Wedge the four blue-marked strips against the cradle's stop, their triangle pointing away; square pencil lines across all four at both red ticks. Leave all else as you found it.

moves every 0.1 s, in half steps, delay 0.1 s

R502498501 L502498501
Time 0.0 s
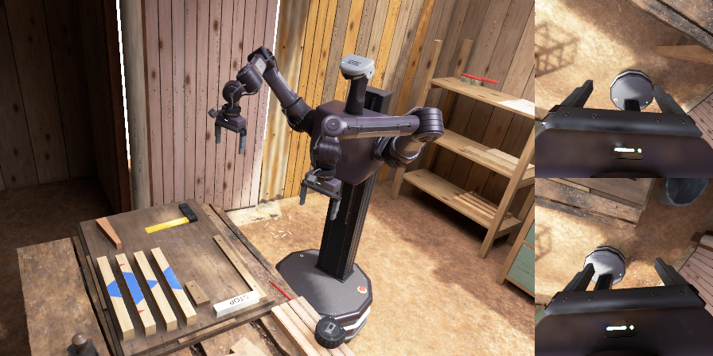C528 R479664599500600500422500563110e503595671 L559684532500600500422500563110e633603543

R502496501
R502492501e500492494 L502492501e496494499
R503484503e499484496 L502482501e496486499
R503476503e497478495 L503476503e496478499
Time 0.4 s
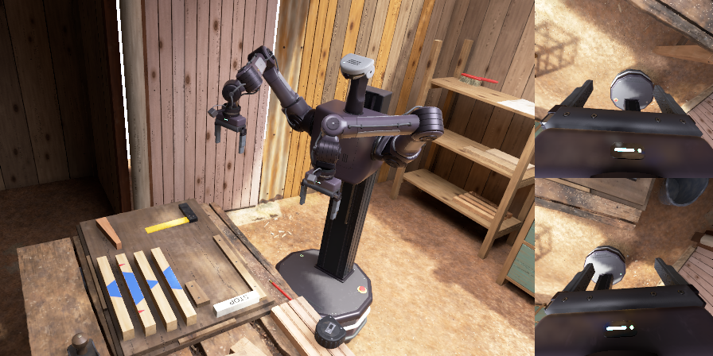C528 R479663599500600500422500563110e503595671 L559682532500600500422500563110e633602543

R502468501e498472493 L503470503e496472499
R502462501e498464493 L502462501e496464501
R504456501e500458494 L502456501e496460501
R504450501e502456492 L502450501e496458501
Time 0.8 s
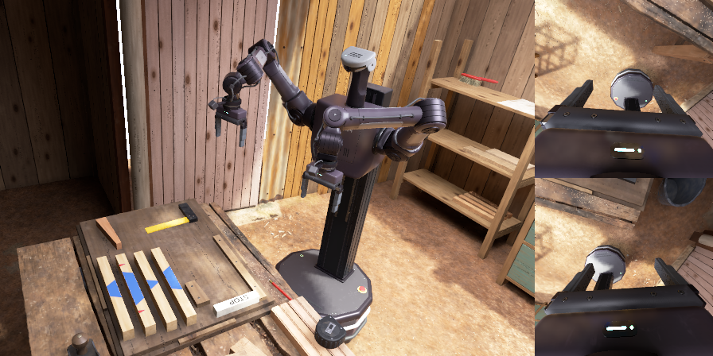C528 R479655599500600500422500563110e503588671 L559675532500600500422500563110e633596543

R502446501e505454491 L502448501e495456503
R502454501e502458492 L502454501e496458501
R504458501e500460494 L502458501e496460501
R501460503e500460494 L502458501e496462501
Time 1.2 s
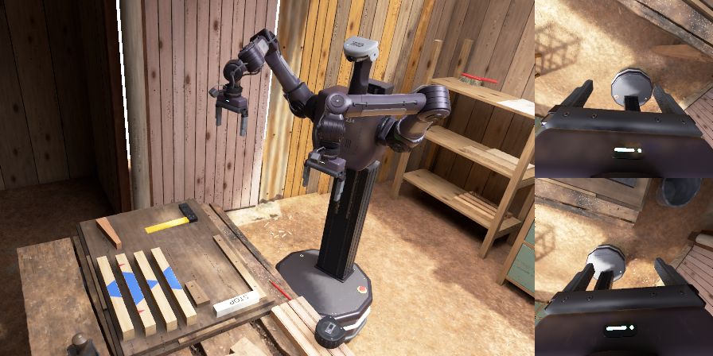C528 R479645599500600500422500563110e504578671 L559664532500600500422500563110e633586544

R502460501e498462493 L501460503e496462499
R504460501e498462493 L503460503e496462499
R503460503e498462493 L504462501e496462499
R501458503e500460494 L504460501e494462498
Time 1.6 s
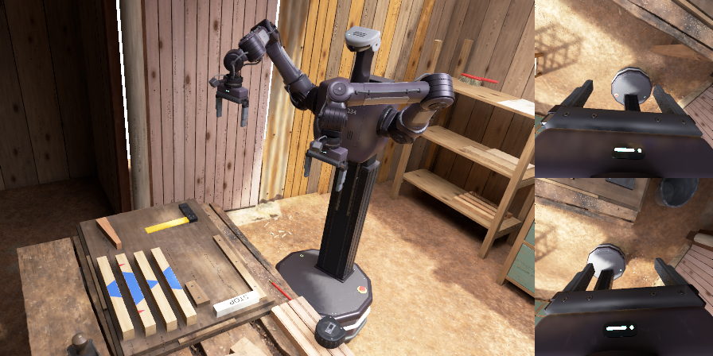C528 R479636599500600500422500563110e504569671 L559655532500600500422500563110e633577544

R502460501e500460494 L502460501e494462498
R504458501e501460492 L502458501e494460500
R504458501e500460494 L502458501e496460501
R502460501e498460493 L502460501e494462498
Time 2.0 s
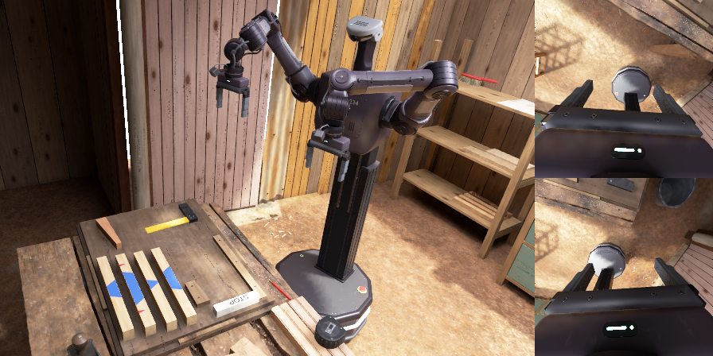C528 R479627599500600500422500563110e504560671 L559646532500600500422500563110e633568544

R502458501e498460493 L503458503e494460498
R502458501e498460493 L503458503e496460501
R504460501e500460494 L502460501e496460501
R503458503e500460494 L502458501e494462500
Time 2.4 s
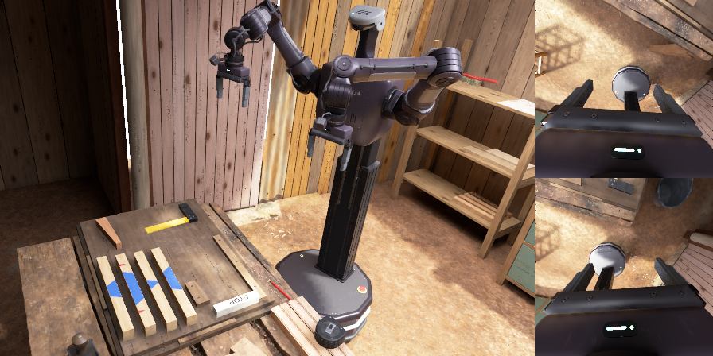C528 R479618599500600500422500563110e504551671 L559637532500600500422500563110e633559544

R503458503e500460494 L502458501e494462498
R504458501e501460492 L504458501e496462499
R502460501e499460491 L504460501e496462501
R502458501e499460491 L503458503e494460500
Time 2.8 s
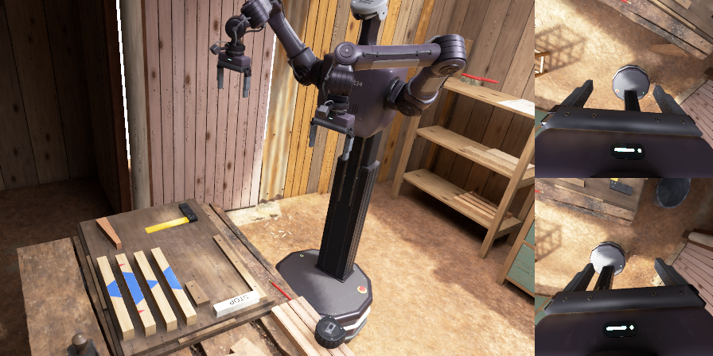C528 R479609599500600500422500563110e504542671 L559628532500600500422500563110e633550544

R504458501e498460493 L503458503e494460500
R503458503e498460493 L502458501e494460500
R503460503e498460493 L502460501e494462498
R502458501e501460492 L502460501e494462498
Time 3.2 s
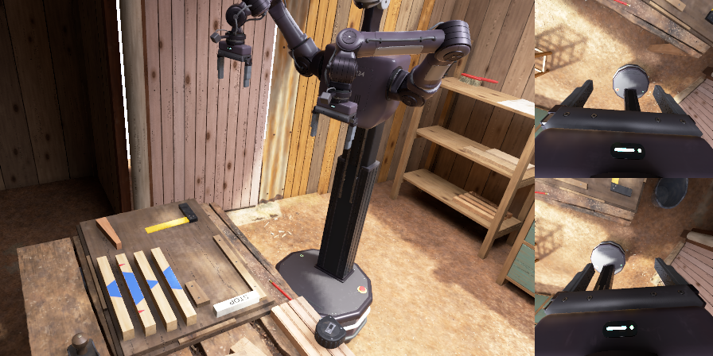C528 R479600599500600500422500563110e504533671 L559619532500600500422500563110e633541544

R502458501e501460492 L504460501e494462500
R504460501e501460492 L504460501e494462500
R504460501e498460493 L503460503e494462500
R504458501e498460493 L503458503e494460500
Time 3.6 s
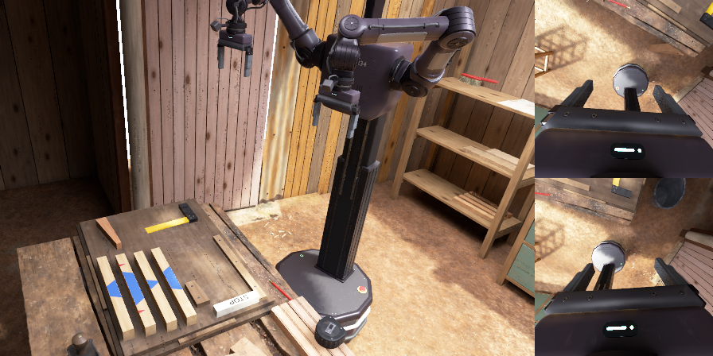C528 R479591599500600500422500563110e504524671 L559611532500600500422500563110e633532544

R503460503e498460493 L502460501e494460498
R503464503e496462494 L502464501e494462498
R502470501e494466494 L504470501e493466496
R502478501e496476492 L503478503e495476496
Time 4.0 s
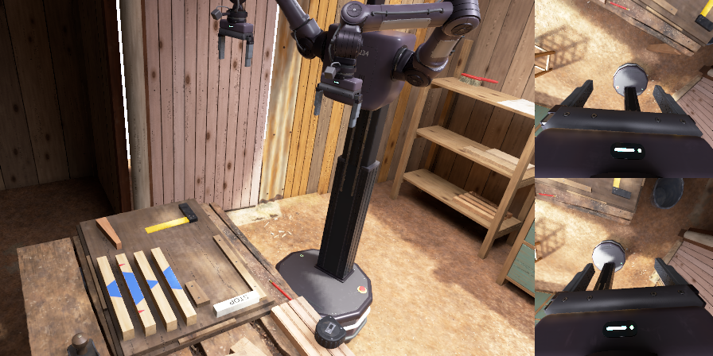C528 R479583599500600500422500563110e504515671 L559602532500600500422500563110e633523543

R502486501e498486493 L501486503e494488500
R504492501
hold
hold
hold
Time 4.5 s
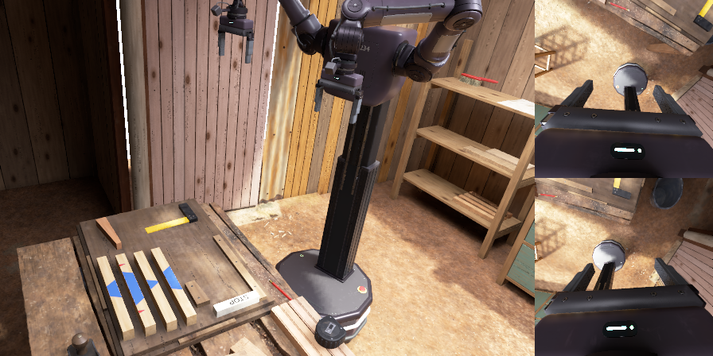C528 R479581599500600500422500563110e503512671 L558600532500600500422500563110e633520543

B501501500
B505502499
B511505497
B518508496
B524512494
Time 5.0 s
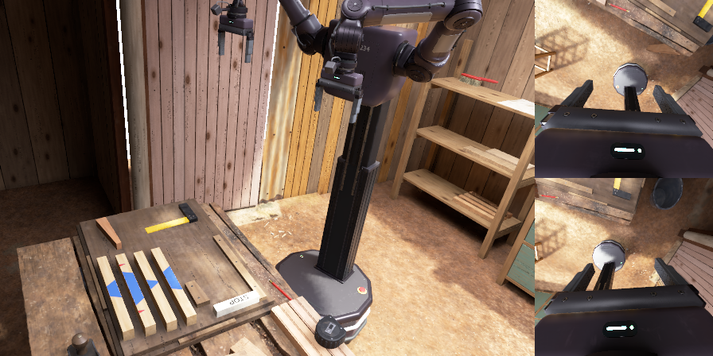C528 R479580598500600500422500563110e503512669 L558600531500600500422500563110e632519541

B531515493
B536518492
B539519491
B541519490
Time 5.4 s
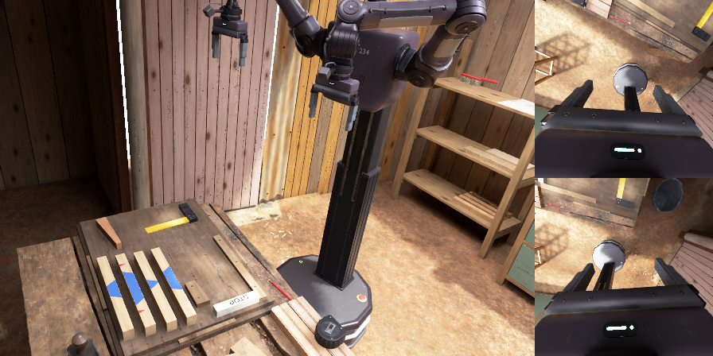C528 R474580584500600500423500564110e500512659 L552601515500600501424500564110e627519527

B543519490
B544519490
B545519489
B545520489
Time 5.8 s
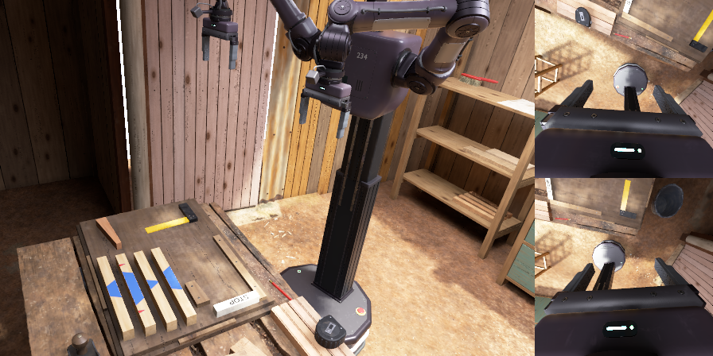C528 R467580570500600500426500567110e495512644 L543600499500600500426500567110e618519506

L501502496 B544520490
B543520490
B541519490
B537518491
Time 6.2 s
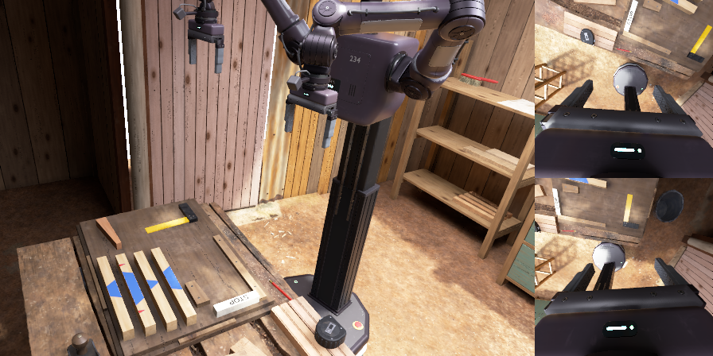C528 R459580555500600500428500569110e489512624 L532600481500600500428500569110e608519484

B532516493
B527513494
B522510495
B516507496
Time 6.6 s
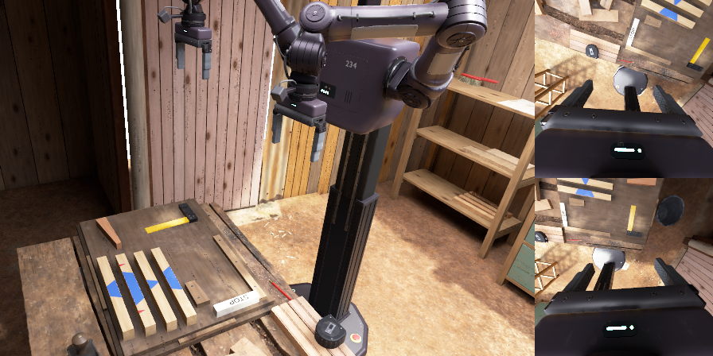C528 R453581540500600500429500571110e485512611 L524601465500600501429500571110e600519468

B510504497
B504502499
B504502499
B510503498
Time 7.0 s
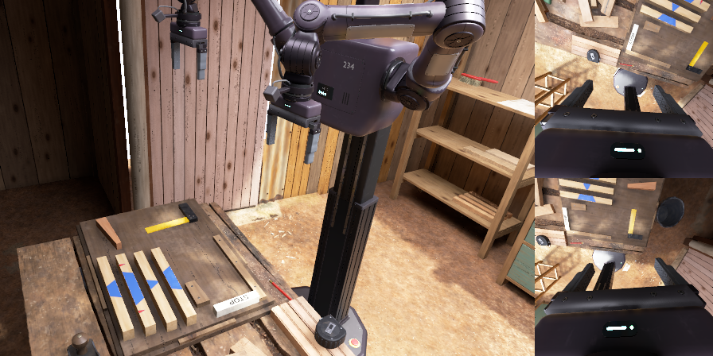C528 R451580537500600500430500572110e483512607 L521600461500600500430500572110e597519463

B518505497
B524507496
B530509494
B536511493
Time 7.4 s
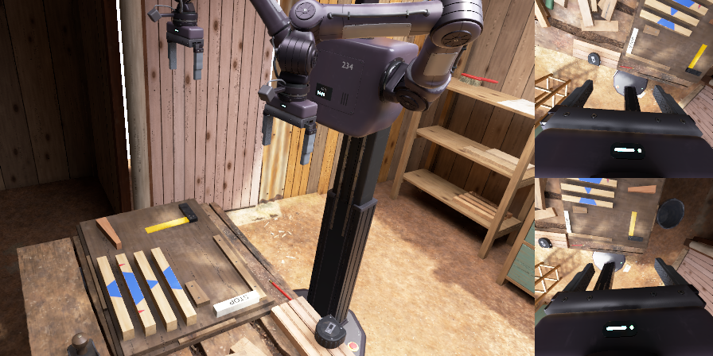C528 R447580534500600500431500572110e480512600 L518600457500600500431500572110e592520457

B540512493
B542513492
B543513492
B544513491
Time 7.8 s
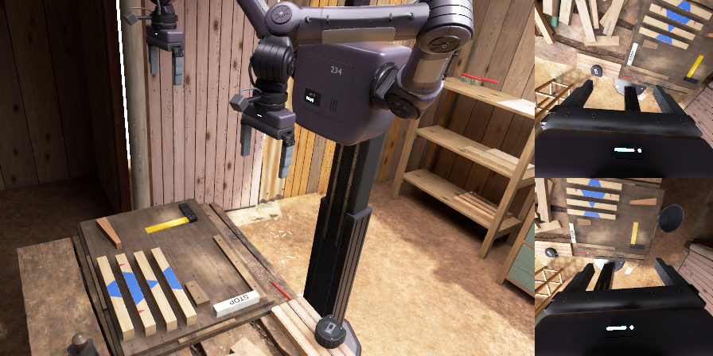C528 R437581520500600500432500574110e472512587 L505600441500600500432500574110e581520441

R503498503 B543513492
B542513492
B539512493
B535510493
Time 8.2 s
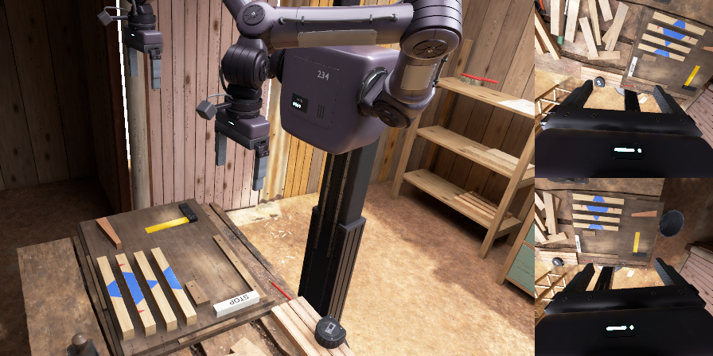C528 R426580506500600500434500575110e463512573 L493600426500600500434500575110e568519424

B530509494
B524507495
B517505497
B510503498
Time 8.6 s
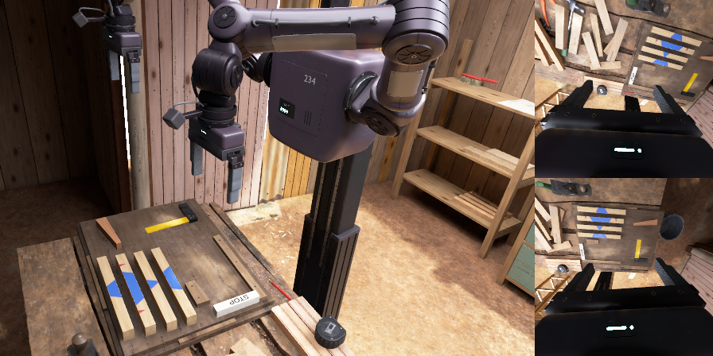C528 R418581496500600500436500577110e456512563 L483600415500600500436500577110e559519411

hold
hold
hold
hold
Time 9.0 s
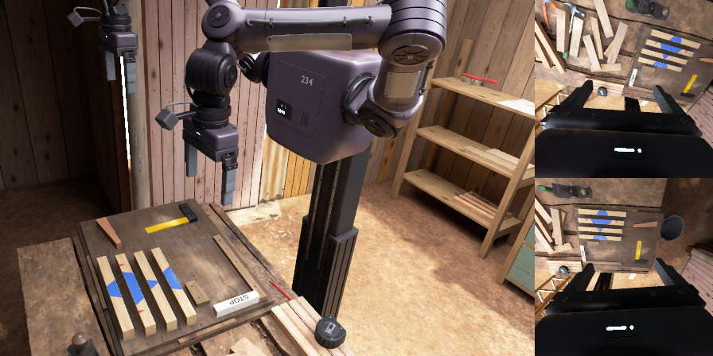C528 R417580495500600500436500577110e455512562 L481600413500600500436500577110e557519409

hold
hold
hold
hold
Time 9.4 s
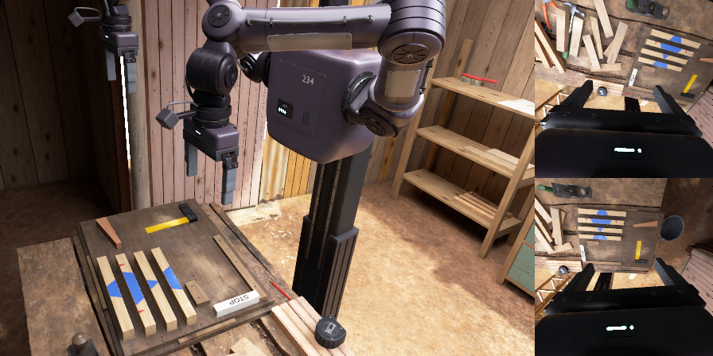C528 R417581495500600500436500577110e455512561 L481600413500600500436500577110e556519409

hold
hold
R506504508497498501460
R506510515495494503460e501504521
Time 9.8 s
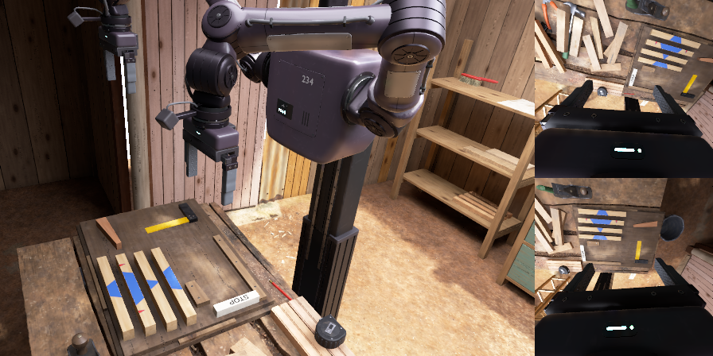C528 R417580495500600500436500577110e455512561 L481600414500600500436500577110e556519409

R508520526492486506460e508506547
R515528537489480509500e513512569
R521540547485476514500e513530590
R522552554482470515460e502558604
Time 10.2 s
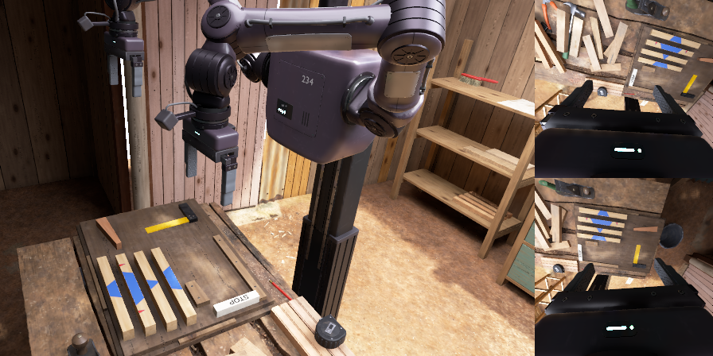C528 R418585500496600494429502570102e457514573 L481600413500600500436500577110e556519409

R523564552484466516460e489586604
R524570544486464518468
R521576532488462517500
R520574521493466516500
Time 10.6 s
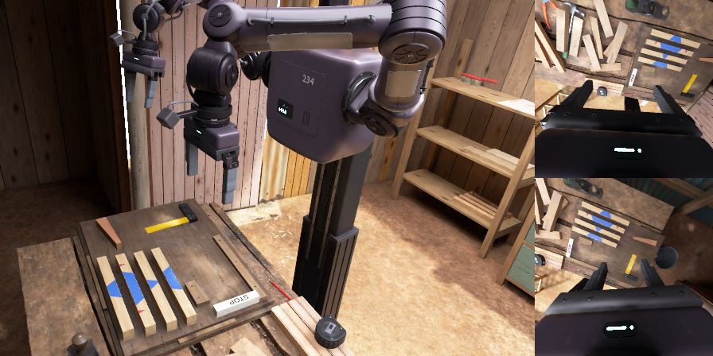C528 R423599511487597479413499550053e456532596 L481600414500600500436500577110e556519409

R518558510496474513500
R514540502498482508500 L505500497
R510532503500488506500
R510530503500490506500
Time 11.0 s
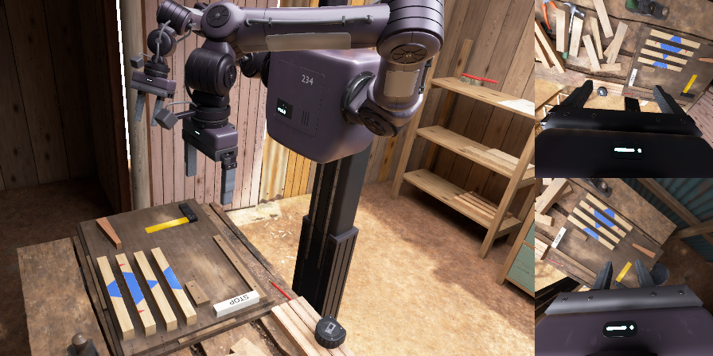C528 R426612514483594471405492531041e453554605 L481600414500600500436500577110e556520409

R510532503500488506500e505512504
R511550497502482507500e510486509
R513572494503474509500e499510502
R513588479503470509500
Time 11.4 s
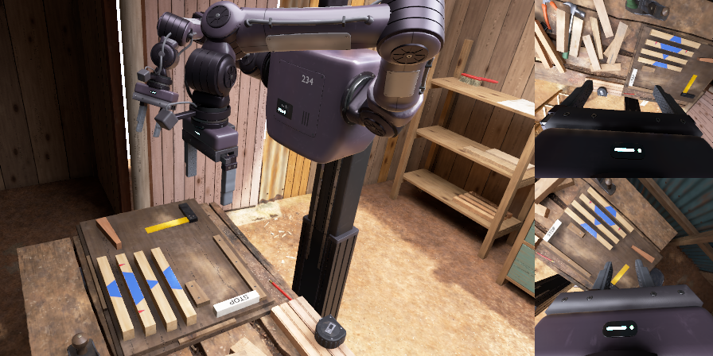C528 R427621513481593470403487520041e453559606 L481600414500600500436500577110e556519409

R510590470505472510500e466618470
R509594461510472508500e460634447
R507598447513472506500e460616430
R507602433513470504500e459590413
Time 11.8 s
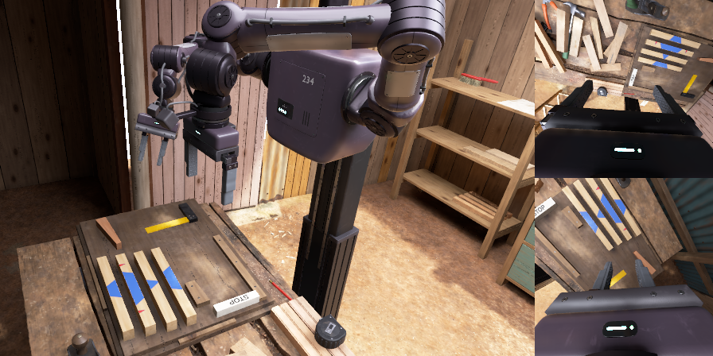C528 R429641507483594470402481498041e447580600 L481600414500600500436500577110e556520409

R508608423516472501500e456570397
R506610411519472500500e454552378
R502614404522472497500e456532359
R499612401523474495500e468524346
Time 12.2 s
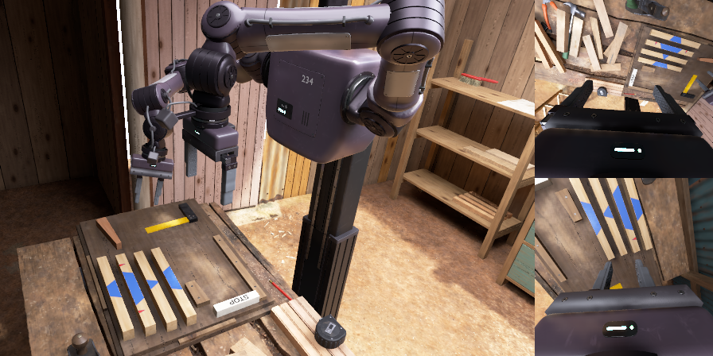C528 R429666490488597478405482473041e438596578 L481600414500600500436500577110e556520409

R498606398521476492500e488524338
R497590406518482491500e503516341
R496572421515486492500
R498552441511490493500
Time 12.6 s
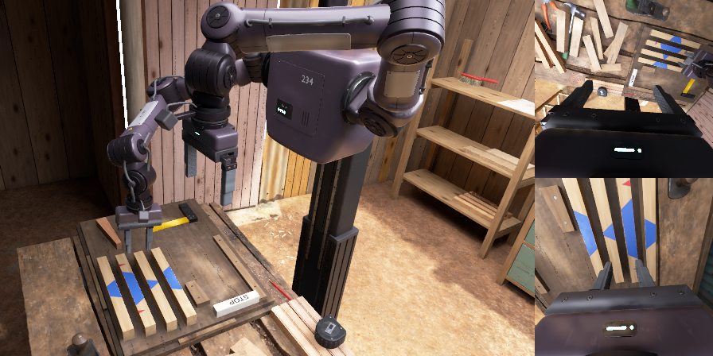C528 R428689468496600494412494454041e434600543 L481600413500600500436500577110e556519409

R502532463506494496500
R502516482503498497500
R501506496
hold
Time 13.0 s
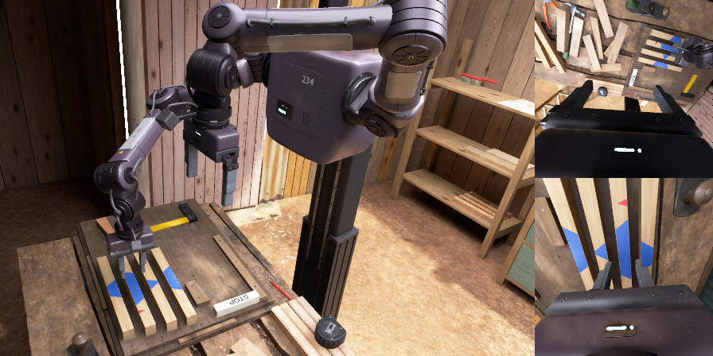C528 R427698458500600500414500448041e439602526 L481600413500600500436500577110e557519409

R501500503
hold
hold
hold
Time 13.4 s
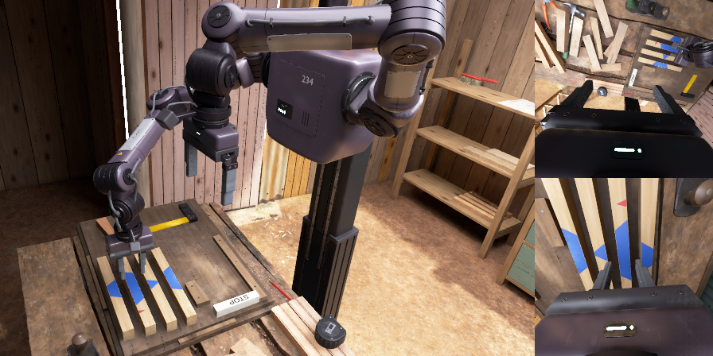C528 R427698458500600500414500448041e439602526 L481600413500600500436500577110e557519409

hold
hold
R504496506
hold
hold
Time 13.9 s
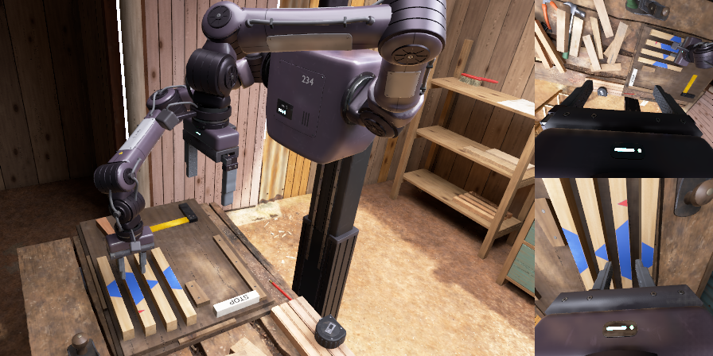C528 R428698458500600500414500449041e439602526 L481600413500600500436500577110e557519409

hold
R502528501
R504556499
R504562501499498502500
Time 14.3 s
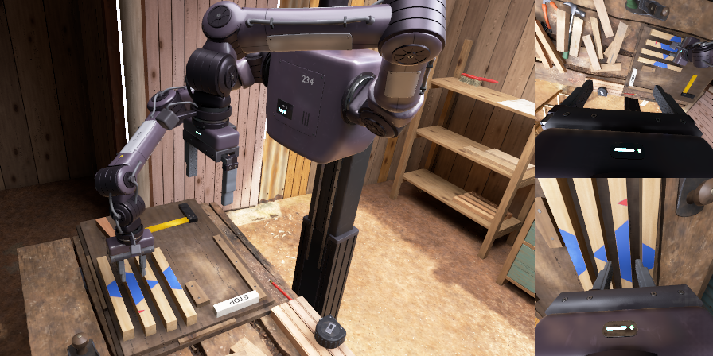C528 R428702458501600500414501449041e440603526 L481600413500600500436500577110e556519409

R502548501
R501532503
R501514503500500500460
hold
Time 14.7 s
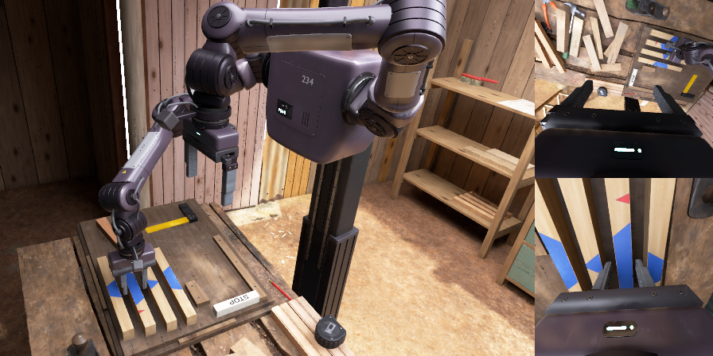C528 R428712458500600500415500448041e444608522 L481600413500600500436500577110e556519409

R503500503
hold
hold
hold
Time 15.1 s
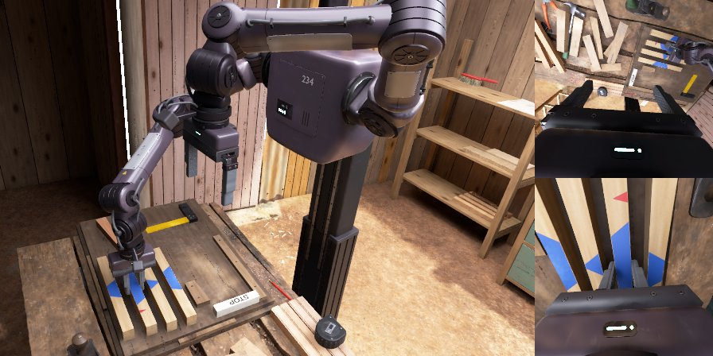C528 R428713458500600500415500448026e444608522 L481600413500600500436500577110e557519409

hold
R502498501e509510497
Re515522501
Re520528504
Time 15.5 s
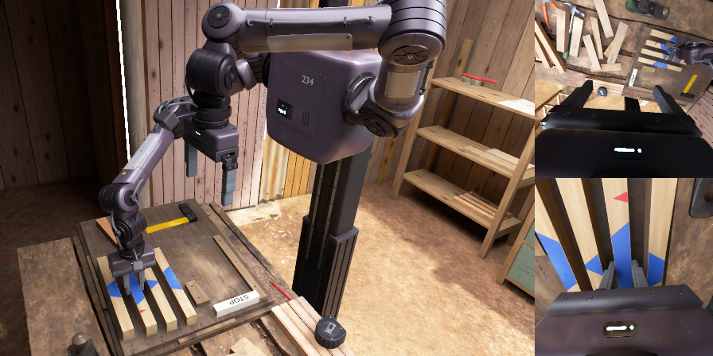C528 R428713458500600500415500448026e445609522 L481600413500600500436500577110e556519409

Re520528504
Re520526504
Re522526503
Re522524503
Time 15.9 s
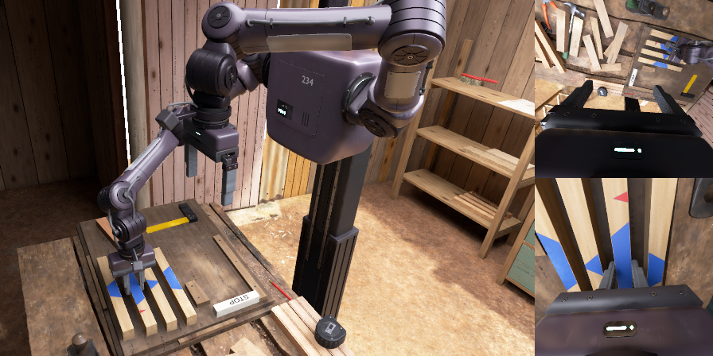C528 R428712458500600500415500448026e448615525 L481600413500600500436500577110e557520409

Re522524503
Re525524502
Re527524500
Re527524500
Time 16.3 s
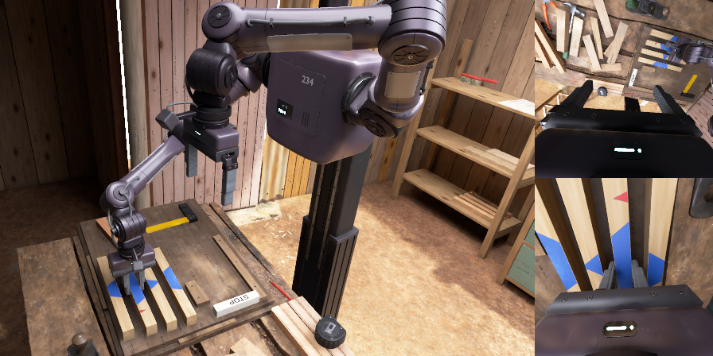C528 R428713458500600500415500448026e453621527 L481600413500600500436500577110e557520409

Re527524500
Re529522501
Re530520499
Re532520500
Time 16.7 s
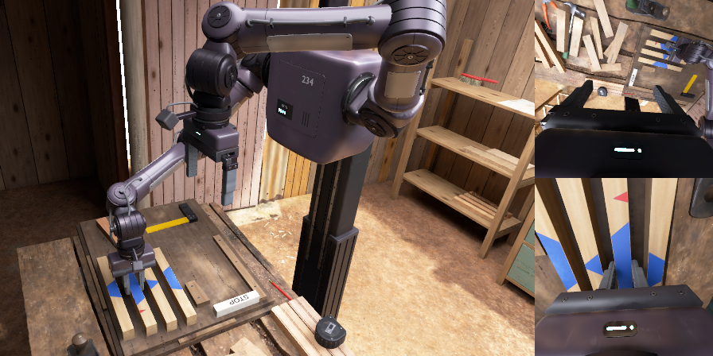C528 R428712458500600500415500448026e460627528 L481600413500600500436500577110e556520409

Re532520500
Re530518499
R502490501e526512498
R502474501
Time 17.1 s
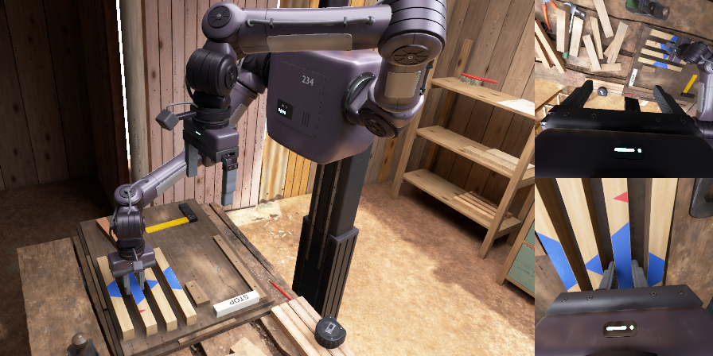C528 R428712458500600500415500448026e467632529 L481600413500600500436500577110e556520409

R502454501
R504442501
R509446505500510500500
R520466515500530500500
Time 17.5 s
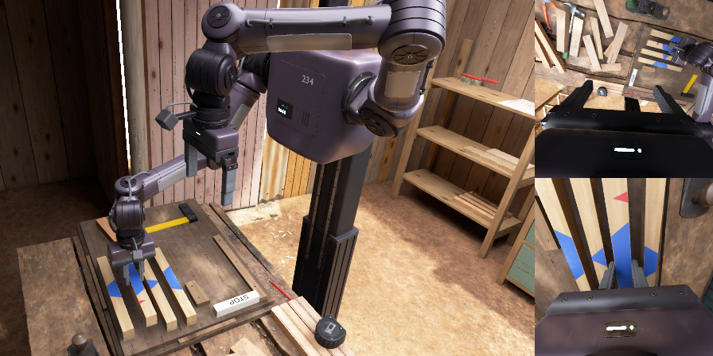C528 R428703458500600500414500449026e472634529 L481600413500600500436500577110e556519409

R534484524500548500500
R543494529500564500500
R548498533500572500500
R550500533500574500500
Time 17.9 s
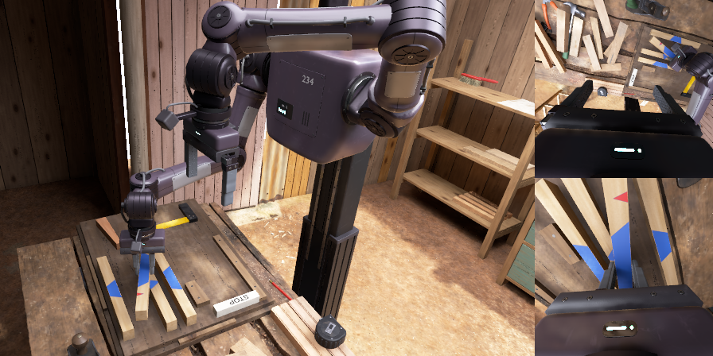C528 R436700463500600500401500487026e483639531 L481600413500600500436500577110e556519409

R550500533500574500500
R550500533500574500500
R550500533500574500500
R550500533500574500500
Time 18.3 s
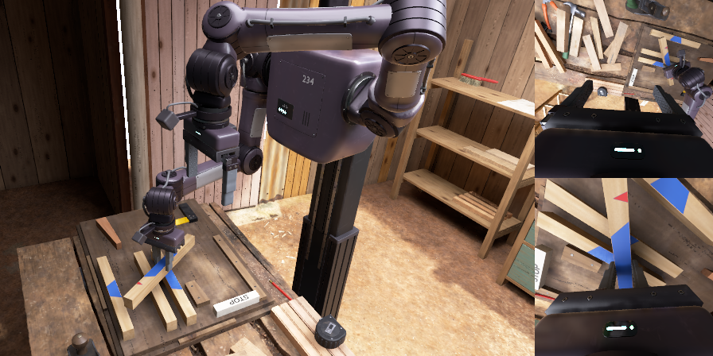C528 R447700470500600500410500544026e496643541 L481600413500600500436500577110e556519409

R550500533500574500500
R550500535500574500500
R550500535500574500500
R550500533500574500500
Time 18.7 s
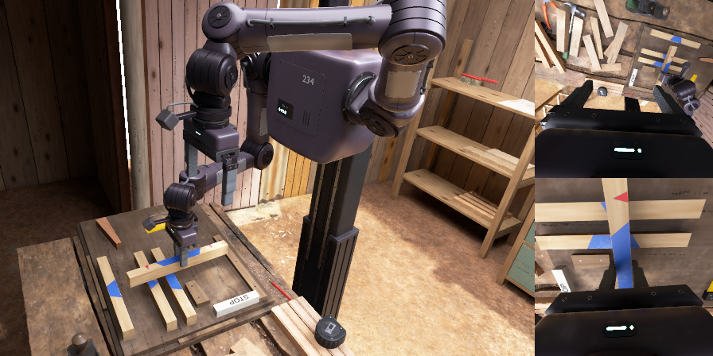C528 R458700477500600500449500586026e505644552 L481600413500600500436500577110e556519409

R550500533500574500500
R548500533500574500500
R548500533500574500500
R550500533500574500500
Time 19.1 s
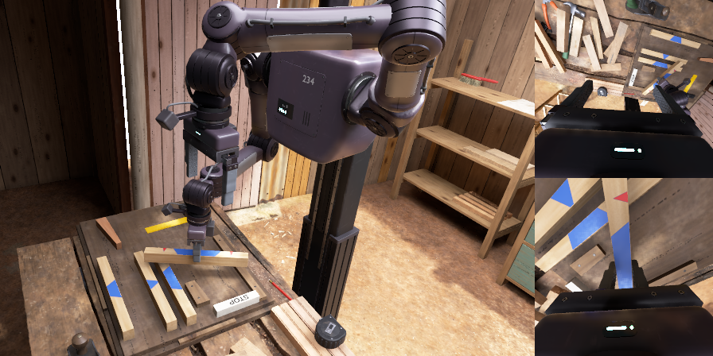C528 R468701484500600500504500600026e510642563 L481600413500600500436500577110e556519409

R550500533500574500500
R550500533500574500500
R550500533500572500500
R548500533500570500500
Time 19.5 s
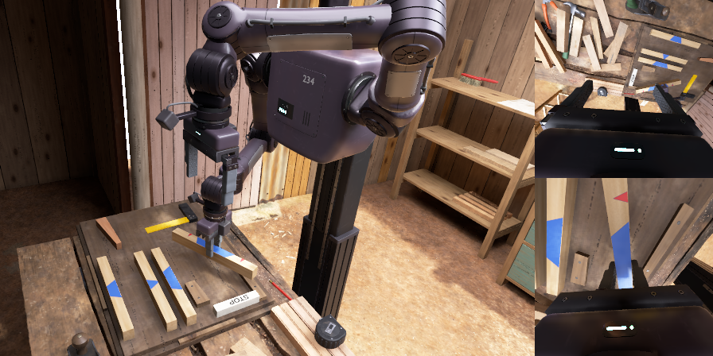C528 R479701491500600501557500582026e511639575 L481600413500600500436500577110e556519409

R539500528500558500500
R527500519500540500500
R515500511500524500500
hold
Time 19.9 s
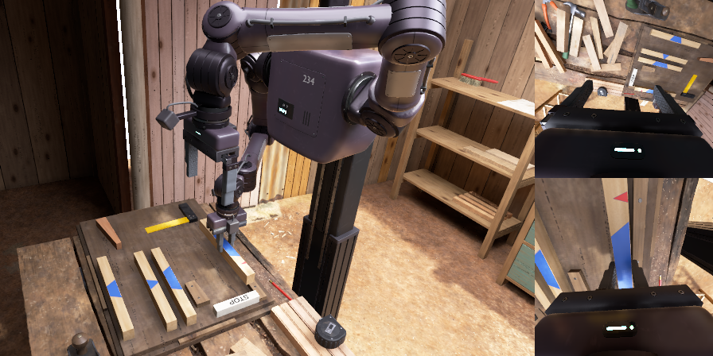C528 R487701496500600500584500554026e509636582 L481600413500600500436500577110e556519409

R502498501
R502498501
R502498501500500500500
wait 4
R500500500
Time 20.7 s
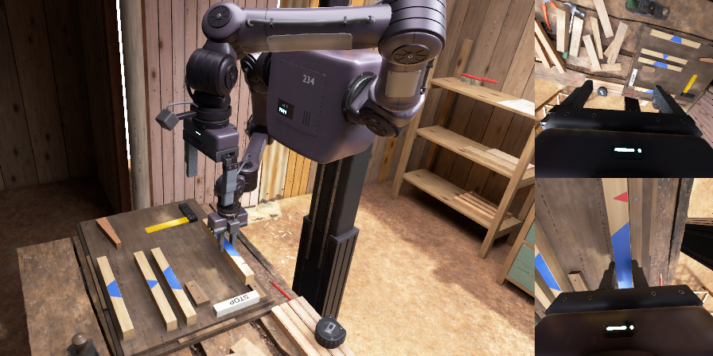C528 R487701496500600501585500552026e509636582 L481600413500600500436500577110e556519409

hold
hold
hold
R502526501
R503550499
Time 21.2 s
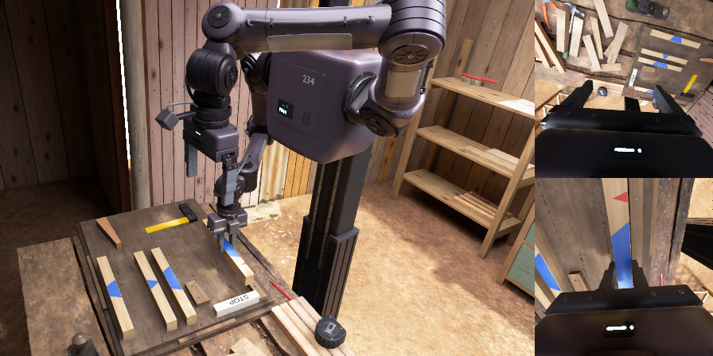C528 R487701496500600501585500552026e509636582 L481600413500600500436500577110e556519409

R504548499
R508534501
R511518499
R513506498
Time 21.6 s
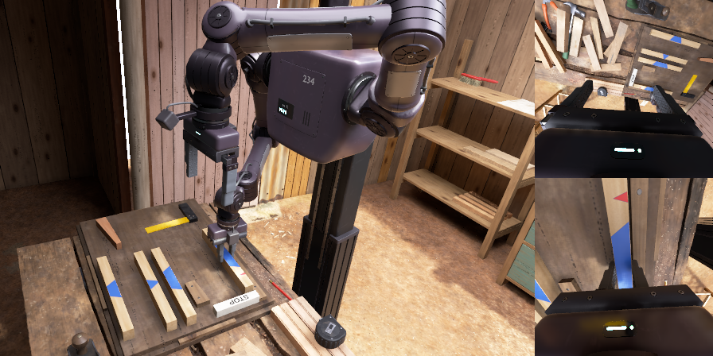C528 R488711496500600501585500552026e514637579 L481600413500600500436500577110e556519409

R511500497
R511500497
hold
hold
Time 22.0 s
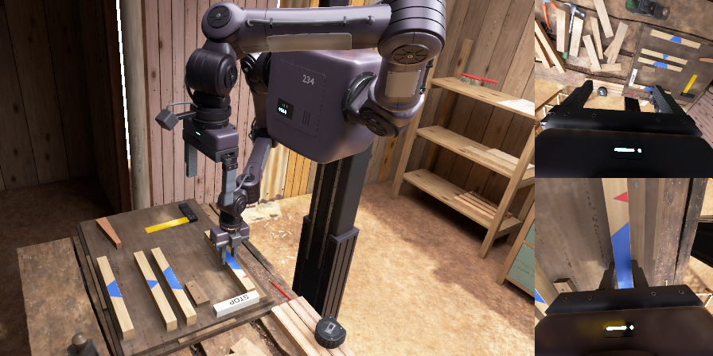C528 R489712495500600500586500552026e513637579 L481600413500600500436500577110e556519409

hold
hold
R504498501500500500500
hold
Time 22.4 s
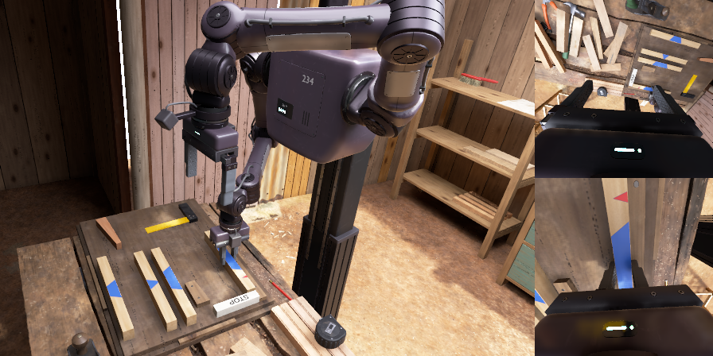C528 R489713495500600500586500552026e513637579 L481600413500600500436500577110e556519409

hold
hold
R502498501
hold
hold
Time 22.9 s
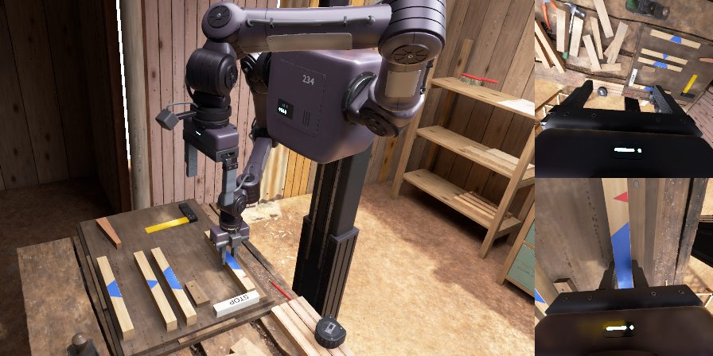C528 R489713495499600500586500552026e513637579 L481600413500600500436500577110e556519409

hold
R502498501500500500510
hold
hold
hold
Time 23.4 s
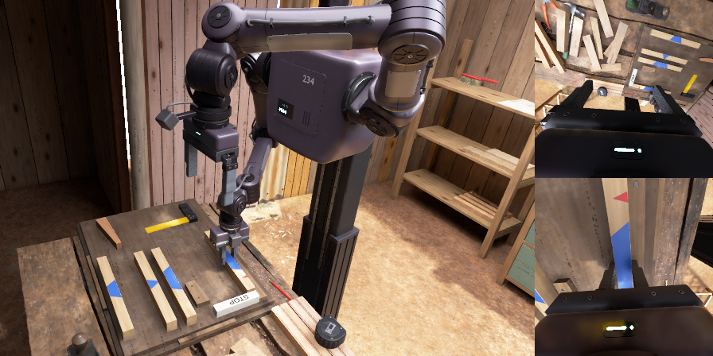C528 R489713495500600500586500552028e513637579 L481600413500600500436500577110e556519409

hold
hold
R501498503
R504486501
R508470501
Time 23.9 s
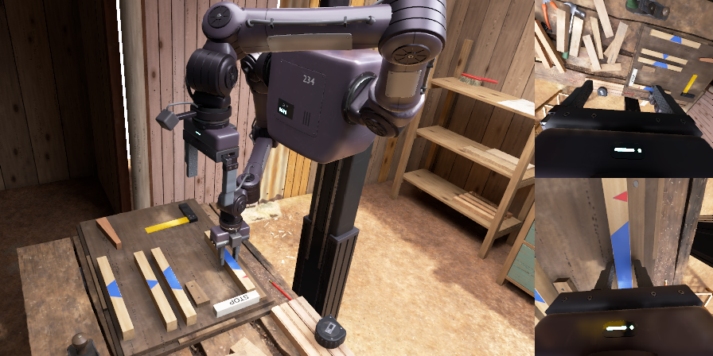C528 R489712495500600500586500552036e513637579 L481600413500600500436500577110e556519409

R506460502
R498458499500500500505
R485474489
R468492477
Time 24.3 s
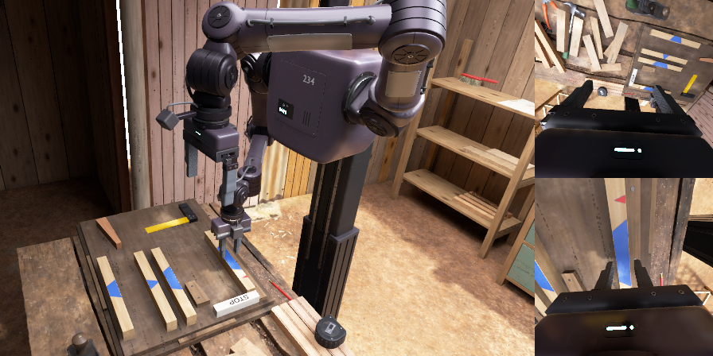C528 R489704494500600500586500552036e508637581 L481600413500600500436500577110e556520409

R440498457
R418498442
R406498434
R404498433
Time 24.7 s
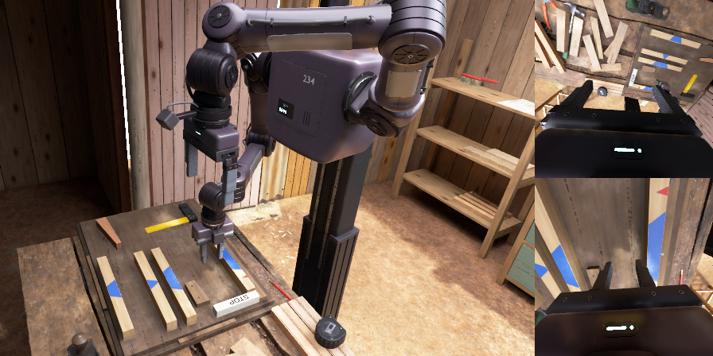C528 R475704484500600500586500551041e508641569 L481600413500600500436500577110e556520409

R405496435
R414496442
R436496456
R462496475
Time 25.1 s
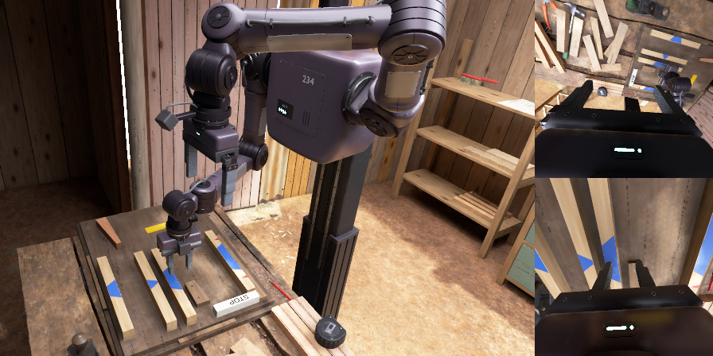C528 R455703470500600501586499552041e501644549 L481600413500600500436500577110e556519409

R482498490
hold
hold
hold
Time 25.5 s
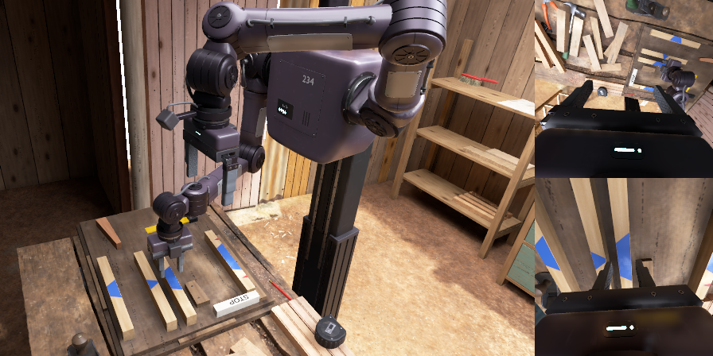C528 R451703467500600500586500552041e499644544 L481600413500600500436500577110e556519409

hold
R503510503
R505524504498500499500
R503542503
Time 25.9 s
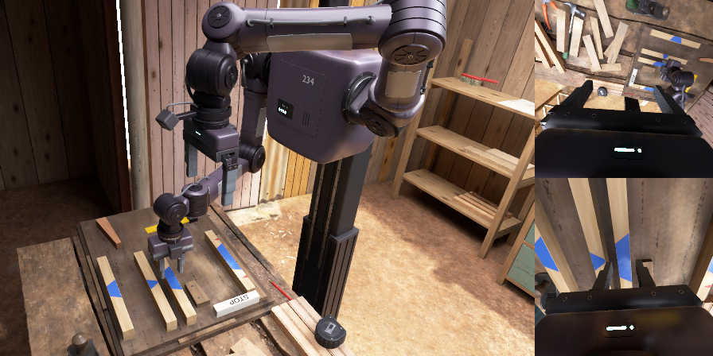C528 R451705468500600500586500552041e499644544 L481600413500600500436500577110e556519409

R501554503
R501540503500500500500
R502518501500500500460
R499506502
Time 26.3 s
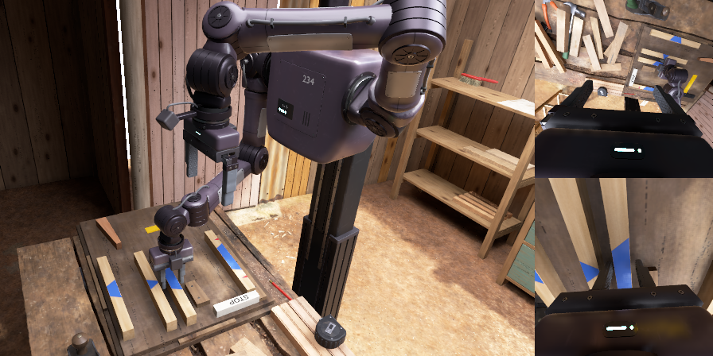C528 R452714468500600500586500552041e501643541 L481600413500600500436500577110e556519409

hold
R501498503
hold
hold
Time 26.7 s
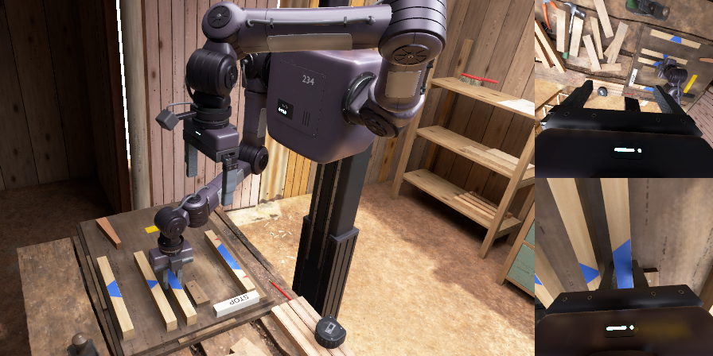C528 R451715468500600500586500552027e501643541 L481600413500600500436500577110e556519409

R501494503
R502480501
R500464500
R501448503
R504442506
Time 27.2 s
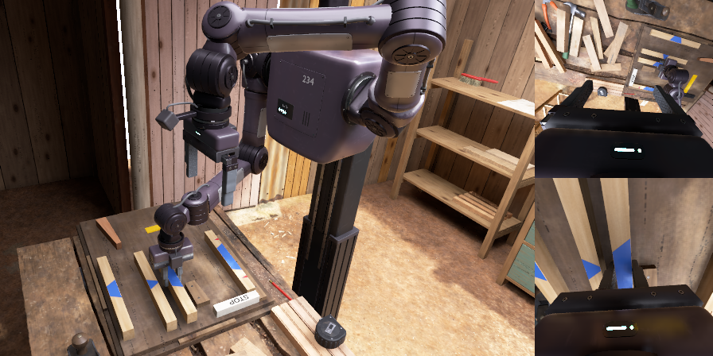C528 R452711468500600500586500552026e501644542 L481600413500600500436500577110e556519409

R526458523
R548482545
R570496563
R583502574
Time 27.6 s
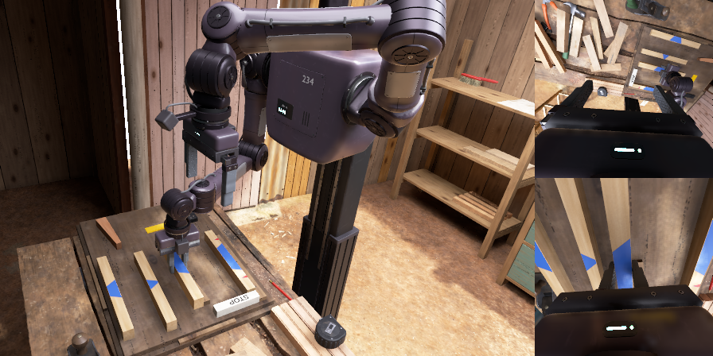C528 R457702472500600500586500551026e502644550 L481600413500600500436500577110e556519409

R585504576
R576504569
R557502550
R534502530
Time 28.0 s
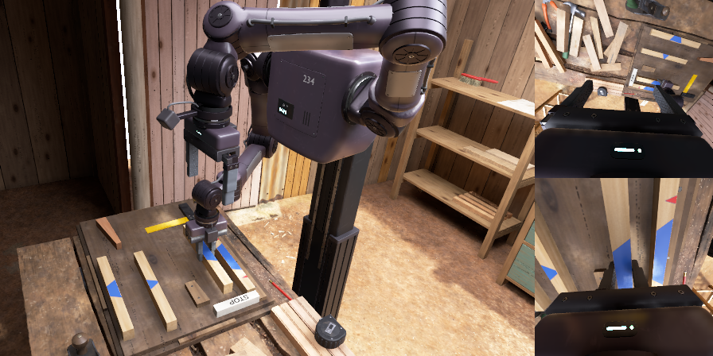C528 R475703488500600500586500552026e510641570 L482600413500600500436500577110e556519409

R517500514
R505500504
hold
hold
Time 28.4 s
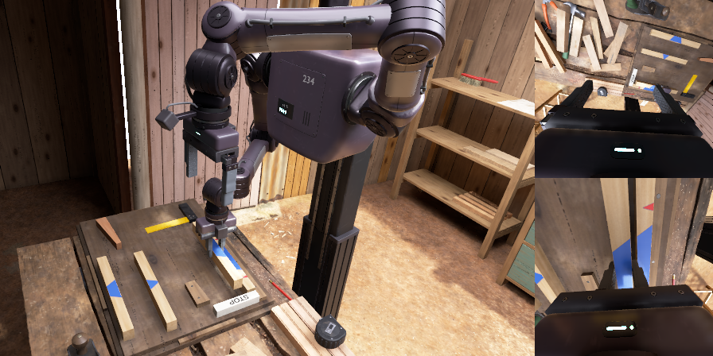C528 R479704492500600500586500552026e511639574 L481600413500600500436500577110e556520409

hold
R501522503
R502546501500498500500
R502548501e518502485
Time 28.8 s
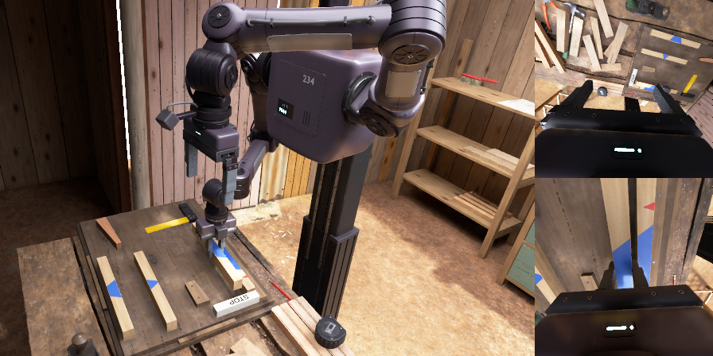C528 R479706492500600500586500552026e512639574 L481600413500600500436500577110e556519409

R503536499
R503520497
R506508494
R506500494
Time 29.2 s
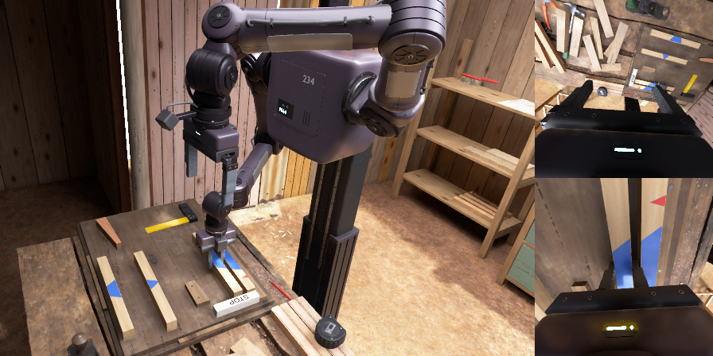C528 R480714491501600500585500552026e515640571 L481600413500600500436500577110e556519409

R506498494
R506498496
hold
hold
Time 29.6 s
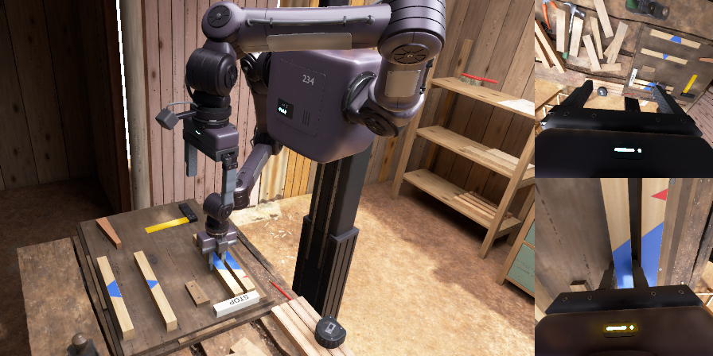C528 R480715490500600500585500552026e515640570 L481600414500600500436500577110e556519409

hold
R503498499
hold
hold
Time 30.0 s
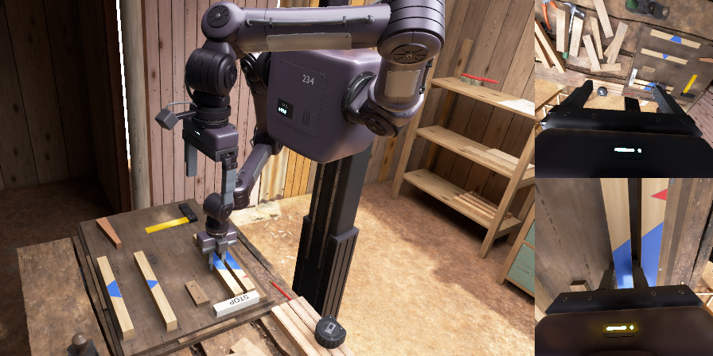C528 R480715490500600500585500552026e515640571 L481600414500600500436500577110e556520409

hold
R503498499500500500510
R503498499500500500506
hold
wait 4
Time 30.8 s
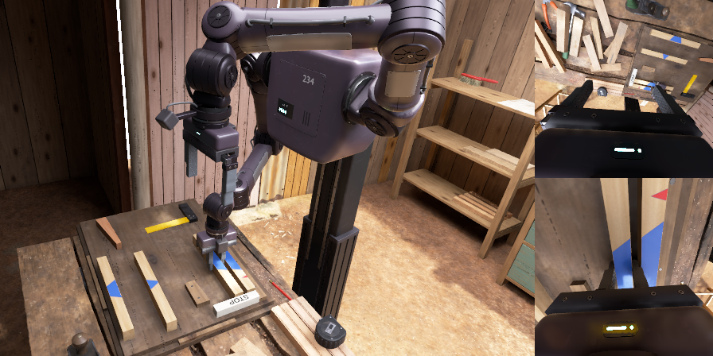C528 R480715490501600500585499552026e515640570 L481600413500600500436500577110e556519409

hold
hold
R502488501
R503474499
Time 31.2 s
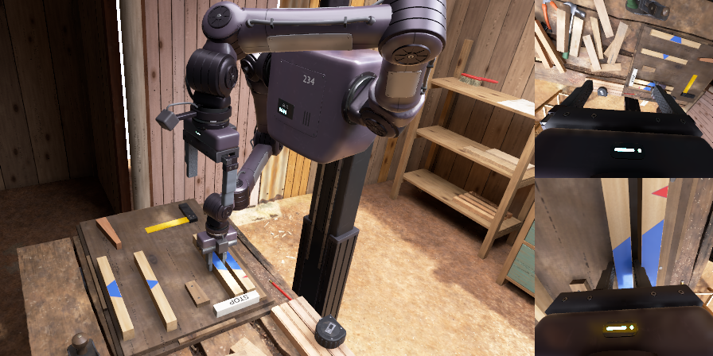C528 R480714490501600500585499552032e515640570 L481600413500600500436500577110e556519409

R502458501
R502444501500500500508
R491458495
R478482489
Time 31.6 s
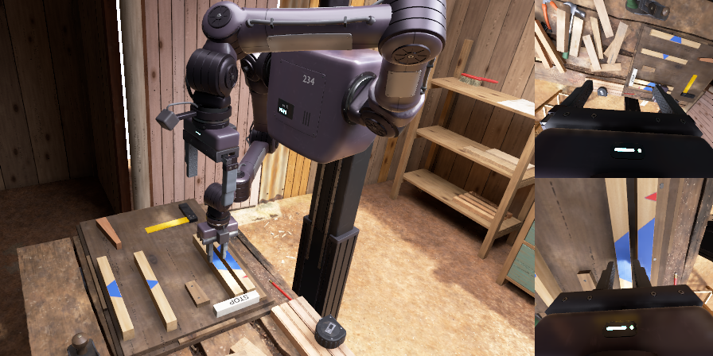C528 R480705489500600500585500552032e511640573 L481600413500600500436500577110e556519409

R456496475
R433500461
R416498454
R411498452
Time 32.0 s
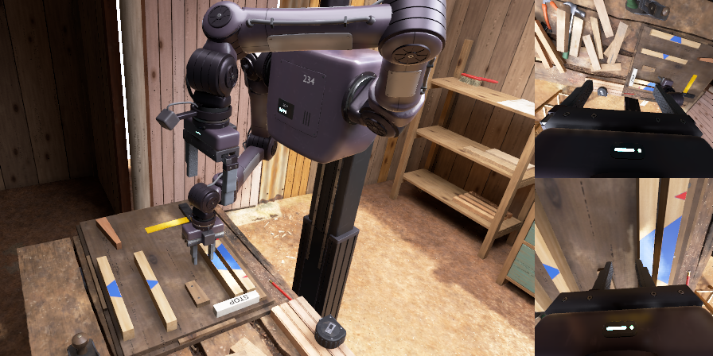C528 R468704483501600500585499552040e509642565 L481600413500600500436500577110e556519409

R409498451
R409498451
R409496451
R407496449
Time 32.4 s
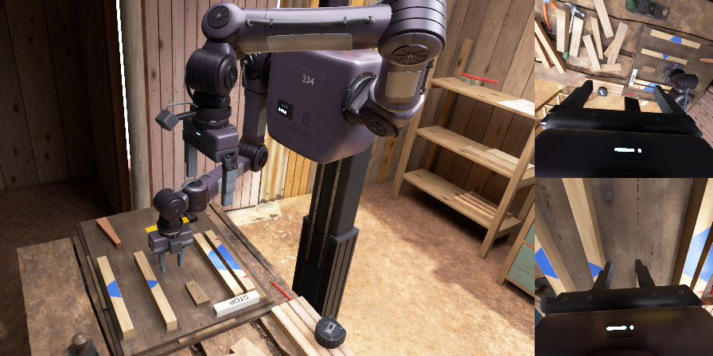C528 R448704471501600500585499552040e501644547 L481600413500600500436500577110e556519409

R407498449
R409498451
R412496452
R420496455
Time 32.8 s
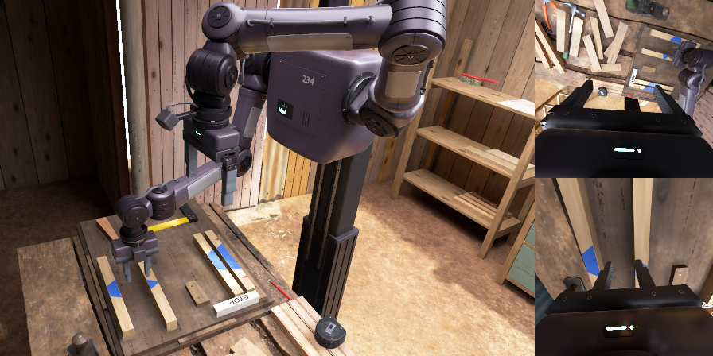C528 R427704460501600500585499552040e488640529 L481600413500600500436500577110e556519409

R439496467
R462496481
R483498494
R496498501
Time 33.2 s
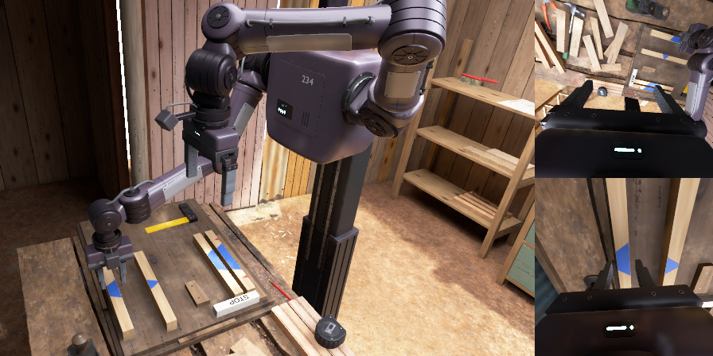C528 R415704453501600500585499552040e477632518 L481600413500600500436500577110e556519409

hold
hold
hold
hold
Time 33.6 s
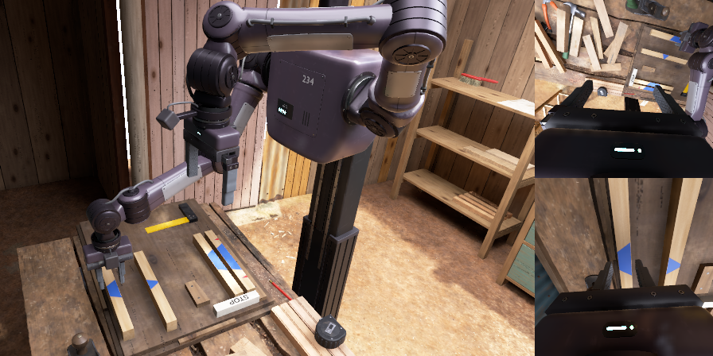C528 R415703453501600500585499552040e477632517 L481600413500600500436500577110e557519409

hold
hold
R503498505
hold
hold
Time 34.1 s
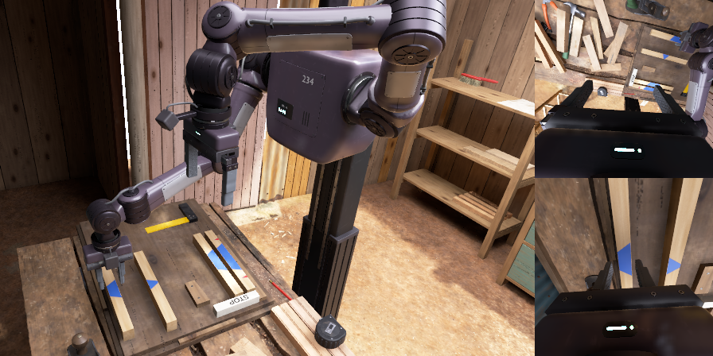C528 R415704453501600500585499552040e477632517 L481600413500600500436500577110e556519409

hold
R503506503499502502500
R507518504
R507540504
R503552503
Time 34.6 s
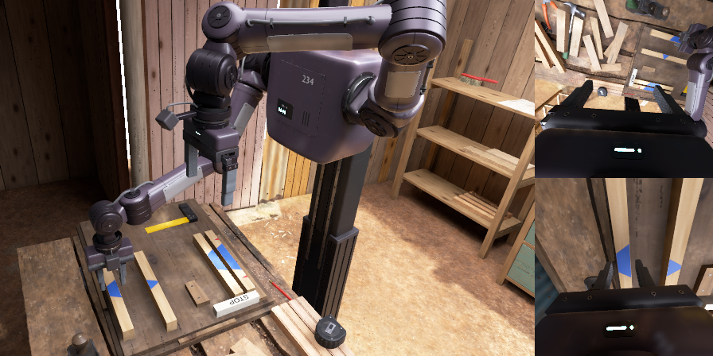C528 R415706453500600500586500551040e477632518 L481600413500600500436500577110e556519409

R501540503
R502518501500500500460
R502504501
hold
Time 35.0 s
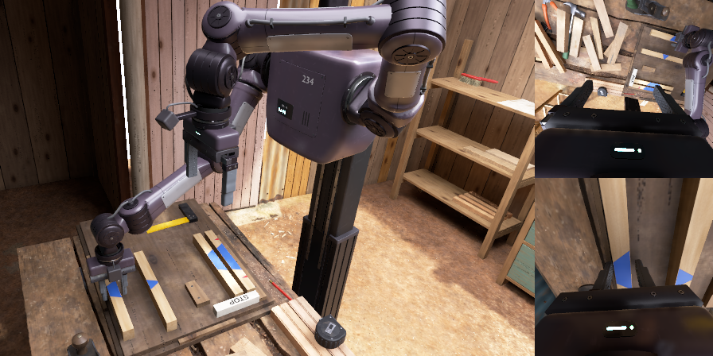C528 R415714453500600500586500551040e476630515 L481600413500600500436500577110e556519409

hold
hold
hold
R501496503
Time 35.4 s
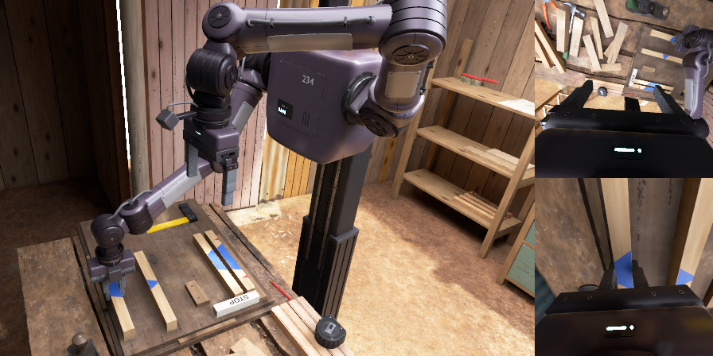C528 R416715453500600500586500551026e476630515 L481600413500600500436500577110e556519409

R501480503
R501462503
R501446503
R506440506
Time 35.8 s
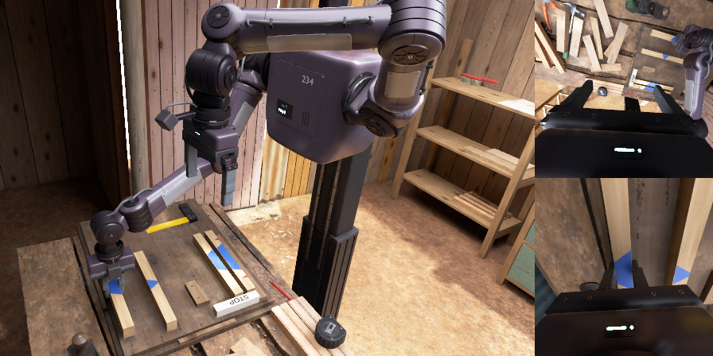C528 R416711453500600500586500551026e477631516 L481600413500600500436500577110e556519409

R529456522
R557480538
R582496552
R596500561
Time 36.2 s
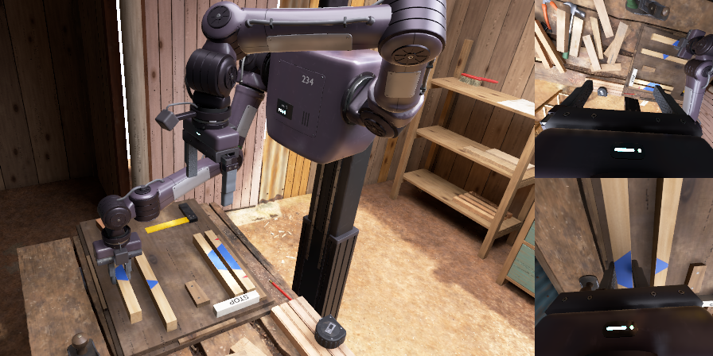C528 R422702457500600500586500551026e483637524 L481600413500600500436500577110e556519409

R601502565500500500500
R602502563
R602502563
R600502562
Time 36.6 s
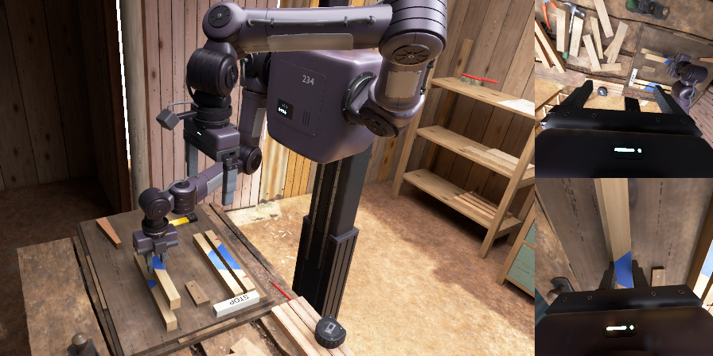C528 R444702471499600500586501551026e497643543 L481600413500600500436500577110e556519409

R596502559
R589502554e542490579
R566502543e529488560
R541500528
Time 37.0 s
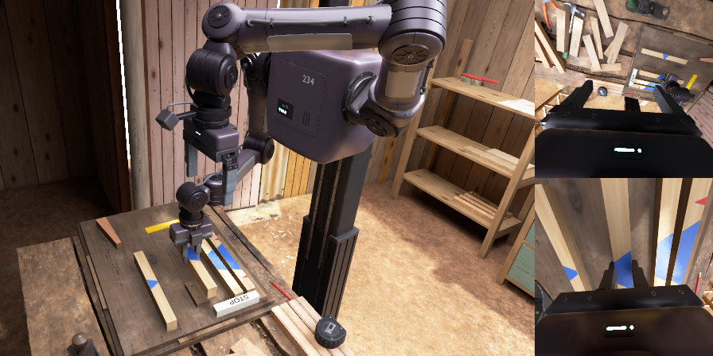C528 R465703483499600500586501551026e508643562 L481600413500600500436500577110e556519409

R519500513
hold
hold
hold
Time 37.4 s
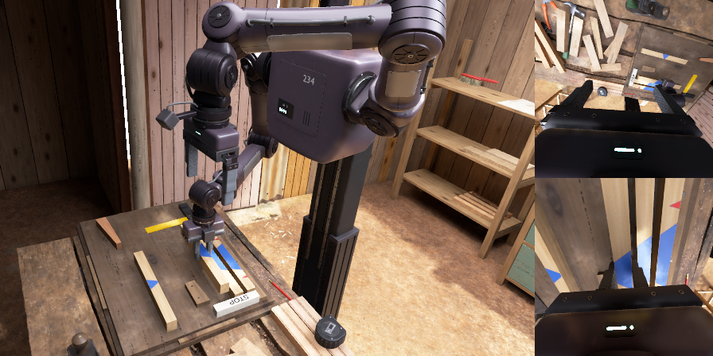C528 R470703487500600500586500551026e510641567 L481600413500600500436500577110e556519409

hold
hold
R504524501
R502548501
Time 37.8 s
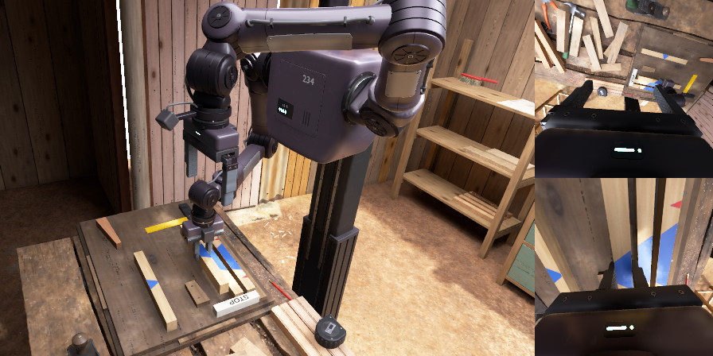C528 R470703487500600500586500551026e510641567 L481600413500600500436500577110e556519409

R502548501500498500500
R504536499
R510520503
R515506507
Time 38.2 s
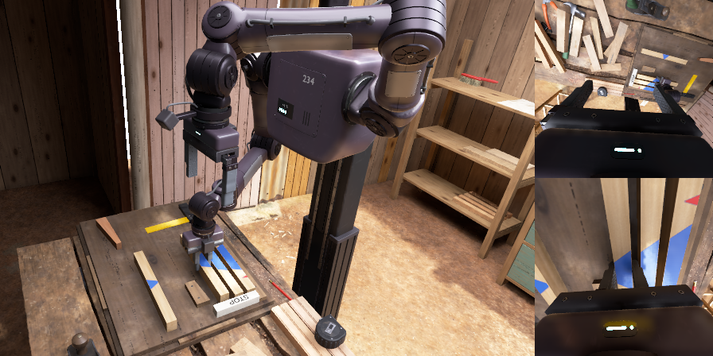C528 R471713486500600500585500552026e512642564 L481600413500600500436500577110e556519409

R516500507
R520500504
R515500499
R510498495
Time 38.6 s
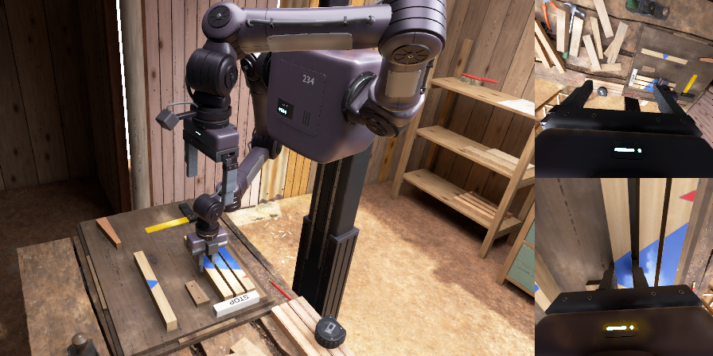C528 R474714487500600500585500552026e513641566 L481600413500600500436500577110e556519409

hold
hold
hold
hold
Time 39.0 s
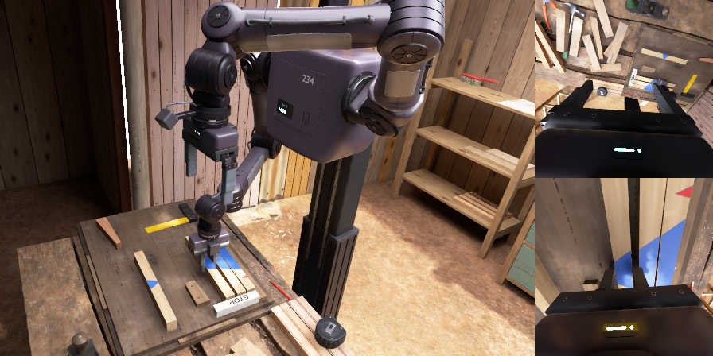C528 R475715487500600500586500552026e513641566 L481600414500600500436500577110e556519409

R502498501
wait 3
R502498501
hold
hold
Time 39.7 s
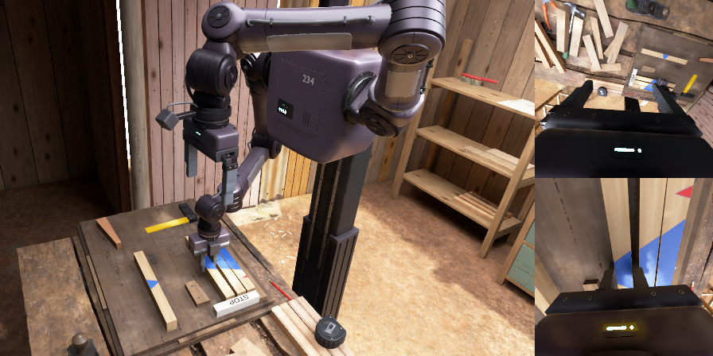C528 R475715487500600500586500552026e513641566 L481600413500600500436500577110e556519409

hold
R502498501500500500510
R502498501500500500507
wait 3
R503500503
R503496503
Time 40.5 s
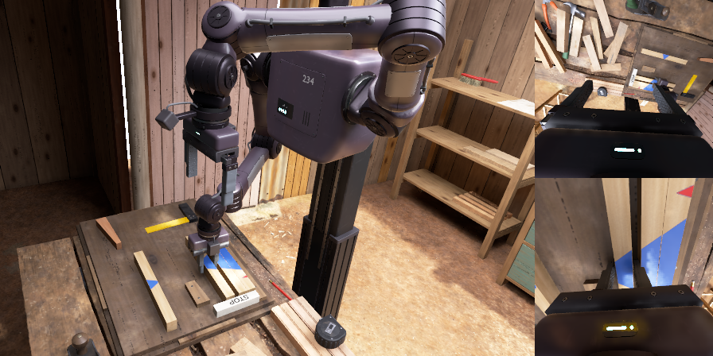C528 R474714487500600500585500552033e513641566 L481600413500600500436500577110e556519409

R504484501
R504468499
R505450497
R501446498498500499508
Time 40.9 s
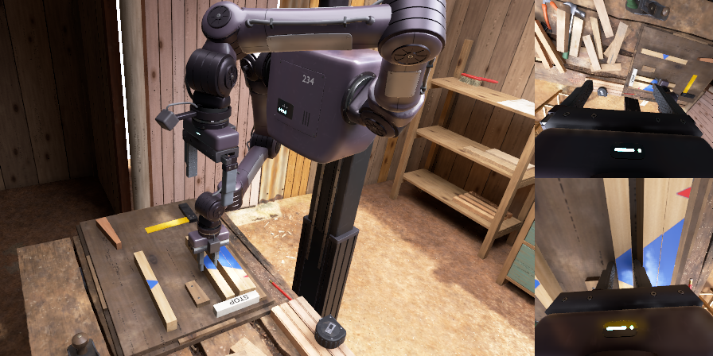C528 R475711487499600500585500552033e512641567 L481600413500600500436500577110e556519409

R487466494
R470488482
R445496463
R424498448
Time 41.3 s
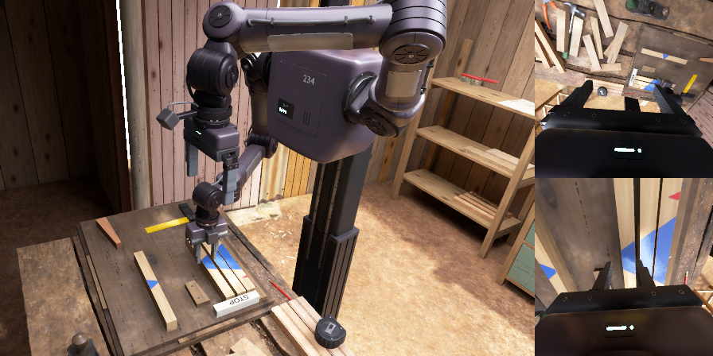C528 R472704484500600499585501552041e509642566 L482600413500600500436500577110e556519409

R412498440
R410498439
R414496442
R423496447
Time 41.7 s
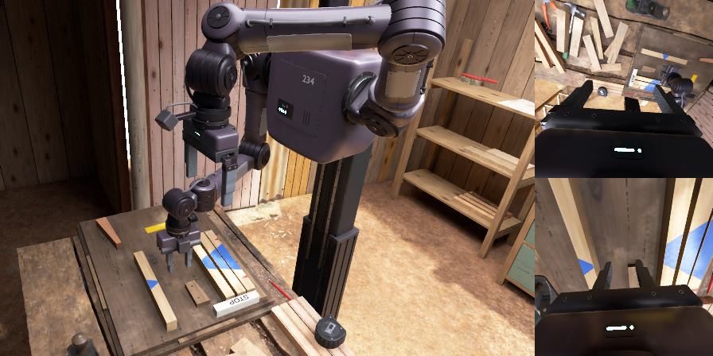C528 R453704472500600500586500552041e502644548 L481600413500600500436500577110e556519409

R443496462
R467496479
R485498493
hold
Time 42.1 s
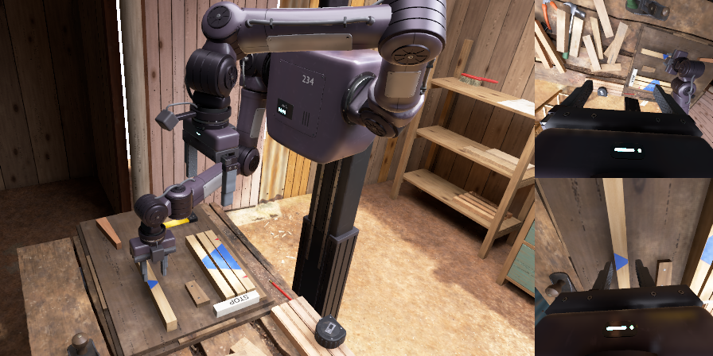C528 R440703462500600500585500552041e494642535 L481600413500600500436500577110e556519409

hold
hold
hold
hold
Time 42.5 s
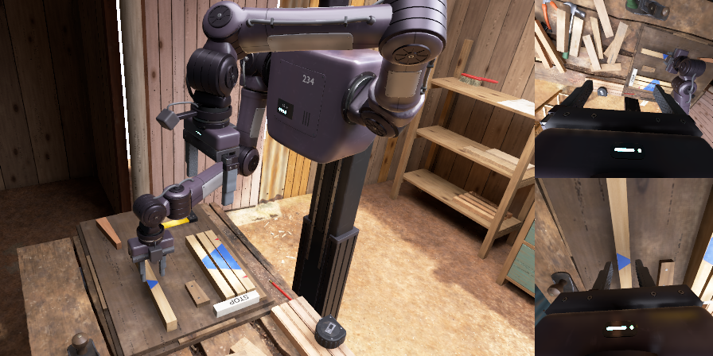C528 R439703462500600499585500552041e494642535 L481600413500600500436500577110e556519409

hold
R502498501
hold
R500498500
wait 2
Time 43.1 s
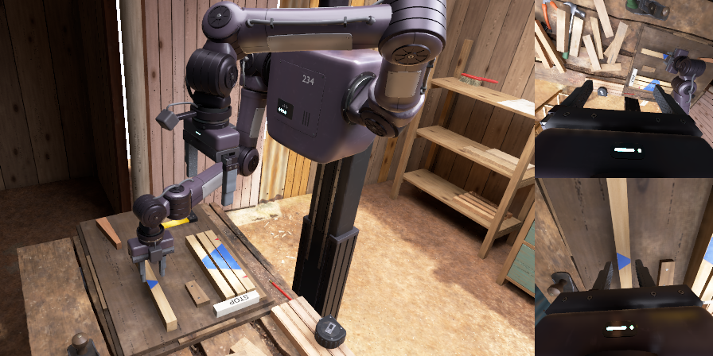C528 R439703462500600499586500552041e493642535 L481600413500600500436500577110e556519409

R501500503
R504508501502500501500
R506522500
R502540501
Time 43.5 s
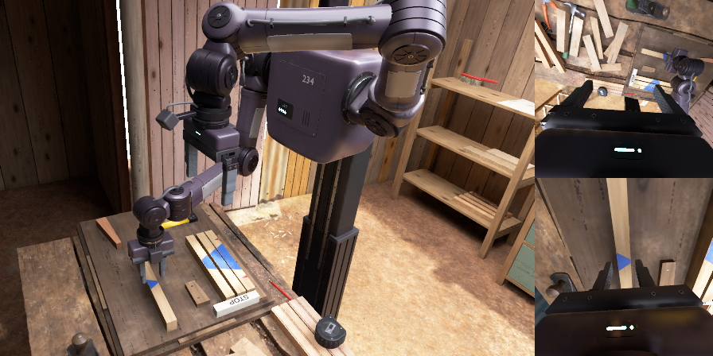C528 R440705462500600500585500552041e493642534 L481600413500600500436500577110e556519409

R501554503
R501542503
R501520503500502500460
hold
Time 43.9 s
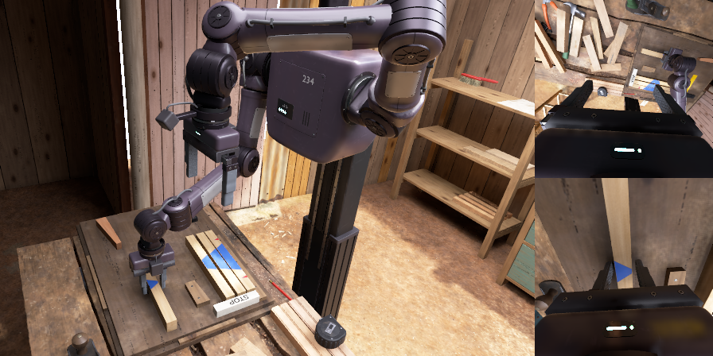C528 R440714462500600501586500552041e494641532 L481600413500600500436500577110e556519409

hold
hold
hold
hold
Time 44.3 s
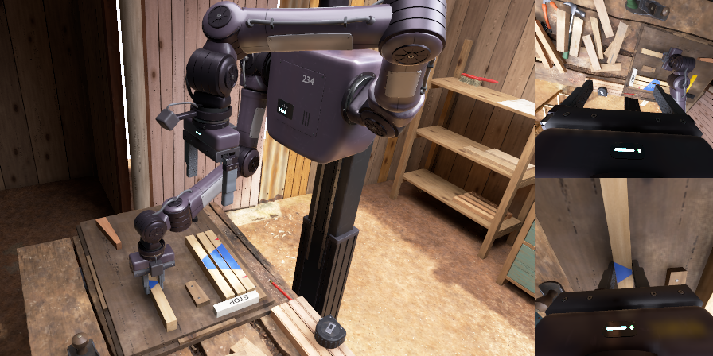C528 R440715462500600501586500551027e494641532 L481600413500600500436500577110e556519409

R502496501
R502482501
R499462502
R501448503
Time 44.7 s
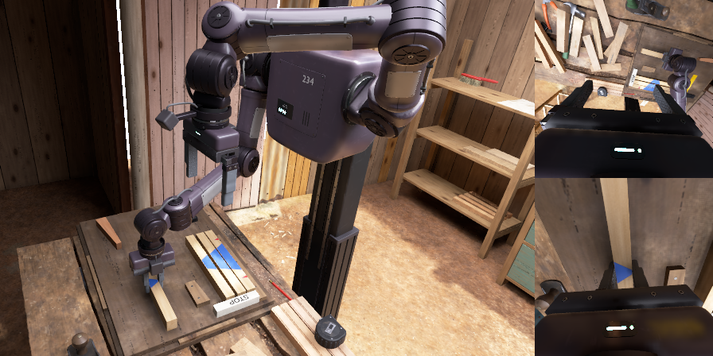C528 R440712462500600501586500551026e494641532 L481600413500600500436500577110e556519409

R503442503500496500500
R506458508500478500500
R513478513500458500500
R518492516500442500500
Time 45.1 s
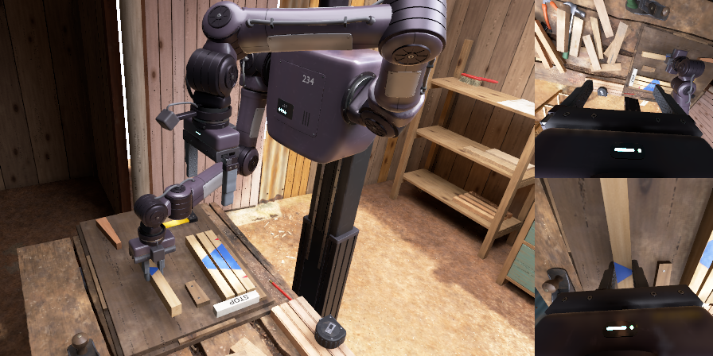C528 R441703462500600500579500561026e493642535 L481600413500600500436500577110e556519409

R519498519500430500500
R521500519501426498500
R521500519500426500500
R521500519500426500500
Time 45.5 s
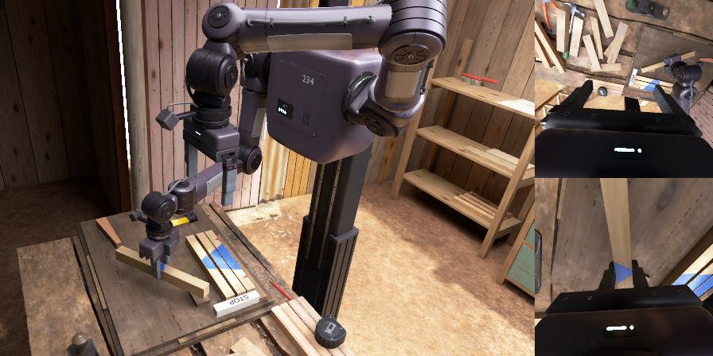C528 R445702466500600500537500593026e496643541 L481600413500600500436500577110e556519409

R523500520500426500500
R522498518500426500500
R521500519500426500500
R521500519500426500500
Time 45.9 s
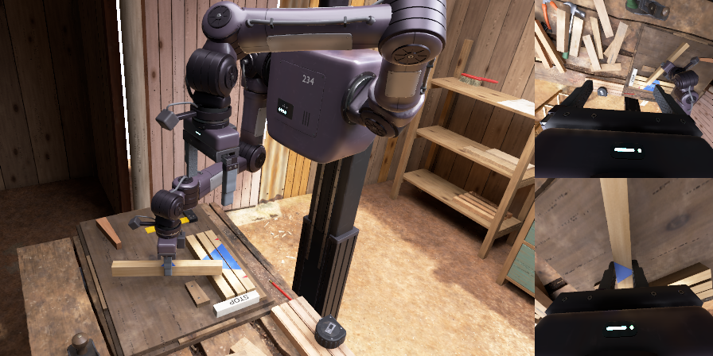C528 R449702470499600500480500598026e499644546 L481600413500600500436500577110e556519409

R521500519500426500500
R521498519501426498500
R521498519501426498500
R524500518500426500500e504500501
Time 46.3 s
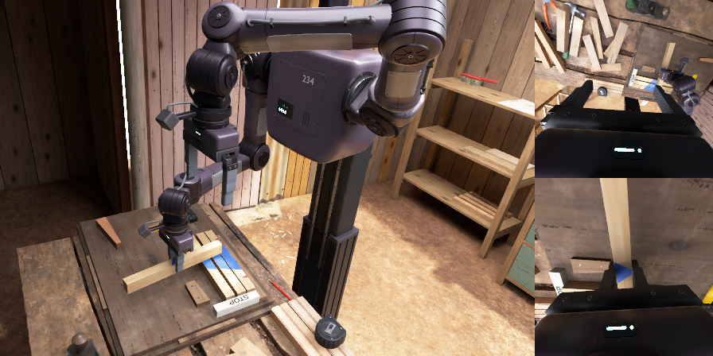C528 R454703474500600500430500571026e502644549 L481600413500600500436500577110e556519409

R521500519500426500500
R521500519500426500500
R521500519500426500500
R523500520500426500500
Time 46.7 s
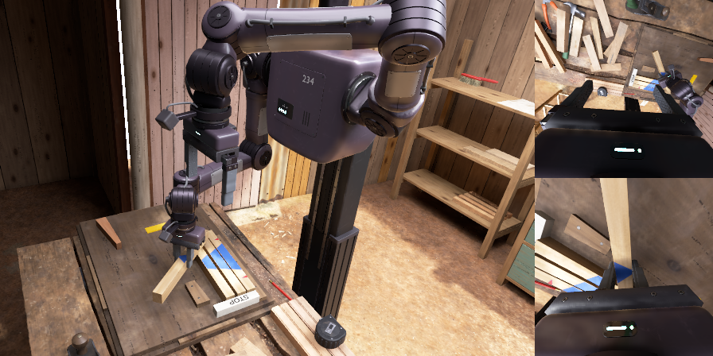C528 R459703478500600500402500521026e504644551 L481600413500600500436500577110e556519409

R521500519500426500500
R520500517500430500500
R520500517500436500500
R515498513500452500500
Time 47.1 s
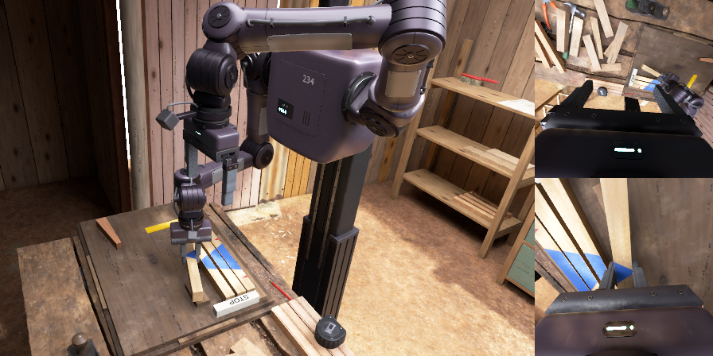C528 R463704482500600499406500466026e505644553 L481600413500600500436500577110e556519409

R510498509500470500500
R505498504500486500500
hold
hold
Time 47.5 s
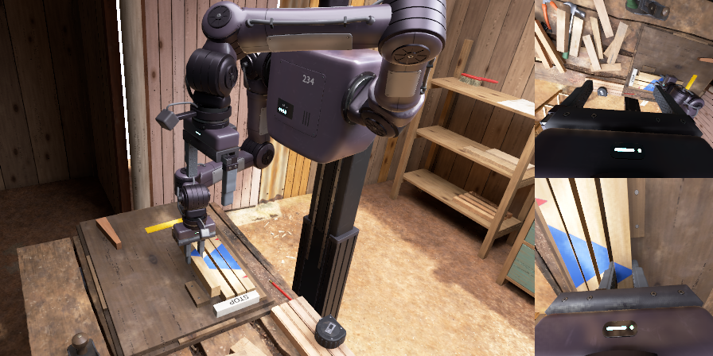C528 R465703483500600499415500448026e506644553 L481600413500600500436500577110e556519409

hold
R502516501
R502532501
R501530503
R503520503500500500500
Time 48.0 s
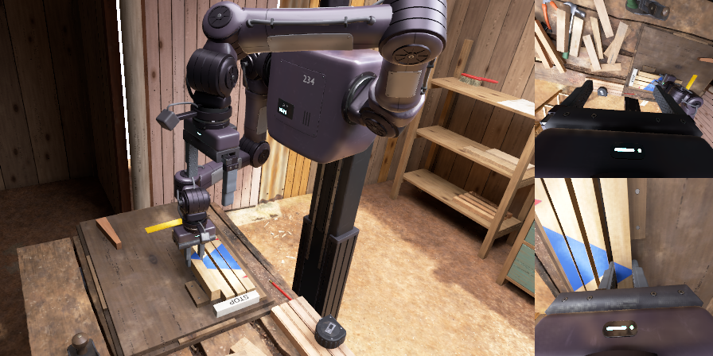C528 R465707483500600500414500448026e501644556 L481600413500600500436500577110e556519409

R509508505
R515500507
R516498507
R516500509
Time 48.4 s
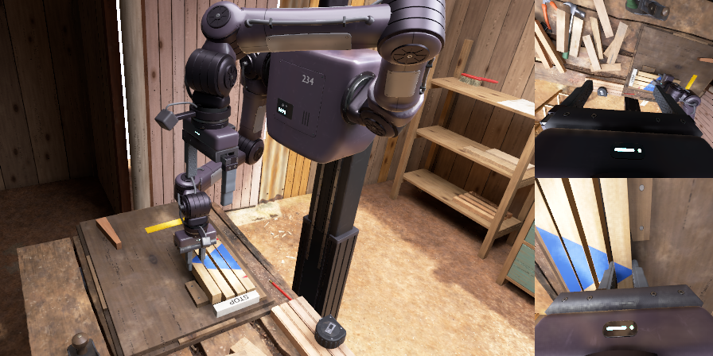C528 R466710483500600500414500448026e498643559 L481600413500600500436500577110e556519409

R511508506
R505516504
R502518501
R503516499
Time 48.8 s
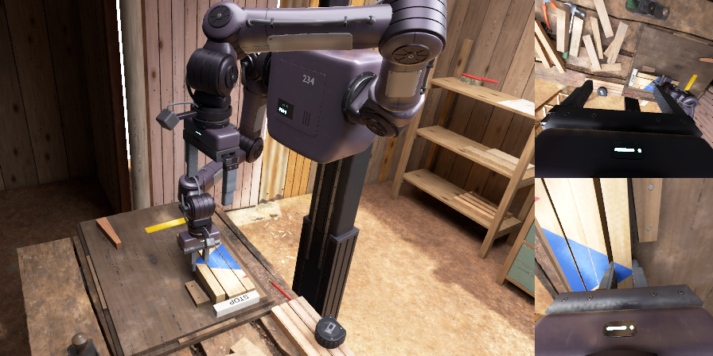C528 R468712484500600500414500449026e496643562 L481600413500600500436500577110e556519409

R503510497
R506502496
R506498494
R506498494
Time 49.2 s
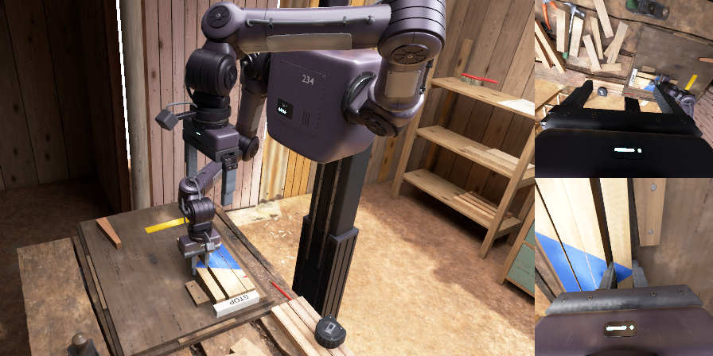C528 R469715484500600500414500448026e493642562 L481600413500600500436500577110e556519409

hold
hold
hold
hold
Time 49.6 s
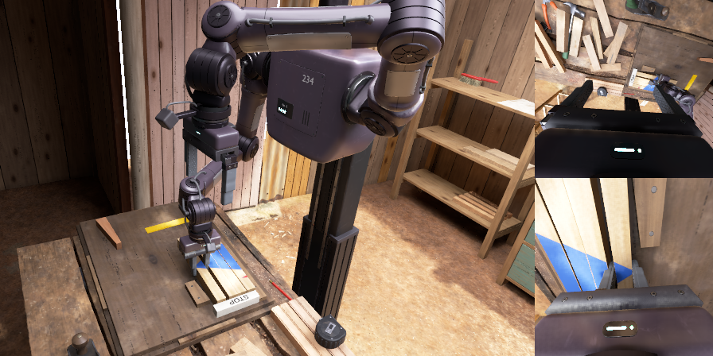C528 R469715483500600500414500448026e493642562 L481600414500600500436500577110e556519409

R502498501
hold
hold
R503498499
R502498501
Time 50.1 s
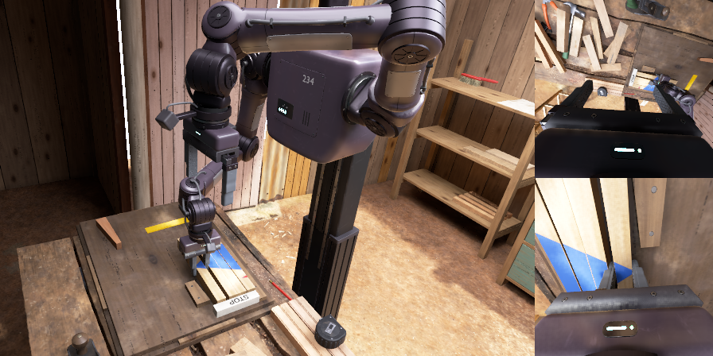C528 R469715483500600500414500448026e493642562 L481600413500600500436500577110e556519409

hold
hold
hold
R502498501500500500510
R502498501500500500506
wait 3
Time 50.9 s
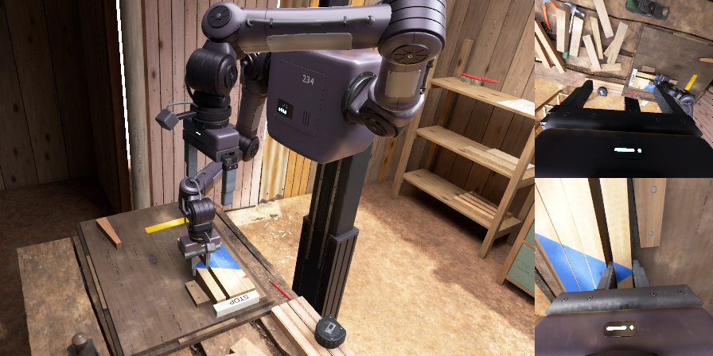C528 R468714483500600500414500449036e493642562 L481600413500600500436500577110e556519409

R506492502
R504478499
R505460497
R503444497500500500514
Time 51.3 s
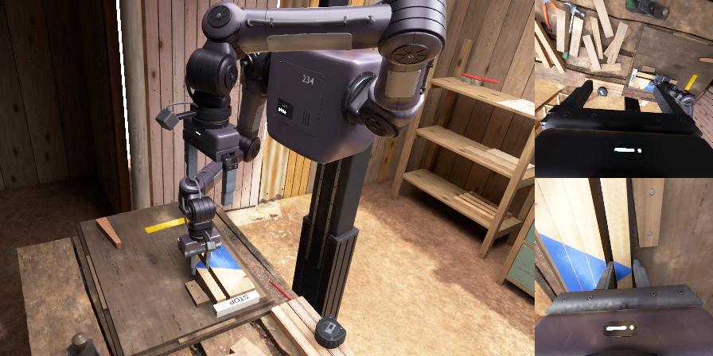C528 R469712483500600500414500448032e495643561 L481600413500600500436500577110e556519409

R494454504
R480480517
R453496529502498501500
R423500542502496501500
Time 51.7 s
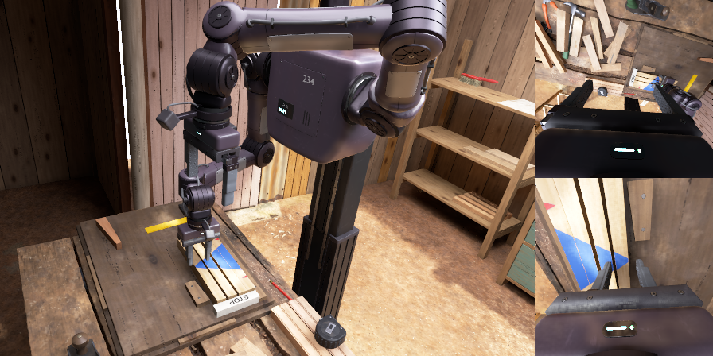C528 R467704484500600499414500448046e506643555 L482600413500600500436500577110e556519409

R405500551500496500500e492502479
R397500557500494500500e487502481
R399500558500494500500e471500480
R400498556500496500500e454498481
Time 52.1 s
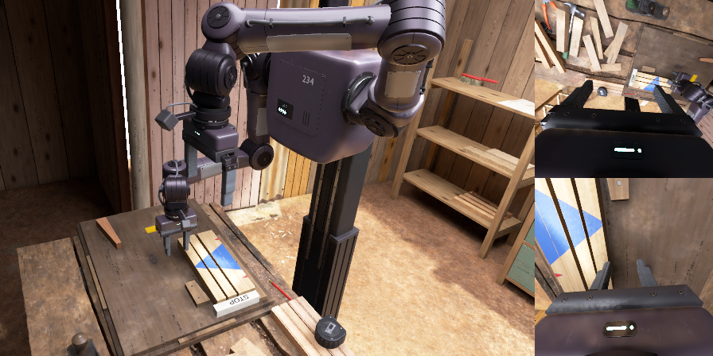C528 R447704494500600500416500445046e505644551 L481600413500600500436500577110e556520409

R397498557499496502500e446498486
R397500557499496502500e434496495
R397500557502496501500e423490502
R395498556502494501500e414484512
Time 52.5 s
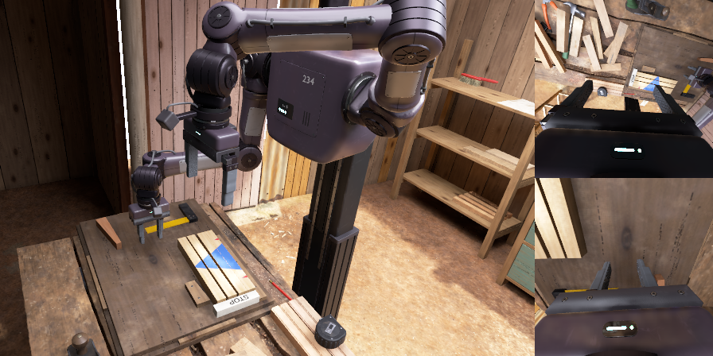C528 R425705506501600499418500442046e494643548 L481600413500600500436500577110e556520409

R397498557499494502500
R399498558499496502500
R402496554499496502500
R405496551499496502500
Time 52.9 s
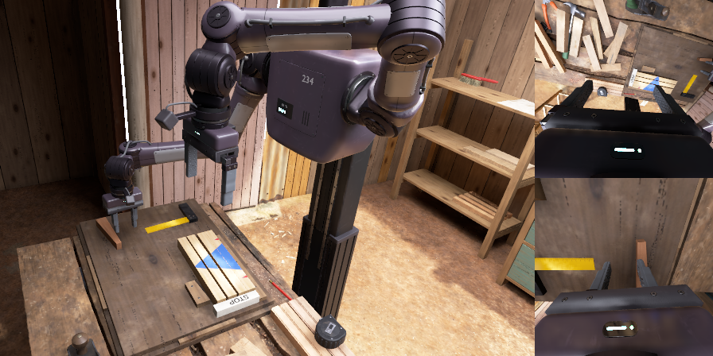C528 R402705519501600500421501439046e475639551 L481600413500600500436500577110e556519409

R423498542
R450498530502498501500
R476496515
R494496504
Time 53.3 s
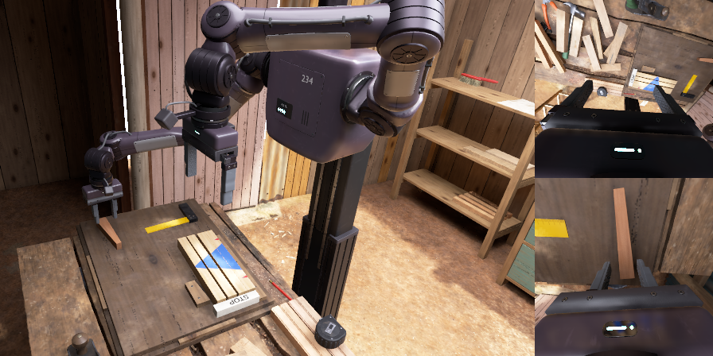C528 R384705528501600500422501437046e460630556 L481600414500600500436500577110e556519409

R504496499499500502500
hold
hold
R502498501
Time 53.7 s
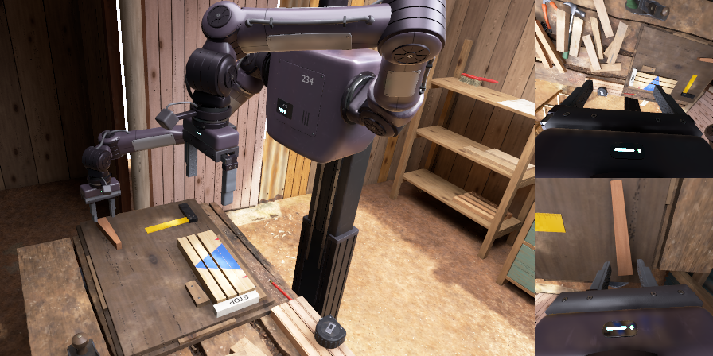C528 R383705529500600500422500437046e459630556 L481600413500600500436500577110e556519409

hold
R505504497
R508514496499498502500
R508528496
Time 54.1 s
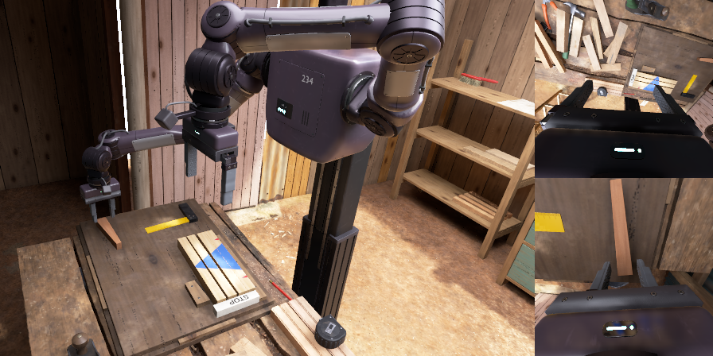C528 R383706529500600500422500437046e459630556 L481600414500600500436500577110e556519409

R505540497
R504538499
R502522501
R502506501
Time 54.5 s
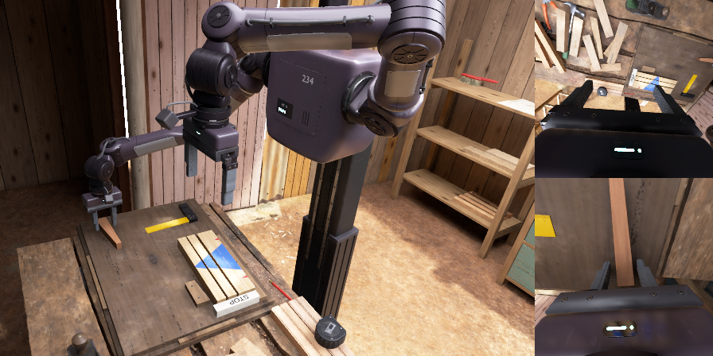C528 R384714528500600500423500436046e459629557 L481600414500600500436500577110e556519409

hold
hold
R504498501500500500460
R504498501500500500460
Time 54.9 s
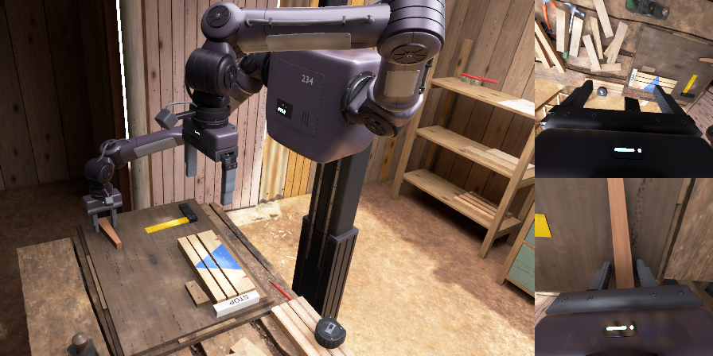C528 R384715528500600500423500436046e458629557 L481600414500600500436500577110e556519409

R503496499500500500460
hold
hold
R504498501500500500465
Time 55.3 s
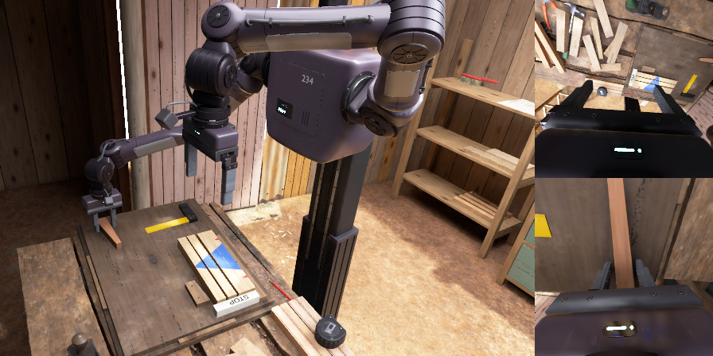C528 R383715528500600500423500436035e458629557 L481600414500600500436500577110e556519409

hold
R504490501
R504476499
R509466497
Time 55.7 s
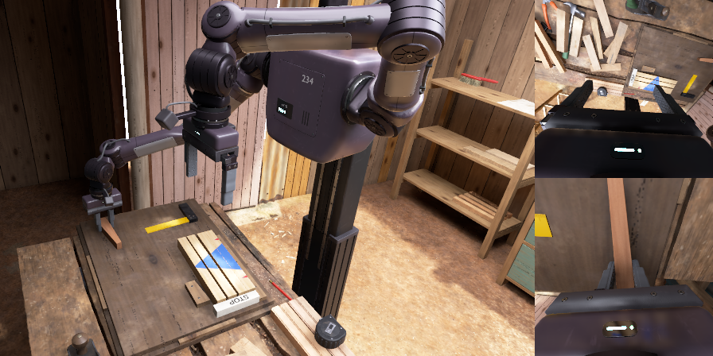C528 R384714528500600500423500436029e458629557 L481600414500600500436500577110e556519409

R520466492
R545476479
R579488465e561538486
R600494457
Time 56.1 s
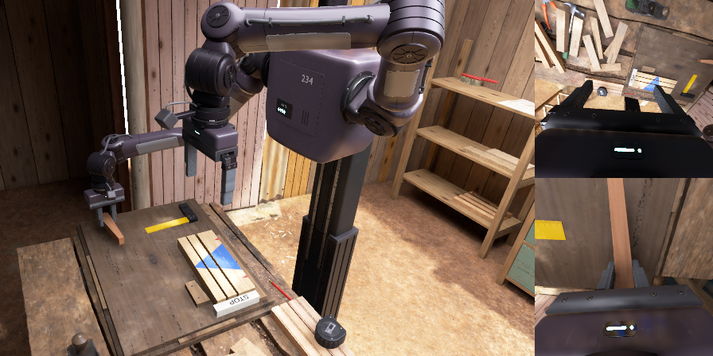C528 R388708526500600500423500436029e463632557 L481600414500600500436500577110e556519409

R605498454
R605498454
R605500454
R603500454
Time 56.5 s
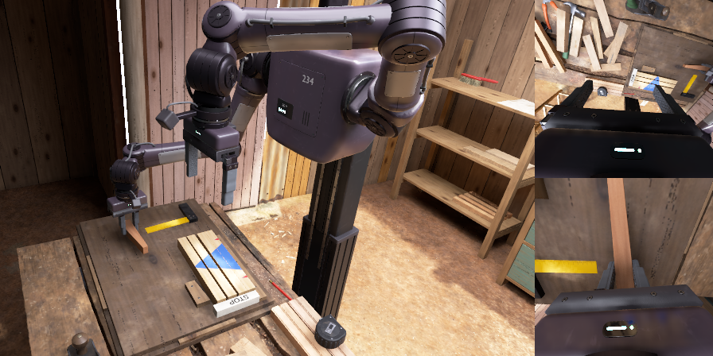C528 R410708516499600500423499436029e482641554 L481600413500600500436500577110e556519409

R604500452500498500500
R601500455
R598500458
R578500467
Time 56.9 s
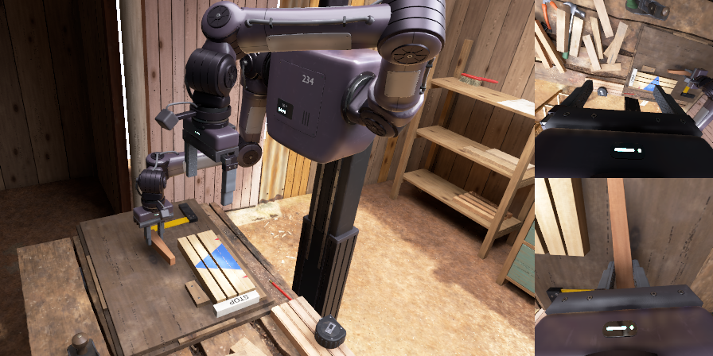C528 R432708506499600500423499436029e497643556 L481600413500600500436500577110e556519409

R551500479
R527500490
R509500497
hold
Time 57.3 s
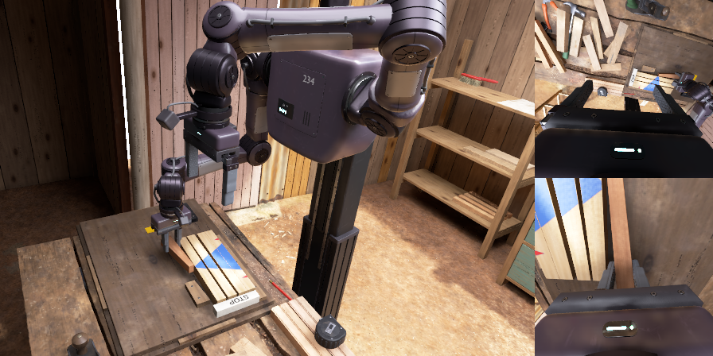C528 R445708500499600500423499436029e503643558 L481600413500600500436500577110e556519409

hold
hold
R504500501
R504512501
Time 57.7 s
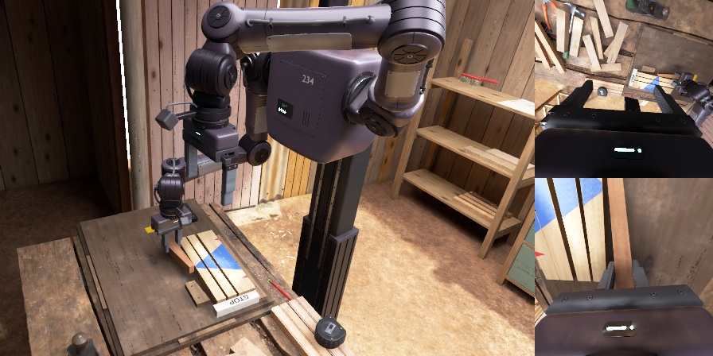C528 R445708500500600500423500436029e503643558 L481600413500600500436500577110e556519409

R504524501
R504526501
R506522502
R512514502
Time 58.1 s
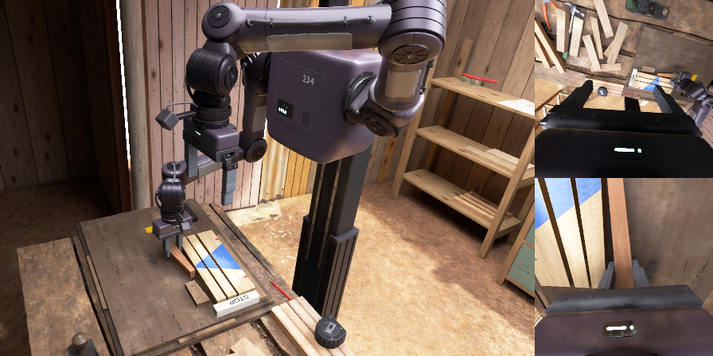C528 R446713500499600500423500436029e499643563 L481600413500600500436500577110e556519409

R518504502
R523498499
R527498496
R525500481501496498500
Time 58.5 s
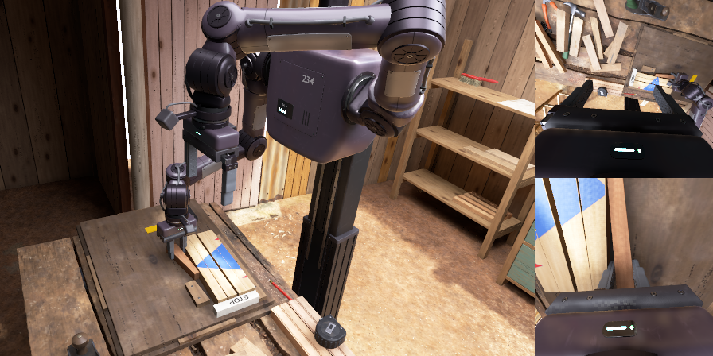C528 R449715500499600500423499436029e499642566 L481600413500600500436500577110e556519409

R523500468501494498500
R522498459500494500500
R519498460500492500500
R512498477
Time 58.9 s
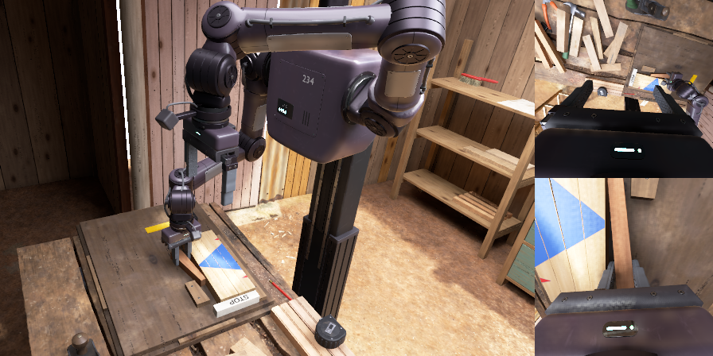C528 R454715493500600500426500433029e499642564 L481600413500600500436500577110e556519409

hold
R504498501
hold
hold
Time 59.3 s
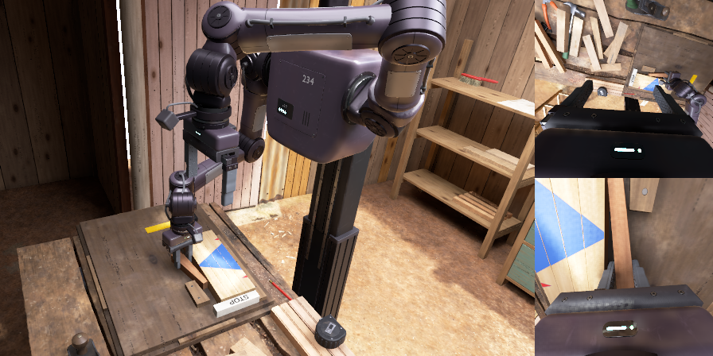C528 R455715491500600500426500432029e498643562 L481600413500600500436500577110e556519409

hold
R500498500500500500510
hold
hold
R501500503
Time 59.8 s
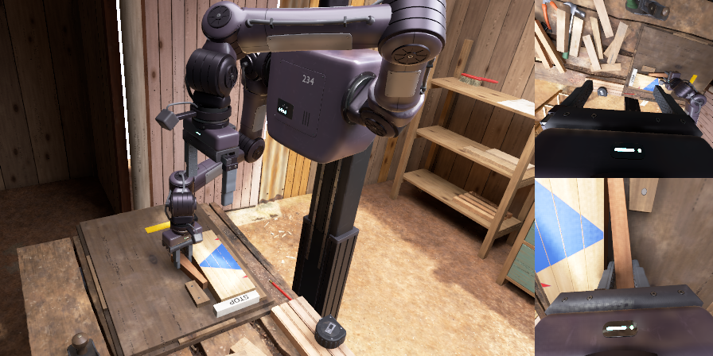C528 R455715491500600500426500432029e498643562 L481600413500600500436500577110e556519409

hold
hold
R502498501
hold
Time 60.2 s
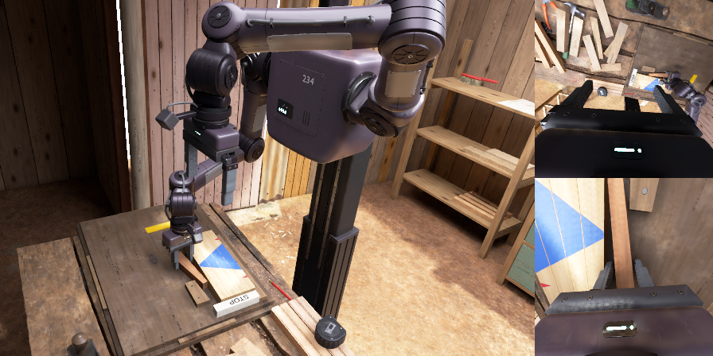C528 R455715491500600500426500432039e498643562 L481600413500600500436500577110e556519409

R492498510
R476498530
R462500544
R456500551
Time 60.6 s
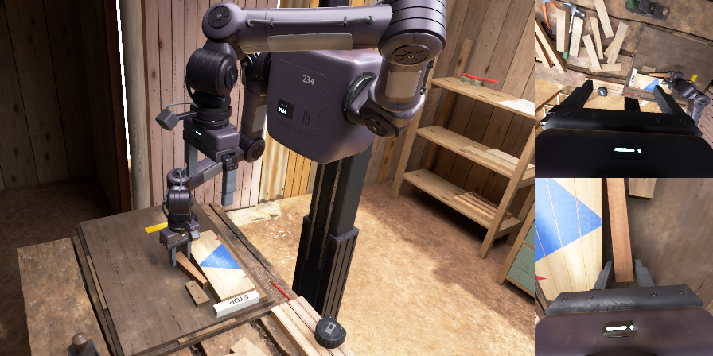C528 R451715495500600500426500432039e498643563 L481600413500600500436500577110e556519409

R465498541
R486498518
hold
hold
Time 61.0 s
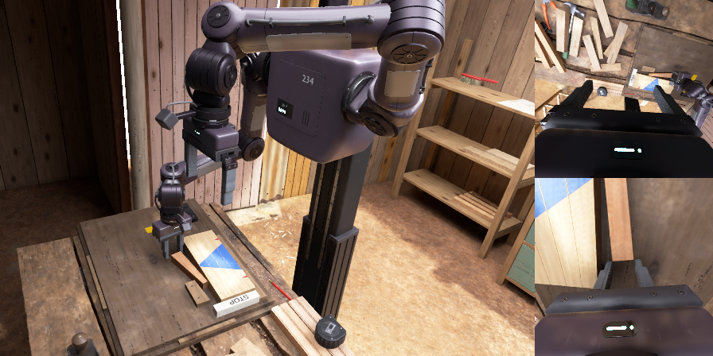C528 R445715501500600500426500432039e498642564 L481600414500600500436500577110e556519409

R502498501500500500473
hold
hold
hold
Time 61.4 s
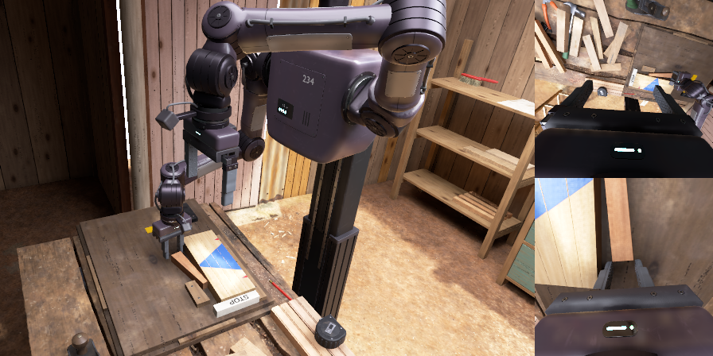C528 R445715501500600500426500432037e498642564 L481600413500600500436500577110e556519409

hold
hold
R505500497
R511500491499504502500
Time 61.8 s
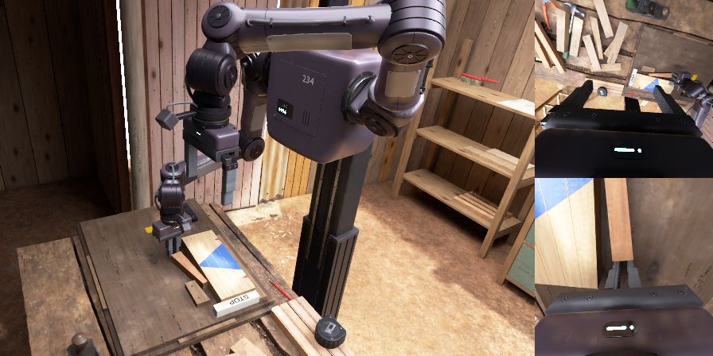C528 R445715501500600500426500432012e498642564 L481600413500600500436500577110e556519409

R520500483499508502500
R532500479500510500500
R540500475500512500500
R540498473500512500500
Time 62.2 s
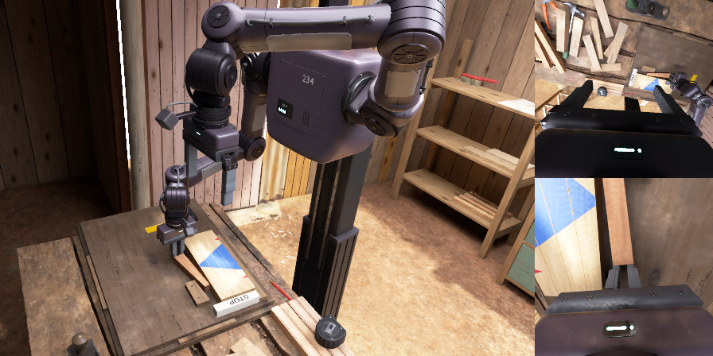C528 R450715497500600500422500437012e499642564 L481600413500600500436500577110e556519409

R536498474500510500500
R532498473500508500500
R527500475
R523498476498502499500
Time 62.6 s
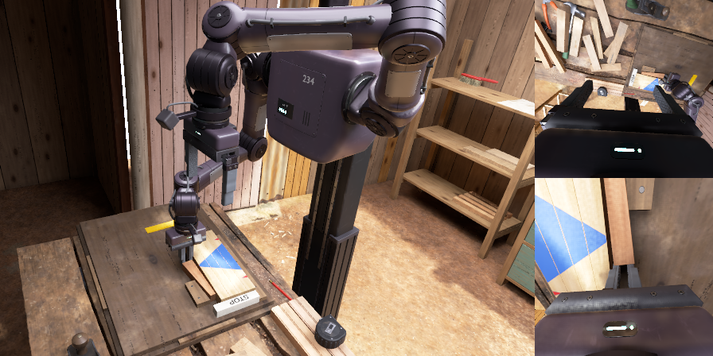C528 R458715491500600500418500443012e500642564 L481600413500600500436500577110e556519409

R518498478
R515500480
R514500483
R513498485
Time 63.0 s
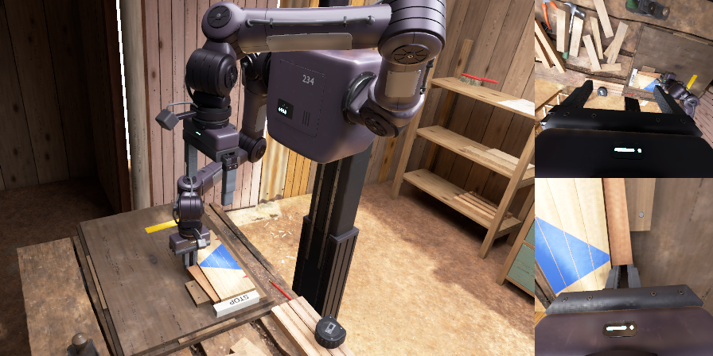C528 R461715486500600500418500443012e499643562 L481600413500600500436500577110e556519409

R514498483500500500500
R515498480
R516498478
hold
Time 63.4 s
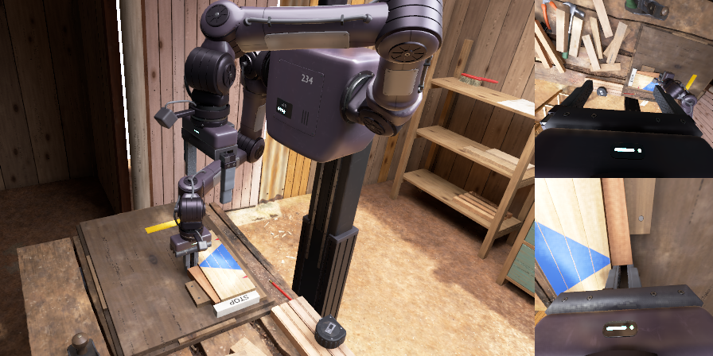C528 R462715485499600501417500444012e498643561 L481600415500600500436500577110e556519409

hold
R506496487496500501500 L509516499500506500460
R497494495493502502500 L511538504500514500460
R478490510492504504500 L515568511500524500460
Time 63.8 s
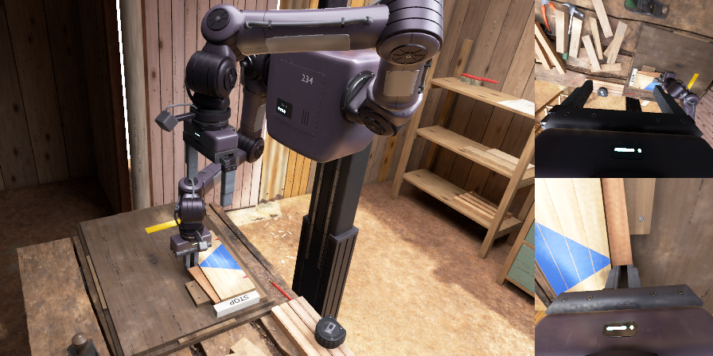C528 R462715485499600501417500444012e498643561 L481603414500600500439500579110e556520409

R458486531492506506536 L517592518500532500500e490530478
R445488552490506505500 L519606525500538500460e484536478
R440490562488504504500 L517608531500540500460e483554467
R437492572484502503500e518492529 L517610531499540502460
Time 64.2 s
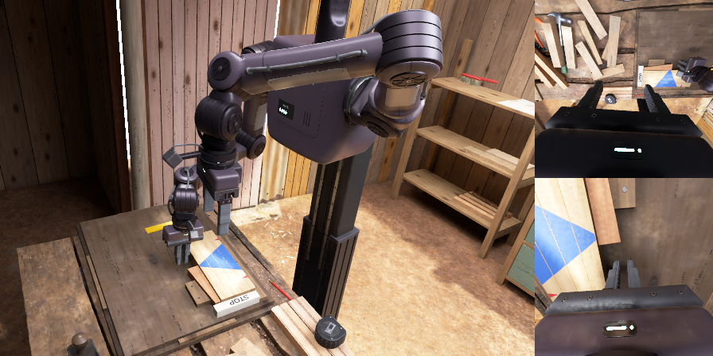C528 R452712492495600494415493448017e499642567 L485624417501600500461500592067e554526404

R435494576481500500500e520494523 L519612527499540502466
R442496580480498498500 L521612526500540500500e472568476
R447494584478498495500 L522612524500540500500
R466494590482498492500 L520612523500540500500
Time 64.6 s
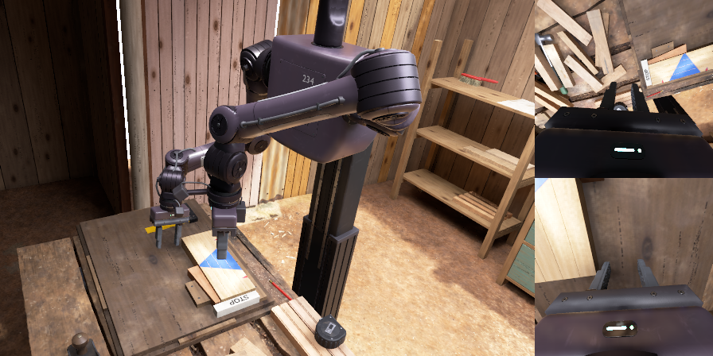C528 R438711509496598480415486449048e502640573 L489649424501600500491500600026e549540399

R488494595483498486500 L519610525500540500500e470574490
R511494600487500481500e475474557 L519610525501540503500e482596486
R527492604490500478500e465454587 L521610526501540503500e489608488
R535490604490498478500e465442594 L525606527500538500500e492604498
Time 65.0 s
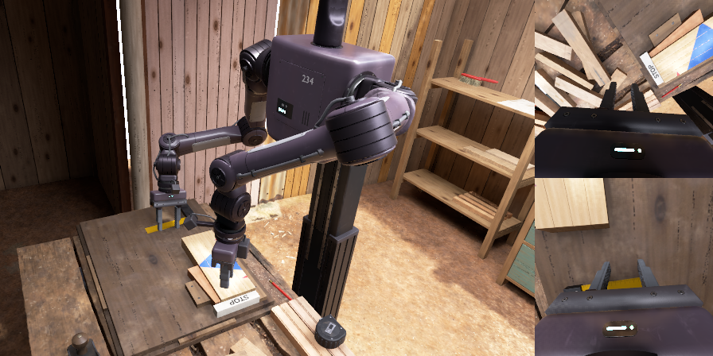C528 R437710531507595468414489450048e500636582 L492674429500600500522500598026e542557396

R537490605489498475500e467434588 L528600530500538500500e490588505
R537488600489498475500e464430577 L536582543499536502500
R533490591490498478500e464432564 L546560559499532502500e494554511
R524492567494498485500e469446544 L560538574499528502500e502554507
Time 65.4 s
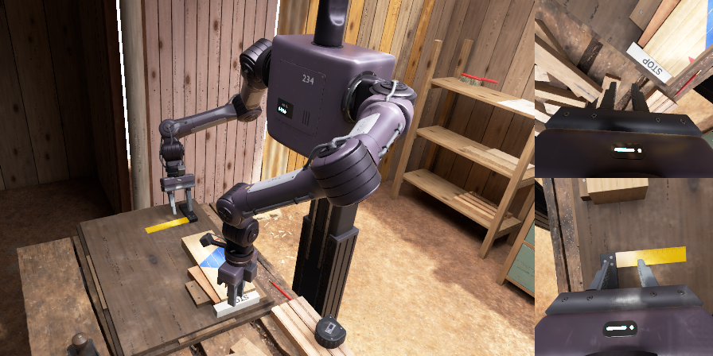C528 R445708553524589461414501449048e494622601 L499694438501600500548500588026e540576397

R517494539497500491500e477462526 L571522586500524500500e497542510
R510496516e481476513 L574514589500524500500e482534517
Re487486508 L576512590502524501500e480538523
R502498501 L574512589502522501500e492558525
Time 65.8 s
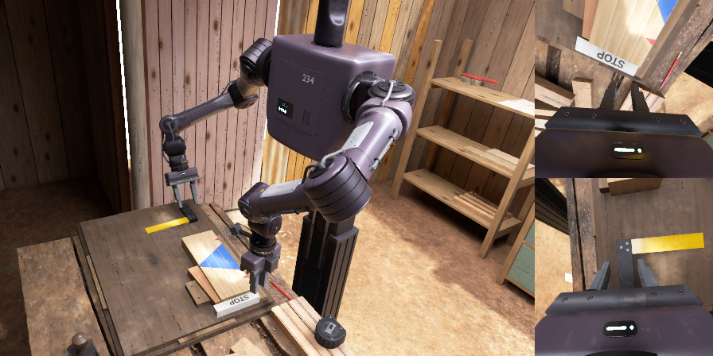C528 R447707561529587459414505449048e489613609 L514699457500600500564500577026e539586399

Re490490505 L570516588500522500500e488564532
L561526579500520500500e478558541
L548540564500516500500e491562539
R503500499 L531556546e513566532
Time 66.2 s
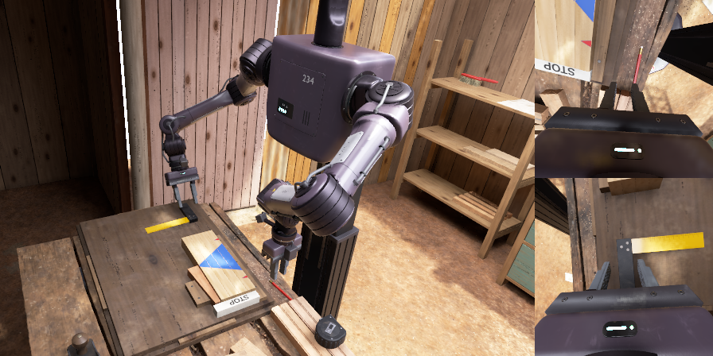C528 R447707561529587459414505449048e487611610 L528705475500600500576500566026e535599406

L515566530501504503500e525560527
L507556517e528546518
L506536508500500500500e519530513
L503516503
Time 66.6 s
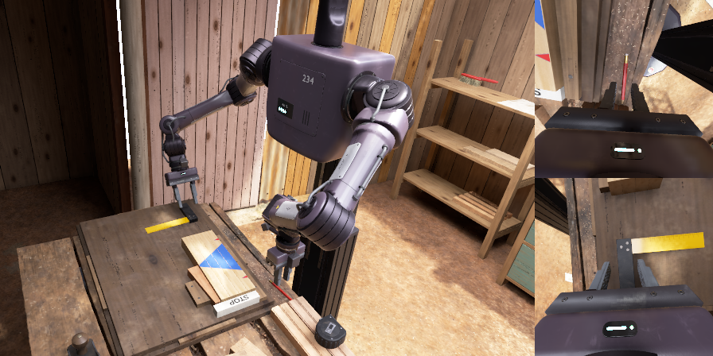C528 R447707561529587459414505449048e487611610 L531717481500600500577500563026e539612412

hold
hold
hold
L503500499
hold
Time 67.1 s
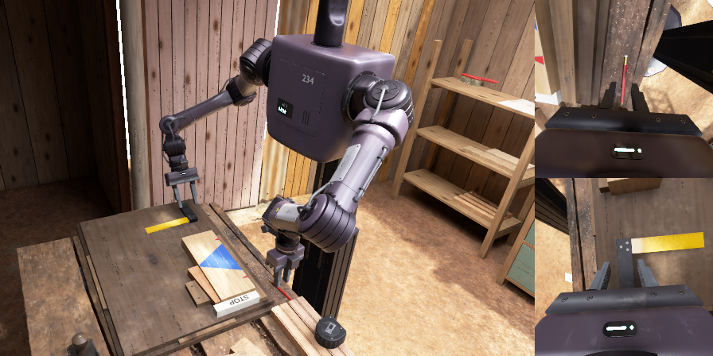C528 R447707561529587459414505449048e487611610 L531718482500600500577500563026e540614413

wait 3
R503498499
L504498499
R503498497
L504500499
hold
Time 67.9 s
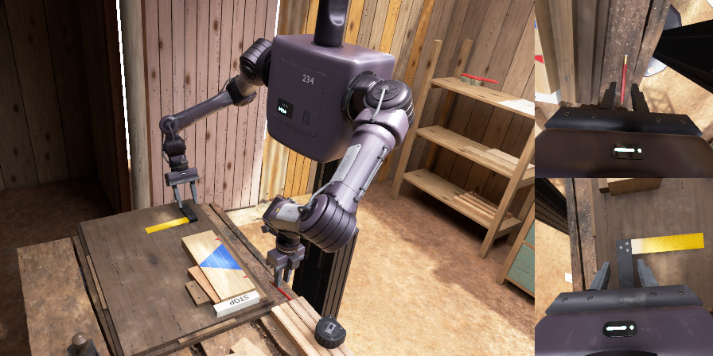C528 R447707561529587459414505449048e487611610 L531718481500600500577500563026e540614413

hold
R502508501498498499500 L499514504
R503518499e482498496 L498528508500498500500
R502522501e480496498 L498532506e508520513
R502520501e484498497 L499528502e521522507
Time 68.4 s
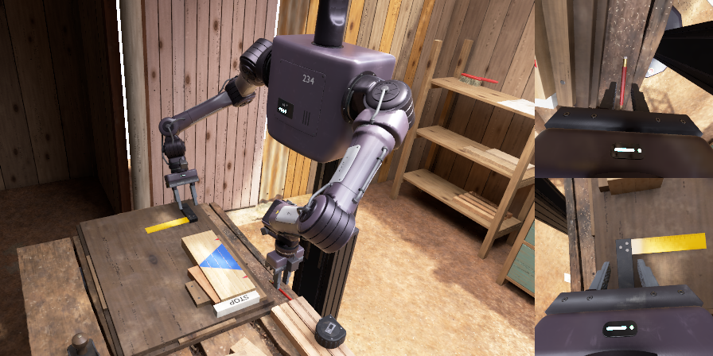C528 R447709561530586459415505448048e486611609 L531721482500600500577500564026e540615415

R503514499 L503518499e518514504
R503508499501500503460 L504508499500500500474
R502502501502500501460 L502502501
R504500501500500500460
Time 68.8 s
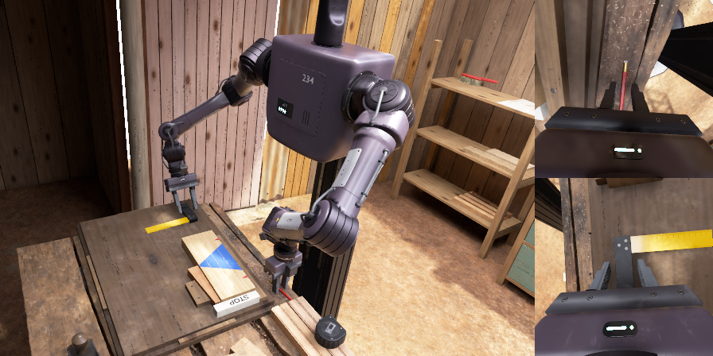C528 R447713561529586459415504448048e484611609 L531726482500600500577500564026e543618416

R502498501500500500460
R502498501500500500468 L503500499
L503500499
hold
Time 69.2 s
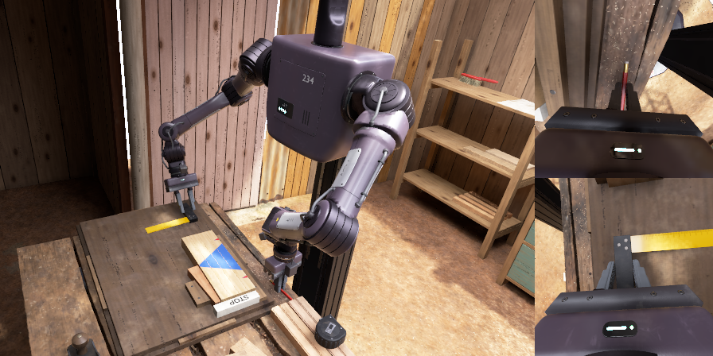C528 R447713561530586459415505448031e484611609 L531726483500600500577500564007e543618416

hold
R503496499 L503498499
R503488499 L503486499
R504480499e496482511 L502474501
R509480497499500502500e497478516 L502470501
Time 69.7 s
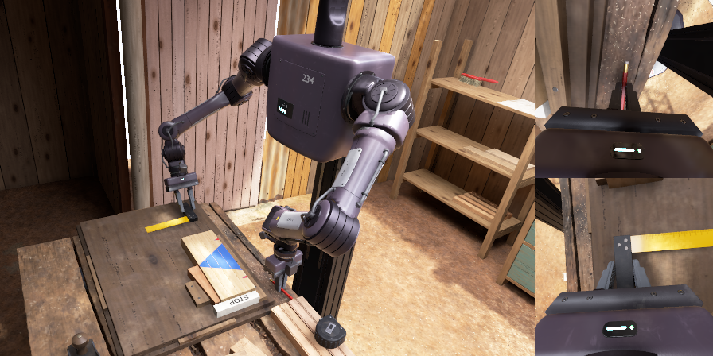C528 R447712561530586459415505448031e484611609 L531724482500600500577500564007e544618415

R516482490497500501500e506480515 L503468499
R527478481497500503500 L501454498502500501500
R538472473496500505500 L497444497508500502500
R547472465496500505500e547498511 L487448494517496506500
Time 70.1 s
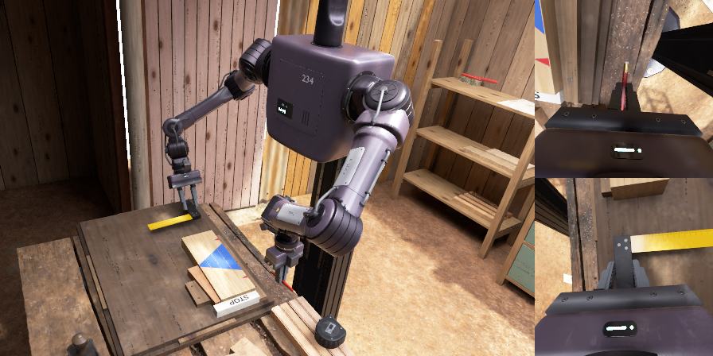C528 R451708558528586459415503448031e486606612 L530715482500600501577499564007e544616413

R550474455497500503500e549508504 L478458491527494507500
R555482442 L468466488535494509500
R556488432497500501500 L463470486542492512500
R560494425 L458470486544492514500
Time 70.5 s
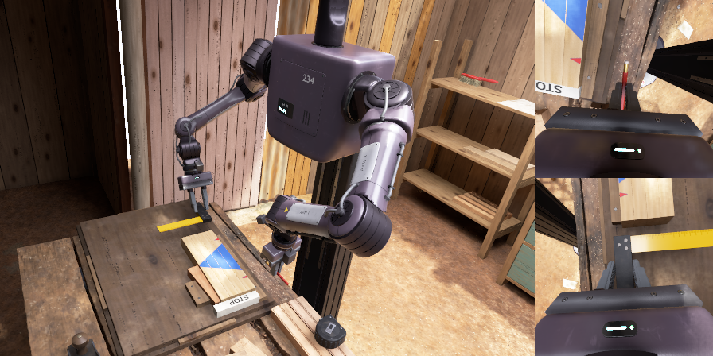C528 R462703547526586457415500448031e496607614 L524706480494597523574489566007e553606402

R562498421 L456470486544492514500e561464469
R562498419 L459470484544490514500e553472479
R562498419e513526481 L458470482544490512500
R563498417e509528480 L459468483546492513500
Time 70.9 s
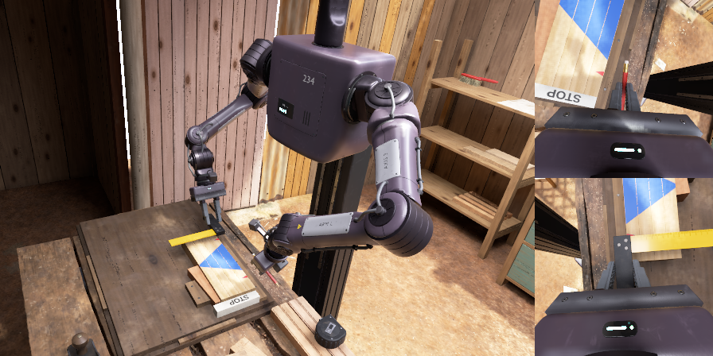C528 R475703529526586457414500448031e501612611 L514699477482583552571474565007e567598394

R560500419 L461468483544492512500
R560498419 L459466483544490514500
R562498419 L459464483544492514500
R562498421499500502500 L462466481544492512500
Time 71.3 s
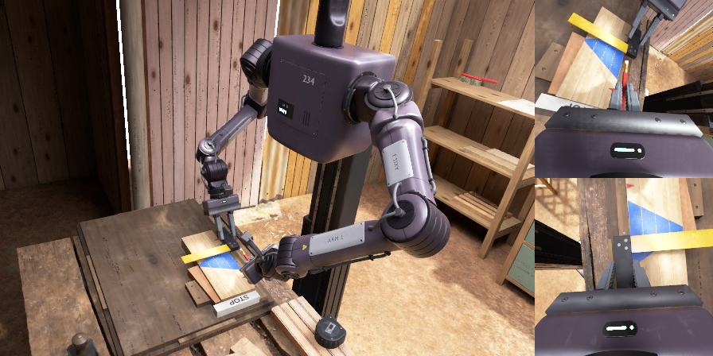C528 R488703511526586457414500448031e504619605 L505692472470559575571461559007e574598394

R559498422 L461466483542492512500
R553500429e527534456 L466472489537492510500
R543502440 L472480497529494507500
R532502454 L478492510519496506500
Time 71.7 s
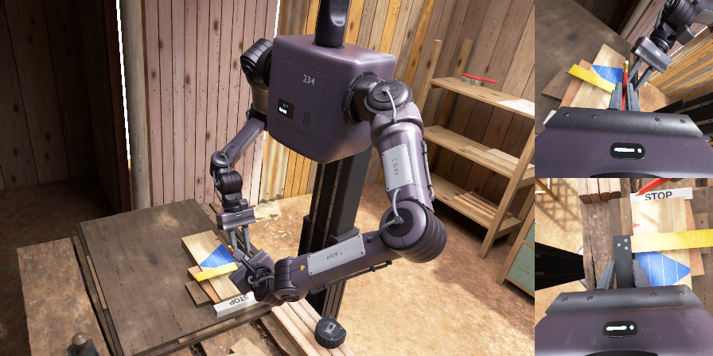C528 R501704494526587457415500448031e509627596 L497686469462532587571450550007e574602396

R524504464 L483502520510498503500
R519504468 L486508525
R516504471 L488510525
R511502478 L493508521
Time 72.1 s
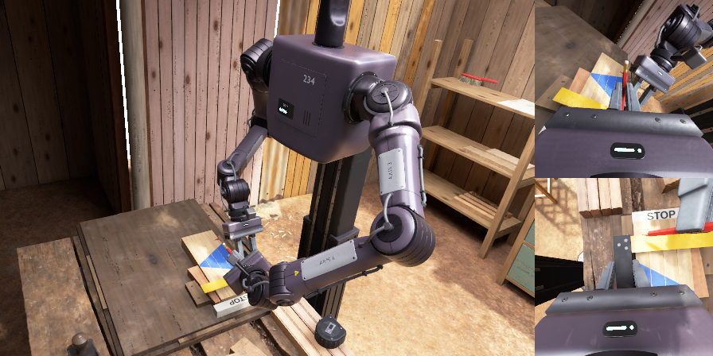C528 R506705485526587457415500448031e511631590 L493687472460525588572448547007e572607399

R508502488 L498506514
hold
R502498501
L501500503
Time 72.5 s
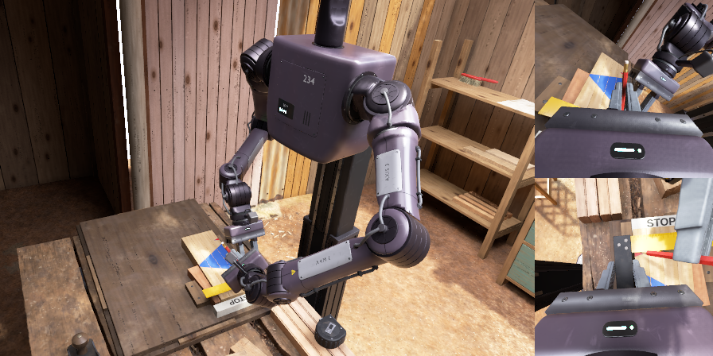C528 R507705483526587457414500448031e511633587 L492688475460525588571448547007e570609400

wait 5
L501498504
hold
hold
hold
R497504503 L501506504
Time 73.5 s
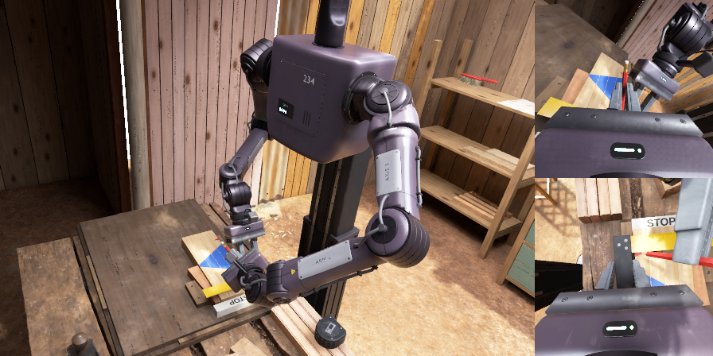C528 R507705483526587457415500448031e511633587 L492688475460525588571448547007e570609400

R495506503 L504514508
R496506501 L506516508
R496504499 L504516506
R495502496 L505514504
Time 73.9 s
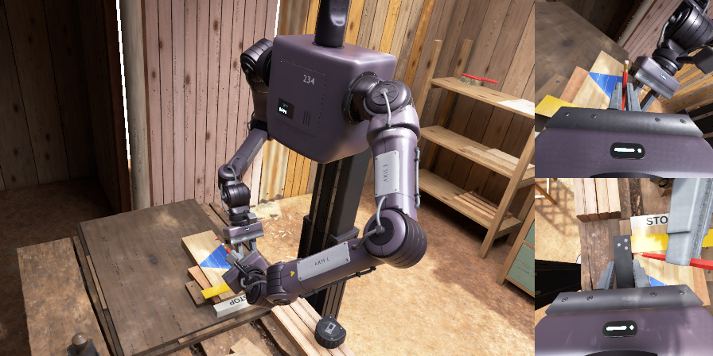C528 R506707483526587457415500448031e511633587 L492690476460525588572448547007e570611401

R493500496 L506508502
R494500498 L504504499
L505502497
hold
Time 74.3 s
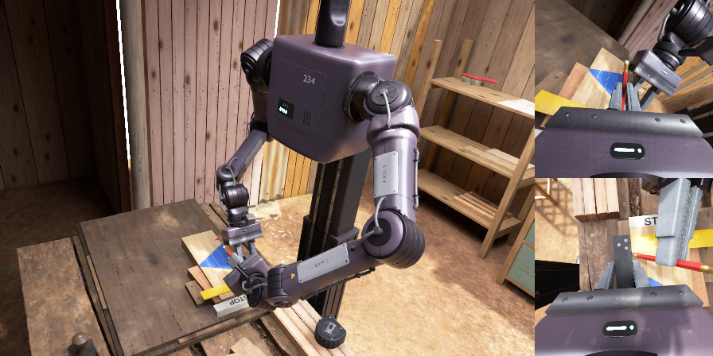C528 R505707482526586457415500448031e510634586 L493693476460525588571448547007e569612402

L503502499
hold
L500502500
hold
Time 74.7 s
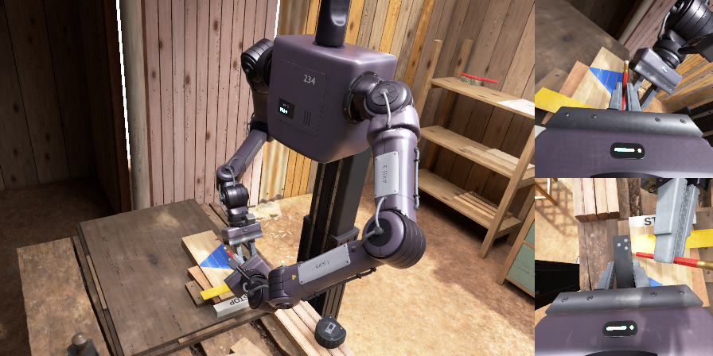C528 R505707482526586457415500448031e510634586 L494693476460525588571448547007e570612402

hold
L498500499497500501500
L496500499
L491500495
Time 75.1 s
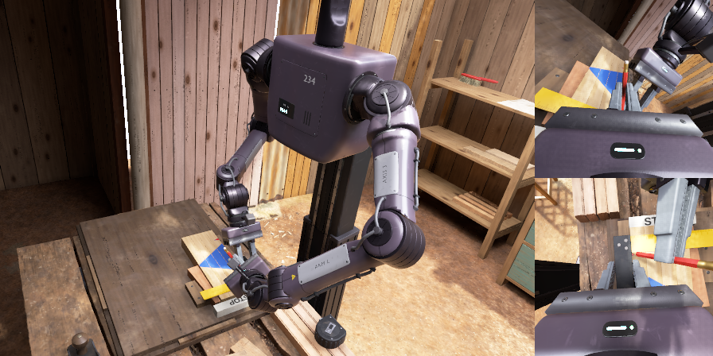C528 R505707482526586457415500448031e510634586 L493693475461525588572448547007e569612402

L488500492
L488500492
L489500494
L489500494
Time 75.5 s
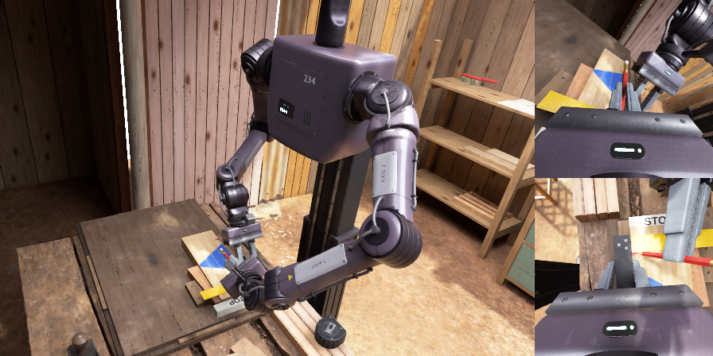C528 R505707482526586457415500448031e510634586 L491693474461525588572448547007e568612402

L487500494
L487500494
L487500494
L487500494
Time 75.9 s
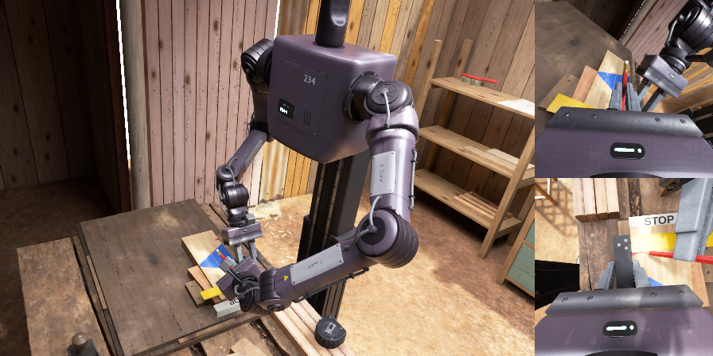C528 R505707482526586457415500448031e510634586 L488693472461526588571448547007e566612402

L487500494
L487500494
L487500494
L489500494
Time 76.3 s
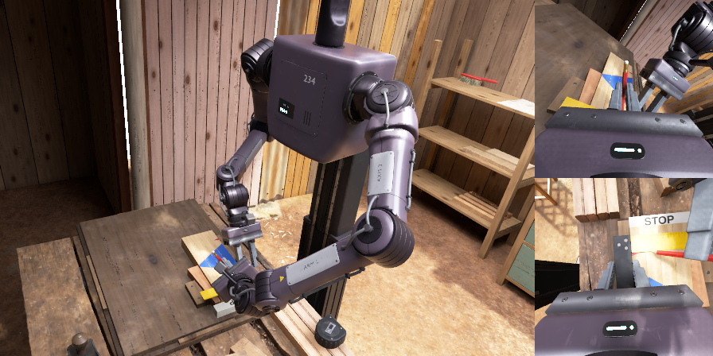C528 R505707482526586457415500448031e510634586 L486693471461526588571448547007e565612403

L489500494
L488500492
L488500492
L489502494
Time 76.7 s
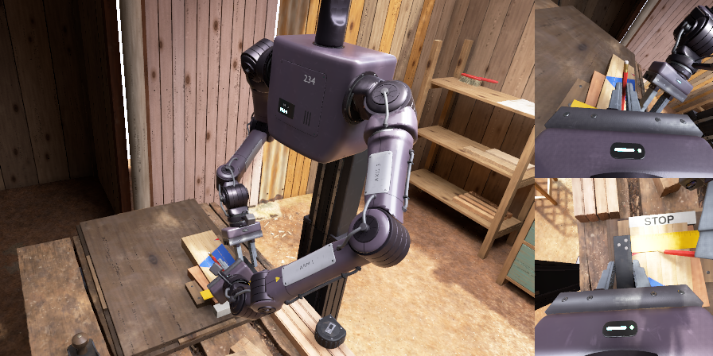C528 R505707482526586457415500448031e510634586 L483693469460525588572448547007e563612403

L487502494
L487500494
L487500494
L487500494
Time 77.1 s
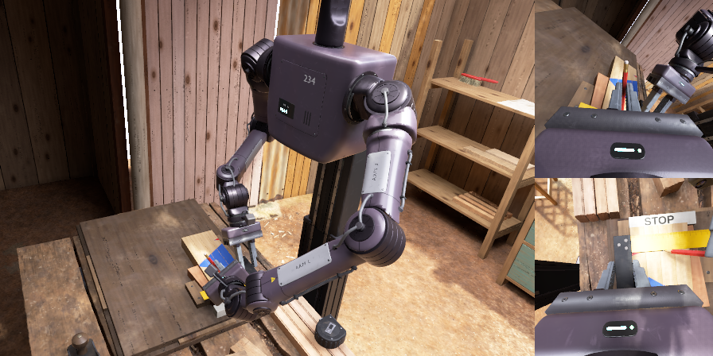C528 R505707482526586457415500448031e510634586 L481693468461526588572448547007e561613404

L487500494
L487500494
L487500494
L489500494
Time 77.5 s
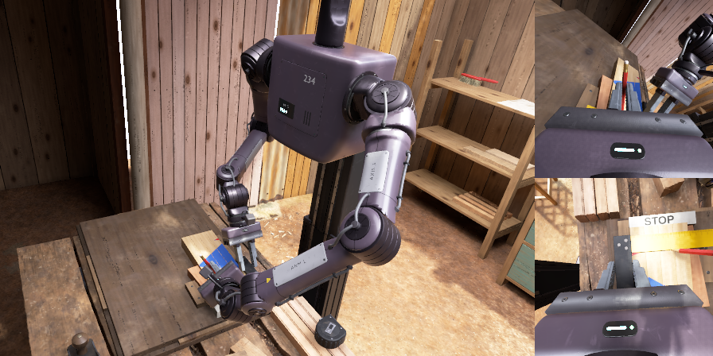C528 R505707482526586457415500448031e510634586 L478693466461526588571448547007e559613404

L490500492
L488500492
L487500494
L487500494
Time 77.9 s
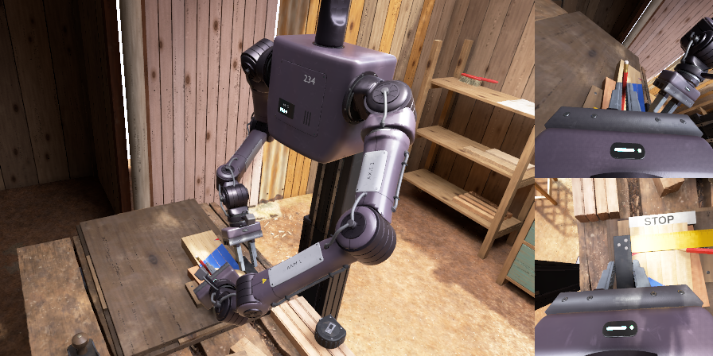C528 R505707482526586457415500448031e510634586 L475693464460525588571448547007e557613405

L487500494
L487500494
L489500494
L489500494
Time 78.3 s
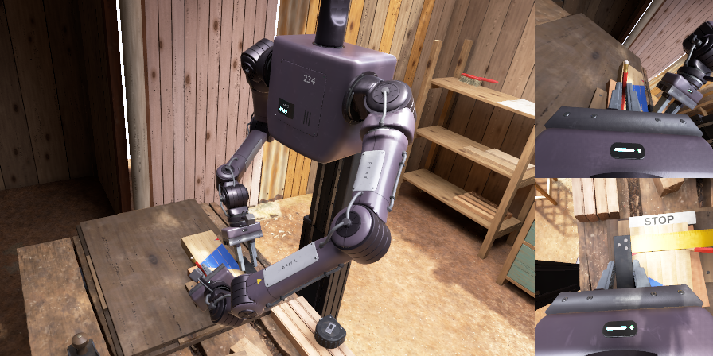C528 R505707482526586457415500448031e510634586 L472693463461526588571448547007e555613406

L489500494
L490496497
L492492499
L496488501
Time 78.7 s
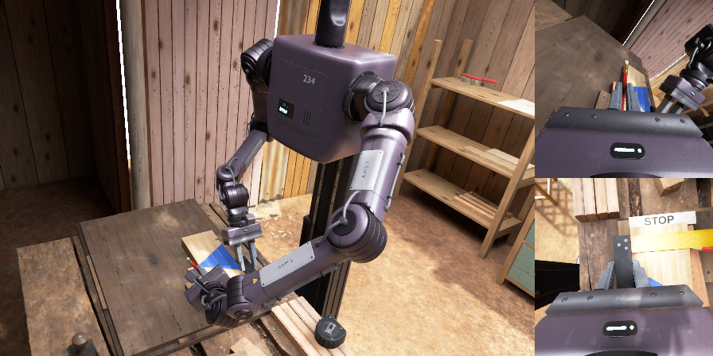C528 R505707482526586457415500448031e510634586 L470693461460526588572449547007e553613406

L499490502
L500494500
hold
hold
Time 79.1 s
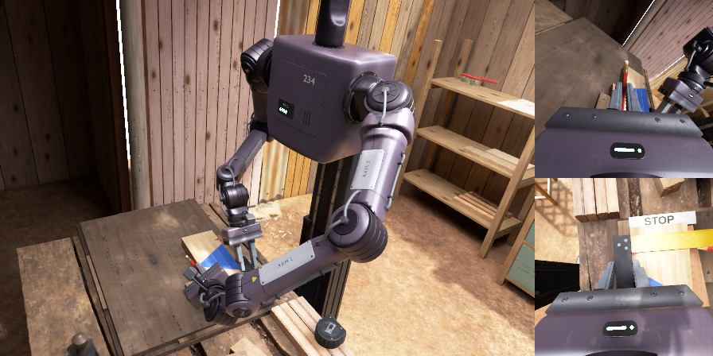C528 R505707482526586457415500448031e510634586 L469691461460526588572449547007e553612405

hold
R499498504 L498498512
R499496508 L494494523e493498502
R496496518 L490492543e491500503
R488496530 L485488558e489506509
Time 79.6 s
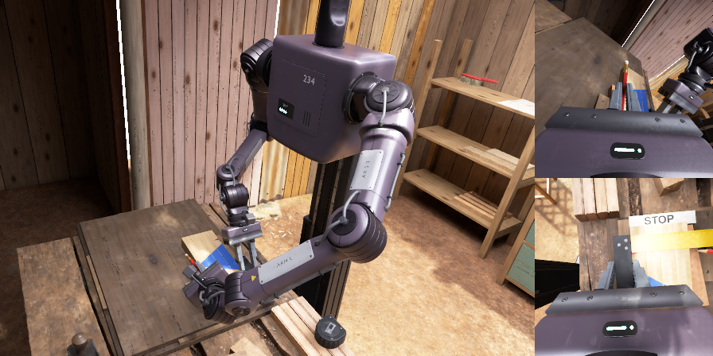C528 R505707483526587457415500448031e510633587 L469691463460526588572448547007e553612406

R475498551 L482488568e487510513
R462498570 L483488570e484512516
R456498582e488468544 L489492572e486514518
R452498588 L492494575e487516519
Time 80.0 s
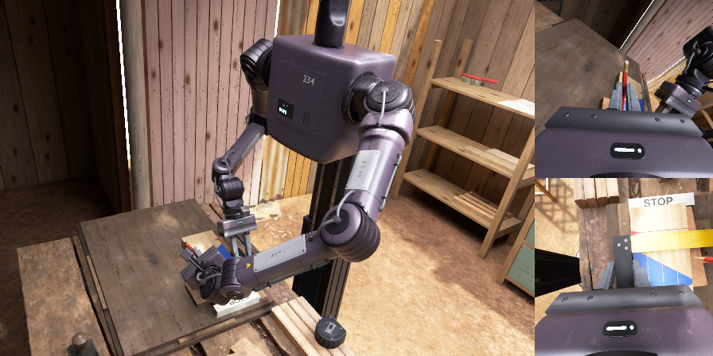C528 R500706493526586457414499448031e509629594 L465689477460526588572449547007e550614408

R452500588 L500500578e489520522
R453500586 L507502582e490520524
R454498582 L512504586e491522529
R459498575 L513506584e490524530
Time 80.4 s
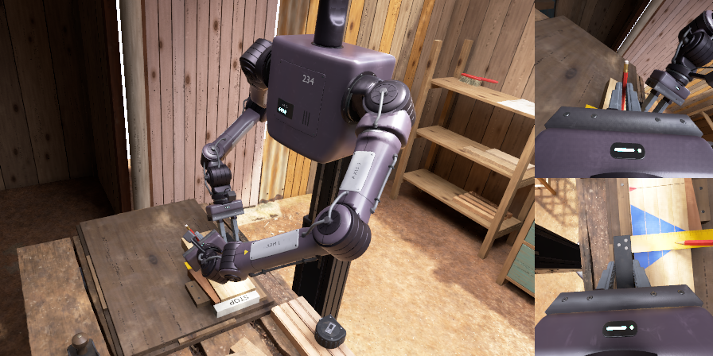C528 R489706512526586457415500448031e505620604 L464688495461526588572449547007e548618413

R470500553 L513506582e489524532
R483500532 L511506575e489522532
R493498515 L509504556e491518527
L506502533e494512517
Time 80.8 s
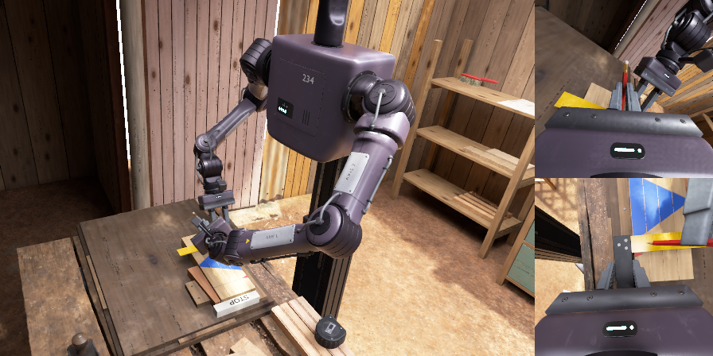C528 R481706525526586457415500448031e503614609 L466690513460526588572449547007e546623420

L504500514e495504509
Le497500503
L503498499
hold
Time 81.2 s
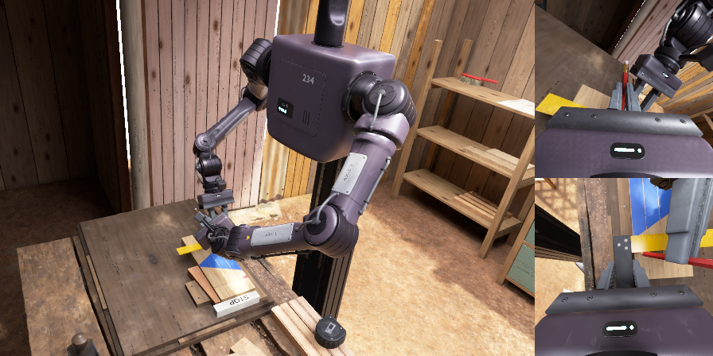C528 R481706525526586457415500448031e503614610 L467691517460526588572449547007e545624422

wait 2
R504498499 L504500499502500501500
R505498497 L505500497
hold
L503498499
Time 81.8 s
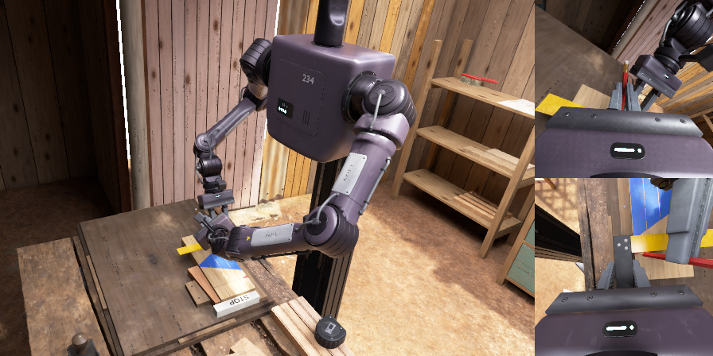C528 R481706525526586457415500448031e503614610 L467691517460525588572448547007e546624422

hold
hold
R501500498500502500500 L504504501
R501502498 L507508504
R501502498 L508510502
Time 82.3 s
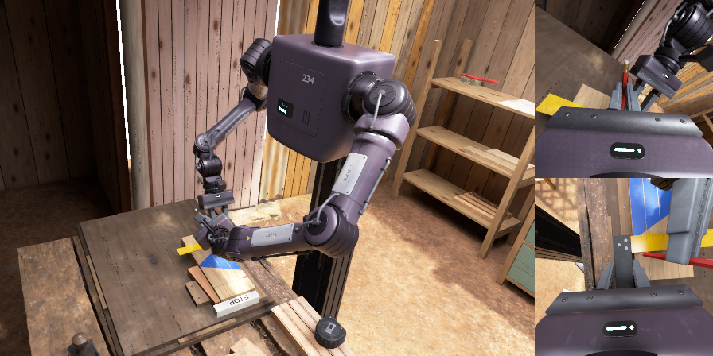C528 R481706525526586457414500449031e503614609 L467691517460525588572448547007e546625422

R499502497 L506508500
R497500497 L507506498
R495500496 L508502496
R495500496 L506500496
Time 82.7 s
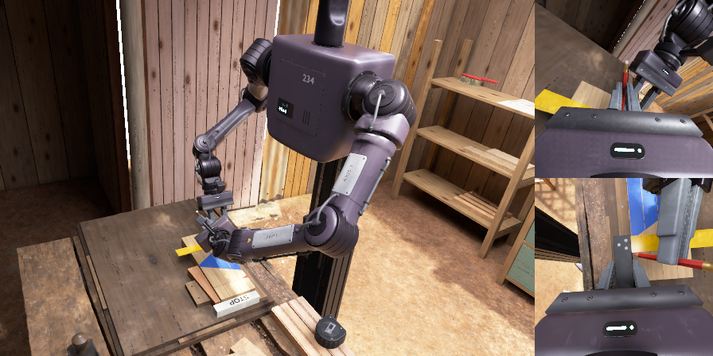C528 R480707524526586457414500449031e502615609 L468693518460525588572448547007e546625423

L506500496
L503502497
L503504497498500499500
hold
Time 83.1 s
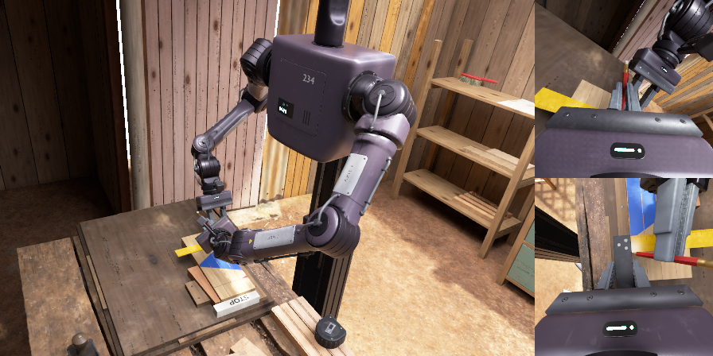C528 R480707524526586457415500448031e501615609 L468693517460524588572448547007e546625423

hold
L501502496
L499502496
L494500492
L491500489
L487500487
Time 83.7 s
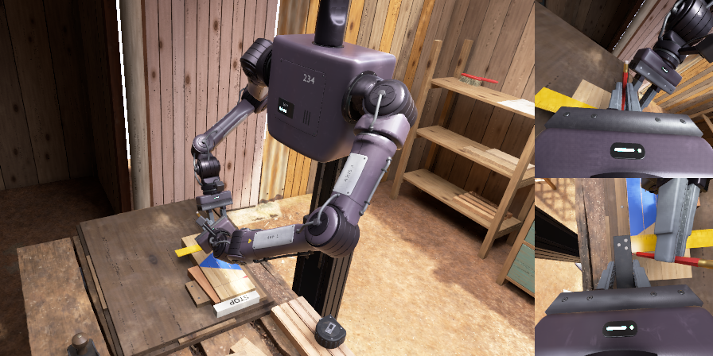C528 R480707524526586457415500448031e501615608 L468693517460525588571448547007e546625423

L489500490
L488500492
L488500492
L490500492
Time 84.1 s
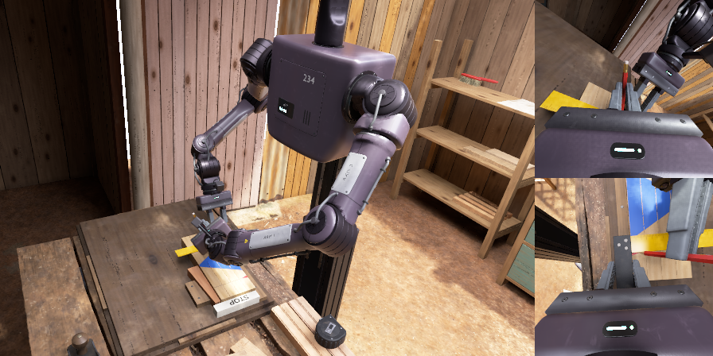C528 R480707524526586457415500448031e501615608 L465693515460525588571448547007e545625423

L490500492
L490500492
L490500491
L490500491
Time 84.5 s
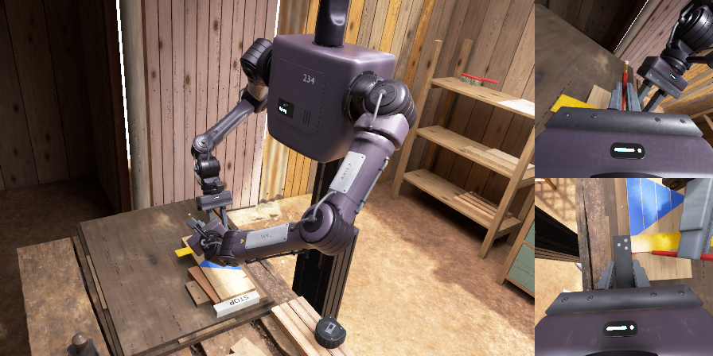C528 R480707524526586457415500448031e501615608 L462693513460525588571448547007e543624424

L488500492
L488500492
L488500492
L489500490
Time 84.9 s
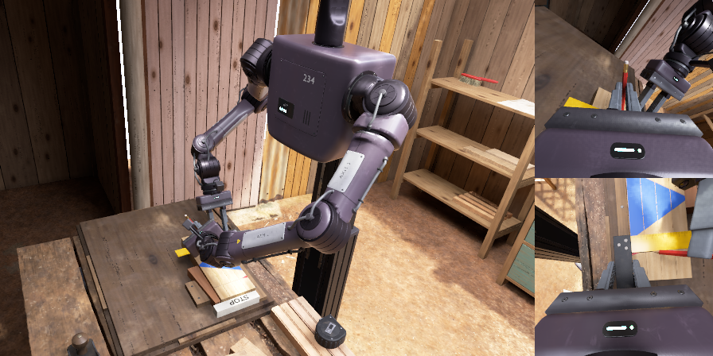C528 R480707524526586457415500448031e501615608 L460693512461525588571448547007e541624424

L490500491
L490500492
L490500492
L490500492
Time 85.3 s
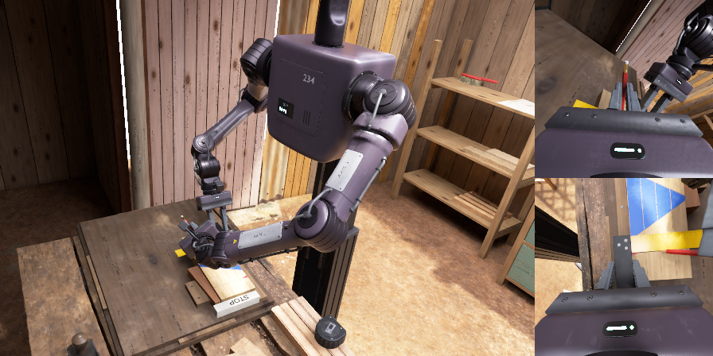C528 R480707524526586457415500448031e501615608 L457693510460525588571448547007e540624425

L490500492
L488500492
L488500492
L490500491
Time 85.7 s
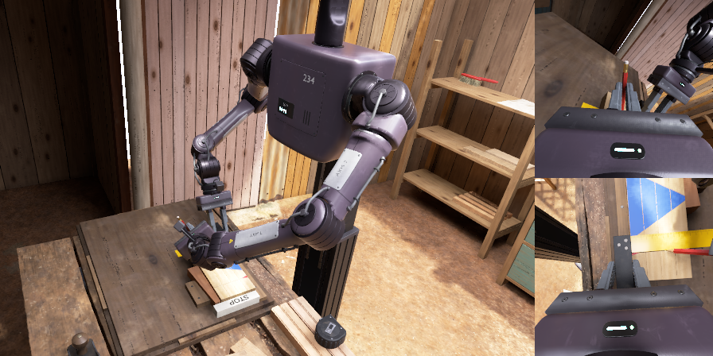C528 R480707524526586457415500448031e501615608 L454693509460525588571448547007e538623426

L490500491
L490500492
L490500492
R499500497 L490500492
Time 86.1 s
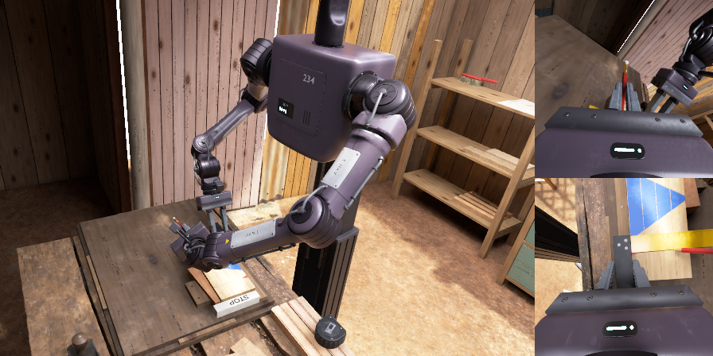C528 R480707524526586457415500448031e501615608 L452693507460525588571448547007e537623427

L490500492
L490500492
L490500492
L490500491
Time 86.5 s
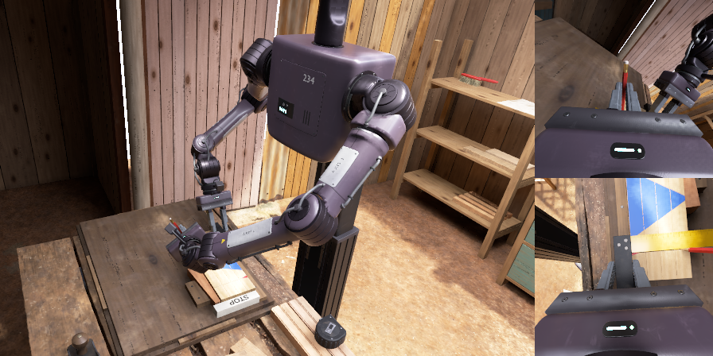C528 R480707524526586457415500448031e501615608 L449693505460525588571448547007e535622428

L489500490
L490500492
L490500492
L491496495
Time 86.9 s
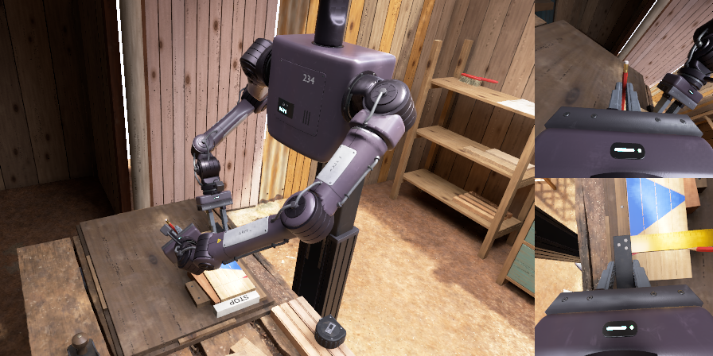C528 R480707524526586457415500448031e501615608 L446693504460525588571448547007e533622430

L493490496
L498488499
L500488500
hold
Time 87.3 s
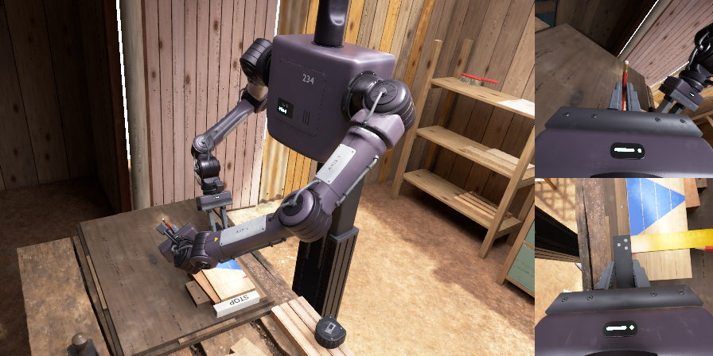C528 R480707524526586457415500448031e502615609 L445692503460526588572449547006e532621429

hold
hold
R501494503 L510494495
R504488508 L521486488
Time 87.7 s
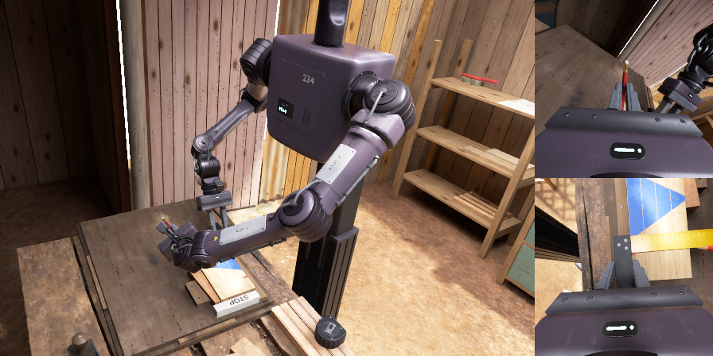C528 R480707524526586457415500448031e502615609 L444691503460526588572449547006e532621429

R502490513 L536478480
R496494520 L552474475498502499500e536480442
R486496531 L568480474490504497500
R476496543 L578492475481506494500
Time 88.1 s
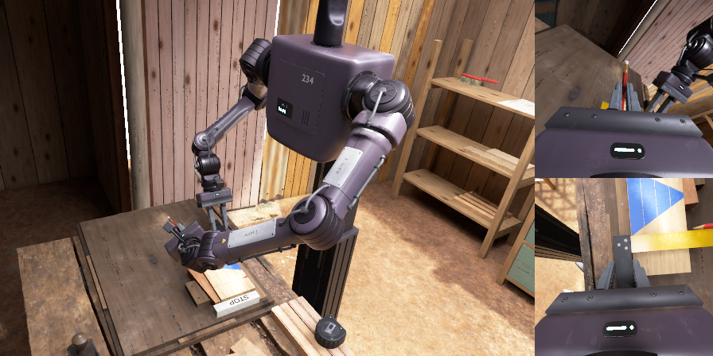C528 R479705527526587457414500449031e502613610 L451687499460527588571449548006e538618420

R469496551 L588508481467508491500
R466496554 L598522484458510488500
R464498551 L602528485454510487500
R464498547 L606532484450510486500e509456467
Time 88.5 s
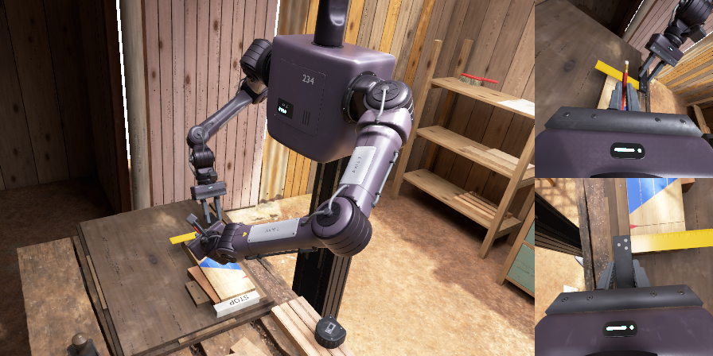C528 R472705537526586457414500449031e500608614 L470689494467549581571456555006e547610406

R460500546503500499500 L607532482448510485500
R457504543 L605532482450510486500
R453506539501500498500 L605532482451510484500
R453506539501498498500 L607530480449510483500e473488506
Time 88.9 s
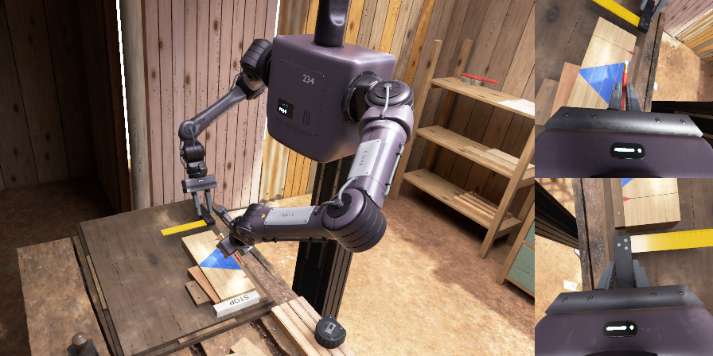C528 R463705548526587458414501449031e495605615 L493696490479579558571471564006e549602400

R453504539503500499500 L607528480448510485500e463498515
R456506538503500499500 L606528480448510485500e455512527
R462508534501500498500 L601530480452510486500e451526541
R468508527501500498500 L588536482458510488500
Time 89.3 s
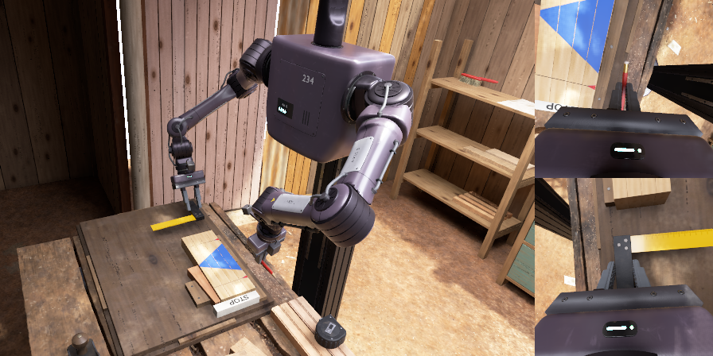C528 R452707556528587459414503448031e487605614 L516702486493597525574488566006e543602403

R480510517 L563550487470506490500
R491512510 L536562493481502494500
R499514504 L518566497e512542527
R502514501 L508562501e522536518
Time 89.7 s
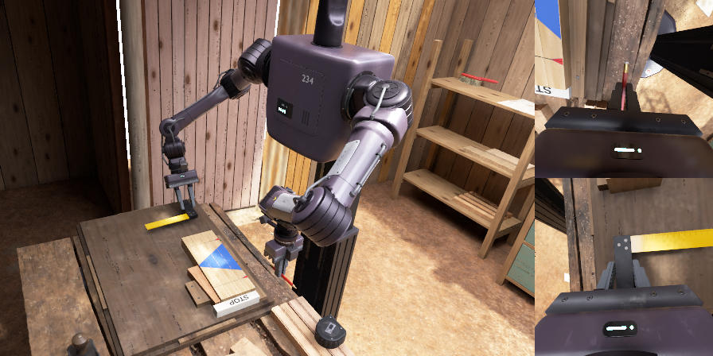C528 R447710561529586459414505448031e482606612 L530713483500600501577499564006e537610413

R504510499 L504548499e515524513
R503506499 L502532501e516520509
R502504501 L500520500e520518504
R502502501 L502512501e516514503
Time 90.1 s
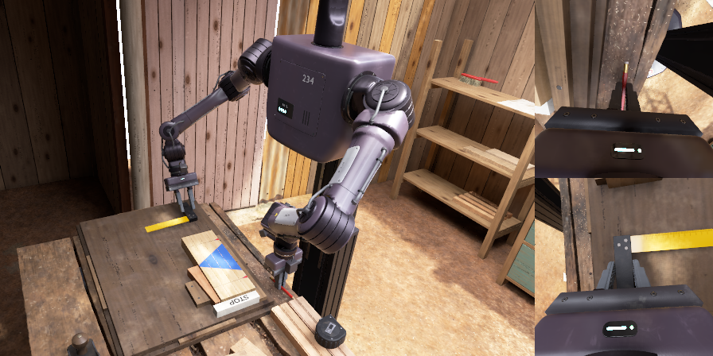C528 R447713561529587459414505448031e481607611 L531723483501600501577499564006e541617415

R503500499 L503508499e508506502
L503504499e501502504
Le499502504
L502500501
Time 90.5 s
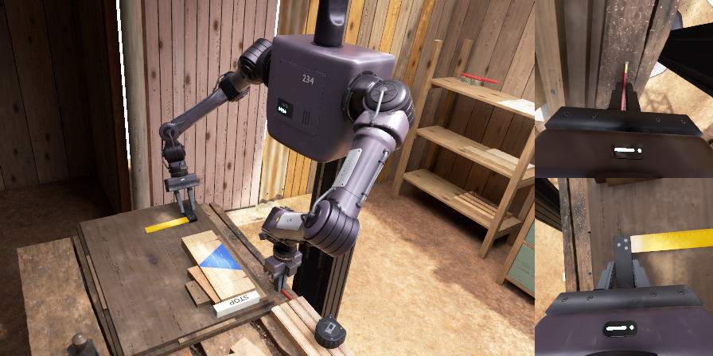C528 R447713561529587459414505448031e481607610 L531726483501600501577499564006e544618416

hold
hold
R503498499500500500515 L502500501500500500518
hold
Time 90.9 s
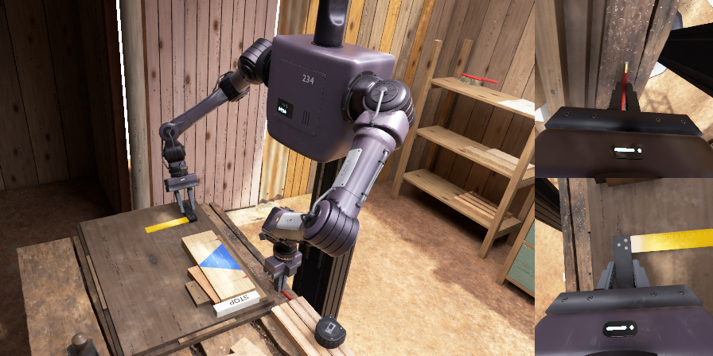C528 R447713561529587459414505449031e481607610 L531726483501600501577499564006e543618416

hold
hold
hold
hold
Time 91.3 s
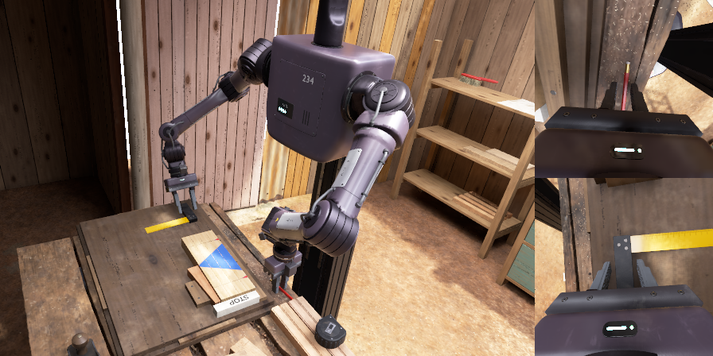C528 R447713561529586459414505448046e481607610 L530726483501600501577499564024e543618416

R501492504 L503492499
R497482510 L503476499
R494464513 L504456499
R497446516 L507436498
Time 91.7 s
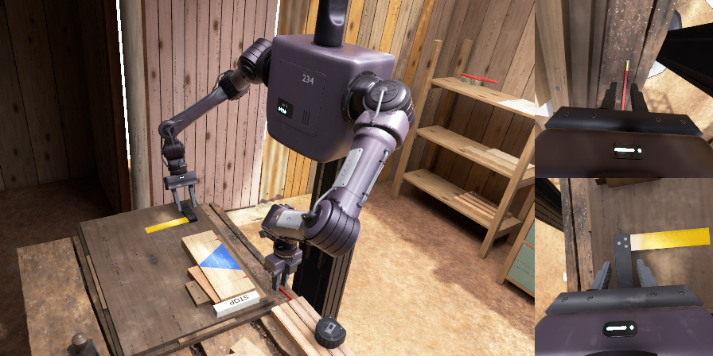C528 R446711562529586459414505449046e481606611 L530722483501600501577499564024e544618415

R505432516e516470522 L511422497
R513424513 L518416497
R516430509 L518426495
R513448504 L514446496e489486494
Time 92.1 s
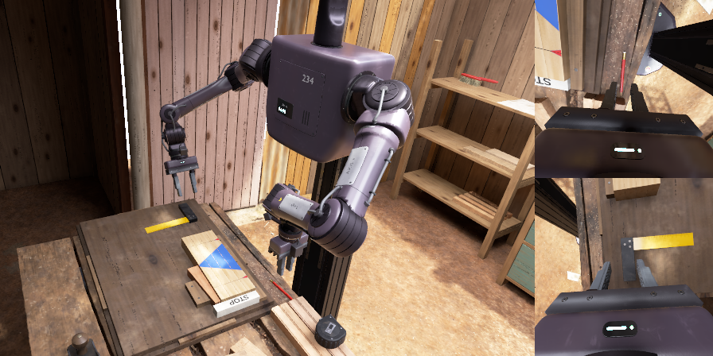C528 R446696565529587459414504449046e485599616 L533705482500600501577499564024e545614410

R510472501 L507470498498500499500e487492500
R504490499 Le492498504
L502498501
R502498501
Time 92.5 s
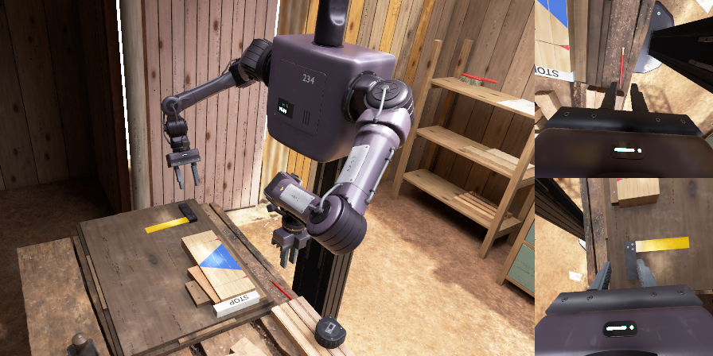C528 R448691566529587459414505449046e488596618 L534700482501600500577499564024e544612409

hold
hold
hold
hold
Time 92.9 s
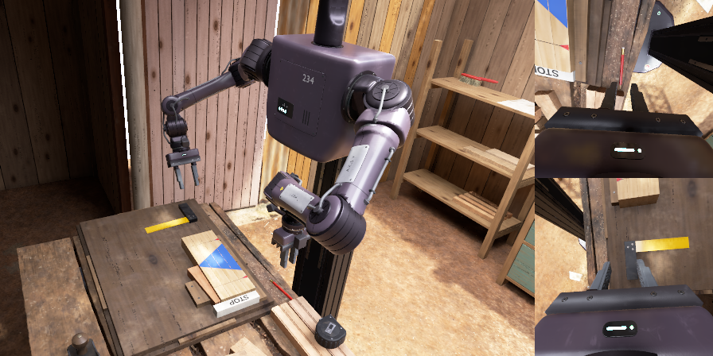C528 R448691566529586459414505448046e488596618 L534700482501600500577499564024e544612410

hold
hold
hold
hold
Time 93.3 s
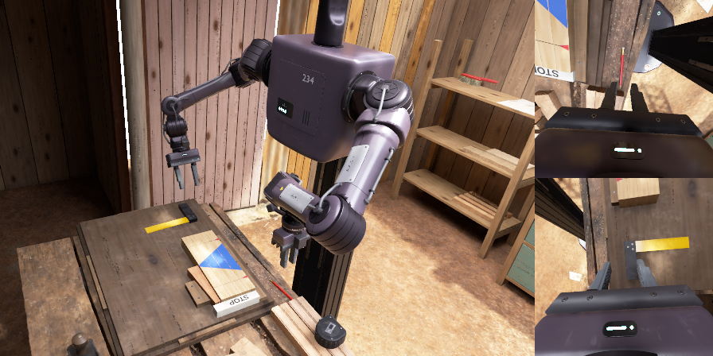C528 R448691566529586459414505449046e488596618 L534700482501600500577499564024e544612410

hold
hold
hold
hold
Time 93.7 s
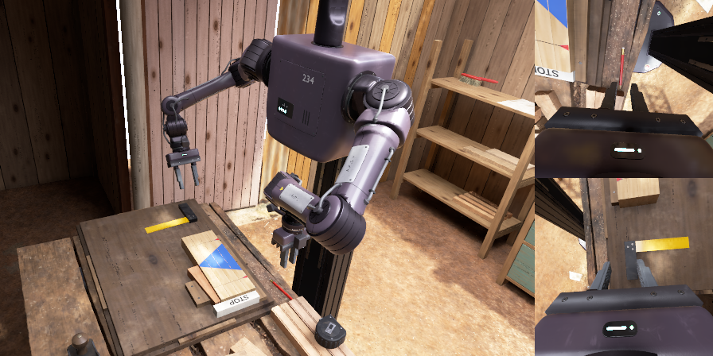C528 R448691566529586459414505448046e488596618 L534700482501600500577499564024e544612410

done
